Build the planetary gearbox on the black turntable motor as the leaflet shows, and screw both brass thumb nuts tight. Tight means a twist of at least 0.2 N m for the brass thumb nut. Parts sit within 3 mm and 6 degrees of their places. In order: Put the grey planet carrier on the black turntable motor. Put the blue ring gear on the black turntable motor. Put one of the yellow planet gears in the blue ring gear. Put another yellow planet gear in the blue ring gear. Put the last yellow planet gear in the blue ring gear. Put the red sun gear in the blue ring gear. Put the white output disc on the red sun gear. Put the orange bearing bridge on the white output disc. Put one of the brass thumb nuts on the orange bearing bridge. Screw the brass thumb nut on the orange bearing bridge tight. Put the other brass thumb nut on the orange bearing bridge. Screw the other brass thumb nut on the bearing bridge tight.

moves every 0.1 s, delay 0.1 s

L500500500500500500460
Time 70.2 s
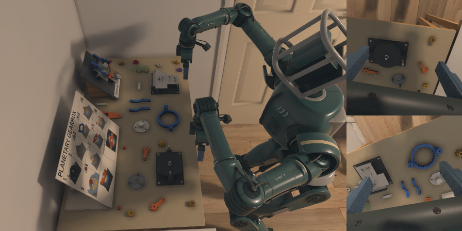C550 R515725509501600500492500400110e576682550 L525732409500600501492500400110e545687337

L495503500500500500460
L488508499500500500460
L476517497500499500460
L462526496500498500460
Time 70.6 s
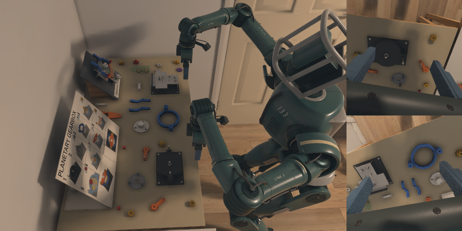C550 R515725509501600500492500400110e576682550 L521735409500600501492501400087e545688337

L453533495500498500460
L450535494500498500460
L449536494499497500460
L449536495500497501500
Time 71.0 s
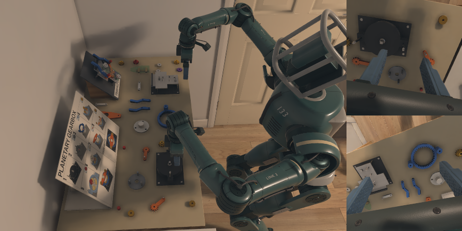C550 R515725509501600500492500400110e576682550 L500749407501600500496500400051e541696342

L450539494500497501500e488518524
L452541494e488517529
L460540496500498501500e490520528
L470537497
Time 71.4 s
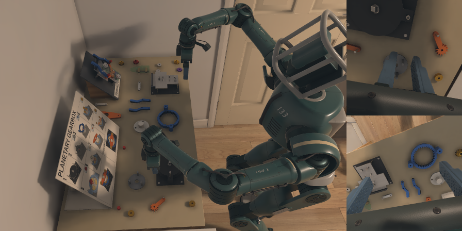C550 R515725509501600500492500400110e576682550 L479766405501600500500500400024e535704353

L481529498500499501500
L491521499
L497511501
L499504500
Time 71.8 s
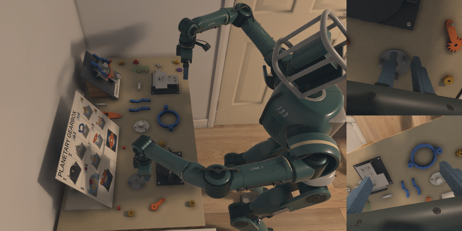C550 R515725509501600500492500400110e576682550 L472778404501600500501500400024e533712361

hold
hold
hold
B504497503
B515491510
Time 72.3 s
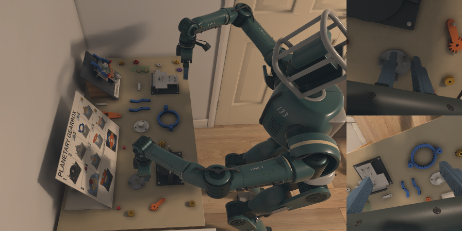C550 R515725509501600500492500400110e576682550 L472778404500600500501500400024e533712362

B529483519
B540477525
B544475527
B540477525
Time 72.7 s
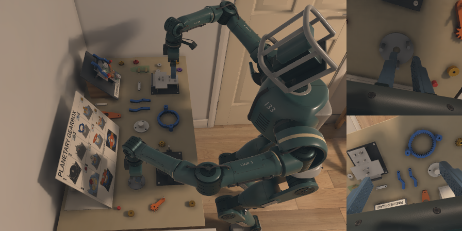C550 R497725511500600500498500400110e559682555 L461778403500600500507500400024e526712364

B530482520
B517490512
hold
hold
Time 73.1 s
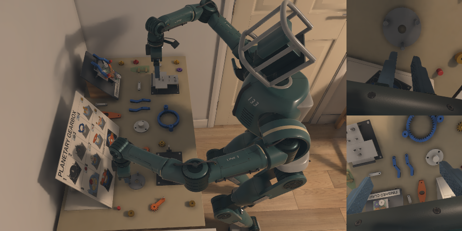C550 R482725512501600500503500400110e538682560 L451779403501600500513500401024e517712367

hold
hold
hold
hold
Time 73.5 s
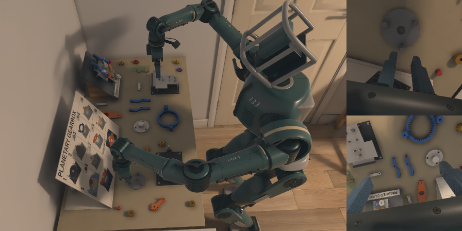C550 R483725512501600500503500400110e539682559 L452778402500600500512500401024e518712367

L501512503
L501524506500500501500
L501527504
L500524501
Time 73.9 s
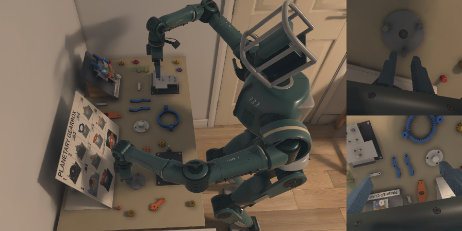C550 R483725512501600500503500400110e539682559 L452785404500600500512500401024e517715368

L500519500
L500513500500500500476
L500506500
hold
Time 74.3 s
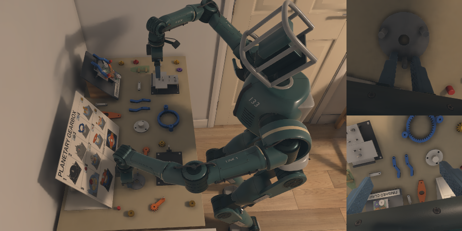C550 R483725512501600500503500400110e539682559 L452792404500600500513500401018e517719370

hold
hold
hold
L500498500
L500491500
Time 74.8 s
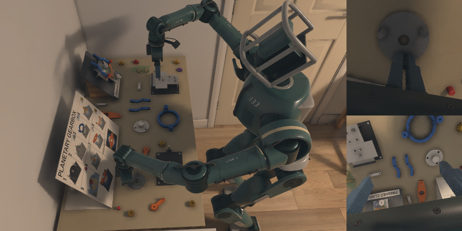C550 R483725512501600500503500400110e539682559 L452792404500600500512500401007e517720370

L501481500
L506466503500503500500
L513456507500506499500
L527459515500510499500
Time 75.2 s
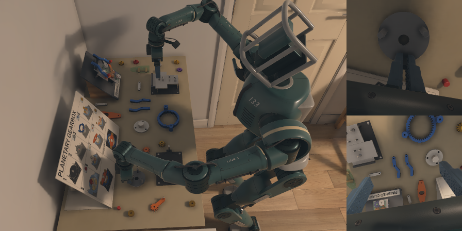C550 R483725512501600500503500400110e539682559 L453784404499600500511500401007e518715367

L541470521500513499500
L548481524500514500500
L550489525500514499500
L545494523500512499500
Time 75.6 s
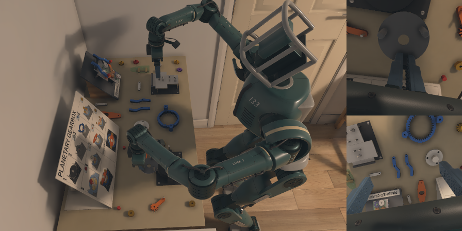C550 R483725512501600500503500400110e539682559 L469770412499600500493500400007e521707358

L537497519500509499500
L526499513500505499500
L516500507500502499500
L507500503
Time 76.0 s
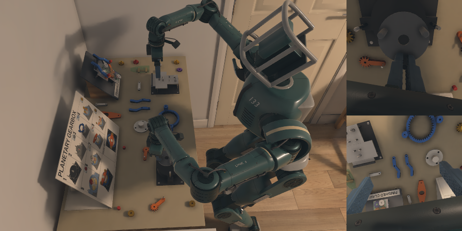C550 R483725512501600500503500400110e539682559 L486768420499600500479500402007e522705355

hold
hold
L500509503501501500500e499500502
L501516505e498503504
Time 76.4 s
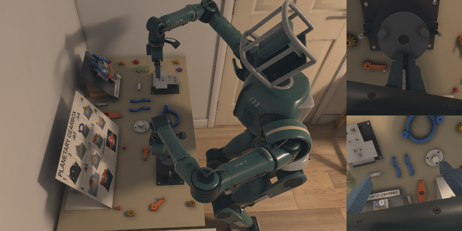C550 R483725512501600500503500400110e539682559 L487768421500600500479500402007e522705355

L501515504501501501500e499508501
L500511502e499508501
L500506500e500504500
Le500502500
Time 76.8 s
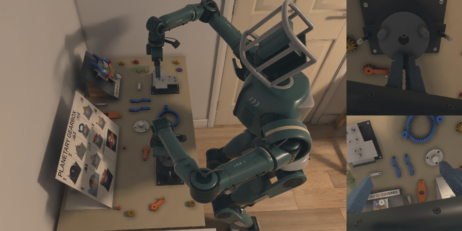C550 R483724512500600500503500400110e539681559 L488774423499600501477501403007e522707356

hold
hold
L500501500
L499503500
L500504500
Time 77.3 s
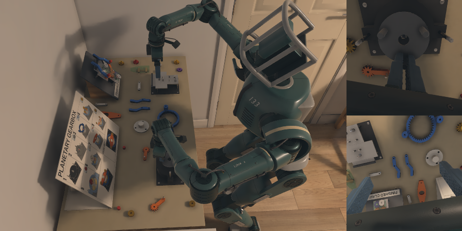C550 R483725512501600500503500400110e539682559 L488774423499600501477501403007e522708356

L500504500
L500505500
L500505500
L500505500
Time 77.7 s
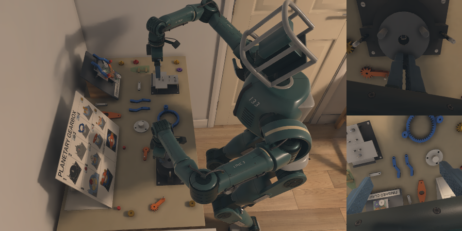C550 R483725512501600500503500400110e539682559 L488776423499600501477501403007e522709356

L500505500
L500505500
L500505500
L500505500
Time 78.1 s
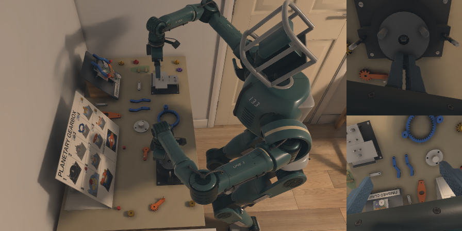C550 R483725512501600500503500400110e539682559 L488779423499600501477501403007e522710356

L500505500
L500505500
L500505500
L500505500
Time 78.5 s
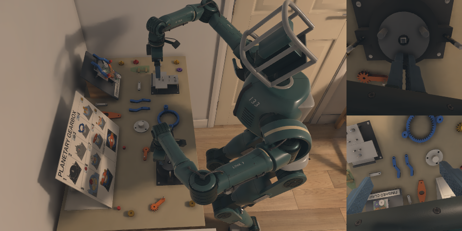C550 R483725512501600500503500400110e539682559 L487781423499600501477501403007e522711356

L500505500
L500505500
L500504500
L500503500
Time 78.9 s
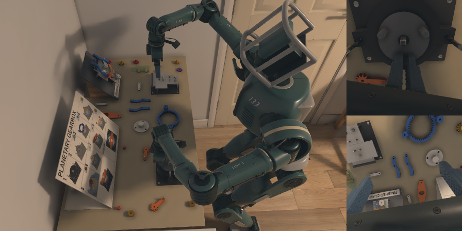C550 R483725512501600500503500400110e539682559 L488783423499600501477501403007e522712356

hold
hold
L500500500500500500511
hold
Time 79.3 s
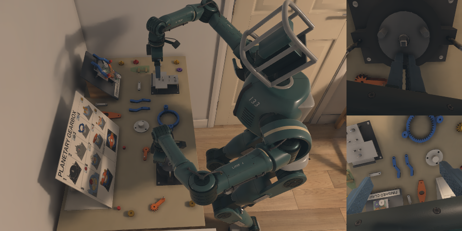C550 R483725512501600500503500400110e539682559 L487784423499600501477501403007e522713356

hold
hold
R500501499500500500460 L500499500
R501508495500501500460 L500492500
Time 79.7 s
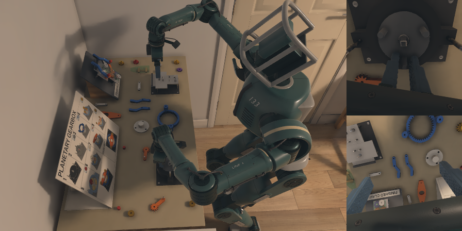C550 R483725512501600500503500400110e539682559 L487784423499600501477501403018e522713356

R503519489500502500460 L500482498
R505534479500505500460 L499471488500498500500
R506547470500509500460 L499466475500495499500
R507554466500511500460 L498475458500492499500
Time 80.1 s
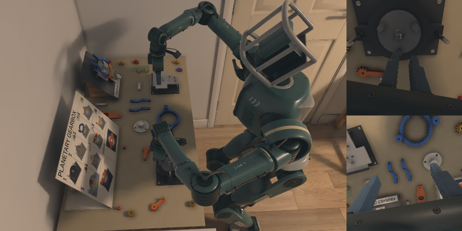C550 R484736505501600500497500400078e536684559 L487774419499600501479501402018e523709354

R507557465499513500460e481514485 L498488445500489500500e526491464
R507558465499513501464e480513481 L498496439500487500500
R508557467500512501500 L498498438499486499500
R507551472500510500500 L498500439499486499500
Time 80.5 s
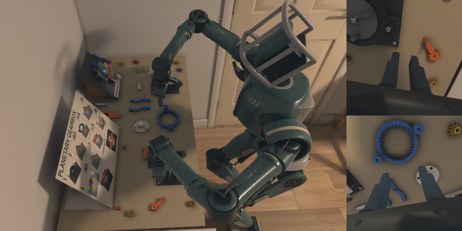C550 R487761490500600500478500402042e528690552 L486769395499600501497501400018e533705339

R504542479499507500500 L498500441500487500500
R502529487499504501500 L498500447500490500500
R501518494 L498500457500493500500
R500508498499501500500 L499500471499495500500
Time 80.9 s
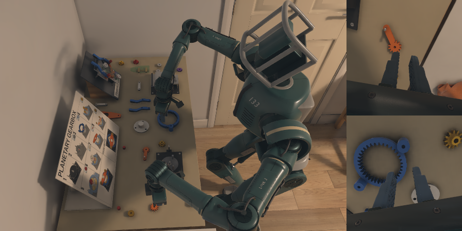C550 R489778482500600500469500405028e521698544 L485769370500600501514501401018e546706327

R500502500 L500500483499497500500
R500500501500500500500 L500500492
hold
hold
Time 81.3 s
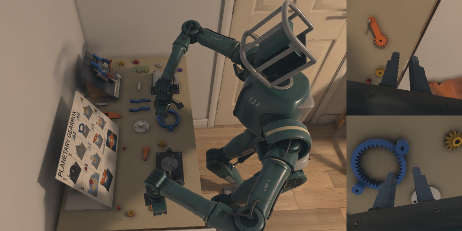C550 R489779482500600500468500405028e521699544 L485769363499600501518501402018e550706325

hold
R501508500
R502518501500501500500
R502522502
R501521502501501500500
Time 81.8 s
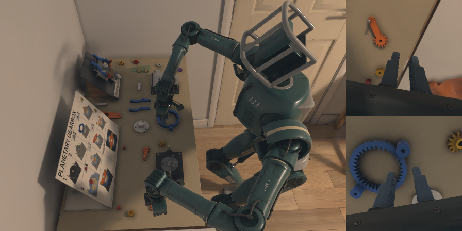C550 R490783482500600500468500405028e520701544 L485769364499600500518501402018e550706325

R501518501e497507496
R501514500e498504497
R500510500e499504499
R500507500500500500472e499502498
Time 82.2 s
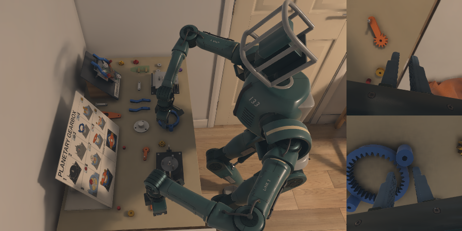C550 R490791482500600501467501406028e519704542 L485769364499600500518501402018e550706325

R500503500 Le499497501
R500501500
hold
hold
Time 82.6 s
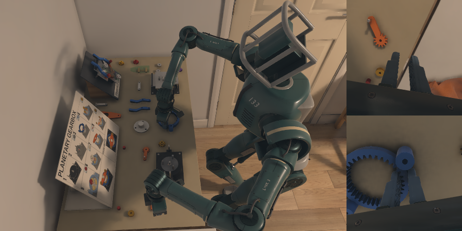C550 R490793482500600501467501406013e519705542 L485769364499600500518500402018e550705325

hold
R500498500
R500490500
R500479499
R500462495500501500500 L500500500
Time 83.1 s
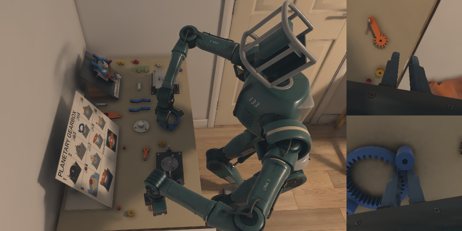C550 R490791482500600501467501406012e519704542 L485769364499600500518501402018e550705325

R500449488500502500500
R500450472500503499500
R501460455500503499500
R500474442500503500500e483485453
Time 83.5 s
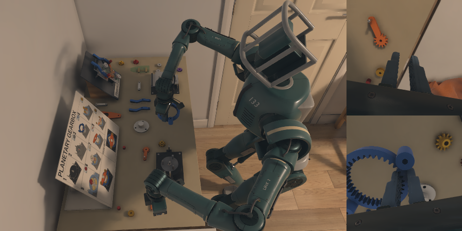C550 R490772476500600500464500407012e519695540 L485769364499600500518500402018e549705325

R500485435500504500500e483491444
R501494433500504500500e486498440
R501499433499504500500
R500501433499504501500
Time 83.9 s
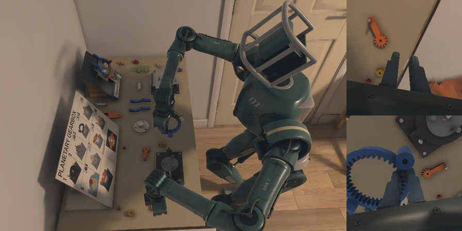C550 R490764449501600501459501409012e512691517 L485769364499600500518500402018e549705325

R500503435499503501500
R500506443499502500500
R500507454499502500500
R499508470
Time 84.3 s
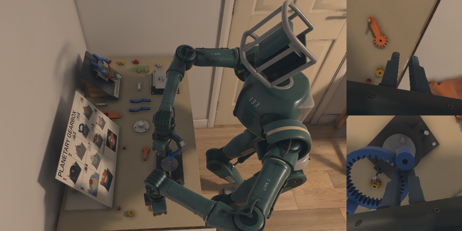C550 R490765421501600500455501411012e512696490 L485769364499600500518500402018e549705325

R499508484
R498506494500500501500
hold
hold
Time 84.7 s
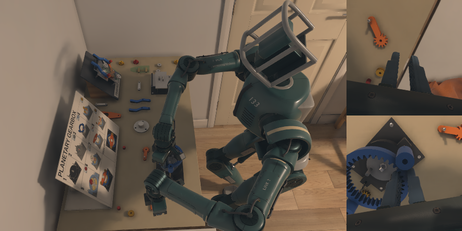C550 R489768412500600500454500411012e514700481 L485769364499600500518500402018e549705325

hold
R500501501
R500502501
R500504502501501500500
R500505502
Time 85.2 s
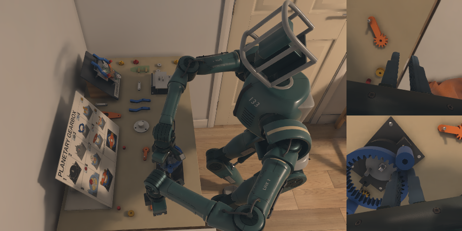C550 R489769412500600500454500411012e513700481 L485769364499600500518501402018e549705325

R500505502
R499504501
R499505501
R500505501
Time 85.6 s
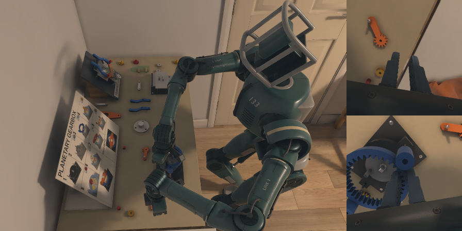C550 R489771413500600501453501412012e513701481 L485769364499600500518501402018e549705325

R500505500
R500505500
R500505500
R500505500
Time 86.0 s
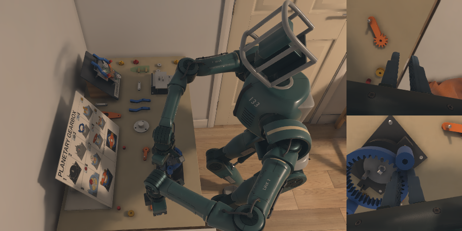C550 R489773413500600501453501412012e513702481 L485769364499600500518501402018e549705325

R500505500
R500505500
R500505500
R500505500
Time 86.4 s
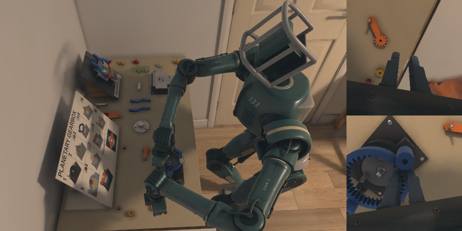C550 R489776413500600501453501412012e513704480 L485769364499600500518501402018e549705325

R500505500
R500505500
R500506501
R500506501
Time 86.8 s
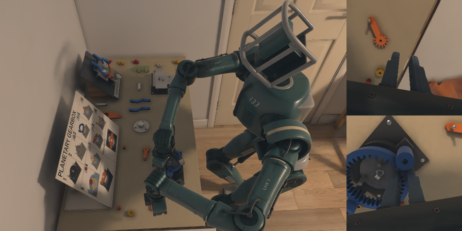C550 R489778413500600501453501412012e513705480 L485769364499600500518501402018e549705325

R500505500
R500505500
R500505500
R500505500
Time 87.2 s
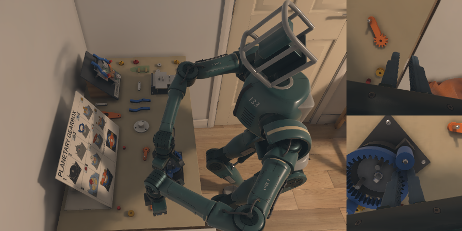C550 R489781413500600501453501412012e513706480 L485769364499600500518501402018e549705325

R500505500
R500505500
R501505501
R501504501
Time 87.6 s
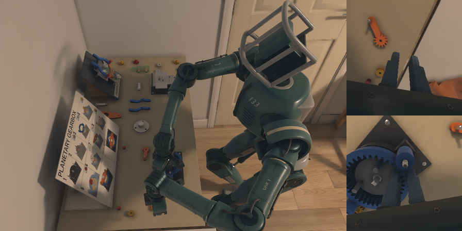C550 R489783413500600501453501412012e513708480 L485769364499600500518501402018e549705325

hold
R500501500
hold
hold
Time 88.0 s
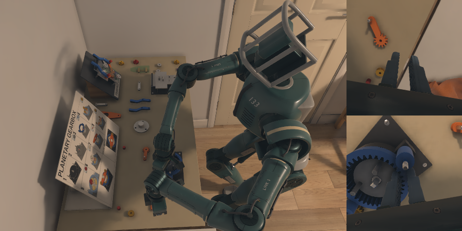C550 R489784413500600501453501412012e513708479 L485769364499600500518501402018e549705325

R500500501500500500510
R500500501500500500509
R500500500
hold
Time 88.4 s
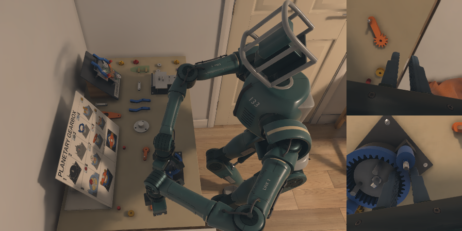C550 R489784413500600501453501412021e513708480 L485769364499600500518501402018e549705325

R500498500
R500491500
R500480501
R501465506
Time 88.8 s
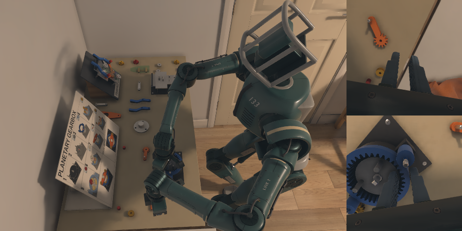C550 R489781413500600501453501412021e513707480 L485769364499600500518501402018e549705325

R501456514e497469518
R503467535
R504484555 L500500502500500500512
R504494566 L499500511500501500500
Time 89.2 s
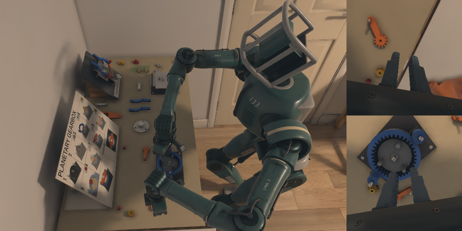C550 R490766424499600501453500412021e512696490 L485769364499600501518501402018e549705325

R505498567 L500500522500502500500
R506500567 L500500541500505500500
R506501567e513493560 L500500557500508500500
R505501567 L501500567500510500500
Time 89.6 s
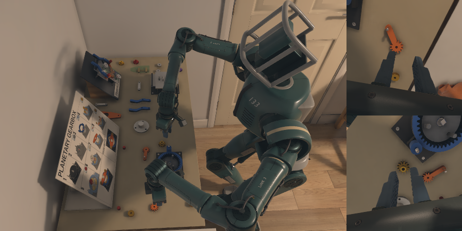C550 R493765453500600500453500412021e512692518 L485769377500600501512501401030e545705328

R505501566 L501500569500512500500
R505501567 L501500570500513500500
R505501567 L500500570500514500500
R505502567e537503549 L500500571500514500500
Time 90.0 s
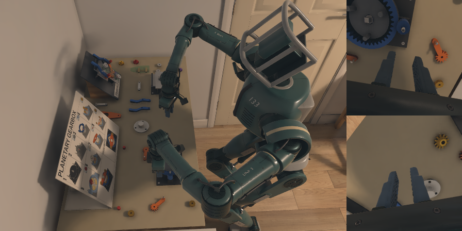C550 R495765482500600500453500412021e523691545 L486769408500600500494500400030e530705343

R505503564501500500500 L501500571501514500500
R505504556 L501503569501513500500e478501554
R504506546 L501508566501511501500e482504557
R502508531 L500515556500509501500e488508550
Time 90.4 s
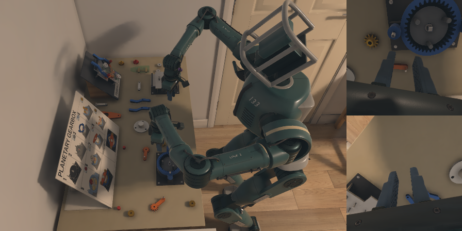C550 R498766508500600500453500412021e539694564 L486770439500600500474500404030e517706367

R501508517 L500519542500507500500
R500505507 L500518524
L500516510501502501500
L499509503
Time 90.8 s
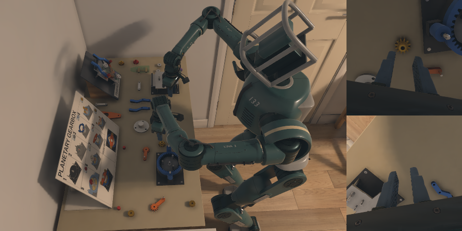C550 R499769515500600500453500412021e545696569 L487777455500600500466500406030e514710385

hold
hold
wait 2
L500508500
L500516500
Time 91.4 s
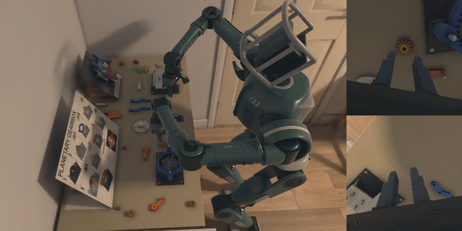C550 R499769514500600501453501412021e545696569 L486779455500600501465501406030e514711386

L500519500
L500518500
L500517500
L500515500500500500470
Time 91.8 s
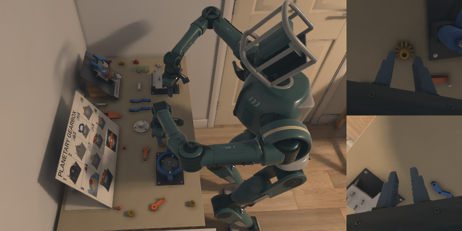C550 R499769514500600501453501412021e545696569 L486786455500600501465501406030e514715386

L500509500
hold
hold
hold
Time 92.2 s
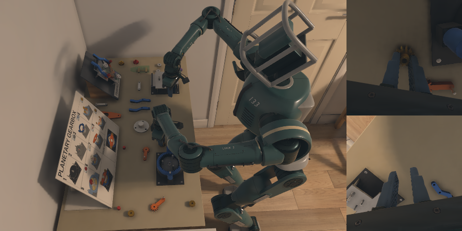C550 R499769514500600501453501412021e545696569 L486791455500600501465501406015e514718387

hold
L500498500
L500491500
L500481500
L501465498500499500500
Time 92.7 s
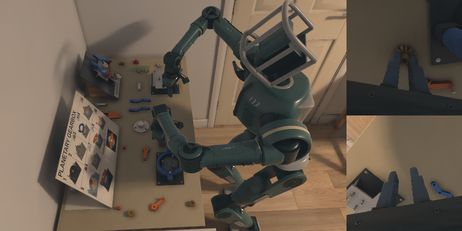C550 R499769514500600501453501412021e545696569 L486789455500600501465501406015e514717387

L502452494500498499500
L505448483500497499500
L510453471500496500500
L514468459500496500500
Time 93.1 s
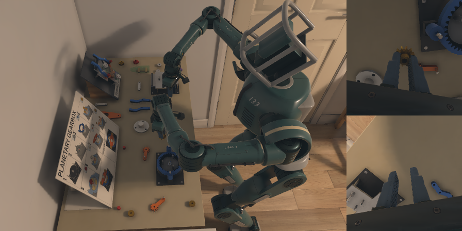C550 R499769515500600501453501412021e545696569 L488770452500600501467501406015e514707381

L517483449499496499500
L519497444499495499500
L519508446500495499500
L515519457500497499500
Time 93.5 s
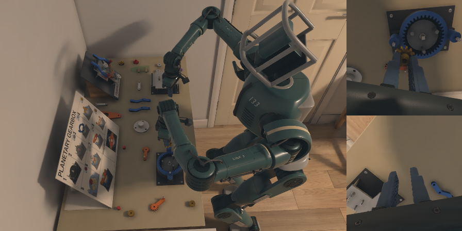C550 R499769514500600501453501412021e545696569 L494761431499600501474501404015e520702359

L510526470499498499500e514508476
L506523484
L503515494
L501508498
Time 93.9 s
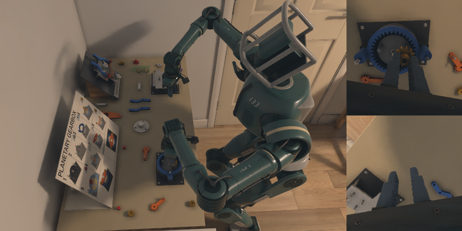C550 R499769514500600501453501412021e545697569 L499770417500600501477501403015e527705347

hold
hold
hold
L499501500
L499503500
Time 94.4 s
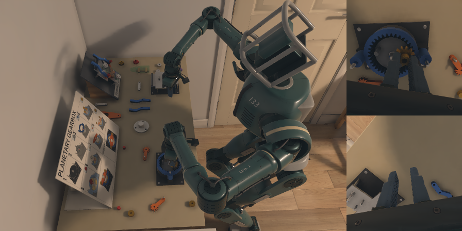C550 R499769514500600501453501412021e545696569 L499772416500600500477500403015e527706347

L499504500
L499504500501499501500
L500505500
L500505500500500500500
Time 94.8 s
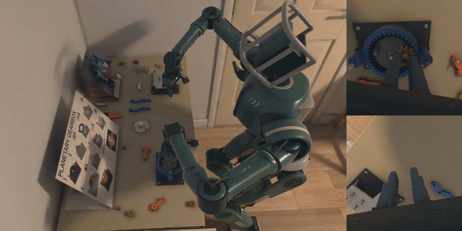C550 R499769514500600501453501412021e545696569 L499774416499600501478501402015e527707347

L500505500
L500505500
L500506500
L500505500
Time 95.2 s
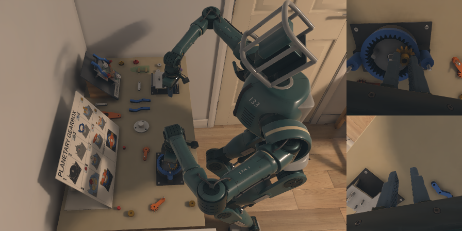C550 R499769514500600501453501412021e545696569 L499776416500600501478501403015e527708347

L501505500
L501505500
L500505500
L500505500
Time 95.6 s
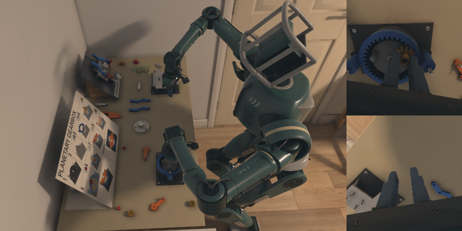C550 R499769514500600501453501412021e545696569 L499778417499600501478501403015e527709347

L500505500
L500505500
L500504500
L500504500
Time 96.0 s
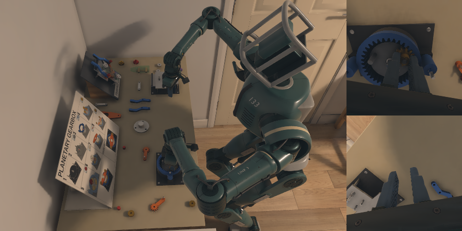C550 R499769514500600501453501412021e545696569 L499780416500600501478501403015e527710347

hold
L500501501
hold
hold
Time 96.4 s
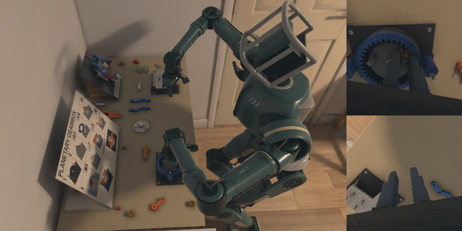C550 R499769514500600501453501412021e545696569 L499781417499600501478501403015e527711347

hold
L500500500500500500510
L500500500500500500506
hold
hold
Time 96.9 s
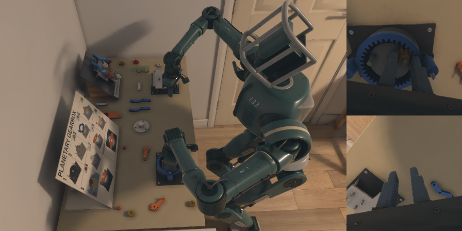C550 R499769514500600501453501412021e545696569 L499781417499600501478501403021e527711347

R500497504500501500509 L500495500
R500493511 L500487500
R502491526500503500500 L495478491500498500500
R503492544501505500500 L487473475500494500500
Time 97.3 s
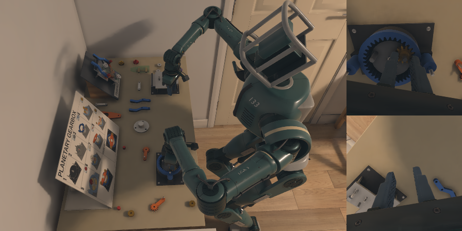C550 R499767518500600501452501412030e547697570 L499777416499600501478501402021e527710347

R504495555501507500500 L479477461500490500500
R505497561500509500500 L472486450499487500500
R505498562500510500500 L460487429495482502500
R504499561501511500500 L469498438498484499500
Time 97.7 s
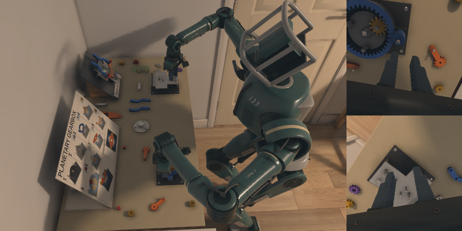C550 R501765543500600500442500419030e563702579 L489769399500600502495502400021e533706339

R505501565501511500500 L472500448498486500500e509497491
R505500564501511500500 L476500456499489500500
R505500563501511500500 L482500466499492501500
R505502563501511500500 L488501478
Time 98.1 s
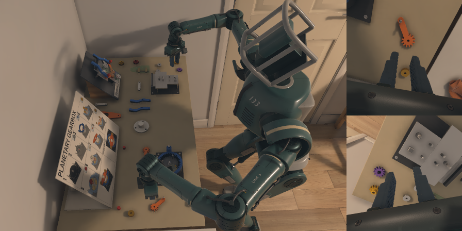C550 R504765570500600500429500430030e576707582 L477769377500600502515501401021e538705333

R505505563501511500500 L493500489499498500500
R504510561501510500500
R503518552501508500500 L500501499
R502525538501505501500
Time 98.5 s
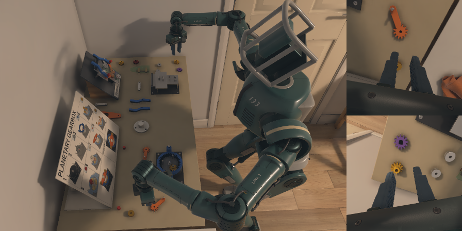C550 R506769597501600500419501442030e579708582 L475769373500600501517501402021e539706333

R501525523501504501500
R499520510
R499512503501501500500
R499505501
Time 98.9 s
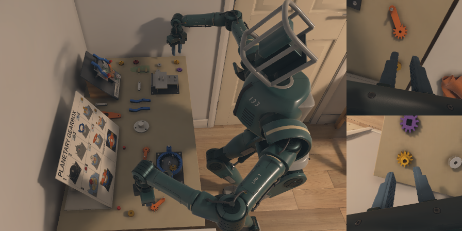C550 R507778606500600501416501446030e576708582 L475769373500600500517500402021e539706333

hold
hold
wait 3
R500500499
hold
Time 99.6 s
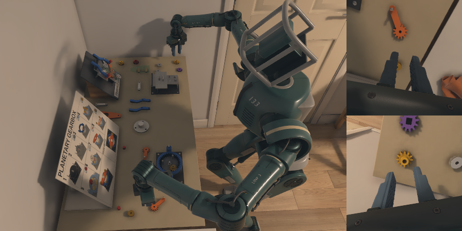C550 R507779606500600501416501446030e575708581 L475769373500600500517500401021e539706333

R500500499
hold
hold
R501509499
R501517498499500500500
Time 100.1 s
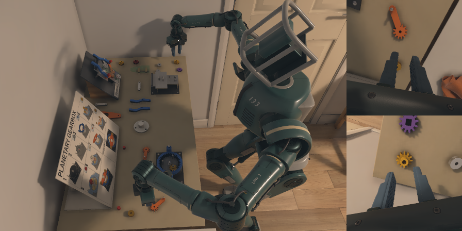C550 R507779606500600501416501446030e576708581 L475769373500600500517500401021e539706333

R500520497
R500519497
R500518498
R500515499500499500470
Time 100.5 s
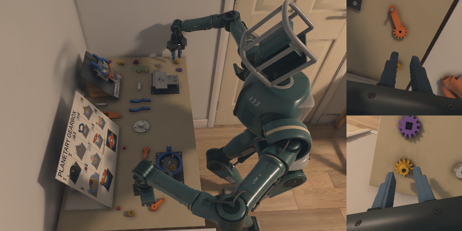C550 R507787605500600500416500446030e574709581 L475769373500600500517500401021e539706333

R500509500
hold
hold
hold
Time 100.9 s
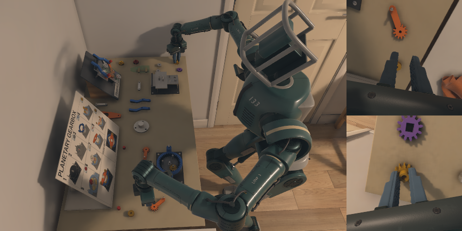C550 R507791605500600501416501446016e572709581 L475769373500600500517500401021e539706333

hold
R500498500
R500490500
R500479499
R501462495
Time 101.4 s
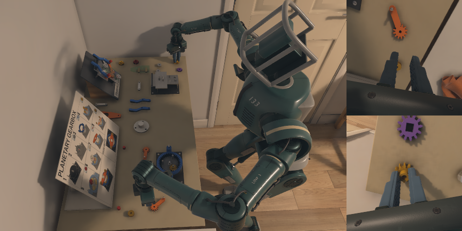C550 R507789605500600500416501446015e573709581 L475769373500600500517500401021e539706333

R501449488
R502449471500499500500
R504459454500498500500
R505474442500497500500e511505501
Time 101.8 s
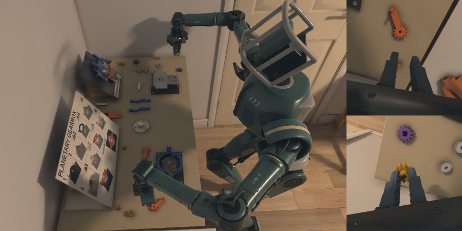C550 R507770598500600501417500445015e580708582 L475769373500600500517500401021e539706333

R505486436499497499500e504504500
R505494433499498499500
R505499431499497500500
R506501431499497499500
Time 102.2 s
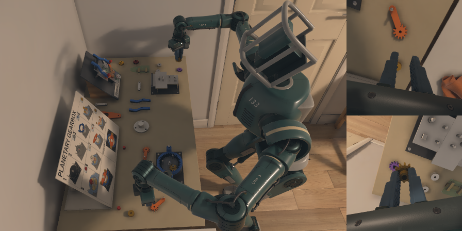C550 R509762572499600501419500442015e583710582 L475769373500600500517500401021e539706333

R505501432498497499500
R505501431499497499500e472489495
R506501431499497500500
R506501431499496500500e458483488
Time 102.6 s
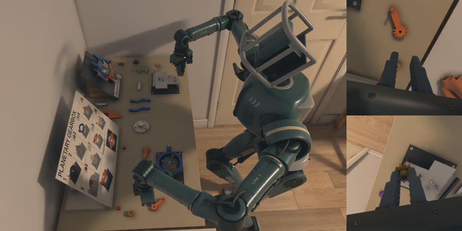C550 R511762542500600502421501438015e574707581 L475769373500600500517500401021e539706333

R506502432499496499500e452479483
R506500432499497499500
R507500431499497499500
R506501431499497500500
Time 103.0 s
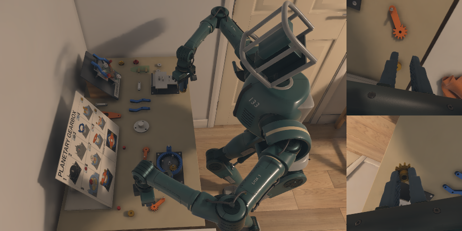C550 R513762513500600502425501434015e553699574 L475769373500600500517500402021e539707333

R506501432498497500500
R506501431498497499500e449488447
R506501431499497499500e453489440
R506501432499497500500e460494436
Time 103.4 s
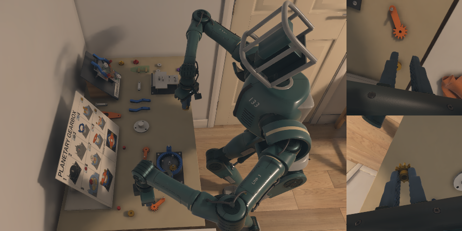C550 R515762483500600501428501431015e529692554 L475769373500600500517500401021e539706333

R507501432499497500500e468496435
R507502432499498499500
R506503433499498499500
R505505441
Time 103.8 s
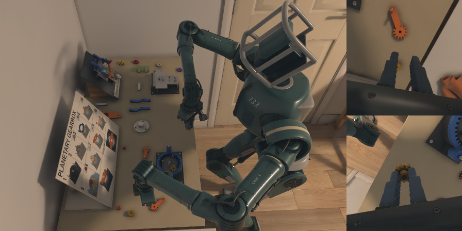C550 R517762454500600502431501428015e514690525 L475769373500600500517500401021e539706333

R505507453499499500500
R503508469499499500500
R502509482
R501506492
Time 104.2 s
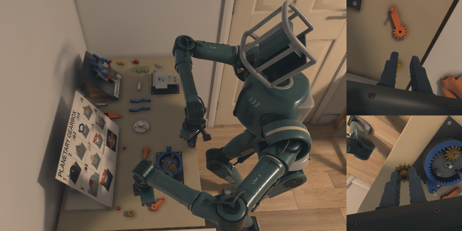C550 R518765434500600502432501427015e511693505 L475769373500600500517500401021e539706333

hold
hold
hold
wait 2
B504496507
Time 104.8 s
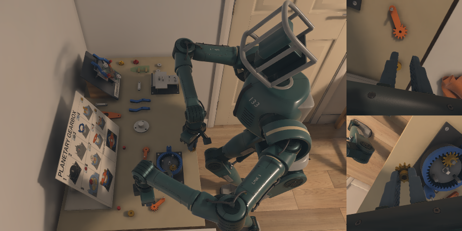C550 R519766432500600501432501427015e511694503 L475769373500600500517500401021e539706333

B512489519
B521481531
B528475540
B533472546
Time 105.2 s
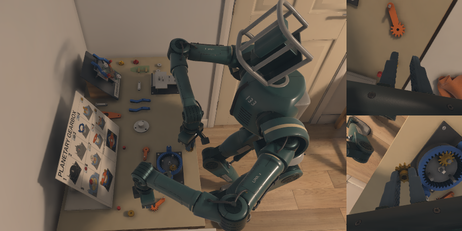C550 R515766431500600501436501423015e503694502 L474769370500600501522501403021e540706334

B533471548
B531473545
B526477538
B520483529
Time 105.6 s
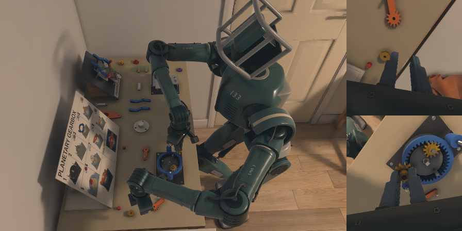C550 R503766431500600501448501415015e481694499 L471769364500600500536500407021e542706338

B511491516
hold
hold
hold
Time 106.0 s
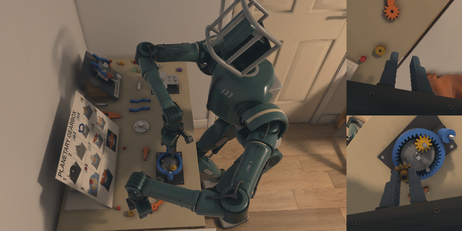C550 R498767430500600501453501412015e472694497 L470769362500600501541500409021e542706339

hold
hold
hold
R499509500
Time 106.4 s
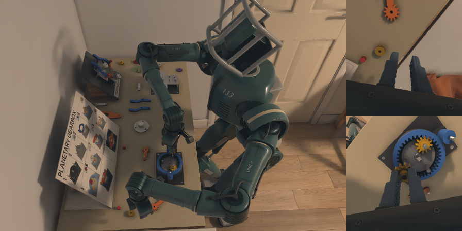C550 R498766430500600501452501412015e473694497 L470769362500600500541500409021e542706339

R499517499501500501500
R499516499
R500511500
R500506501
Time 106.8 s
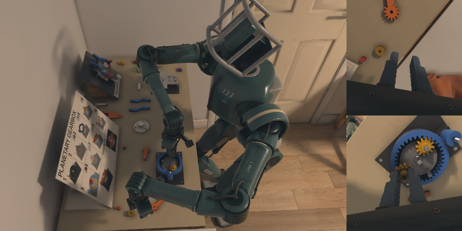C550 R498772429499600502452501412015e473697495 L470769362500600500541500409021e542706339

hold
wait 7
R500502500
R500504500
R501505500
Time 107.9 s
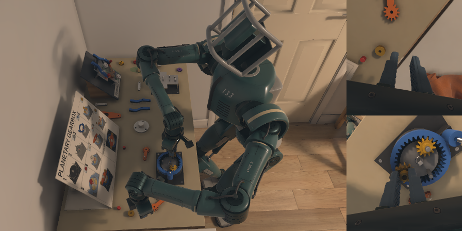C550 R498773430499600502452501412015e472698495 L470769362500600500541500409021e542706339

R500505500
R500505500
R500505500
R500505500
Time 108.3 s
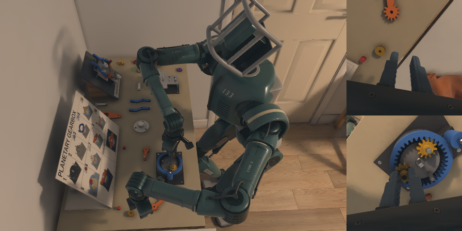C550 R498776430499600502452501412015e472699495 L470769362500600500541500409021e542706339

R500505500
R500505500
R500505500
R500505500
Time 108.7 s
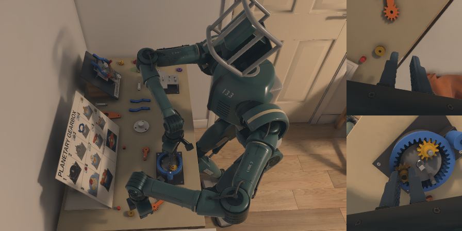C550 R498778430499600502452501412015e472700494 L470769362500600500541500409021e542706339

R500505500
R500505500
R500505500
R500504500
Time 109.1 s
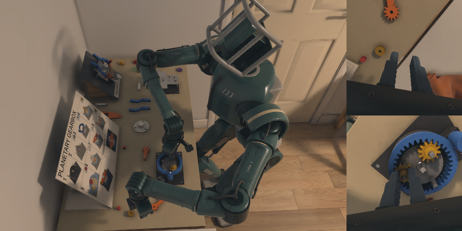C550 R498780430499600502452501412015e472702494 L470769362500600500541500409021e542706339

hold
R500501500
hold
hold
hold
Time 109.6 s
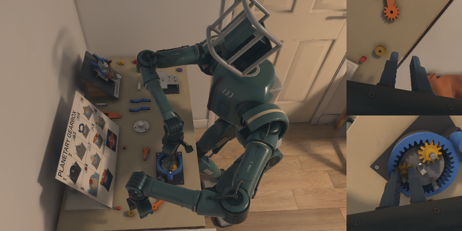C550 R498781430499600502452501412015e472702494 L470769362500600500541500409021e542706339

R500500500500500500510
R500500500500500500506
hold
hold
R500495500
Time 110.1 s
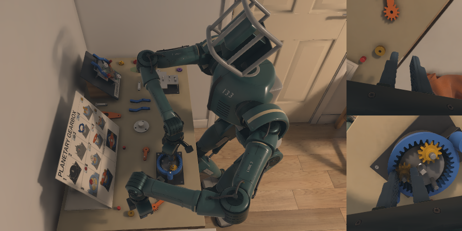C550 R498781430499600502452501412021e472702494 L470769362500600500541500409021e542706339

R500486501
R497473507
R491460517500502500500
R485460533501504501500
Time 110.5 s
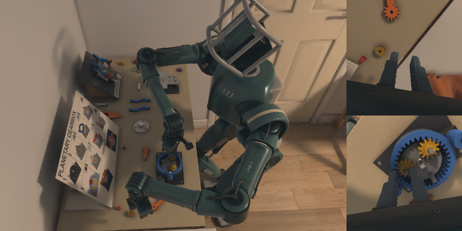C550 R497775431499600502452501412021e472699496 L470769362500600501541500409021e542706339

R478472549501504501500
R474485558500505500509e499488564
R473494561501506501500
R473498562501507501500
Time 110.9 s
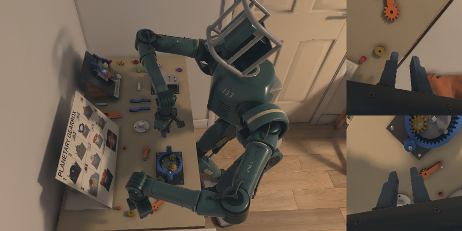C550 R489762450498600502447501415025e471690519 L470769362500600501541500409021e542706339

R472500563501507501500
R471501563502507501500
R471501563502508501500e527506561
R472501563501508501500e532507556
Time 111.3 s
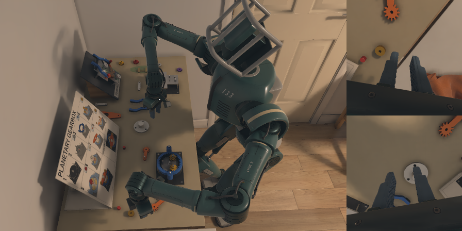C550 R477761478497600503438501421030e477692549 L470769362500600501541500409021e542706339

R472501564502508501500
R472500564502508502500
R472500564502509502500
R471501564502509501500
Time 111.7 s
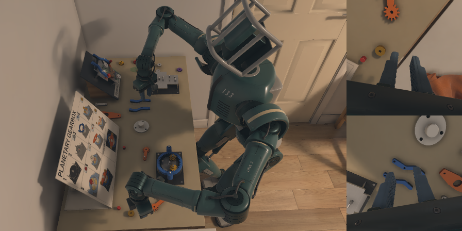C550 R466761505496600504429500429030e492697572 L470769362500600501541501409021e542706339

R471501564502509501500
R472500564502509501500
R472500564502509501500
R472501564502508501500
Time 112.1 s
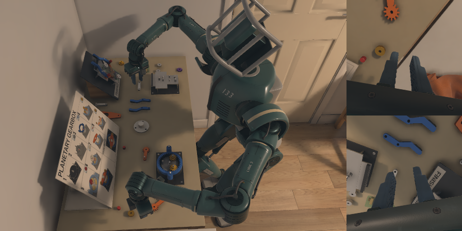C550 R454761533496600506420500440030e507703584 L470769362500600501541500409021e542706339

R472501564502508501500
R472500564502508501500
R471500564502508501500
R472501564502507501500e495496496
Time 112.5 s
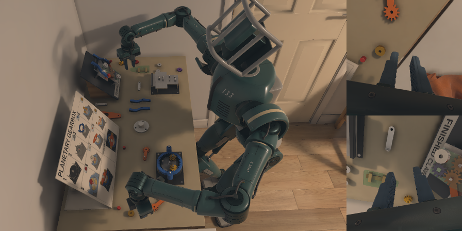C550 R442761560496600508413500450030e512706587 L470769362500600500541500409021e542706339

R472502563502506501500e488493493
R472507562502506501500e482493489
R473516560502506501500
R477525551502505501500
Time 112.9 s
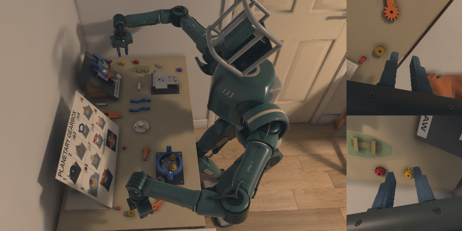C550 R431763588496599510409500459030e507704584 L470769362500600500541500409021e542706339

R484534535502504501500
R491533521
R496524509502501501500
R498513503
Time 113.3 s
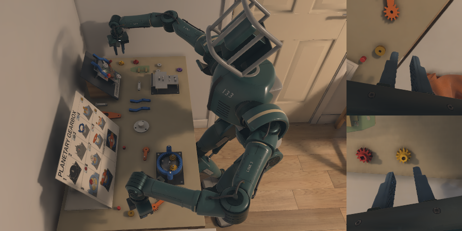C550 R424775604496599511406500465030e496707577 L470769362500600500541500409021e542706339

R499505501
hold
hold
R500508499
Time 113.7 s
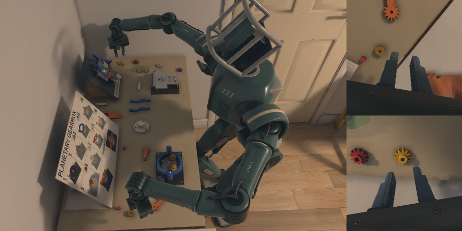C550 R423779605495599512406500465030e496708576 L470769362500600500541500409021e542706339

R500516498499500500500
R501520497
R501519497
R500517498
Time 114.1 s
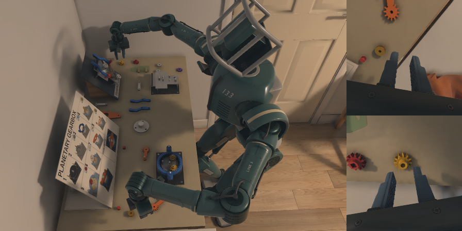C550 R424784604495599512406500465030e495710576 L470769362500600500541500409021e542706339

R500515499500500500470
R500509500
hold
R500500500
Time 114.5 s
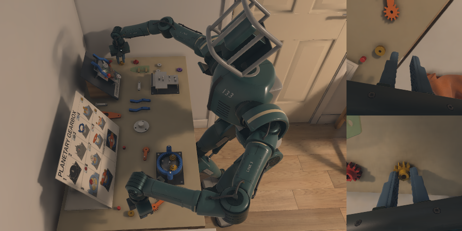C550 R424791604495599512406500465016e494713574 L470769362500600500541500409021e542706339

R500499500
R500491500
R500479500
R501461497500499500500
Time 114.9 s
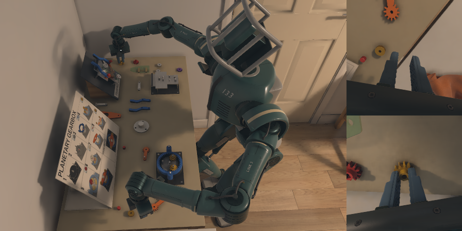C550 R424789604495599512406500465015e494712575 L470769362500600500541500409021e542706339

R503447492500497500500
R508444479500496499500
R513451465500496499500
R517465452500495500500
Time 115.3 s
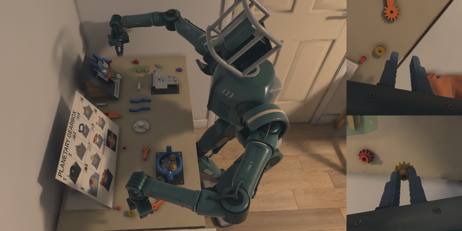C550 R425769599495599511408500461015e501705581 L470769362500600500541500409021e542706339

R521479444500495500500
R522491440500494499500
R523497437499494499500e505498502
R523500436499493499500
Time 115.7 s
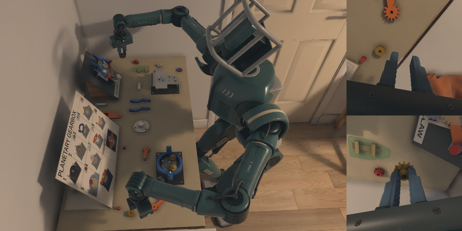C550 R433758576493599512411500454015e509704586 L470769362500600500541500409021e542706339

R523501436499493499500
R523503437499493499500
R523502436499492499500
R523501436499492499500e480488486
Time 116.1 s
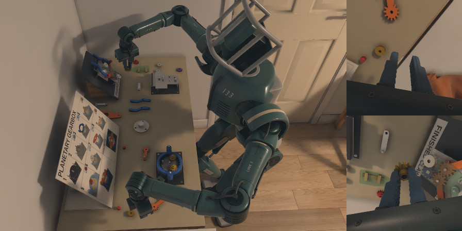C550 R443758548492599511416500445015e508703585 L470769362500600500541500409021e542706339

R524502436499492499500
R523501437500492499500
R524502436500492499500
R524502436499492499500
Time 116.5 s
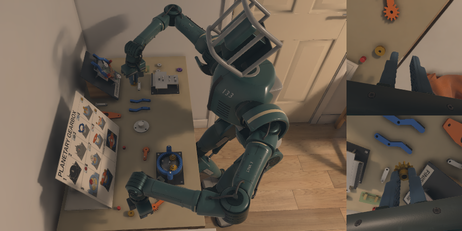C550 R452758521491599510424500435015e498698577 L470769362500600500541500409021e542706339

R524501436499492499500e467485460
R523501437499492499500e468484454
R523501437499492499500e470488448
R523501437499492499500e473492444
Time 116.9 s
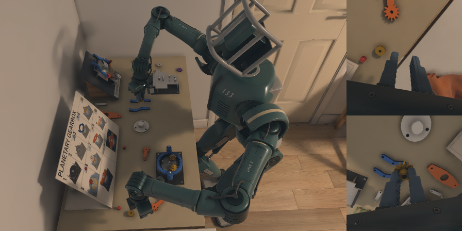C550 R462758493490599510432500427015e483691560 L470769362500600500541500409021e542706339

R523501438499493499500e478492441
R523501437499493500500
R523501437500493500500
R523501438500494499500
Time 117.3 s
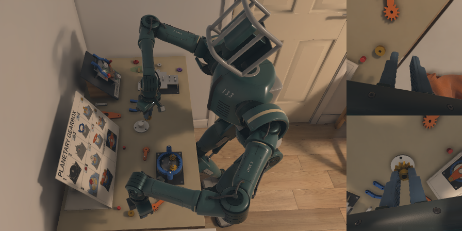C550 R472758466490599508441501420015e473688534 L470769362500600500541500409021e542706339

R523502439499494499500
R522508439499494500500e504504439
R521514442499495500500e509507439
R517522454499496500500e509513452
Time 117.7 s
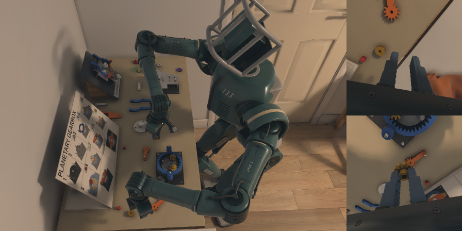C550 R481760438490599508448501414015e472689505 L470769362500600500541500409021e542706339

R511527468499497500500e507518466
R505524483
R502517493499499500500
R500508498
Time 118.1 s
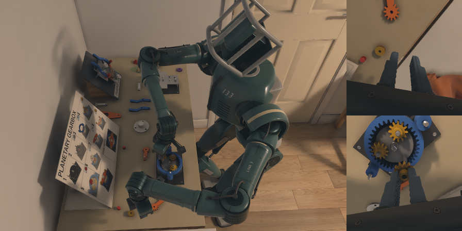C550 R487770423489599507452501412015e475695489 L470769362500600500541500409021e542706339

hold
hold
R500501500
R500502500
R500504500500500501500
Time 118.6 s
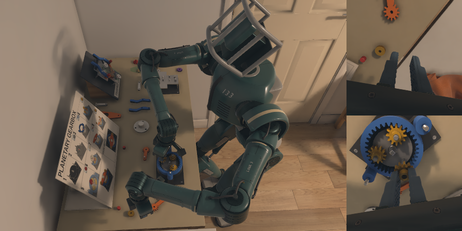C550 R487772423489599506453500412015e475696489 L470769362500600500541500409021e542706339

R500505500
R500505501
R500505501
R500506500
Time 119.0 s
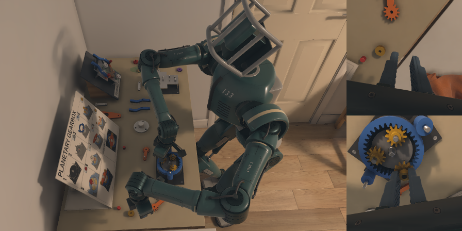C550 R487774423488599506453500412015e475697488 L470769362500600500541500409021e542706339

R500506499
R500506500
R499505500
R500505500
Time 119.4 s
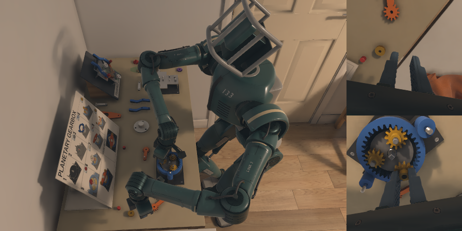C550 R487776423488599506453500412015e475699488 L470769362500600500541500409021e542706339

R500506500
R500506500
R500505500
R500505500
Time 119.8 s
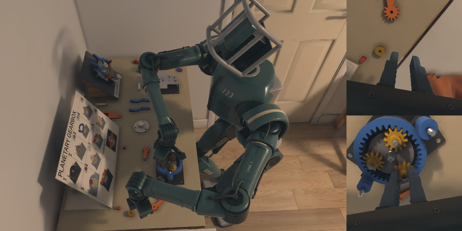C550 R486779423488599506453500412015e475700487 L470769362500600500541500409021e542706339

R500505500
R500504500
hold
hold
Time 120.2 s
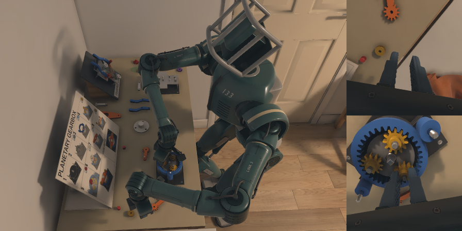C550 R486781423488599506453500412015e475701487 L470769362500600500541500409021e542706339

hold
R500500500500500500510
R500500500500500500506
hold
hold
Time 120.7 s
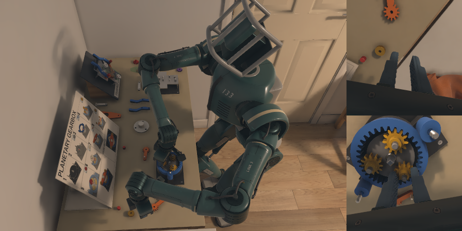C550 R486781423488599506453500412025e475701487 L470769362500600500541500409021e542706339

R500495500
R500486500
R497478510500501500500
R493475528500502500500
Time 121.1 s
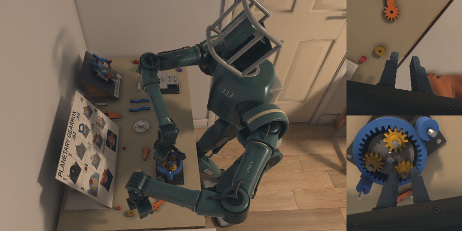C550 R486778423488599506453500412021e475700487 L470769362500600500541500409021e542706339

R489478545500503500500
R486487557500504499500
R485495562500505499509
R485499563500506499500e498494566
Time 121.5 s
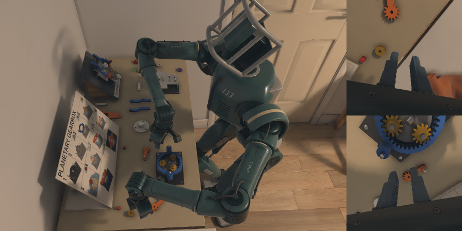C550 R482769441489599506449500414021e471693506 L470769362500600501541501409021e542706339

R485500564500507499500e504497567
R485501564500507499500e511498566
R485501564500507499500
R485500564500507499500
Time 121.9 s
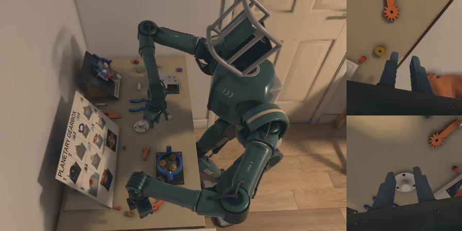C550 R476769469491599506441499419030e473691536 L470769362500600501541500409021e542706339

R484500565500507498500
R484501564500508498500
R485501564500508499500e541512554
R484500564500508500500e545513549
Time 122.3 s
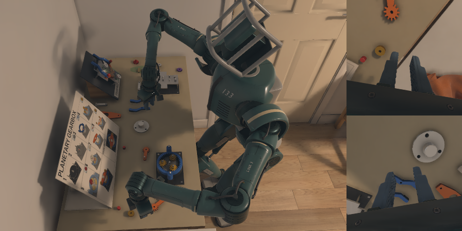C550 R470769497494600505432500427030e486696565 L470769362500600501541501409021e542706339

R484500564500508499500e545517541
R484501565500509499500
R484500564500508499500
R485500564500508499500
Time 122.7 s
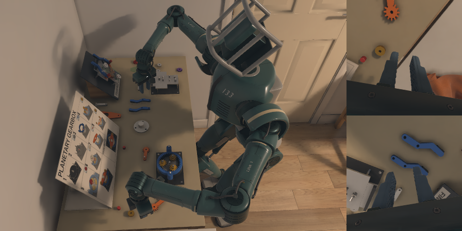C550 R464769524496600504424499436030e506703584 L470769362500600501541501409021e542706339

R485500564500508499500
R484500565500508499500
R484500564500507499500
R484500564500507500500
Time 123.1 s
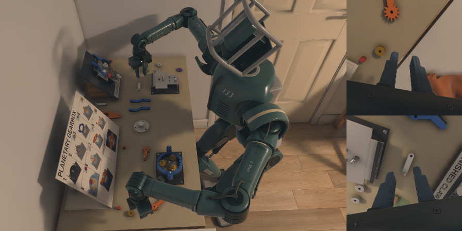C550 R458769552498600503416500445030e521710591 L470769362500600501541500409021e542706339

R484500565500507500500
R484500565500507499500
R484503563500506499500
R485507562501505500500
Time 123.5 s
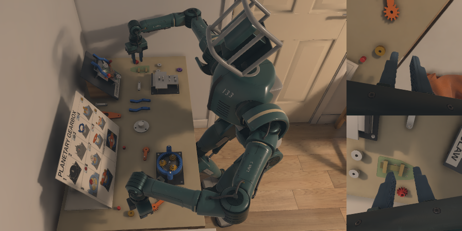C550 R451769580499600501411500454030e525711592 L470769362500600500541500409021e542706339

R486512555501504500500
R489517543501503500500
R492519528501502500500
R496516515
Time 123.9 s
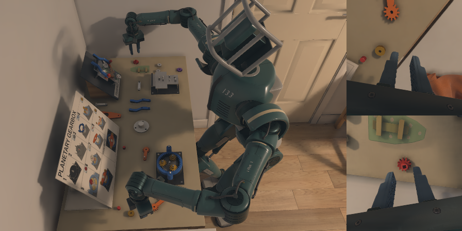C550 R446774604500600501408500460030e519709590 L470769362500600500541500409021e542706339

R498510505500501501500
R499504501
hold
R499501500501500500500
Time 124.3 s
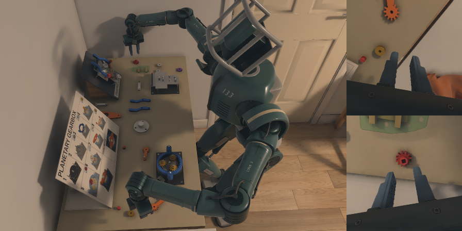C550 R445779607499600500408500461030e516709589 L470769362500600500541500409021e542706339

hold
R500500500
R501504500
R501513498
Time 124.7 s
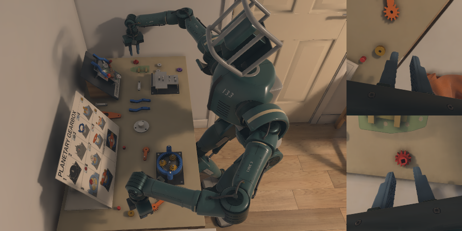C550 R445779607500600501408500461030e516709589 L470769362500600500541500409021e542706339

R500519497499499499500
R500520497
R500520498
R500518499
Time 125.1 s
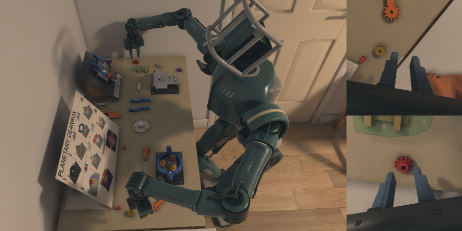C550 R445786607500600500408501460030e514709588 L470769362500600500541500409021e542706339

R500513500500500500470
hold
hold
hold
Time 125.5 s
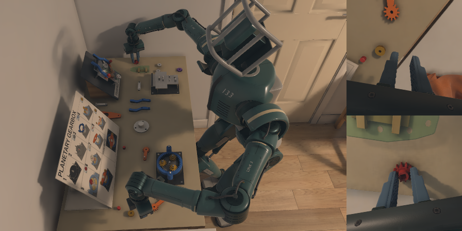C550 R445791606501600501408501460017e512710587 L470769362500600500541500409021e542706339

hold
hold
R500496500
R500488500
R501474498
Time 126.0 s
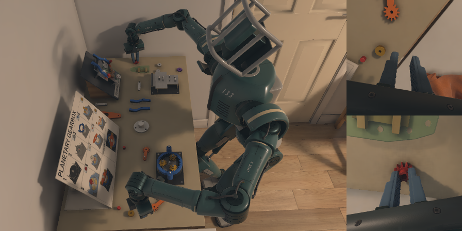C550 R445791606500600501408501460015e513710587 L470769362500600500541500409021e542706339

R502458496500501500500
R504451486
R508454471500502499500
R512463456500503499500
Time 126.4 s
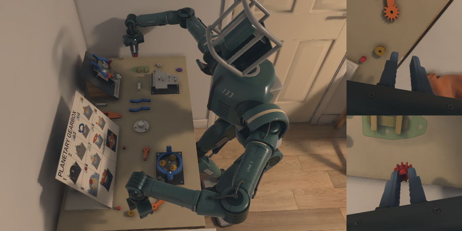C550 R446775603500600500408500461015e519709590 L470769362500600500541500409021e542706339

R515476446500503500500
R517487440499503500500
R518495437499503499500
R518499437499504499500
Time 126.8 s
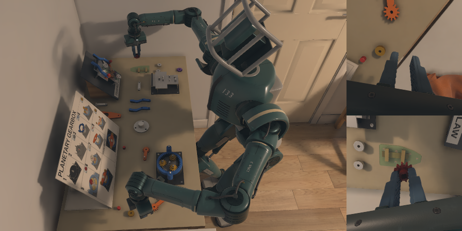C550 R452763581499600501406500465015e526710592 L470769362500600500541500409021e542706339

R518501436499504499500
R518502436499504499500
R518502436499504499500
R518501436499504499500
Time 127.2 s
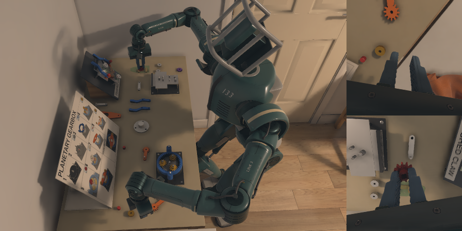C550 R459762554500600502404500471015e523709592 L470769362500600500541500409021e542706339

R518501436499504500500
R518501436499504500500
R518501437498504499500
R518501437499504499500e457480471
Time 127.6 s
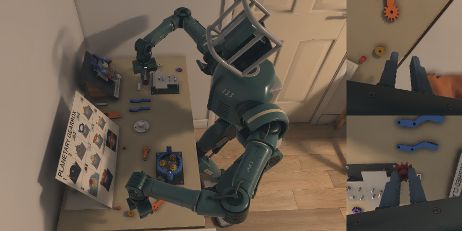C550 R466762526499600502403500477015e510707586 L470769362500600500541500409021e542706339

R518501437499504499500e454474462
R518500438499504500500
R519501437499504500500
R518501437499504499500
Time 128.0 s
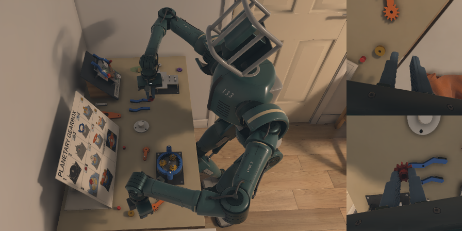C550 R474762499500600501401500483015e490699570 L470769362500600500541500409021e542706339

R518501437499504499500e465491439
R518501437499504500500e471492436
R518500437499503500500e478494433
R518500437499503499500e485497431
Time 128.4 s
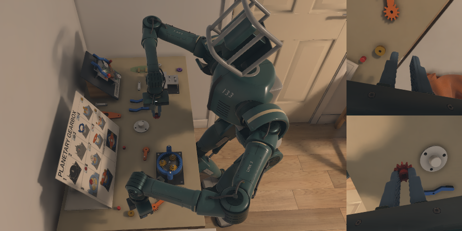C550 R481763472499600501401499489015e474695544 L470769362500600500541500409021e542706339

R518501437499503499500
R518503437499503500500
R518506438499503500500
R516511445
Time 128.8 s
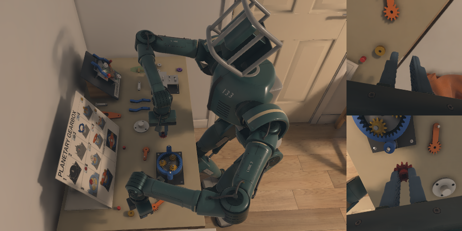C550 R488763444500600502400500494015e470694514 L470769362500600500541500409021e542706339

R513518455499502499500
R508520469
R504517484
R501511494
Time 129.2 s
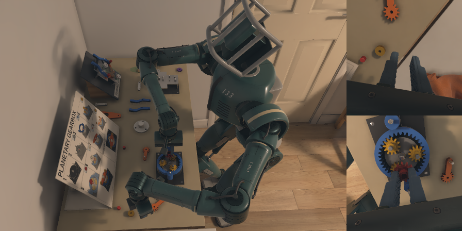C550 R494770425500600502400500497015e473699494 L470769362500600500541500409021e542706339

R500505499
hold
hold
hold
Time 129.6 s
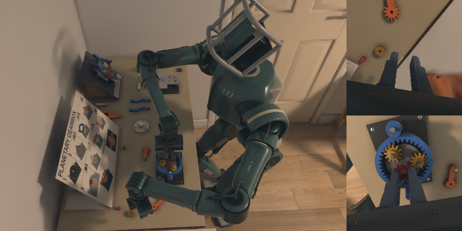C550 R494772423500600501400500497015e473701492 L470769362500600500541500409021e542706339

R500501500
R500503500
R500504500
R500505500
R500505500
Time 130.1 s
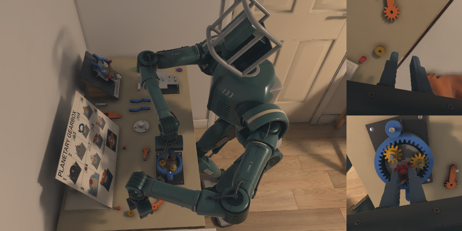C550 R494774423500600501400500497015e473702492 L470769362500600500541500409021e542706339

R501505500
R501505500501499500500
R500505500
R500505500
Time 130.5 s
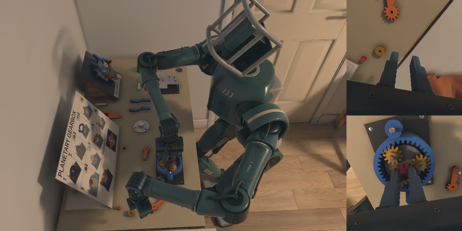C550 R494776423500600502400500496015e473703492 L470769362500600500541500409021e542706339

R500504500
R500504500
R500505500
R500505500
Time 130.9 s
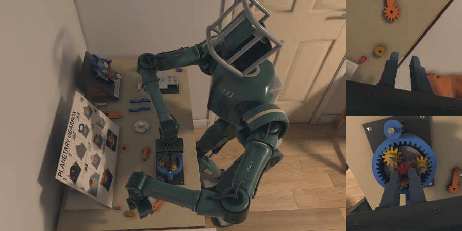C550 R494778423500600502400500496015e473704491 L470769362500600500541500409021e542706339

R500505500
R500505500
R500505500
R500505500
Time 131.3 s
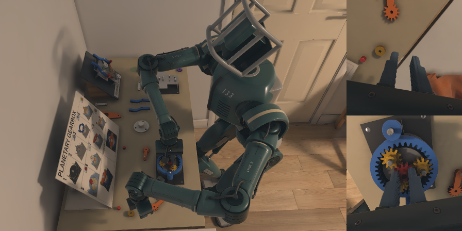C550 R494780423500600502400500496015e473705491 L470769362500600500541500409021e542706339

R500504500
R500502500
hold
hold
R500500500500500500510
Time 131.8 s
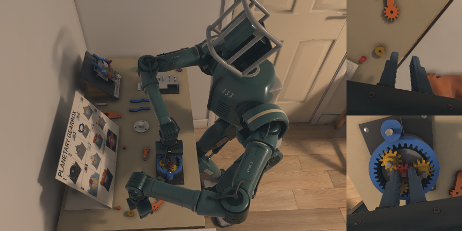C550 R494782423500600502400500496015e473706491 L470769362500600500541500409021e542706339

R500500500500500500505
hold
hold
R500495500
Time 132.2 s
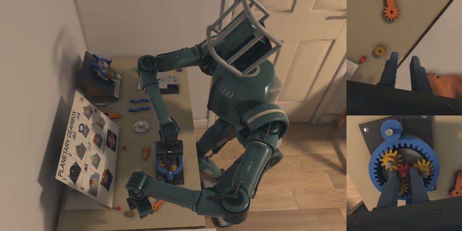C550 R494782423500600502400500496020e473706491 L470769362500600500541500409021e542706339

R500487500
R496476507500503500500
R489466518500508501500
R481468531500514500500e493475536
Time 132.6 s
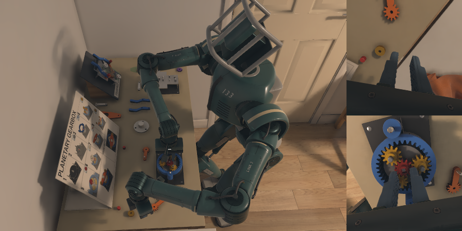C550 R493776425500600502400500498020e473703493 L470769362500600501541500409021e542706339

R473479545500519500500e492482550
R468490552500524500524e494491557
R467496554500527500500
R468499554500528500500
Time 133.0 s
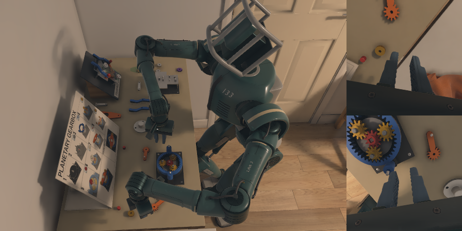C550 R483766443500600501403500525025e470695514 L470769362500600501541500409021e542706339

R467501554501529500500
R467506554501528500500
R468511552501525501500
R473518545500521501500e513507539
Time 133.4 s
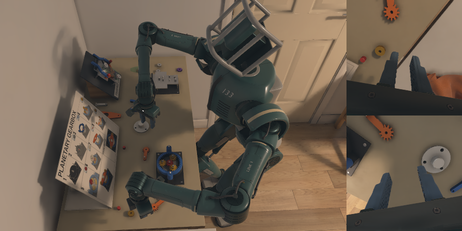C550 R469766466500600501423500564044e473696539 L470769362500600501541501409021e542706339

R480525533500516500500
R487525520501511500500
R494520510501506500500
R498512503500503501500
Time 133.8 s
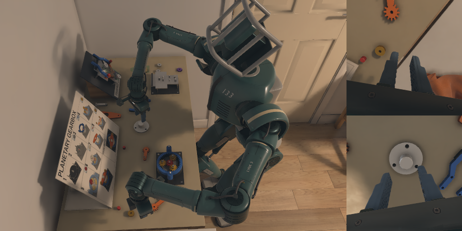C550 R460776482500600501442499581044e477701551 L470769362500600500541500409021e542706339

R500505501
R500501500500500500500
hold
hold
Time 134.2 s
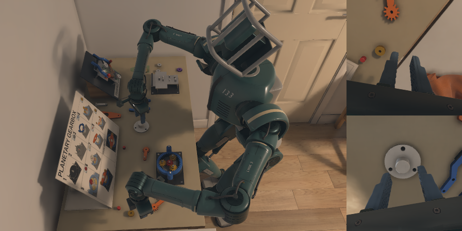C550 R459779483500600501444499583044e477702551 L470769362500600500541500409021e542706339

R501511499
R501521499
R501524500
R501520500
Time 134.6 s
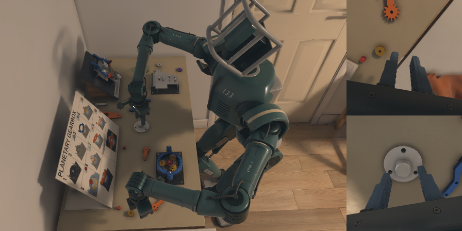C550 R460784483500600501444499583044e476704550 L470769362500600500541500409021e542706339

R501515500
R500510500500499500460
R500505500500499500460
R500501500500500500460
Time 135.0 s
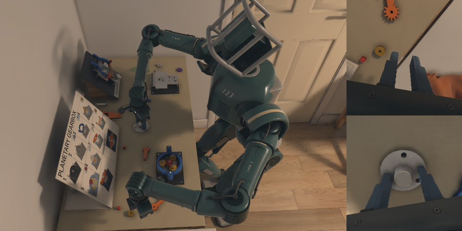C550 R460791483500600501443499582043e475708549 L470769362500600500541500409021e542706339

R500500500500500500466
hold
hold
R500498500
R500490500
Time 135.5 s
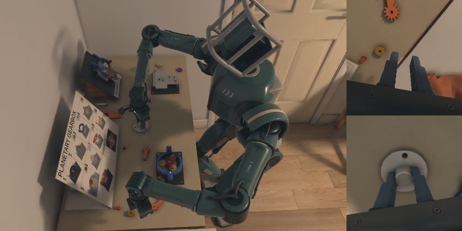C550 R460791483500600501443499582027e475708549 L470769362500600500541500409021e542706339

R500478499500501500500
R502461495500502500500e502478502
R506449489500503500500
R516450474500505500500
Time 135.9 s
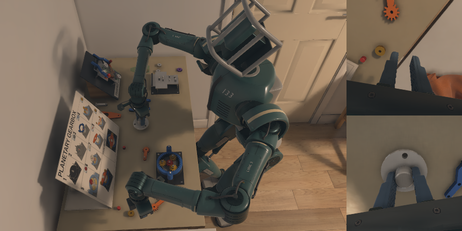C550 R460782482500600501445499583027e476703550 L470769362500600500541500409021e542706339

R525460460500507499500
R530474449500508499500
R533487444500508500500
R534496442500508500500e491492440
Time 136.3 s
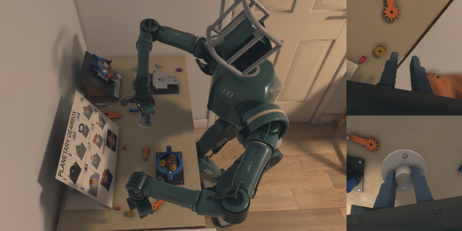C550 R470764465500600501453499588027e473694538 L470769362500600500541500409021e542706339

R535500442500508500500e496494437
R534504443499508500500e501500438
R533508445499508500500e506504440
R528514453499506500500e508508448
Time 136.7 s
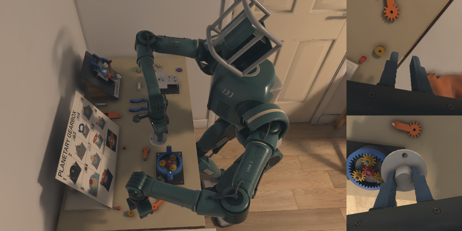C550 R484763440499600502464498593027e471692510 L470769362500600500541500409021e542706339

R522519464499504500500
R512518480
R504515492500501500500
R500508498500501500500
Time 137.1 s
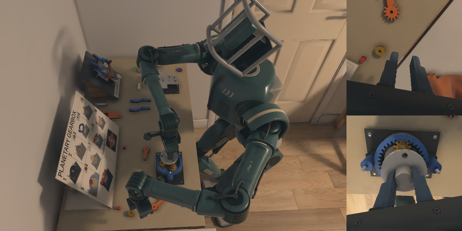C550 R494770424499600501470499596027e474696492 L470769362500600500541500409021e542706339

R500503500
hold
hold
R500501500
R500503500
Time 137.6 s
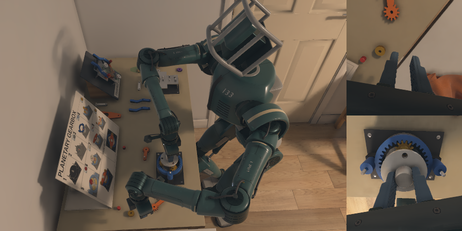C550 R494773423499600501471499596027e474698491 L470769362500600500541500409021e542706339

R500504500
R500505500
R500505500
R500505500
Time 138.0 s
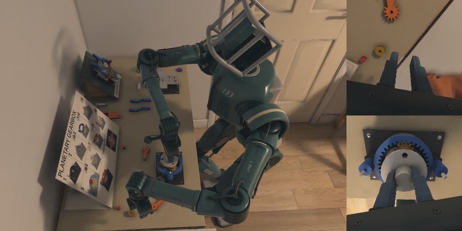C550 R494774423500600501471499596027e474699491 L470769362500600500541500409021e542706339

R500505500
R500505500
R500503500
hold
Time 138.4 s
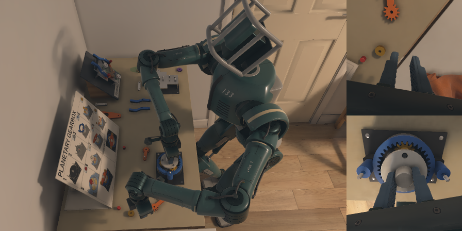C550 R494777423499600501471499596027e474700491 L470769362500600500541500409021e542706339

hold
R500500500500500500510
hold
hold
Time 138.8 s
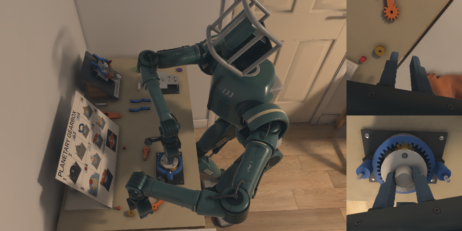C550 R494777423499600501471499596033e474700490 L470769362500600500541500409021e542706339

hold
R500495500
R500486500
R497470502500501500500
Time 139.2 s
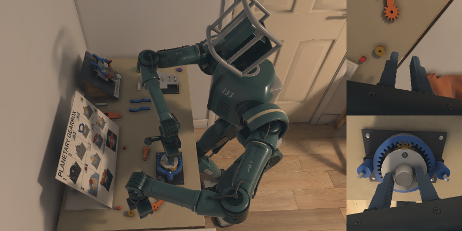C550 R494775423499600501471499596037e474699491 L470769362500600500541500409021e542706339

R494452505500502500500
R484452516500503500500
R467467531500503500500
R454483542500504500519
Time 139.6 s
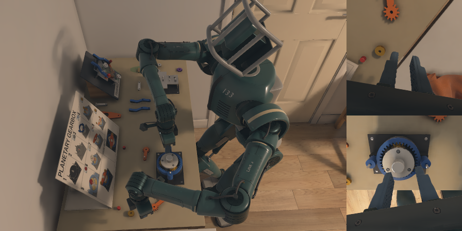C550 R489757428499600501475499597037e473691497 L470769362500600501541501409021e542706339

R451494547501505499500
R450499548501506500500
R449501548500506500500
R449501548500506500500
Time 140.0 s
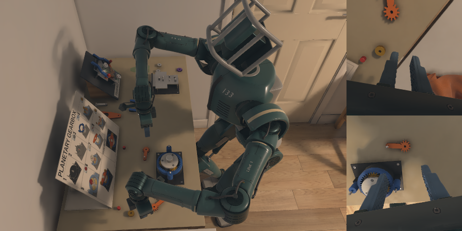C550 R467754449500600501482499598056e471690520 L470769362500600501541500409021e542706339

R449500548501506501500e506501537
R450500547501506501500
R450499547500506501500
R450500547500506501500
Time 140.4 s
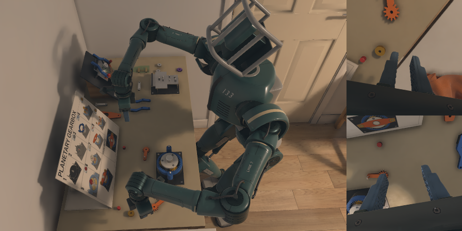C550 R445754470500600501491499600056e473692537 L470769362500600501541501409021e542706339

R449500548501506501500
R450502547501506500500
R451505546500506500500
R458518539500505501500
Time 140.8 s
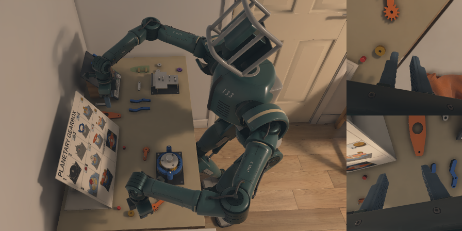C550 R424755492500600501500499600056e475695545 L470769362500600500541500409021e542706339

R471538526500504501500
R484548514500503501500
R494545505500503501500
R500534499
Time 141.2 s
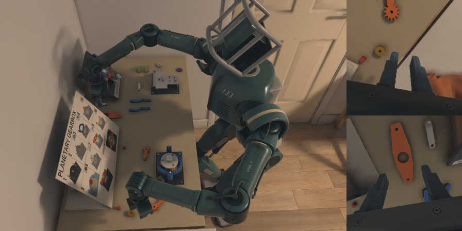C550 R413771503500600500506500600056e473703544 L470769362500600500541500409021e542706339

R501522498e497506495
R500511499
R500503499
hold
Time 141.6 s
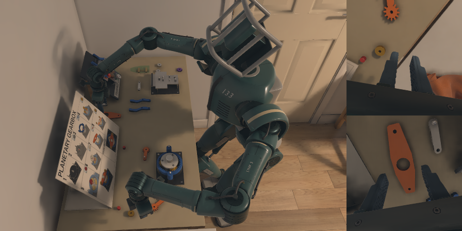C550 R413779502499600501508500600056e473707543 L470769362500600500541500409021e542706339

hold
hold
R500511499
R501522499500500499500
R502527499
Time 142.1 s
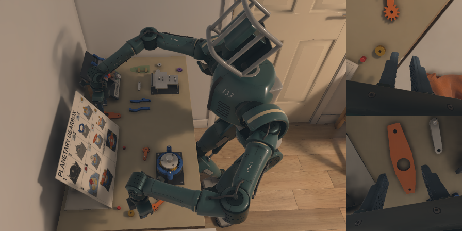C550 R413781502499600500508500600056e473708543 L470769362500600500541500409021e542706339

R501525499
R501521499
R500515500500500500460
R500508500500500500460
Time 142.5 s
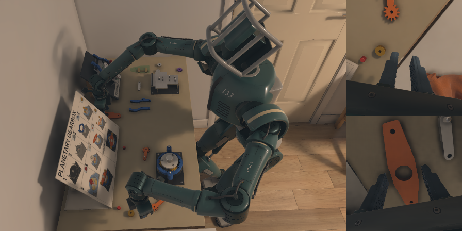C550 R413792502500600501507499600056e472713540 L470769362500600500541500409021e542706339

R500503500500500500460
R500500500500500500460
R500499500500500500490
R500494500500500500490
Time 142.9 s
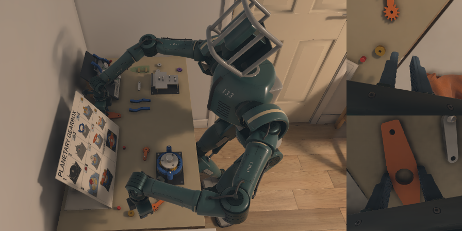C550 R413794502500600501508499600044e472714540 L470769362500600500541500409021e542706339

R501485501500500500490
R506472503500498500500
R514462505500496500500
R529460503500491500500
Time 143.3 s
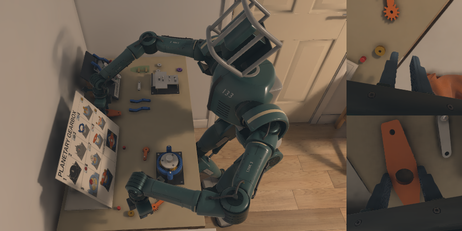C550 R414787502500600501506499600043e473711543 L470769362500600500541500409021e542706339

R543463498500486499500
R550467487500483499500
R552471476500480499500
R550476466501477499500e501485499
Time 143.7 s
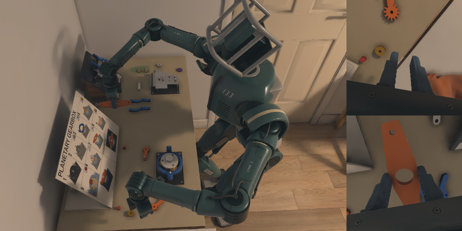C550 R431771500500600500487500599043e479702556 L470769362500600500541500409021e542706339

R546480459500476499500e495487488
R543484453500475499500e490488477
R540487449500473499500
R538488447500472499500
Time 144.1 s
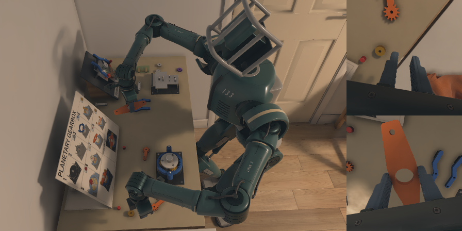C550 R451761483500600501453499588043e477696551 L470769362500600500541500409021e542706339

R538490447500473499500
R538491448500473500500
R538492448499472500500
R538495448499472499500e495495449
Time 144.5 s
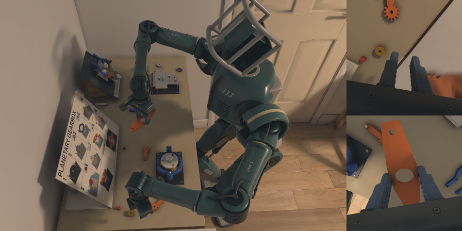C550 R468757460500600502421499561043e472693532 L470769362500600500541500409021e542706339

R538500448500472499500e499496444
R537508449500473500500
R535516453499475500500
R528524463499480500500
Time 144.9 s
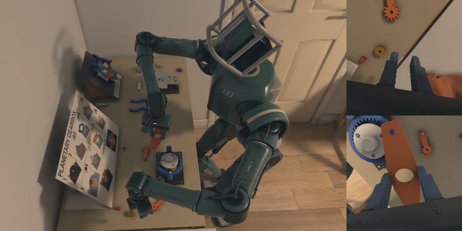C550 R484757436500600502402499522043e471692508 L470769362500600500541500409021e542706339

R520528474499485500500
R511524485499491500500
R505516493499496500500
R502507497
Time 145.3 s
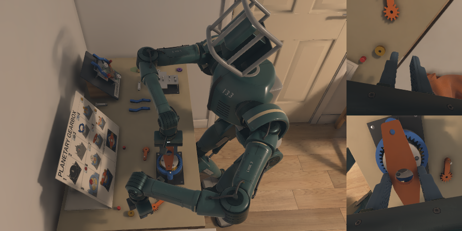C550 R493768424499600501400499498043e473699493 L470769362500600500541500409021e542706339

hold
hold
hold
R500501500
R500503500
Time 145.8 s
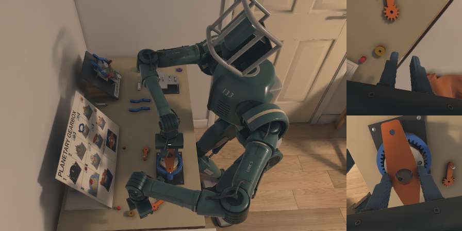C550 R494770423499600501400499497043e473700493 L470769362500600500541500409021e542706339

R500504500
R500504499
R500505499
R500505500
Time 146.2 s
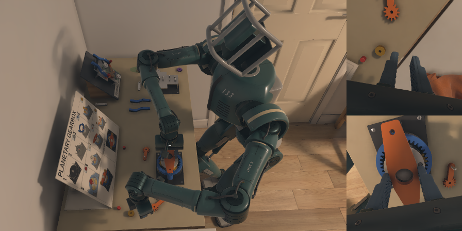C550 R494771423499600501400500497043e473701492 L470769362500600500541500409021e542706339

R500505500
R500505500
R500505500501500500500
R500505500
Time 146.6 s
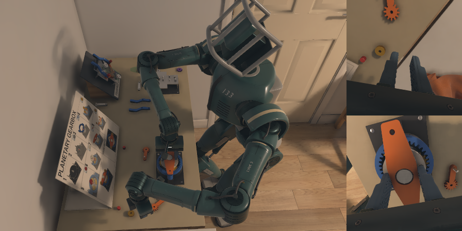C550 R494774423499600501400499497043e473702492 L470769362500600500541500409021e542706339

R500505501
R499505501
R499505500
R499504500
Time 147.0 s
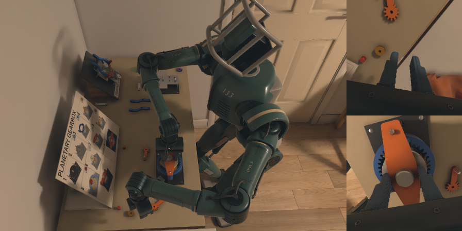C550 R494776423500600501400500497043e473703491 L470769362500600500541500409021e542706339

R500503501500500500500
R500501501
hold
hold
R499500500500500500510
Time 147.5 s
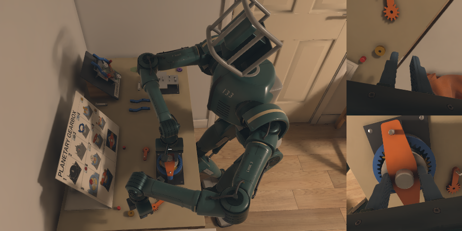C550 R494777423500600501400500497043e473704491 L470769362500600500541500409021e542706339

R499500501500500500509
R500500501
hold
R500495499
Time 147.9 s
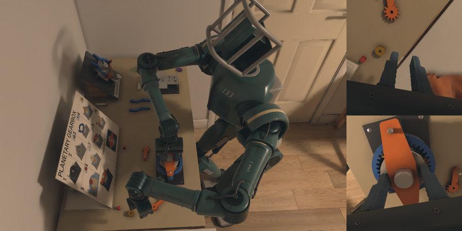C550 R494777423500600501400500497052e473704492 L470769362500600500541500409021e542706339

R500486499
R491478506 L497502501500498500516
R474473517 L493504504500495500500
R460473526 L486508509500488500500
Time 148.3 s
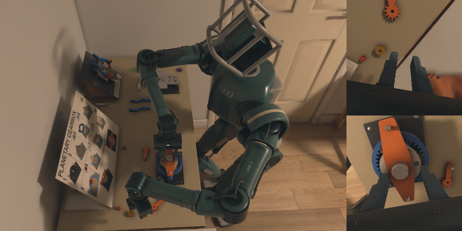C550 R491770425500600501400500497052e473701494 L469770362500600501543501410027e542706339

R452476531 L479513512500479500500
R448478533 L476516513500475500500
R447478534 L478516513500476500500
R448478534 L483513510499482500500
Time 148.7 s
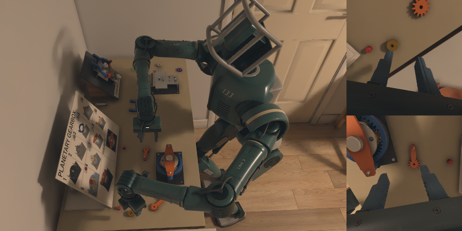C550 R470759439500600500400500497052e470696511 L460775367500600501569500427037e533709345

R448479533 L489509506499489501500
R452481531501500501500 L495506503500495501500
R460483526 L498503501
R470487519
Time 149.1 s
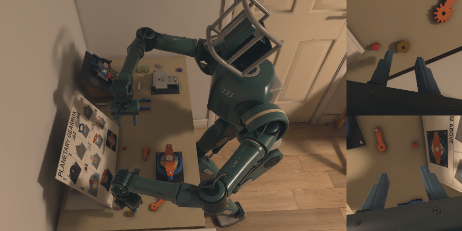C550 R448750453500600501400500497052e470694523 L456779370500600500579500439037e528711349

R480492513
R489496507
R495498502
R499500500
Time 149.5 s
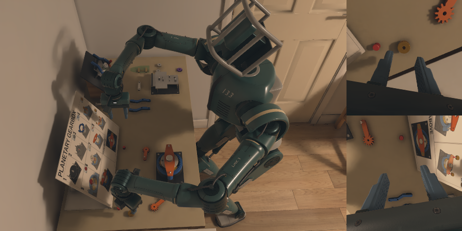C550 R441747459500600501400500497052e470693526 L456779370500600500579501438037e528711349

hold
hold
hold
L500509500
L500519500
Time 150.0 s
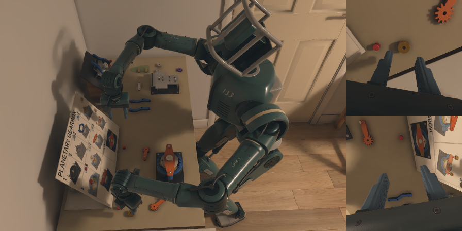C550 R441747459500600501400500497052e470693526 L456779370500600501579501438037e528711349

L500524501
L500523501
L500519500
L500515500
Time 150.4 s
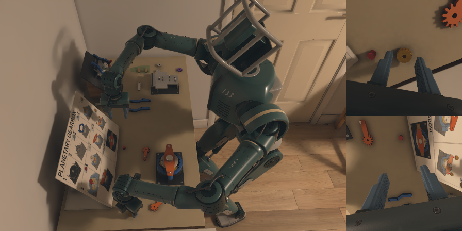C550 R441747459500600501400500497052e470693526 L456789370500600501579500438037e527716350

L500510500
L500507500500500500463
hold
hold
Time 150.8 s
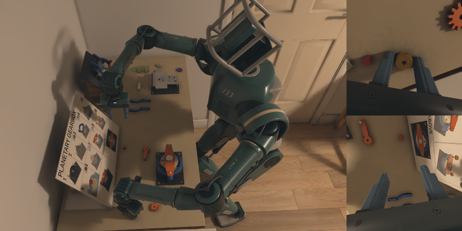C550 R441747458500600501400500497052e470693526 L456793370500600501579500438029e527718351

L500500500
L500498500
L500490500
L500479501500498500500
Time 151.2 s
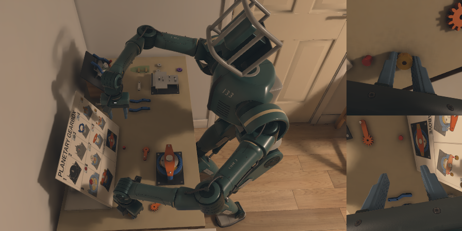C550 R441747458500600501400500497052e470693526 L456793370500600501579500438024e527718351

L502462505500490500500
L506449511500479500500
Re500500500 L514449526500467500500e506472494
L521459540500458499500
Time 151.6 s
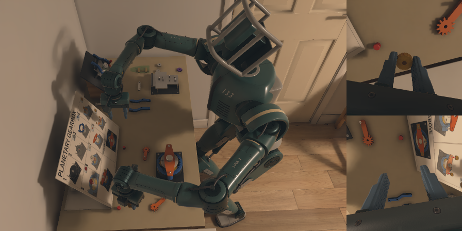C550 R441747458500600501400500497052e470693526 L458775374499600500591501458024e529711349

L525475545500455499500
L525487546500455500500
L525494547501454500500
L526498548501453500500
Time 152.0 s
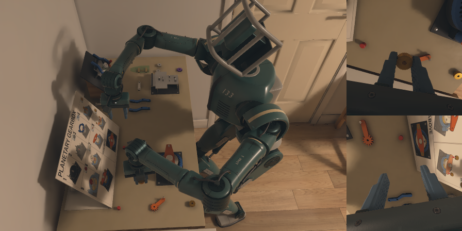C550 R441747458500600501400500497052e470693526 L469765394499600500597501524024e530704348

L526500548500452500500e489495510
L526500548500452500500e485492515
Re501496501 L527501550501452500500
L528502553501454500500
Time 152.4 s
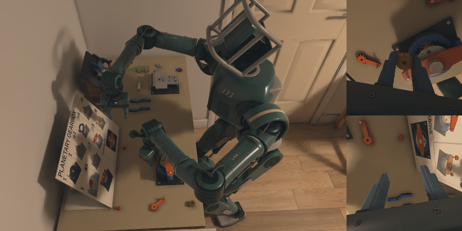C550 R441747459500600501400500497052e470693526 L481765415499600500557501582024e525701352

L527504550500459499500
L524507544500468499500
L518508533501478500500
L511509519501487500500
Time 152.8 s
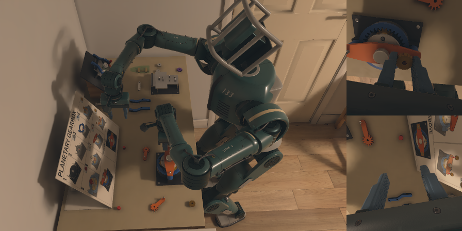C550 R441747459500600501400500497052e471692526 L492767435500600500506500600024e516700363

L505508508500493500500
hold
L500500501
hold
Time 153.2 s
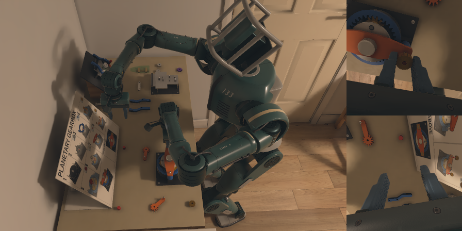C550 R441747458500600501400500497052e471692526 L494769439500600500496500600024e513702367

hold
L500501500
L500502500
L500503500
L501504500501500500500
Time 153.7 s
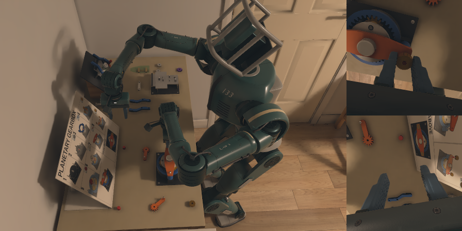C550 R441747458500600501400500497052e471692526 L494770439500600500496500600024e513702367

L501505501
L500505500
L500504500
L500504500
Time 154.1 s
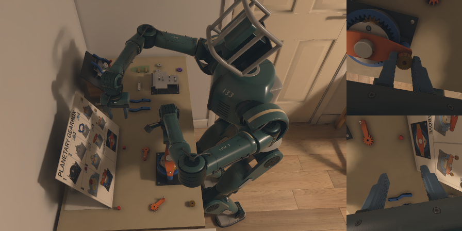C550 R441747458500600501400500497052e471692526 L495772439500600501496499600024e513704367

L500504500
L500504500
L500503500
hold
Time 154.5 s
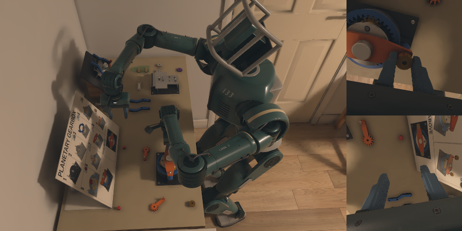C550 R441747458500600501400500497052e471692526 L495774439500600501496499600024e513704367

hold
L499500500500524500500
L499500500500548500500
L499500500500556500500
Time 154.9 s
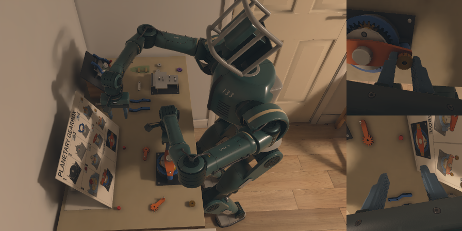C550 R441747458500600501400500497052e471692526 L495774439500600501521499598024e513705367

L499500500500557500500e500497500
L499500501500557500500
L500500501500557501500
L500500501500557501500
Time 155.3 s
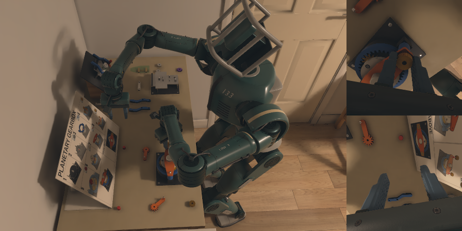C550 R441747458500600501400500497052e471693526 L495774439500600500588499547024e513704367

L500500501500557500500
L500500501500557500500e499497502
L500500501500556500500
L500500501500557500500
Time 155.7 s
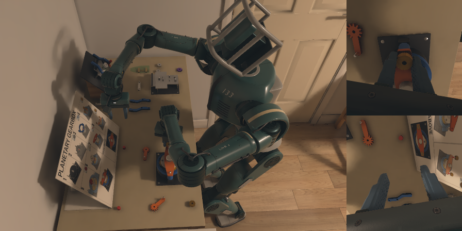C550 R441747458500600501400500497052e471692526 L495774439500600500593500464024e513704367

L500500501500557500500
L501500500500557500500
L501500500500557500500
L501500500500557499500
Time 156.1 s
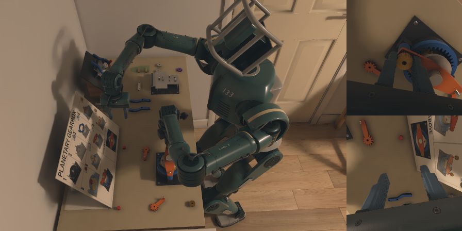C550 R441747458500600501400500497052e471692526 L495774439499600501533501405024e513704367

L501500500500557499500
L501500500500556500500
L501500500500557500500e500496501
L501500500500557500500
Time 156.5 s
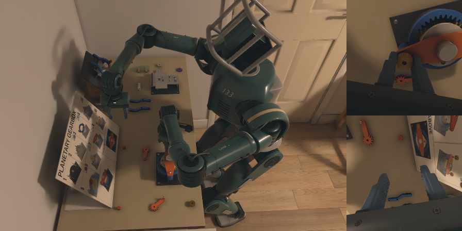C550 R440747459500600501400500497052e471692526 L495774439500600501449501414024e513704367

L500500500500553500510
L500500499500533500509
L500500499
R500500500 L500500500
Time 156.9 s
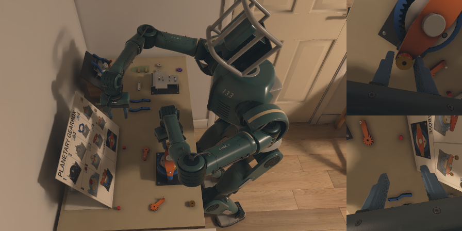C550 R441747458500600501400500497052e471693526 L495774439500600501409500459033e513703367

hold
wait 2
L500500500500476500500
L500500500500451500500
L500500500500442500500
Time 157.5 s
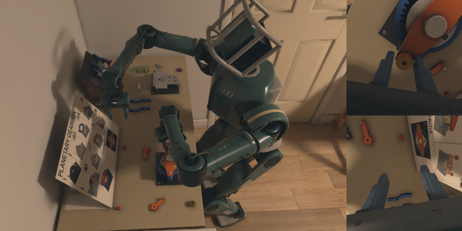C550 R441747458500600501400500497052e471693526 L495774439500600501416500446033e513704367

L500500500500441500500e500497500
L500500500500442500500
L500500500500442500500
L500500500500441500500
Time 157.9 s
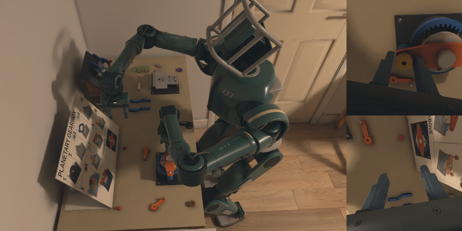C550 R441747458500600501400500497052e471693526 L495774439500600501488500401033e513703367

L500500500500441500500
L500500500501442500500
L500500500501442500500e500498501
L500500500500441500500
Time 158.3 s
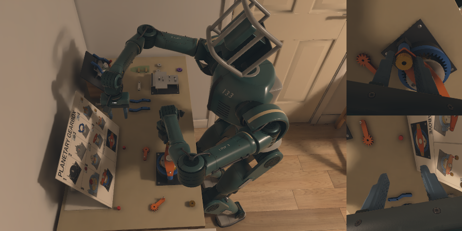C550 R441747458500600501400500497052e471693526 L495774439500600501570501428033e513704367

L499500500500441500500
L500500500500442500500
L500500500500442500500
L500500501500442500500e500499499
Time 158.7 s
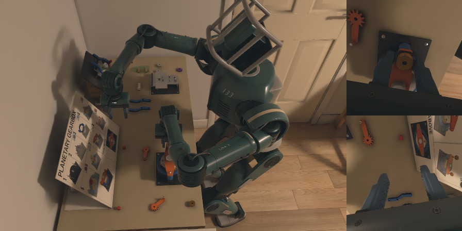C550 R441747458500600501400500497052e471692526 L495774439500600501600500510033e513704367

L500500500500441500500
L500499500500441500500
L500500500500442500500
L500500500500442500500e500499500
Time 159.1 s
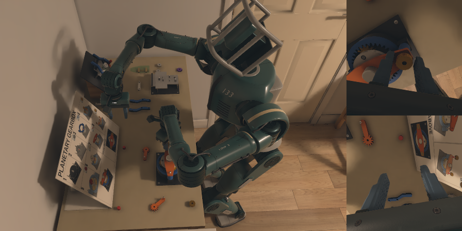C550 R441747458500600501400500497052e471692526 L495774439500600501555500584033e513704367

L500500500500441500500
L500500500500442500500
L500500500500442500500
L500500500500442500500e500499500
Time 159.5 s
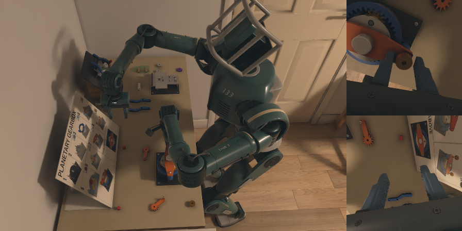C550 R441747458500600501400500497052e471692526 L495774439500600501470499595033e513705367

L500500500500441500500
L500500500500441500500
L500500500500446500467
L500500500500467500500
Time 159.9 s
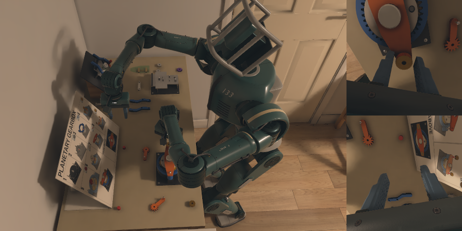C550 R441747458500600501400500497052e471692526 L495774439500600501407499536033e513705367

L500500500500488500500
hold
hold
hold
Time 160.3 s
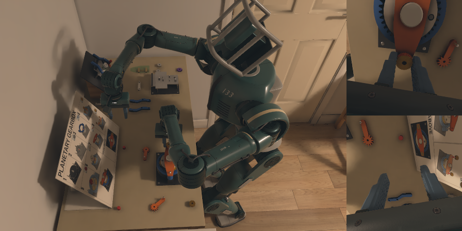C550 R441747458500600501400500497052e471692526 L495774439500600501400500507024e513706367

L500500500500525500500e500496500
L500500500500550500500
L500500500500558500500
L500500500500558500500
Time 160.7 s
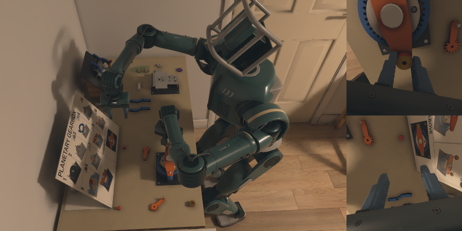C550 R441747458500600501400500497052e471692526 L495774439500600501415500552024e513705367

L500500500500559500500
L500500500500558500500
L500500500500558500500
L500500500500558500500e500496500
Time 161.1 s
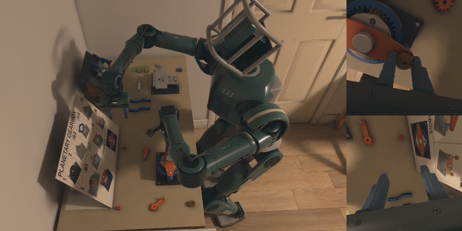C550 R441747458500600501400500497052e471692526 L495774439500600501487499599024e513705367

L500500500500559500500
L500500500500559500500
L500500500500559500500
L500500500500558500500
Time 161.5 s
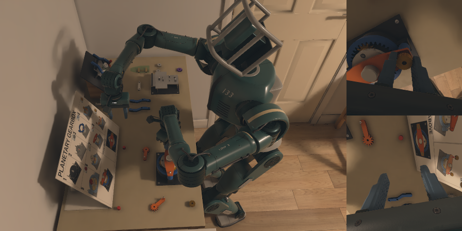C550 R441747458500600501400500497052e471692526 L495774439500600501569500572024e513704367

L500500500500558500500
L500500500500559500500
L500500500500559500500e500497500
L500500500500559500500
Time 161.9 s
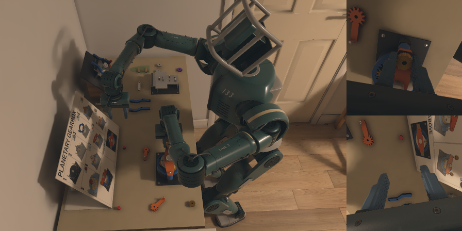C550 R441747458500600501400500497052e471692526 L495774439500600501600500492024e513705367

L500500500500559500500
L500500500500558500500
L500500500500558500500
L500500500500558500500
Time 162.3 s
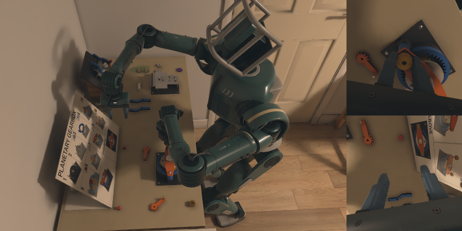C550 R441747458500600501400500497052e471692526 L495774439500600501556501417024e513704367

L500500500500559500500
L500500500500559500500e500497500
L500500500500558500500
L500500500500558500500
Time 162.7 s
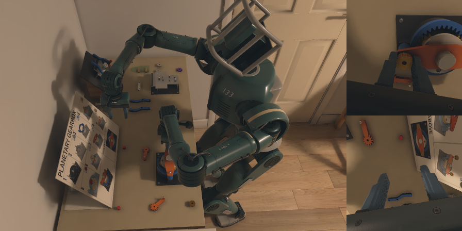C550 R441747458500600501400500497052e471692526 L495774439500600501471501404024e513704367

L500500500500559500500
L500500500500555500510
L500500500500534500509
hold
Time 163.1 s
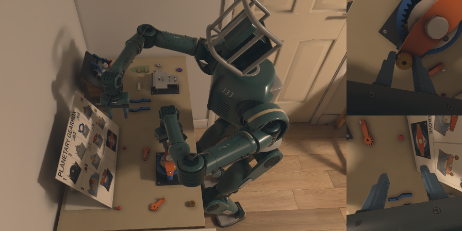C550 R441747458500600501400500497052e471692526 L495774439500600501410500456032e513704367

L500500500500502500500
hold
hold
L500500500500475500500
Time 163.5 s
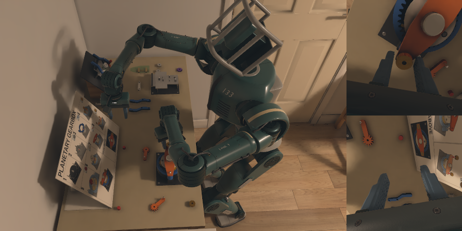C550 R441747458500600501400500497052e471692526 L495774439500600501408501460033e513704367

L500500500500450500500e500497501
L500500500500442500500
L500499500500441500500
L500499500500441500500
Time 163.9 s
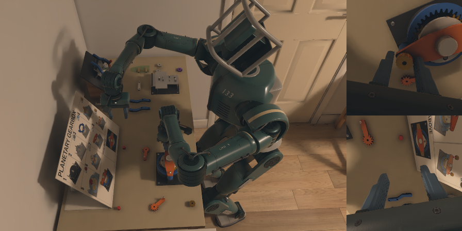C550 R441747459500600501400500497052e471693526 L495774439500600501456501410033e513703367

L500500500500442500500
L500500500500442500500
L500500500500441500500e500498500
L500501500500441500500
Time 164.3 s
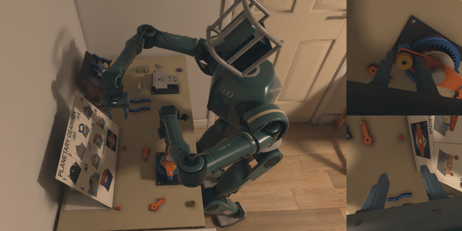C550 R441747458500600501400500497052e471693526 L495774439500600501543501409033e513704367

L500500500500441500500
L500500500500442500500
L500500500500442500500
L500500500500442500500e500498500
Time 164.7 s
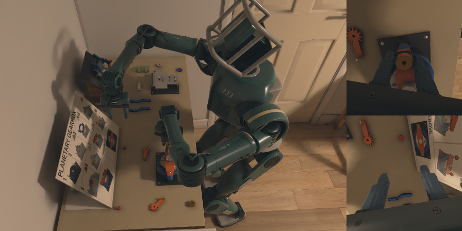C550 R441747458500600501400500497052e471693526 L495774439500600500597500477033e513704367

L500500500500441500500
L500500500500441500500
L500500500500441500500
L500500500500442500500
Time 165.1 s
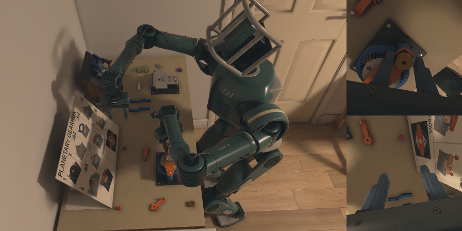C550 R441747458500600501400500497052e471693526 L495774439500600501579500561033e513704367

L500500500500442500500
L500500500500441500500e500499500
L500500500500441500500
L500500500500442500500
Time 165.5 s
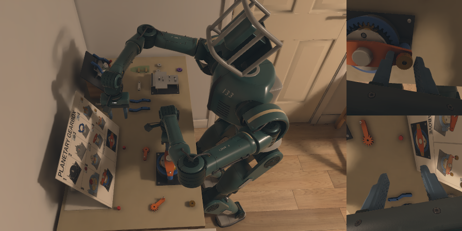C550 R441747458500600501400500497052e471692526 L495774439500600501502499600033e513705367

L500500500500442500500
L500500500500441500500e500499500
L500500500500441500500
L500500500500442500500
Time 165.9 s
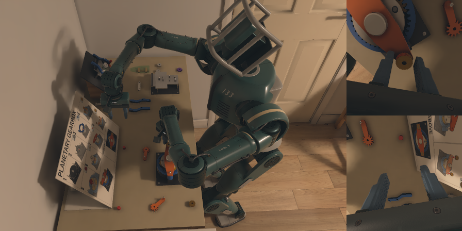C550 R441747458500600501400500497052e471692526 L495774439500600501423499564033e513705367

L500500500500446500467
L500500500500466499500
L500500500500488499500
hold
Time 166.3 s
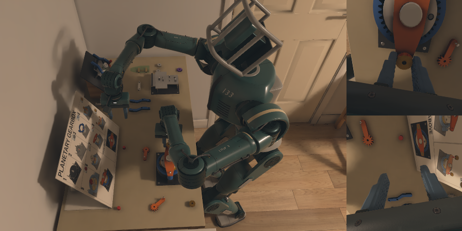C550 R441747458500600501400500497052e471692526 L495774439500600501400500506025e513706367

hold
hold
L500500500500525500500e500496500
L500500500500550500500
L500500500500558500500
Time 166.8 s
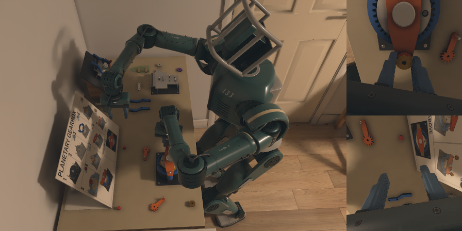C550 R441747459500600501400500497052e471692526 L495774439500600501405500532025e513705367

L500500500500558500500
L500500500500558500500
L500500500500559500500
L500500500500559501500e500496500
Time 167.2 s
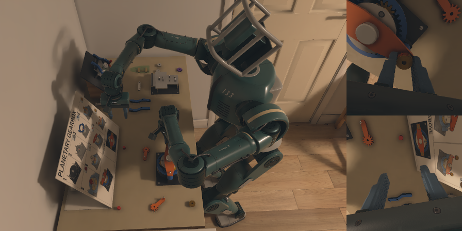C550 R441747458500600501400500497052e471692526 L495774439500600501464499593025e513705367

L500500500500558501500
L500500500500558500500
L500500500500559500500
L500500500500559500500
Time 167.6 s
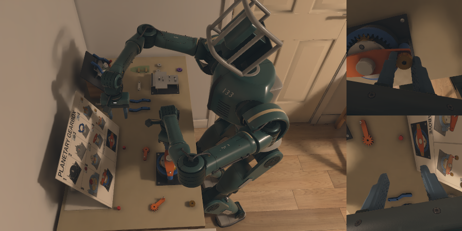C550 R441747458500600501400500497052e471692526 L495774439500600501550499586025e513704367

L500500500500559500500
L500500500500558500500
L500500500500558500500
L500500500500559500500e500495501
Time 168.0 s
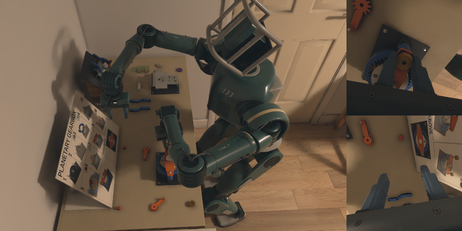C550 R441747458500600501400500497052e471692526 L495774439500600501599500515025e513705367

L500500500500559500500
L500500500500559500500
L500500500500558500500
L500500500500558500500
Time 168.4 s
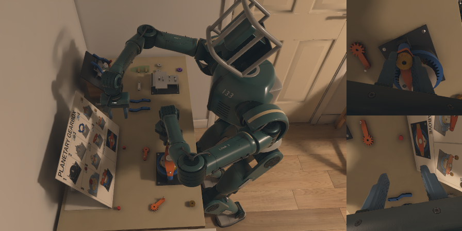C550 R441747458500600501400500497052e471693526 L495774439500600501573501432025e513704367

L500500500500559500500
L500500500500559500500e500497500
L500500500500558500500
L500500500500558500500
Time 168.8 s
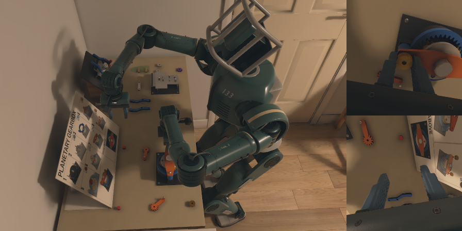C550 R441747458500600501400500497052e471693526 L495774439500600501493501400025e513704367

L500500500500559500500
L500500500500559500500
L500500500500555500510
L500500500500534500508
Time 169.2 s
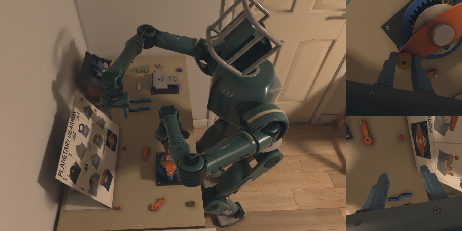C550 R441747458500600501400500497052e471693526 L495774439500600501418500442025e513704367

hold
hold
L500500500500500500500
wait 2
L500500500500475500500e500496500
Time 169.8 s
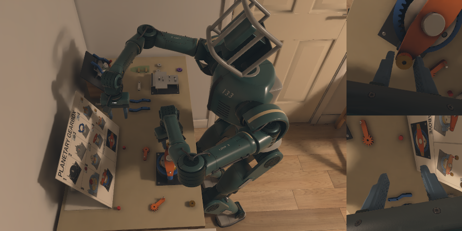C550 R441747458500600501400500497052e471693526 L495774439500600501409500460033e513704367

L500500500500450500500
L500500500500442500500
L500500500500442500500
L500500500500442500500
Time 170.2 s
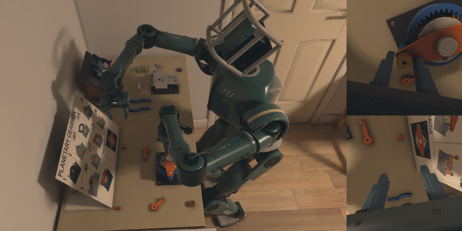C550 R441747458500600501400500497052e471692526 L495774439500600501456501410033e513703367

L500500500500441500500e500499500
L500500500500441500500
L500500500500442500500
L500500500500442500500
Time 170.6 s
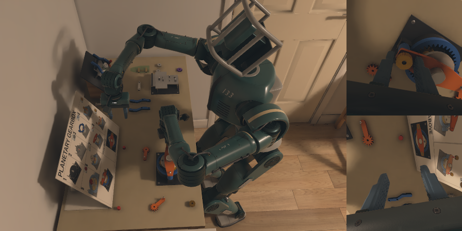C550 R441747458500600501400500497052e471692526 L495774439500600500543500410033e513704367

L500500500500441500500e500499500
L500500500500441500500
L500500500500442500500
L500500500500442500500
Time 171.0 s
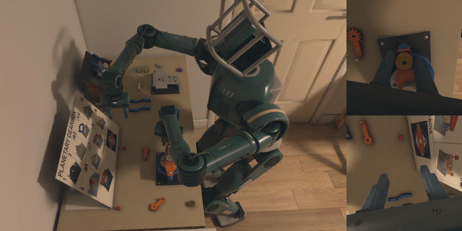C550 R441747458500600501400500497052e471692526 L495774439500600500597500477033e513704367

L500500500500441500500
L500500500500441500500e500498500
L500500500500442500500
L500500500500442500500
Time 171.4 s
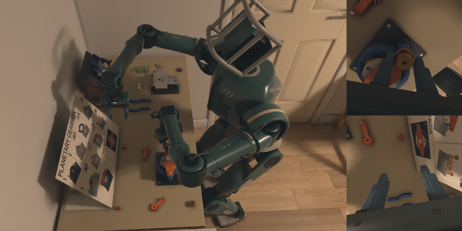C550 R441747458500600501400500497052e471692526 L495774439500600501579499561033e513704367

L500501500500442500500
L500500500500441500500
L500500500500441500500e500499501
L500500500500441500500
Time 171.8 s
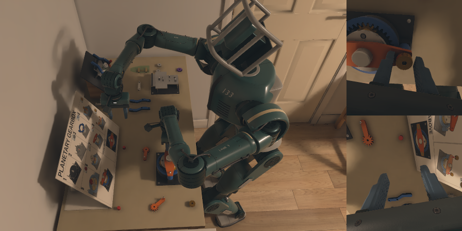C550 R441747458500600501400500497052e471692526 L495774439500600501502499600033e513705367

L500499500500442500500
L500499500500442500500
L500501500499441500500
L500501500500441499500
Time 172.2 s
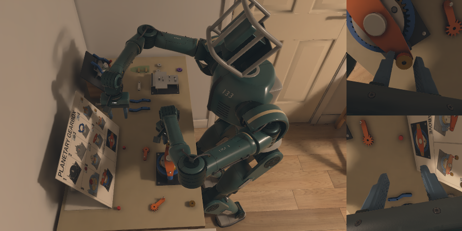C550 R441747458500600501400500497052e471693526 L495774439500600501424499565033e513705367

L500500500500446500467e500499500
L500500500500466500500
hold
hold
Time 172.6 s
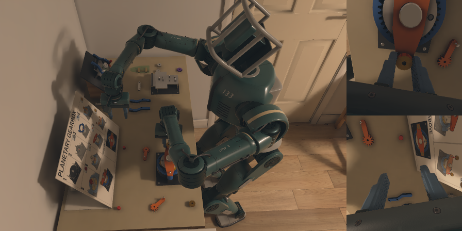C550 R441747458500600501400500497052e471693526 L495774439500600501400500507025e513705367

L500500500500500500500
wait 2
L500500500500525500500
L500500501500550500500
L500500501500558500500
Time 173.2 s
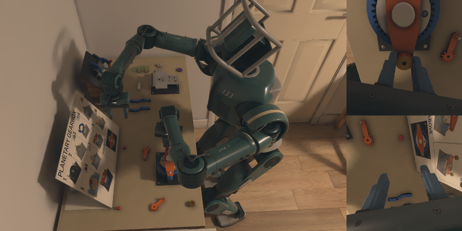C550 R441747458500600501400500497052e471693526 L495774439500600501405500532025e513706367

L500500500500558500500e500497500
L500500500500558500500
L500500500500559500500
L500500500500559500500
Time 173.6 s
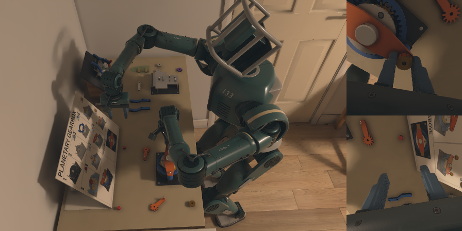C550 R441747458500600501400500497052e471693526 L495774439500600501465499594025e513705367

L500500500500558500500
L500500500500558500500e500495500
L500500500500559500500
L500500500500559500500
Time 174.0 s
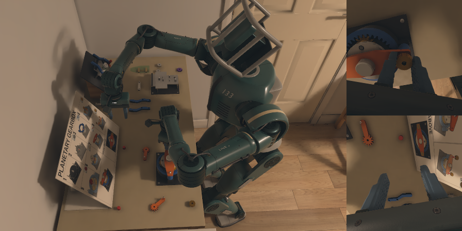C550 R441747459500600501400500497052e471693526 L495774439500600501551499586025e513704367

L500500500500558500500
L500500500500559500500
L500500500500559500500
L500500500500558500500e500496500
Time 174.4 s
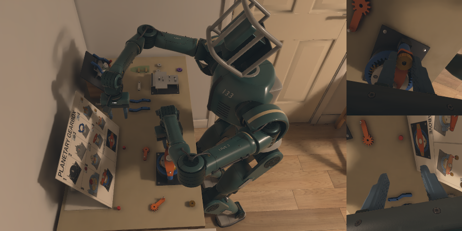C550 R441747458500600501400500497052e471693526 L495774439500600501599500514025e513705367

L500500500500558500500
L500500500500559500500
L500500500500559500500
L499500500500558500500
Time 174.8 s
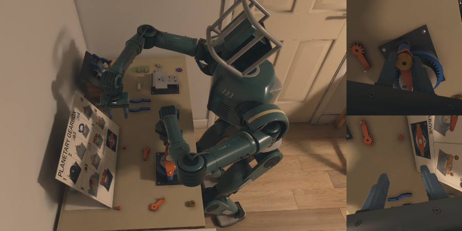C550 R441747458500600501400500497052e471693526 L495774439500600501573500432025e513704367

L499500500500558500500
L499500500500559500500e500496500
L499500500500559500500
L499500500500559500500
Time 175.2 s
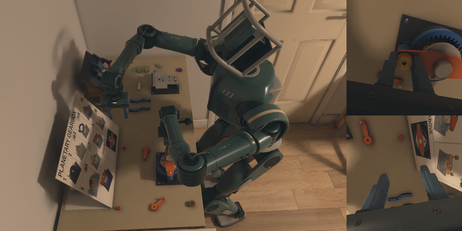C550 R441747458500600501400500497052e471693526 L495774439500600501493501400025e513704367

L499500500500558500500
L499500500500558500500
L499500500500554500510
L499500500500534500508
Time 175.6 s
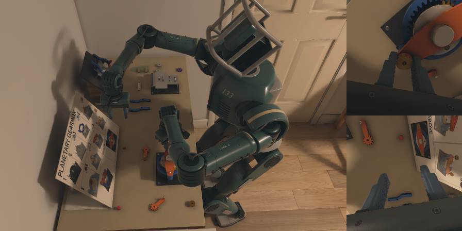C550 R441747458500600501400500497052e471693526 L495775439500600500419500442025e513704367

L500500500500512500500
hold
L500500500
hold
hold
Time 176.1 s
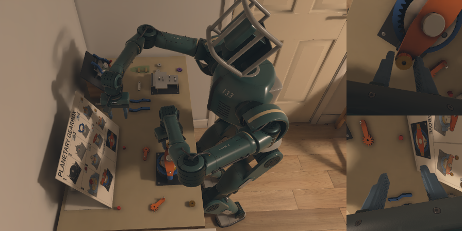C550 R441747458500600501400500497052e471693526 L495775439500600501409500460033e513704367

hold
L500500500500475500500e500496500
L500500500500450500500
L500500500500442500500
L500500500500442500500
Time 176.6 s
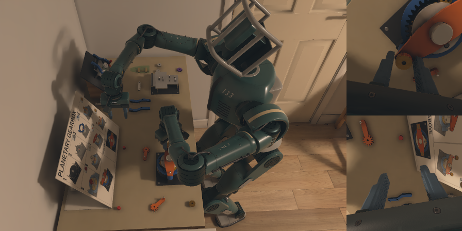C550 R441747458500600501400500497052e471692526 L495775439500600500430500429033e513703367

L500499500500442500500
L500500500500441500500
L500500500500441500500e500499500
L500500500500442500500
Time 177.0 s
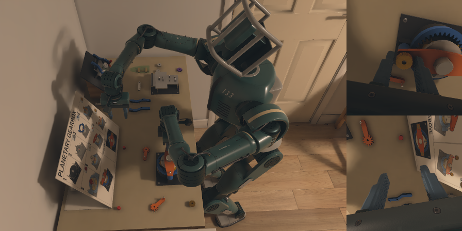C550 R441747458500600501400500497052e471692526 L495774439500600500511500401033e513704367

L500500500500442500500
L500500500500441500500
L500500500500441500500
L500500500500442500500e500498500
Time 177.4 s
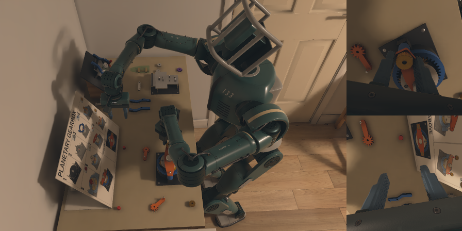C550 R441747458500600501400500497052e471692526 L495774439500600500584500446033e513704367

L500500500500442500500
L500500501500442500500
L500501500500441500500
L500500500500441500500
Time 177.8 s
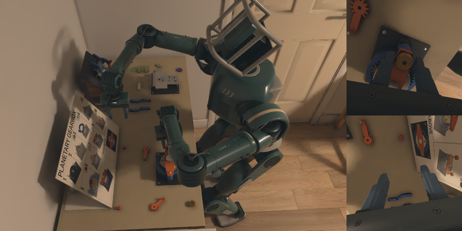C550 R441747458500600501400500497052e471692526 L495774439500600501595499531033e513704367

L500500500500442500500e500498500
L500500500500442500500
L500500500500441500500
L500500500499442500500
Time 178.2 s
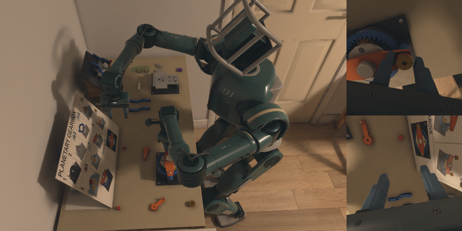C550 R441747458500600501400500497052e471692526 L495774439500600501535499594033e513705367

L500500500499442500500
L500500500500441500500e500499501
L500500500500441500500
L500499500500441500500
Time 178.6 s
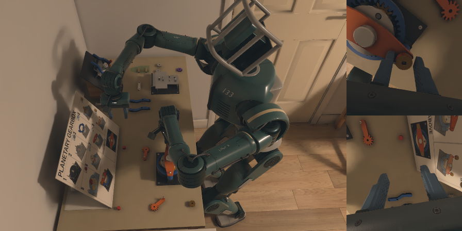C550 R441747459500600501400500497052e471692526 L495775439500600501449499586033e513705367

L500499500500442500500
L500500500500446500467
L500501500500466500500
hold
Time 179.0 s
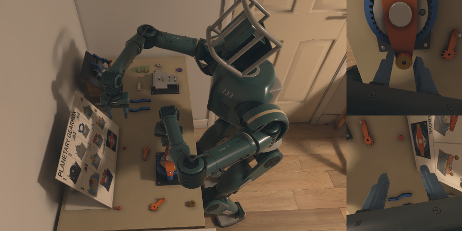C550 R441747458500600501400500497052e471693526 L495774439500600501401500517033e513706367

hold
L500500500500500500500
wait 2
L500500500500525500500
L500500500500550500500
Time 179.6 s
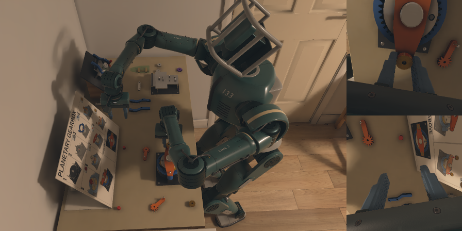C550 R441747458500600501400500497052e471693526 L495774439500600501400500506025e513706367

L500500500500558500500e500496500
L500500500500558500500
L500500500500558500500
L500500500500559500500
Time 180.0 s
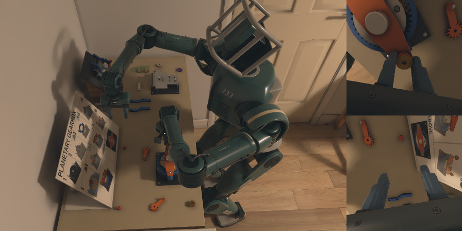C550 R441747458500600501400500497052e471693526 L495774439500600501436499577025e513705367

L500500500500559500500
L500500500500558500500e500497500
L500500500500559500500
L500500500500559500500
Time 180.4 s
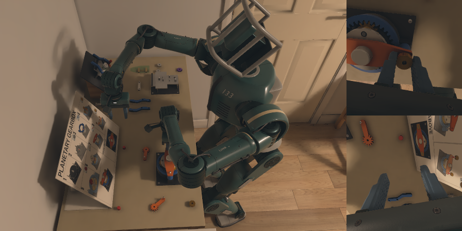C550 R441747458500600501400500497052e471693526 L495774439500600501520499598025e513705367

L500500500500558500500
L500500500500558500500e500497499
L500500500500559500500
L500500500500559500500
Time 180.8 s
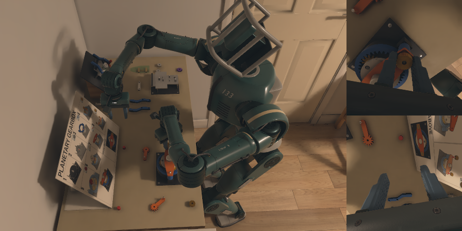C550 R441747458500600501400500497052e471692526 L495775439500600501589500546025e513705367

L500500500500558500500
L500500500500558500500
L500500500500559500500
L500500500500559500500
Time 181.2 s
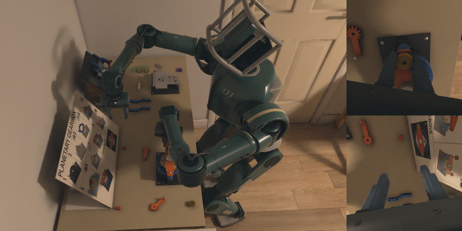C550 R441747458500600501400500497052e471692526 L495775439500600500592500460025e513704367

L500500500500559500500e500497500
L500500500500558500500
L500500500500558500500
L500500500500559500500
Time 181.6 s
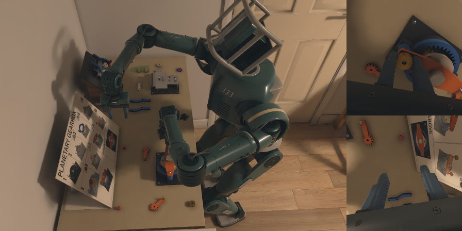C550 R441747458500600501400500497052e471692526 L495775439500600500526500404025e513704367

L500500500500559500500
L500500500500557500500
L500500500500490500500
hold
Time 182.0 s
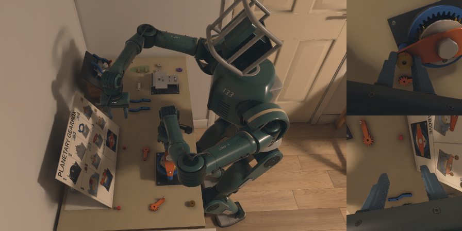C550 R441747458500600501400500497052e471692526 L495775439500600501443500418025e513704367

hold
hold
hold
L500500500500512500500
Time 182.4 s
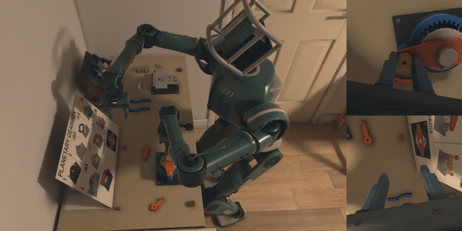C550 R441747458500600501400500497052e471692526 L495775439500600501469501405024e513704367

L500500500500525500500
L500500500500530500500
L500500500500528500500
L500500500500518500500
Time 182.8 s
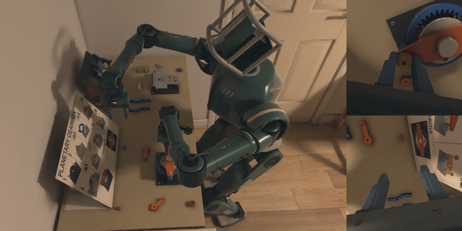C550 R441747458500600501400500497052e471692526 L495775439500600501443500418024e513704367

hold
hold
L500500500500501500510
L500500500500501500509
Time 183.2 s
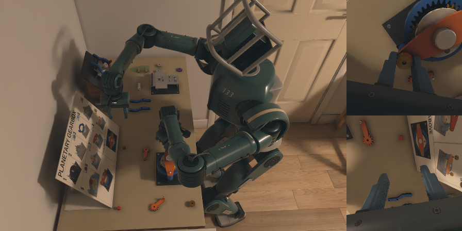C550 R441747458500600501400500497052e471692526 L495775439500600501431500427024e513704367

hold
hold
L500498500
L500490500
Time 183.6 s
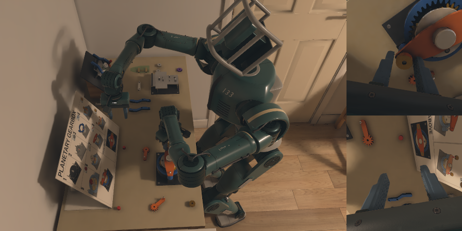C550 R441747458500600501400500497052e471692526 L495775439500600501431500428033e513704367

L502482496500497500500
L510481476500486500500e517484478
L518484454500474500504
L523490443500463500500
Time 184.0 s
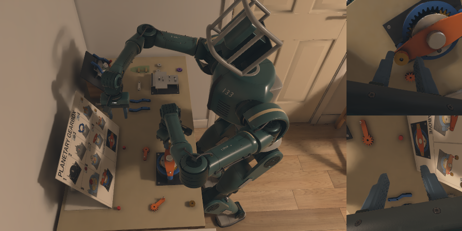C550 R440747459500600501400500497052e471692526 L496768435499600501438500422033e516700363

L525495439500455499500
L525499439500451499500
L525502439500450499500
L525508439500451499500e571508469
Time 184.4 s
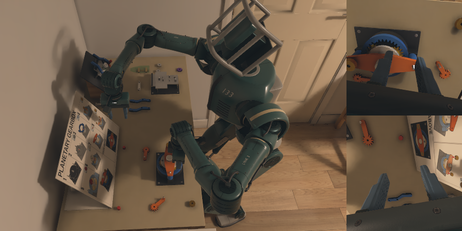C550 R441747458500600501400500497052e471692526 L507765409499600501497501400037e540699341

L525514442499453499500e570510477
L520522453499462499500e555514487
L514527466499473499500e536513494
L508524481499484500500
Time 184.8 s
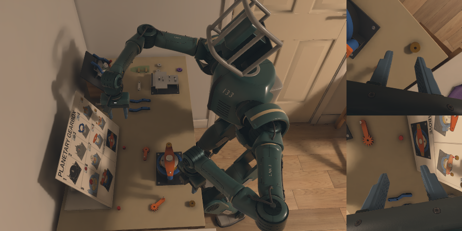C550 R441747458500600501400500497052e471692526 L516771385499600501560501420037e569704331

L503518493499492500500
L501509498500496500500
hold
L500500500
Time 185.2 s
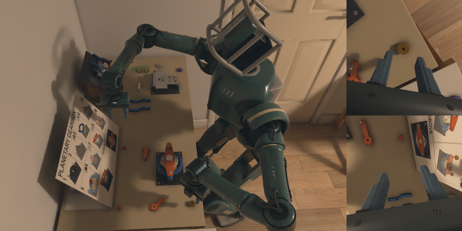C550 R440747459500600501400500497052e471692526 L518779380500600501573501431037e573707330

hold
L499502500
L499510500
L500518500
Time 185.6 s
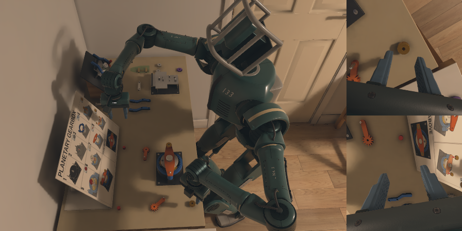C550 R441747458500600501400500497052e471692526 L518780380499600501573501432037e573707330

L500522500
L499521500
L499518500
L500515500
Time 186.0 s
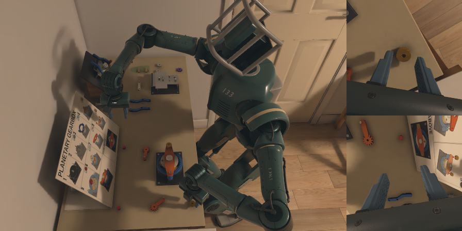C550 R441747458500600501400500497052e471692526 L518788380500600501573501432037e571710330

L500511500
L500507500500500500463
hold
hold
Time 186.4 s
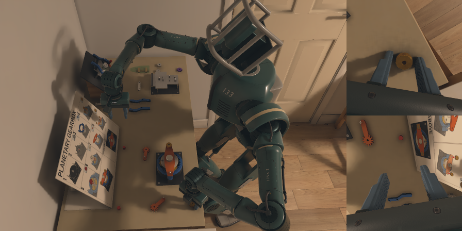C550 R441747458500600501400500497052e471692526 L518793380500600501573501432033e569711331

hold
L500498500
L500490500
L499480501500498500500
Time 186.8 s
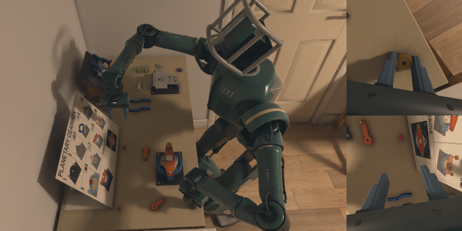C550 R441747458500600501400500497052e471692526 L518793380500600501573501432024e569711331

L494466507500486500500e497488500
Re501498500 L488456513500472500500e487485502
L481463522500461500500e472488505
L476475528500454499500e460491508
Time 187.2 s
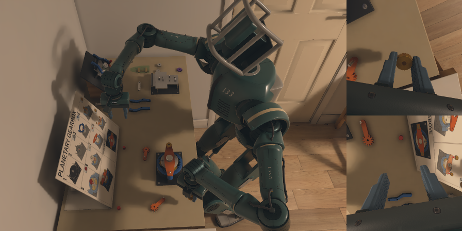C550 R441747458500600501400500497052e471691526 L515779382499600501586501449024e568707331

L472484532500452499500e453491512
L472490533500452500500e453493517
L474493532500458501500
L476495529500466501500
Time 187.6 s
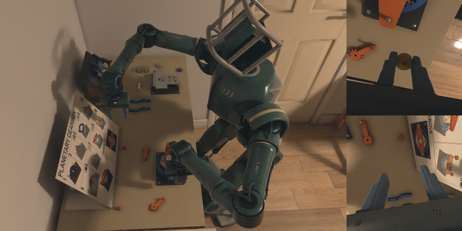C550 R441747459500600501400500497052e471692526 L504771396500600500598500517024e549703336

L482497522500477500500
L489499514500488500500
L495499506501495501500
L499500501
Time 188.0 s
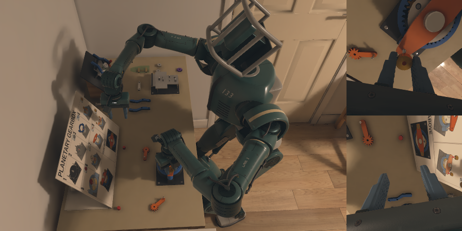C550 R440747458500600501400500497052e471692526 L496770406500600500586500552024e536702343

L500500500
hold
L500500500
L500502500
L499504500
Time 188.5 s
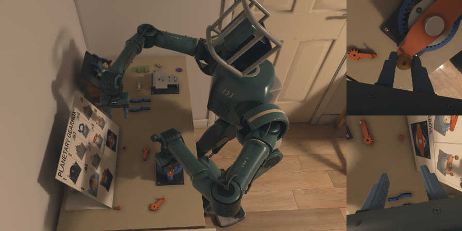C550 R441747458500600501400500497052e471692526 L496770406499600501585500553024e536703343

L499505501
L500505501
L500505500
L500505500
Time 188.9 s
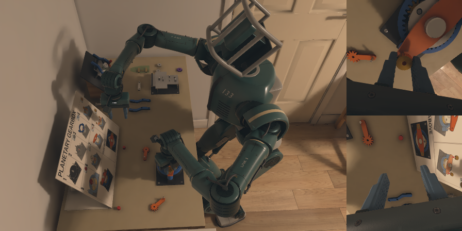C550 R441747458500600501400500497052e471692526 L496772407499600501585500553024e536704343

L500505500
L500505500500500499500
hold
hold
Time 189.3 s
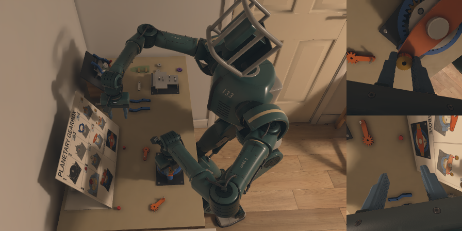C550 R441747458500600501400500497052e471692526 L496774406500600501585499553024e535705343

L500500501500523500500
L500500501500546500500e499496500
Re499501500 L500500501500555500500
L500500501500556500500
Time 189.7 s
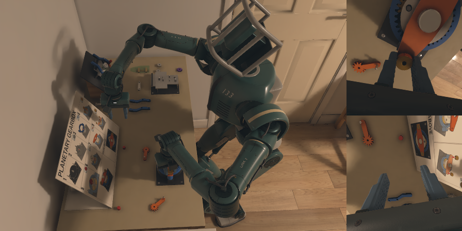C550 R441747458500600501400500497052e471691526 L496774406500600500598500522024e535704344

L500500501500556500500
L500500501501556500500e501498499
L500500500501556500500
L500500500500555500500
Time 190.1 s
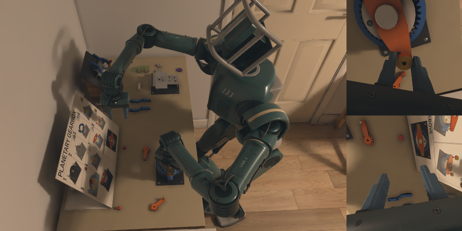C550 R441747458500600501400500497052e471692526 L496774406500600500581500441024e535704344

L500500500500555500500
L500500500500555500500e500497500
L500500500500555500500
L500500500500556500500
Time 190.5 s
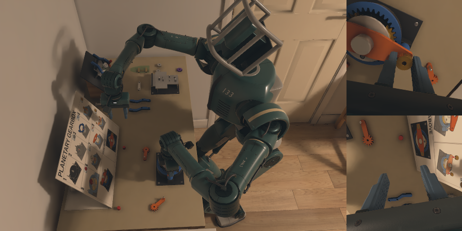C550 R441747458500600501400500497052e471692526 L496774406500600500510500400024e535703344

L500500500500555500500
L500501500500551499510e499497501
L500500500500532499509
L500500500500511500500
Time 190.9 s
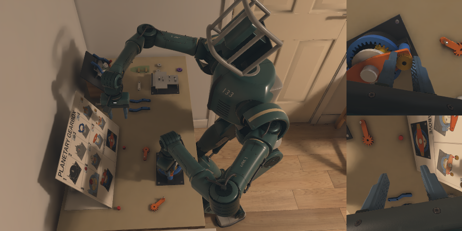C550 R441747458500600501400500497052e471692526 L496774406500600500434500425027e535703344

hold
L501500499500500500500
hold
L500500500
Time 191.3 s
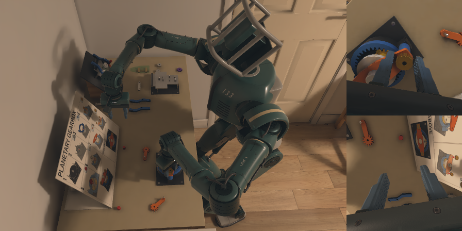C550 R441747458500600501400500497052e471692526 L496774406500600500426500432033e535702344

hold
hold
L500500500500475500500
L500500500500451500500
L500500500500443500500
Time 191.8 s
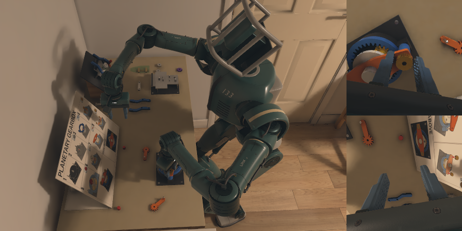C550 R441747458500600501400500497052e471692526 L496774406500600500447500415033e535703344

L500500500500442500500e499499501
L500500500500441500500
L500501500500441500500
L500501500500441500500
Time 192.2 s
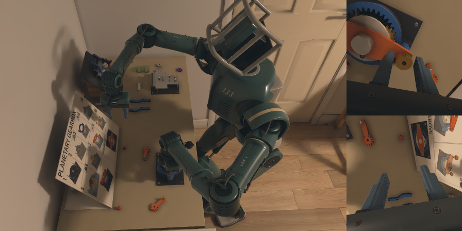C550 R441747458500600501400500497052e471692526 L496774406500600501531500405033e535703344

L499499500500442500500e500499500
L500499501500442500500
L500500501499442500500
L500501500500442500500
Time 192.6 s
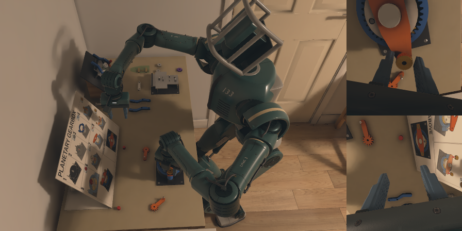C550 R441747458500600501400500497052e471691526 L496774406500600501594500465033e535704343

L500500500500441500500e501499499
L500500500500441500500
L500500500499442500500
L500500500499442500500
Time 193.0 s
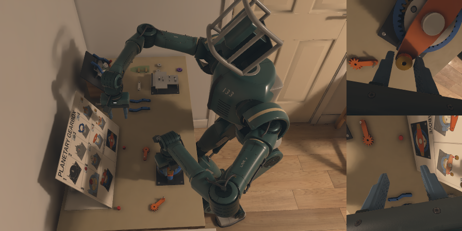C550 R441747459500600501400500497052e471692526 L496774406500600501586500551033e535704343

L500499500500442500500e501499499
L500500500500442500500
L500500500500441500500
L500500500500441500500
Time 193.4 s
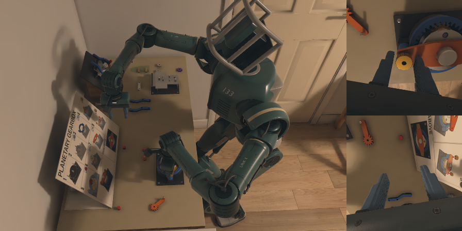C550 R441747458500600501400500497052e470691526 L496774406500600501515499599033e535705343

L500500500499442500500e499499501
L500500500499442500500
L500500501500442500500
L500500500500442500500
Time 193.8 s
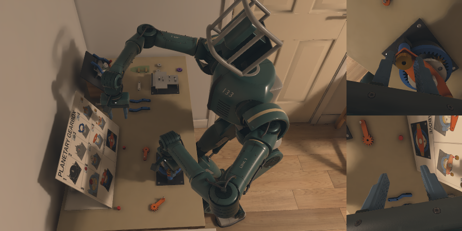C550 R441747459500600501400500497052e471692526 L496774406500600501433500574033e535706343

L500500500500441500500e501499499
L500500500499441500500
L500500500499446500467
L500500500500467500500
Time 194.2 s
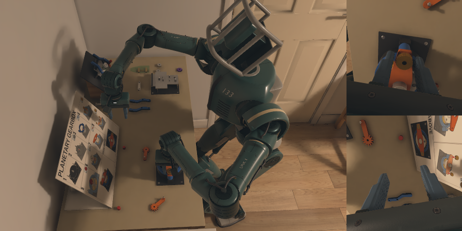C550 R441747458500600501400500497052e471692526 L496774406500600500400500495033e536706343

L500500500500489500500
L500500500500498500500
hold
hold
L500500500500525500500
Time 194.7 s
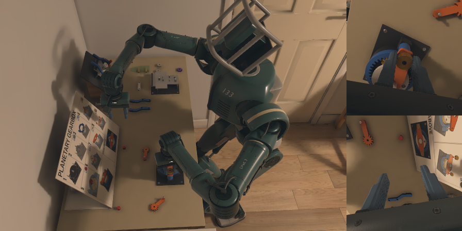C550 R441747458500600501400500497052e471692526 L496774406500600500403500475024e536707343

L500500500500550500500e499496501
L500500500500558500500
L500500500500558500500
L500500500501559500500
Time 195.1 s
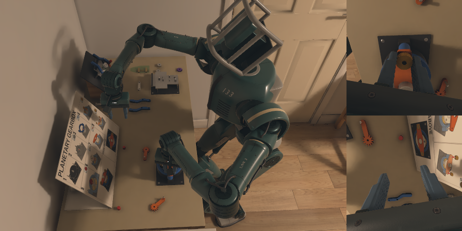C550 R441747458500600501400500497052e471692526 L496774406500600500406500533024e535706343

L500500500501559500500
L500500500500558500500e499495501
L500500500500558500500
L499500500500559500500
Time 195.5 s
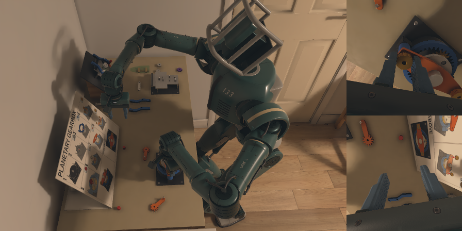C550 R441747458500600501400500497052e471692526 L496774406500600500467500594024e535705343

L499500500500559500500
L499500500500558500500
L500500501500558500500e499497501
L500500501501559500500
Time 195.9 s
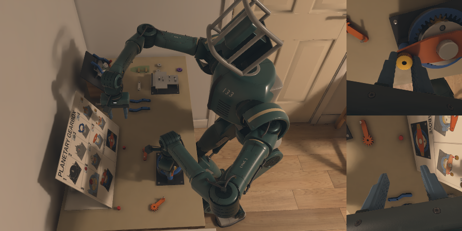C550 R441747458500600501400500497052e471692526 L496774406500600500552500585024e535705343

L500500501501559500500
L500500501500559500500
L500500501500558500500e499496501
L500500501501559499500
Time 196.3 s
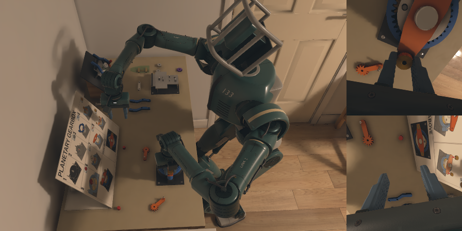C550 R441747458500600501400500497052e471692526 L496774406500600500599500513024e535705343

L500500501501559499500
L500500501500558500500
L500500501500558500500e498497502
L500500501500559500500
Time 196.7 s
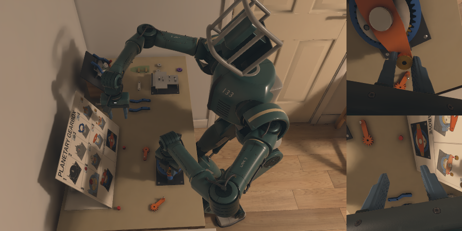C550 R441747458500600501400500497052e471692526 L496774406500600500572500431024e535704344

L500500501501559500500
L501500501500559499500
L501500500500559500500
L501500500501559500500e501497500
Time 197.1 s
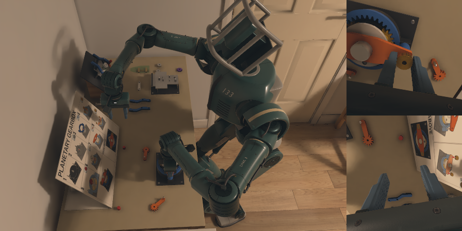C550 R441747458500600501400500497052e471692526 L496774406500600500491500400024e535703344

L500500500500554499510
L500500500500533499509
L500500500500511500500
hold
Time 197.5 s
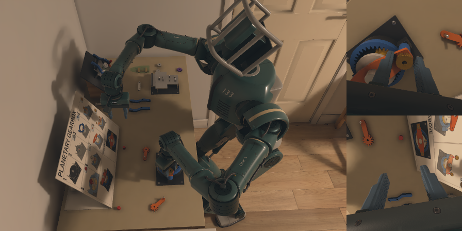C550 R441747459500600501400500497052e471692526 L496774406500600500427501432033e535703344

L500500500500500500500
hold
hold
L500500500500475500500
L500500500500450500500
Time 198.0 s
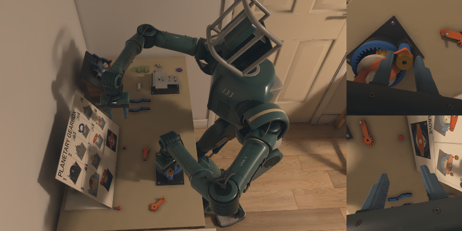C550 R441747458500600501400500497052e471692526 L496774406500600501429500429033e535703344

L500500500500442500500e500499500
L500500500500442500500
L500500500500442500500
L500500499500441500500
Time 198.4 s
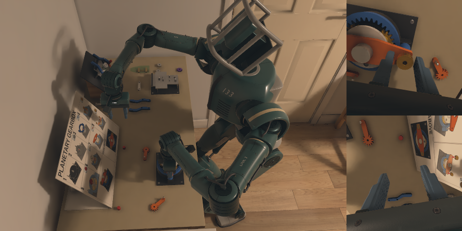C550 R441747458500600501400500497052e471692526 L496774406500600501509501400033e535703344

L500499500499442500500e499499501
L500500500499442500500
L500500500500441500500
L500500500500441500500
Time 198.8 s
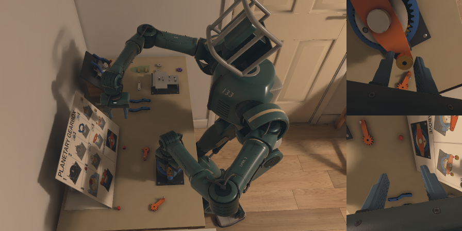C550 R441747459500600501400500497052e471692526 L496774406500600500583500444033e535704344

L500500500500441500500e500499500
L500500500500442501500
L500500500500442500500
L500501500500441500500
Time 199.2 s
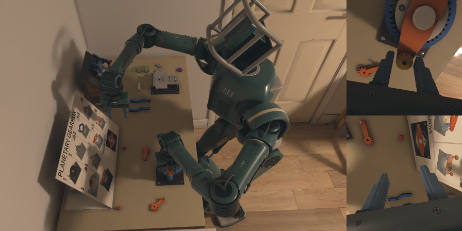C550 R441747458500600501400500497052e471692526 L496774406500600501596500529033e535704343

L500500500499441500500e499500501
L500500500500442500500
L500500501500442500500
L500500500500441500500e499500501
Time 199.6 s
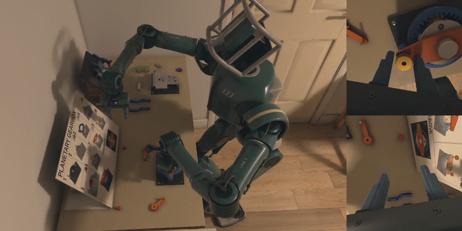C550 R441747459500600501400500497052e471693526 L496774406500600501537499593033e535705343

L500500500500442500500
L500500500500442500500
L500500500499441500500
L500500500499442500500e498499502
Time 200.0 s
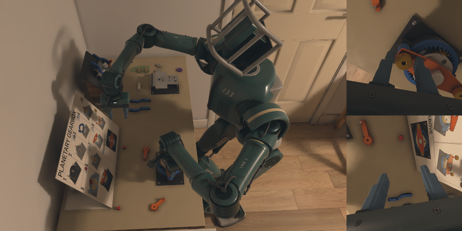C550 R441747458500600501400500497052e471692526 L496774406500600501451499587033e536706343

L501500500500442500500
L501500500500441500500
L500500500500441500500
L499500500500446500467e499501501
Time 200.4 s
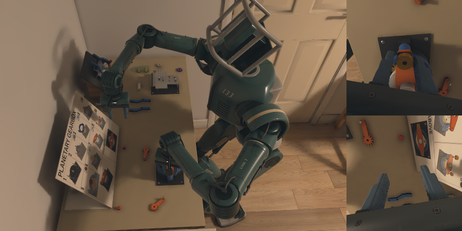C550 R441747458500600501400500497052e471692526 L496774406500600500401500516033e536706343

L500500500500467500500
L500500500500488500500
hold
hold
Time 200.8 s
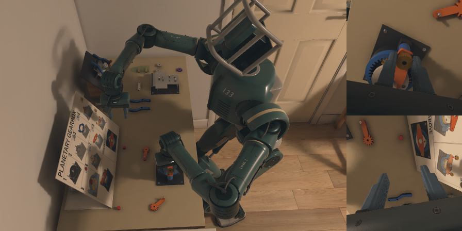C550 R441747458500600501400500497052e471692526 L496774406500600501403500475024e536707343

hold
L500500500500525500500
L500500500500550500500
L500500500500558500500e499495501
L500500500500559500500
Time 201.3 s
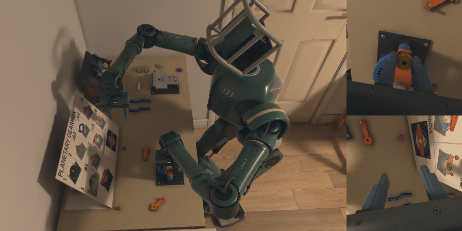C550 R441747458500600501400500497052e471692526 L496774406500600500401500512024e536707343

L500500500500559500500
L500500500500558500500
L500500500500558500500
L500500500500559500500e500497500
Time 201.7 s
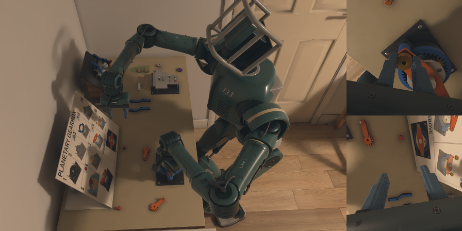C550 R441747458500600501400500497052e471692526 L496774406500600500447500585024e535706343

L500500500500558500500
L500500500500558499500
L500500500500559499500
L500500500501559500500e500498501
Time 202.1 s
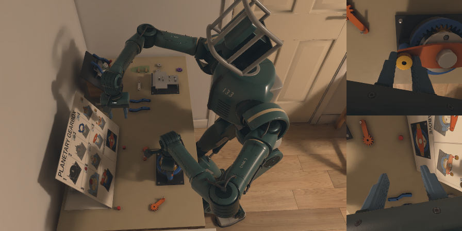C550 R441747458500600501400500497052e471692526 L496774406500600500532500595024e535705343

L500500500501559500500
L500500500500559500500
L500500500500558500500e499497501
L500500500500558499500
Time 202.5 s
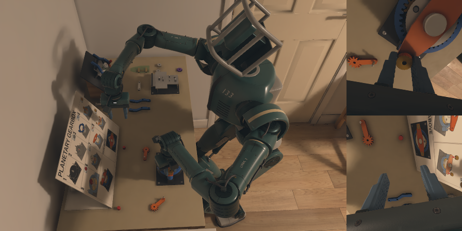C550 R441747458500600501400500497052e471692526 L496774406500600500594500534024e535705343

L500500500500559499500
L500500500501558500500
L500500500501558500500e500497501
L500500500500558500500
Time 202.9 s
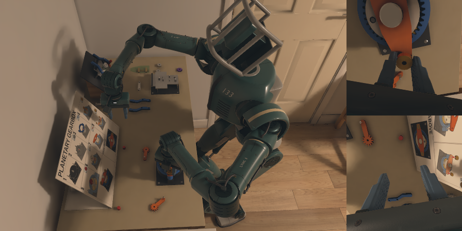C550 R441747458500600501400500497052e471692526 L496774406500600501586501448024e535704343

L500500500500559500500
L500500500500559500500
L500500500500559500500e498497502
L500500500500558500500
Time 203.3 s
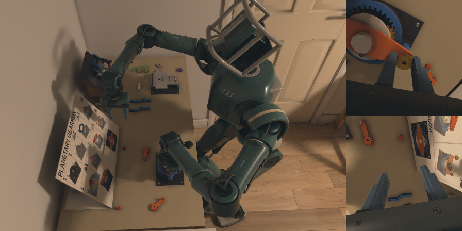C550 R441747458500600501400500497052e471692526 L496774406500600501513501401024e535704343

L500500500500558500500
L500500500500554500510
L500500500500534500509
L500500500500512500500
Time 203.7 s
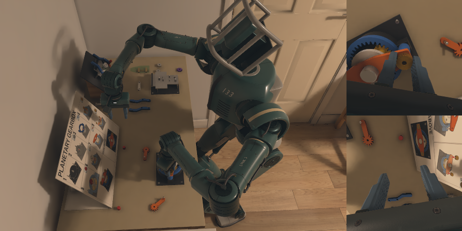C550 R441747458500600501400500497052e471692526 L496774406500600501433500426027e535703344

hold
hold
hold
L500500500500475500500e500498500
L500500500500450500500
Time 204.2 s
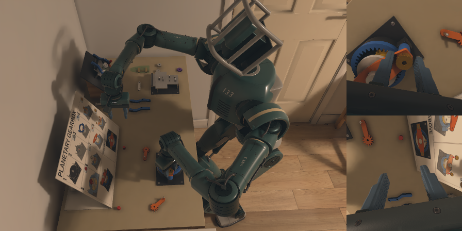C550 R441747458500600501400500497052e471692526 L496774406500600501426500433033e535703344

L500500500500442500500
L500501500500442500500e500499500
L500500500500441500500
L500499500500442500500
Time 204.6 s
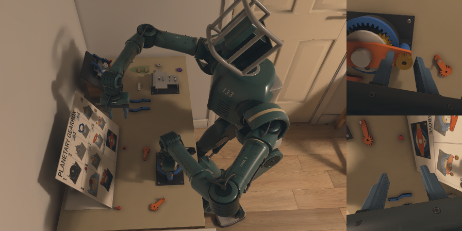C550 R441747458500600501400500497052e471692526 L496774406500600501498501400033e535703344

L500500500500442500500
L500500500500441500500
L500500500500441500500e500499500
L500501500500442500500
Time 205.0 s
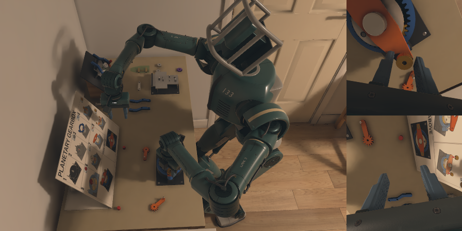C550 R441747458500600501400500497052e471692526 L496774406500600501577501436033e535704343

L500500501500442500500
L500500500500441500500
L500500500500441500500e501499499
L500500500500442500500
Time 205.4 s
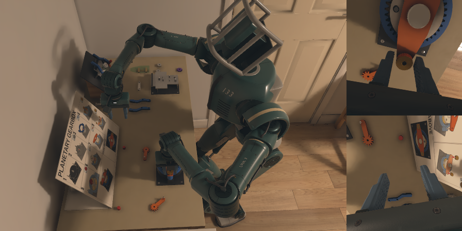C550 R441747458500600501400500497052e471692526 L496774406500600501598500519033e535705343

L500500500500442500500
L500500500500442500500
L500500500499441500500e498500502
L500500500499441500500
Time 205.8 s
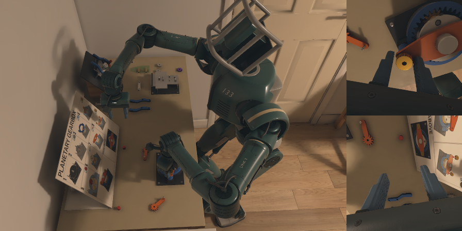C550 R441747458500600501400500497052e471692526 L496774406500600501547499588033e536706343

L500500500500441500500
L500499500500441500500e500500500
L500500500500442500500
L500500500500442500500
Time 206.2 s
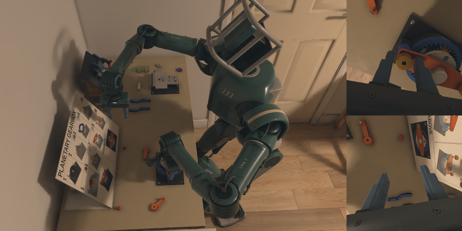C550 R441747458500600501400500497052e471692526 L496774406500600500460500592033e535706343

L501501500500441500500
L500500500500442500500e500501500
L500500500500442500500
L500500500500446500467
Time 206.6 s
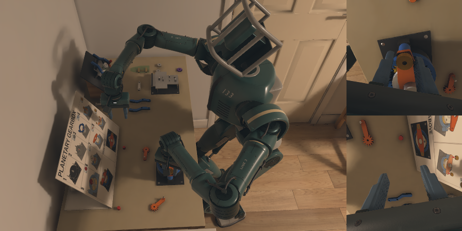C550 R441747458500600501400500497052e471692526 L496774406500600501404500527033e536707343

L500500500500466500500
L500500500499488500500
hold
hold
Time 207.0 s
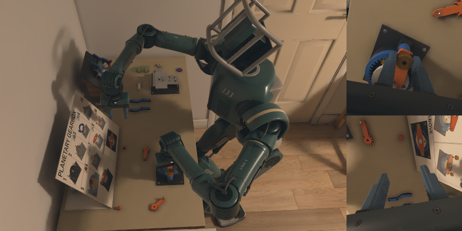C550 R441747458500600501400500497052e471692526 L496774406500600500403500475025e536708343

hold
L500500500500525500500e500496500
L500500500500550500500
L500500500500558499500
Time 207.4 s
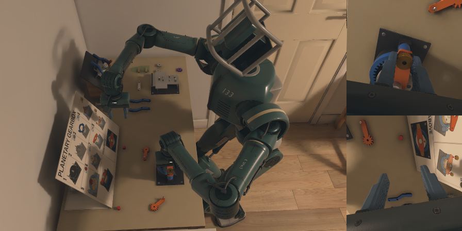C550 R441747458500600501400500497052e471692526 L496774406500600500400500501025e536707343

L500500500500558499500e500497499
L500500500500558500500
L500500500500558500500
L500500500500559500500
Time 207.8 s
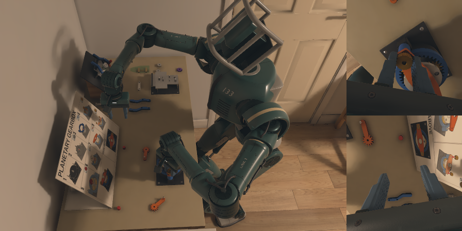C550 R441747458500600501400500497052e471691526 L496774406500600500437500578025e535706343

L500500500500559499500e499497501
L500500500500558499500
L500500500500558500500
L500500500501559500500e501497499
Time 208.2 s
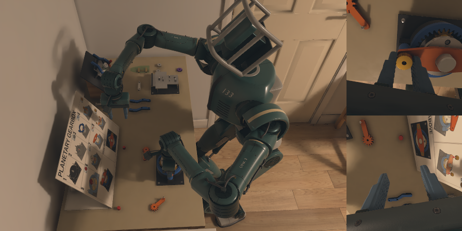C550 R441747459500600501400500497052e471692526 L496774406500600500521500598025e535705343

L500500500501559500500
L500500501500558500500
L500500501500558500500
L500500501501559500500e501497499
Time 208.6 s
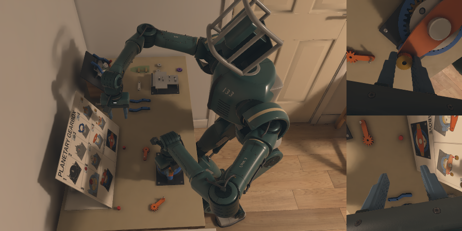C550 R441747458500600501400500497052e471691526 L496774406500600500589500545025e535705343

L500500501501559500500
L500500501500559500500
L500500501500558499500
L500500501500559499500
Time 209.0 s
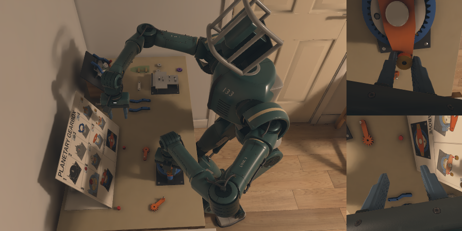C550 R441747458500600501400500497052e470691526 L496774406500600500591500458025e535704343

L500500501500559500500e500497500
L500500500500559500500
L500500500500558499500
L500500501500558499500e499497500
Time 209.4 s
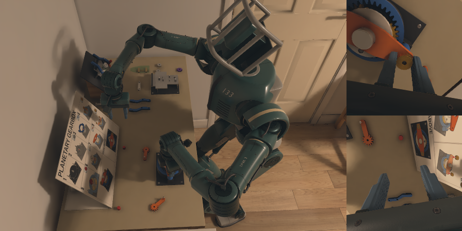C550 R441747459500600501400500497052e471692526 L496774406500600500524500403025e535704344

L500500501500558500500
L500500500501559500500
L500500500501555500510
L500500500500534500508
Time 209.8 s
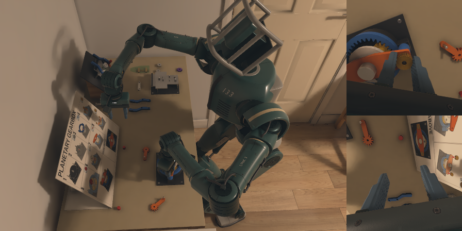C550 R441747458500600501400500497052e471692526 L496774406500600501440500420025e535703344

hold
hold
hold
hold
L500500500500475500500e500497500
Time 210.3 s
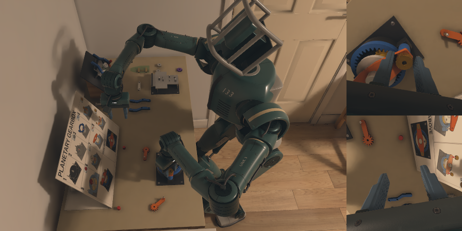C550 R441747458500600501400500497052e471692526 L496774406500600500426500433033e535703344

L500500500500451500500
L500500500500443500500
L500500500500442500500
L500500500500441500500e500499500
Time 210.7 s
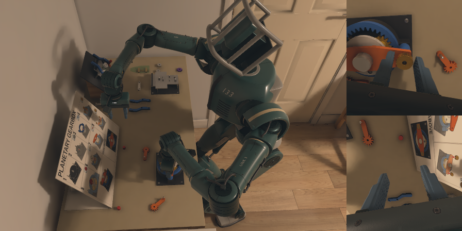C550 R441747458500600501400500497052e471692526 L496775406500600500486500401033e535703344

L500500500500441500500
L500500500500442500500
L500500500500442500500
L500500500500441500500e501500499
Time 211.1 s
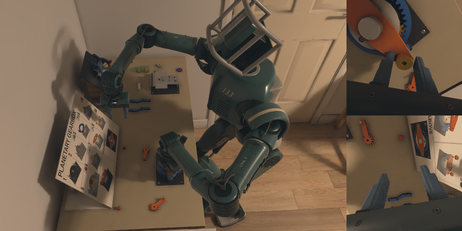C550 R441747458500600501400500497052e471692526 L496775406500600500569500427033e535704344

L500500500500442500500
L500500500500442500500
L500500500500441500500e501500499
L500500500500442500500
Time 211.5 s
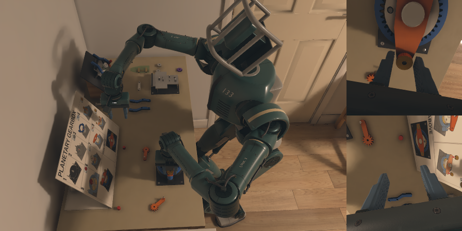C550 R441747458500600501400500497052e471692526 L496774406500600501600500508033e535705343

L500500501499442500500
L500500500499441500500
L500500500500441500500e501500499
L500500500500441500500
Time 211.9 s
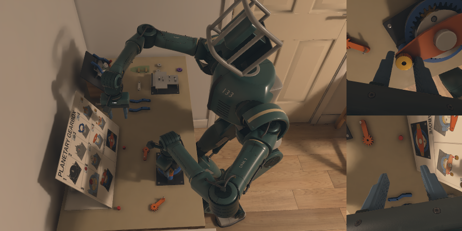C550 R441747458500600501400500497052e471692526 L496774406500600500556500583033e535705344

L500500500500442500500
L500500500500442500500
L500500500499442500500e500498499
L500500500499442500500
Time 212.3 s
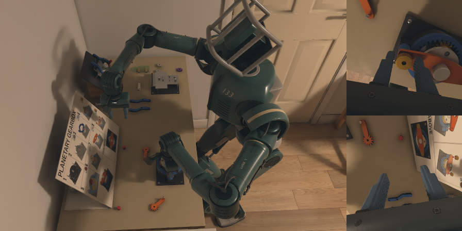C550 R441747458500600501400500497052e471692526 L496774406500600501471499596033e536706343

L500500500500442500500
L500501500500441500500
L500500500500441500500e500502501
L500500500500442500500
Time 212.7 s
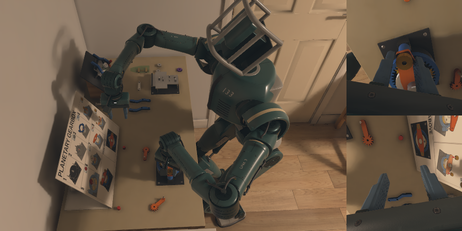C550 R441747458500600501400500497052e471692526 L496775406500600501407500538033e536707343

L500500500500446500467
L500500500500466500500
hold
L500500500
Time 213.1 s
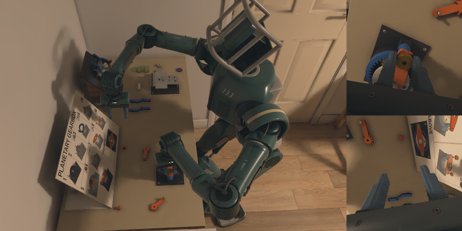C550 R441747458500600501400500497052e471692526 L496774406500600501403500476025e536708343

L500500500500500500500
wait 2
L500500500500525500500e498494502
L500500500500549500500
L500500500500557500500
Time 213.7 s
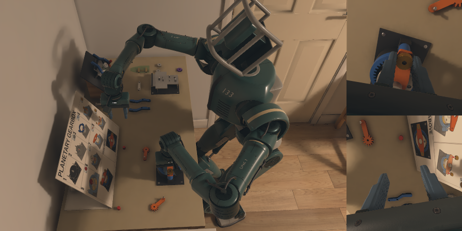C550 R441747458500600501400500497052e471692526 L496775406500600501400500501025e536707343

L500500500500558500500
L500500500500559500500
L500500500500558500500e499496501
L500500500500558500500
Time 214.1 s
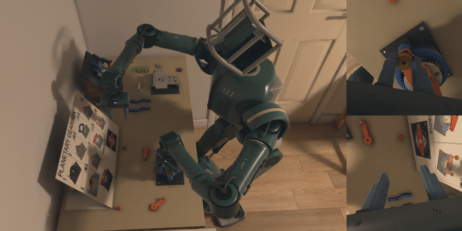C550 R441747458500600501400500497052e471692526 L496775406500600501438499578025e536707343

L500500500500558500500
L500500500500559500500
L500500500500559500500
L500500500500558500500e499495501
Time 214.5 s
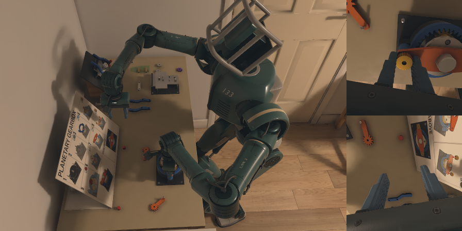C550 R441747458500600501400500497052e471692526 L496775406500600500522500598025e535706343

L500500500500558500500
L500500501500558500500
L500500501500559500500
L500500501500559500500
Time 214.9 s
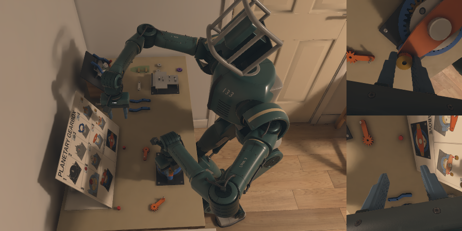C550 R441747458500600501400500497052e471692526 L496775406500600500589500545025e535705343

L500500501500559499500e498497502
L500500501500558499500
L500500501501558499500
L500500501501558500500e500498500
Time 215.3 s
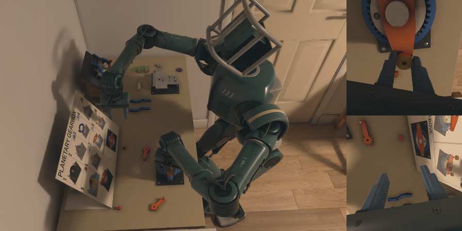C550 R441747458500600501400500497052e471693526 L496775406500600500591500459025e535704344

L500500501501559500500
L500500501500559500500
L500500501500558500500
L500500501500558500500e500497500
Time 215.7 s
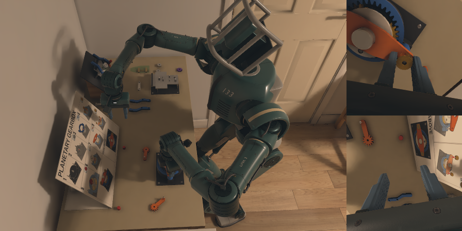C550 R441747458500600501400500497052e471692526 L496775406500600500525500403025e535704344

L500500500500558499500
L500500500500558499500
L500500500500555500500
L500500500501535500500
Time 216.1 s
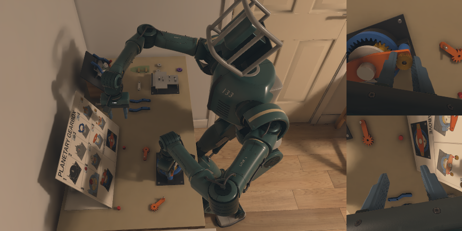C550 R441747459500600501400500497052e471692526 L496775406500600500442500419025e535703344

hold
L500500500500502500500
hold
L500500500500501500510
L500500500500500500508
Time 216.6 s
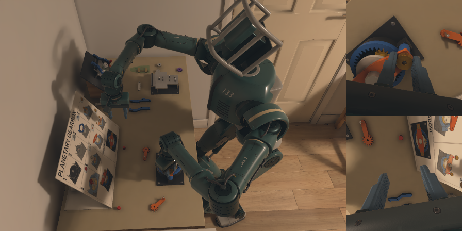C550 R441747458500600501400500497052e471692526 L496775406500600501427500432025e535703344

L500500500500500500500
hold
L500500500500497500500e499496501
L500500500500478500500
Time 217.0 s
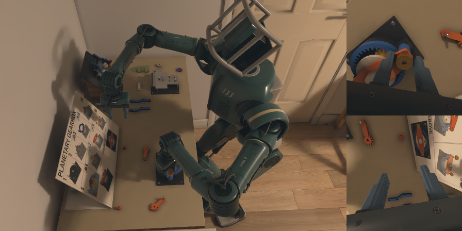C550 R441747458500600501400500497052e471692526 L496775406500600501426500432033e535703344

L500500500500458500500
L500500500500449500500
L500500500500447500500e501500499
L500500500500447500500
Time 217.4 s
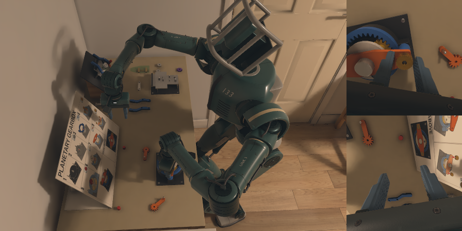C550 R441747458500600501400500497052e471692526 L496775406500600501471501404033e535703344

L500500500500447500500
L500500500500447500500
L500500500500447500500e500500500
L500500500500448500500
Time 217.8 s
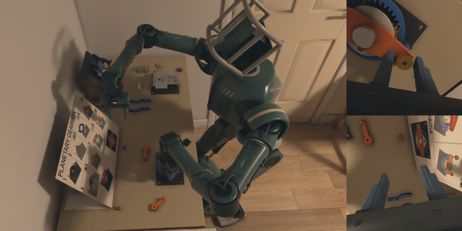C550 R441747458500600501400500497052e471692526 L496775406500600501549501413033e535704344

L500500500500451500467
L500500500500469500500
hold
hold
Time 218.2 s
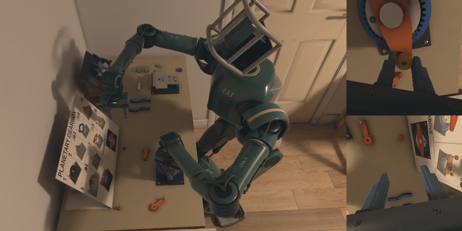C550 R441747458500600501400500497052e471692526 L496775406500600501592500461025e535705343

hold
hold
L500500500500523500500e500496500
L500500500500545500500
L500500500500553500500
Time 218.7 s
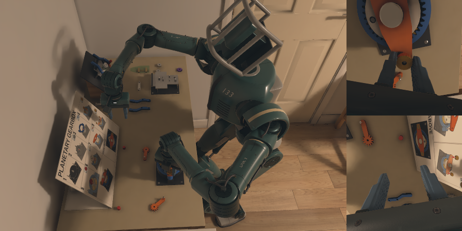C550 R441747458500600501400500497052e471692526 L496775406500600501587500451024e535704344

L500500500500551500500
L500500500500539500500
L500500500500485500500
hold
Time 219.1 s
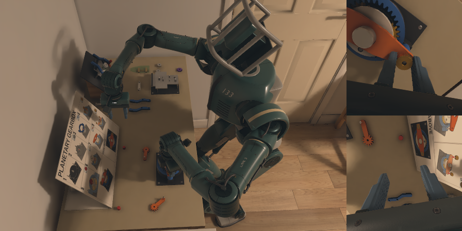C550 R441747458500600501400500497052e471692526 L496775406500600501534501406025e535704343

hold
hold
hold
L500500500500513500500
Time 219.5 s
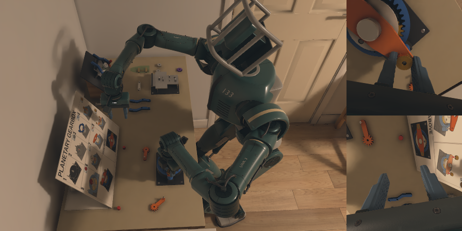C550 R441747458500600501400500497052e471692526 L496775406500600501557501418024e535705343

L500500500500525500500e500496500
L500500500500530500500
L500500500500528500500
L500500500500518500500
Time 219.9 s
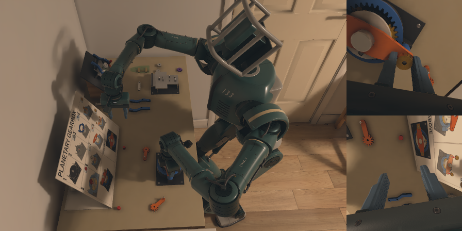C550 R441747458500600501400500497052e471692526 L496775406500600501525501403024e535704344

hold
hold
L500500500500501500510
L500500500500501500509
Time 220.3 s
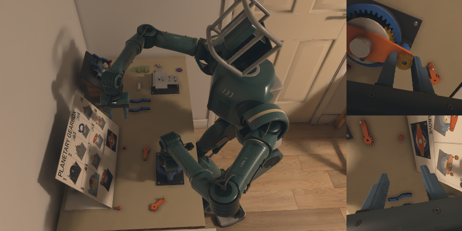C550 R441747458500600501400500497052e471692526 L496775406500600501515501401024e535704343

hold
hold
L500499500
L500492500
L502483498
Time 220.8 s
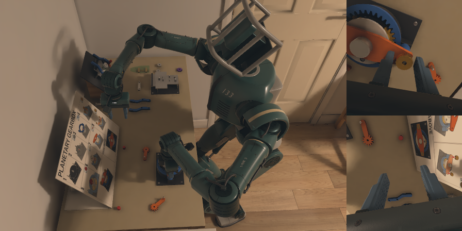C550 R441747458500600501400500497052e471692526 L496775406500600501515501401033e535704343

L509476486
L517471472
L523468466
L524468465500500499537
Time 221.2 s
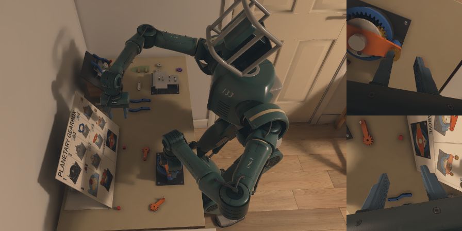C550 R440747459500600501400500497052e471692526 L500765400499600501515501401033e544700339

L521472468
L517478473e535495491
L512484481
L507490489
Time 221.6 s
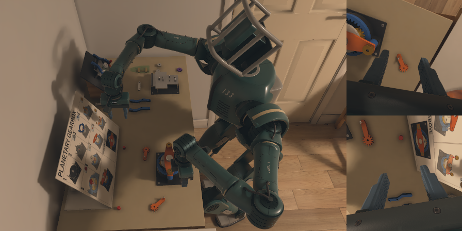C550 R441747458500600501400500497052e471692526 L509752386500600501514501401054e563698332

L503496495
L501499499500500500500
hold
hold
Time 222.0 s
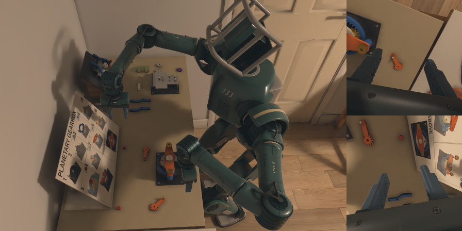C550 R441747458500600501400500497052e471692526 L511750383500600501514501401070e566697332

hold
hold
hold
hold
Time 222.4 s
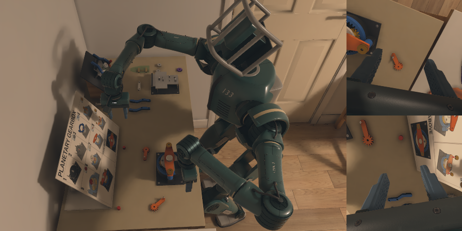C550 R441747458500600501400500497052e471692526 L511750383500600501514501401070e566697332

hold
hold
hold
hold
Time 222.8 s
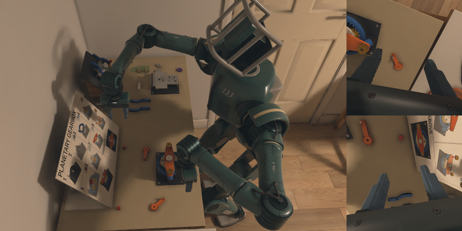C550 R441747458500600501400500497052e471692526 L511750383500600501514501401070e566697332

done
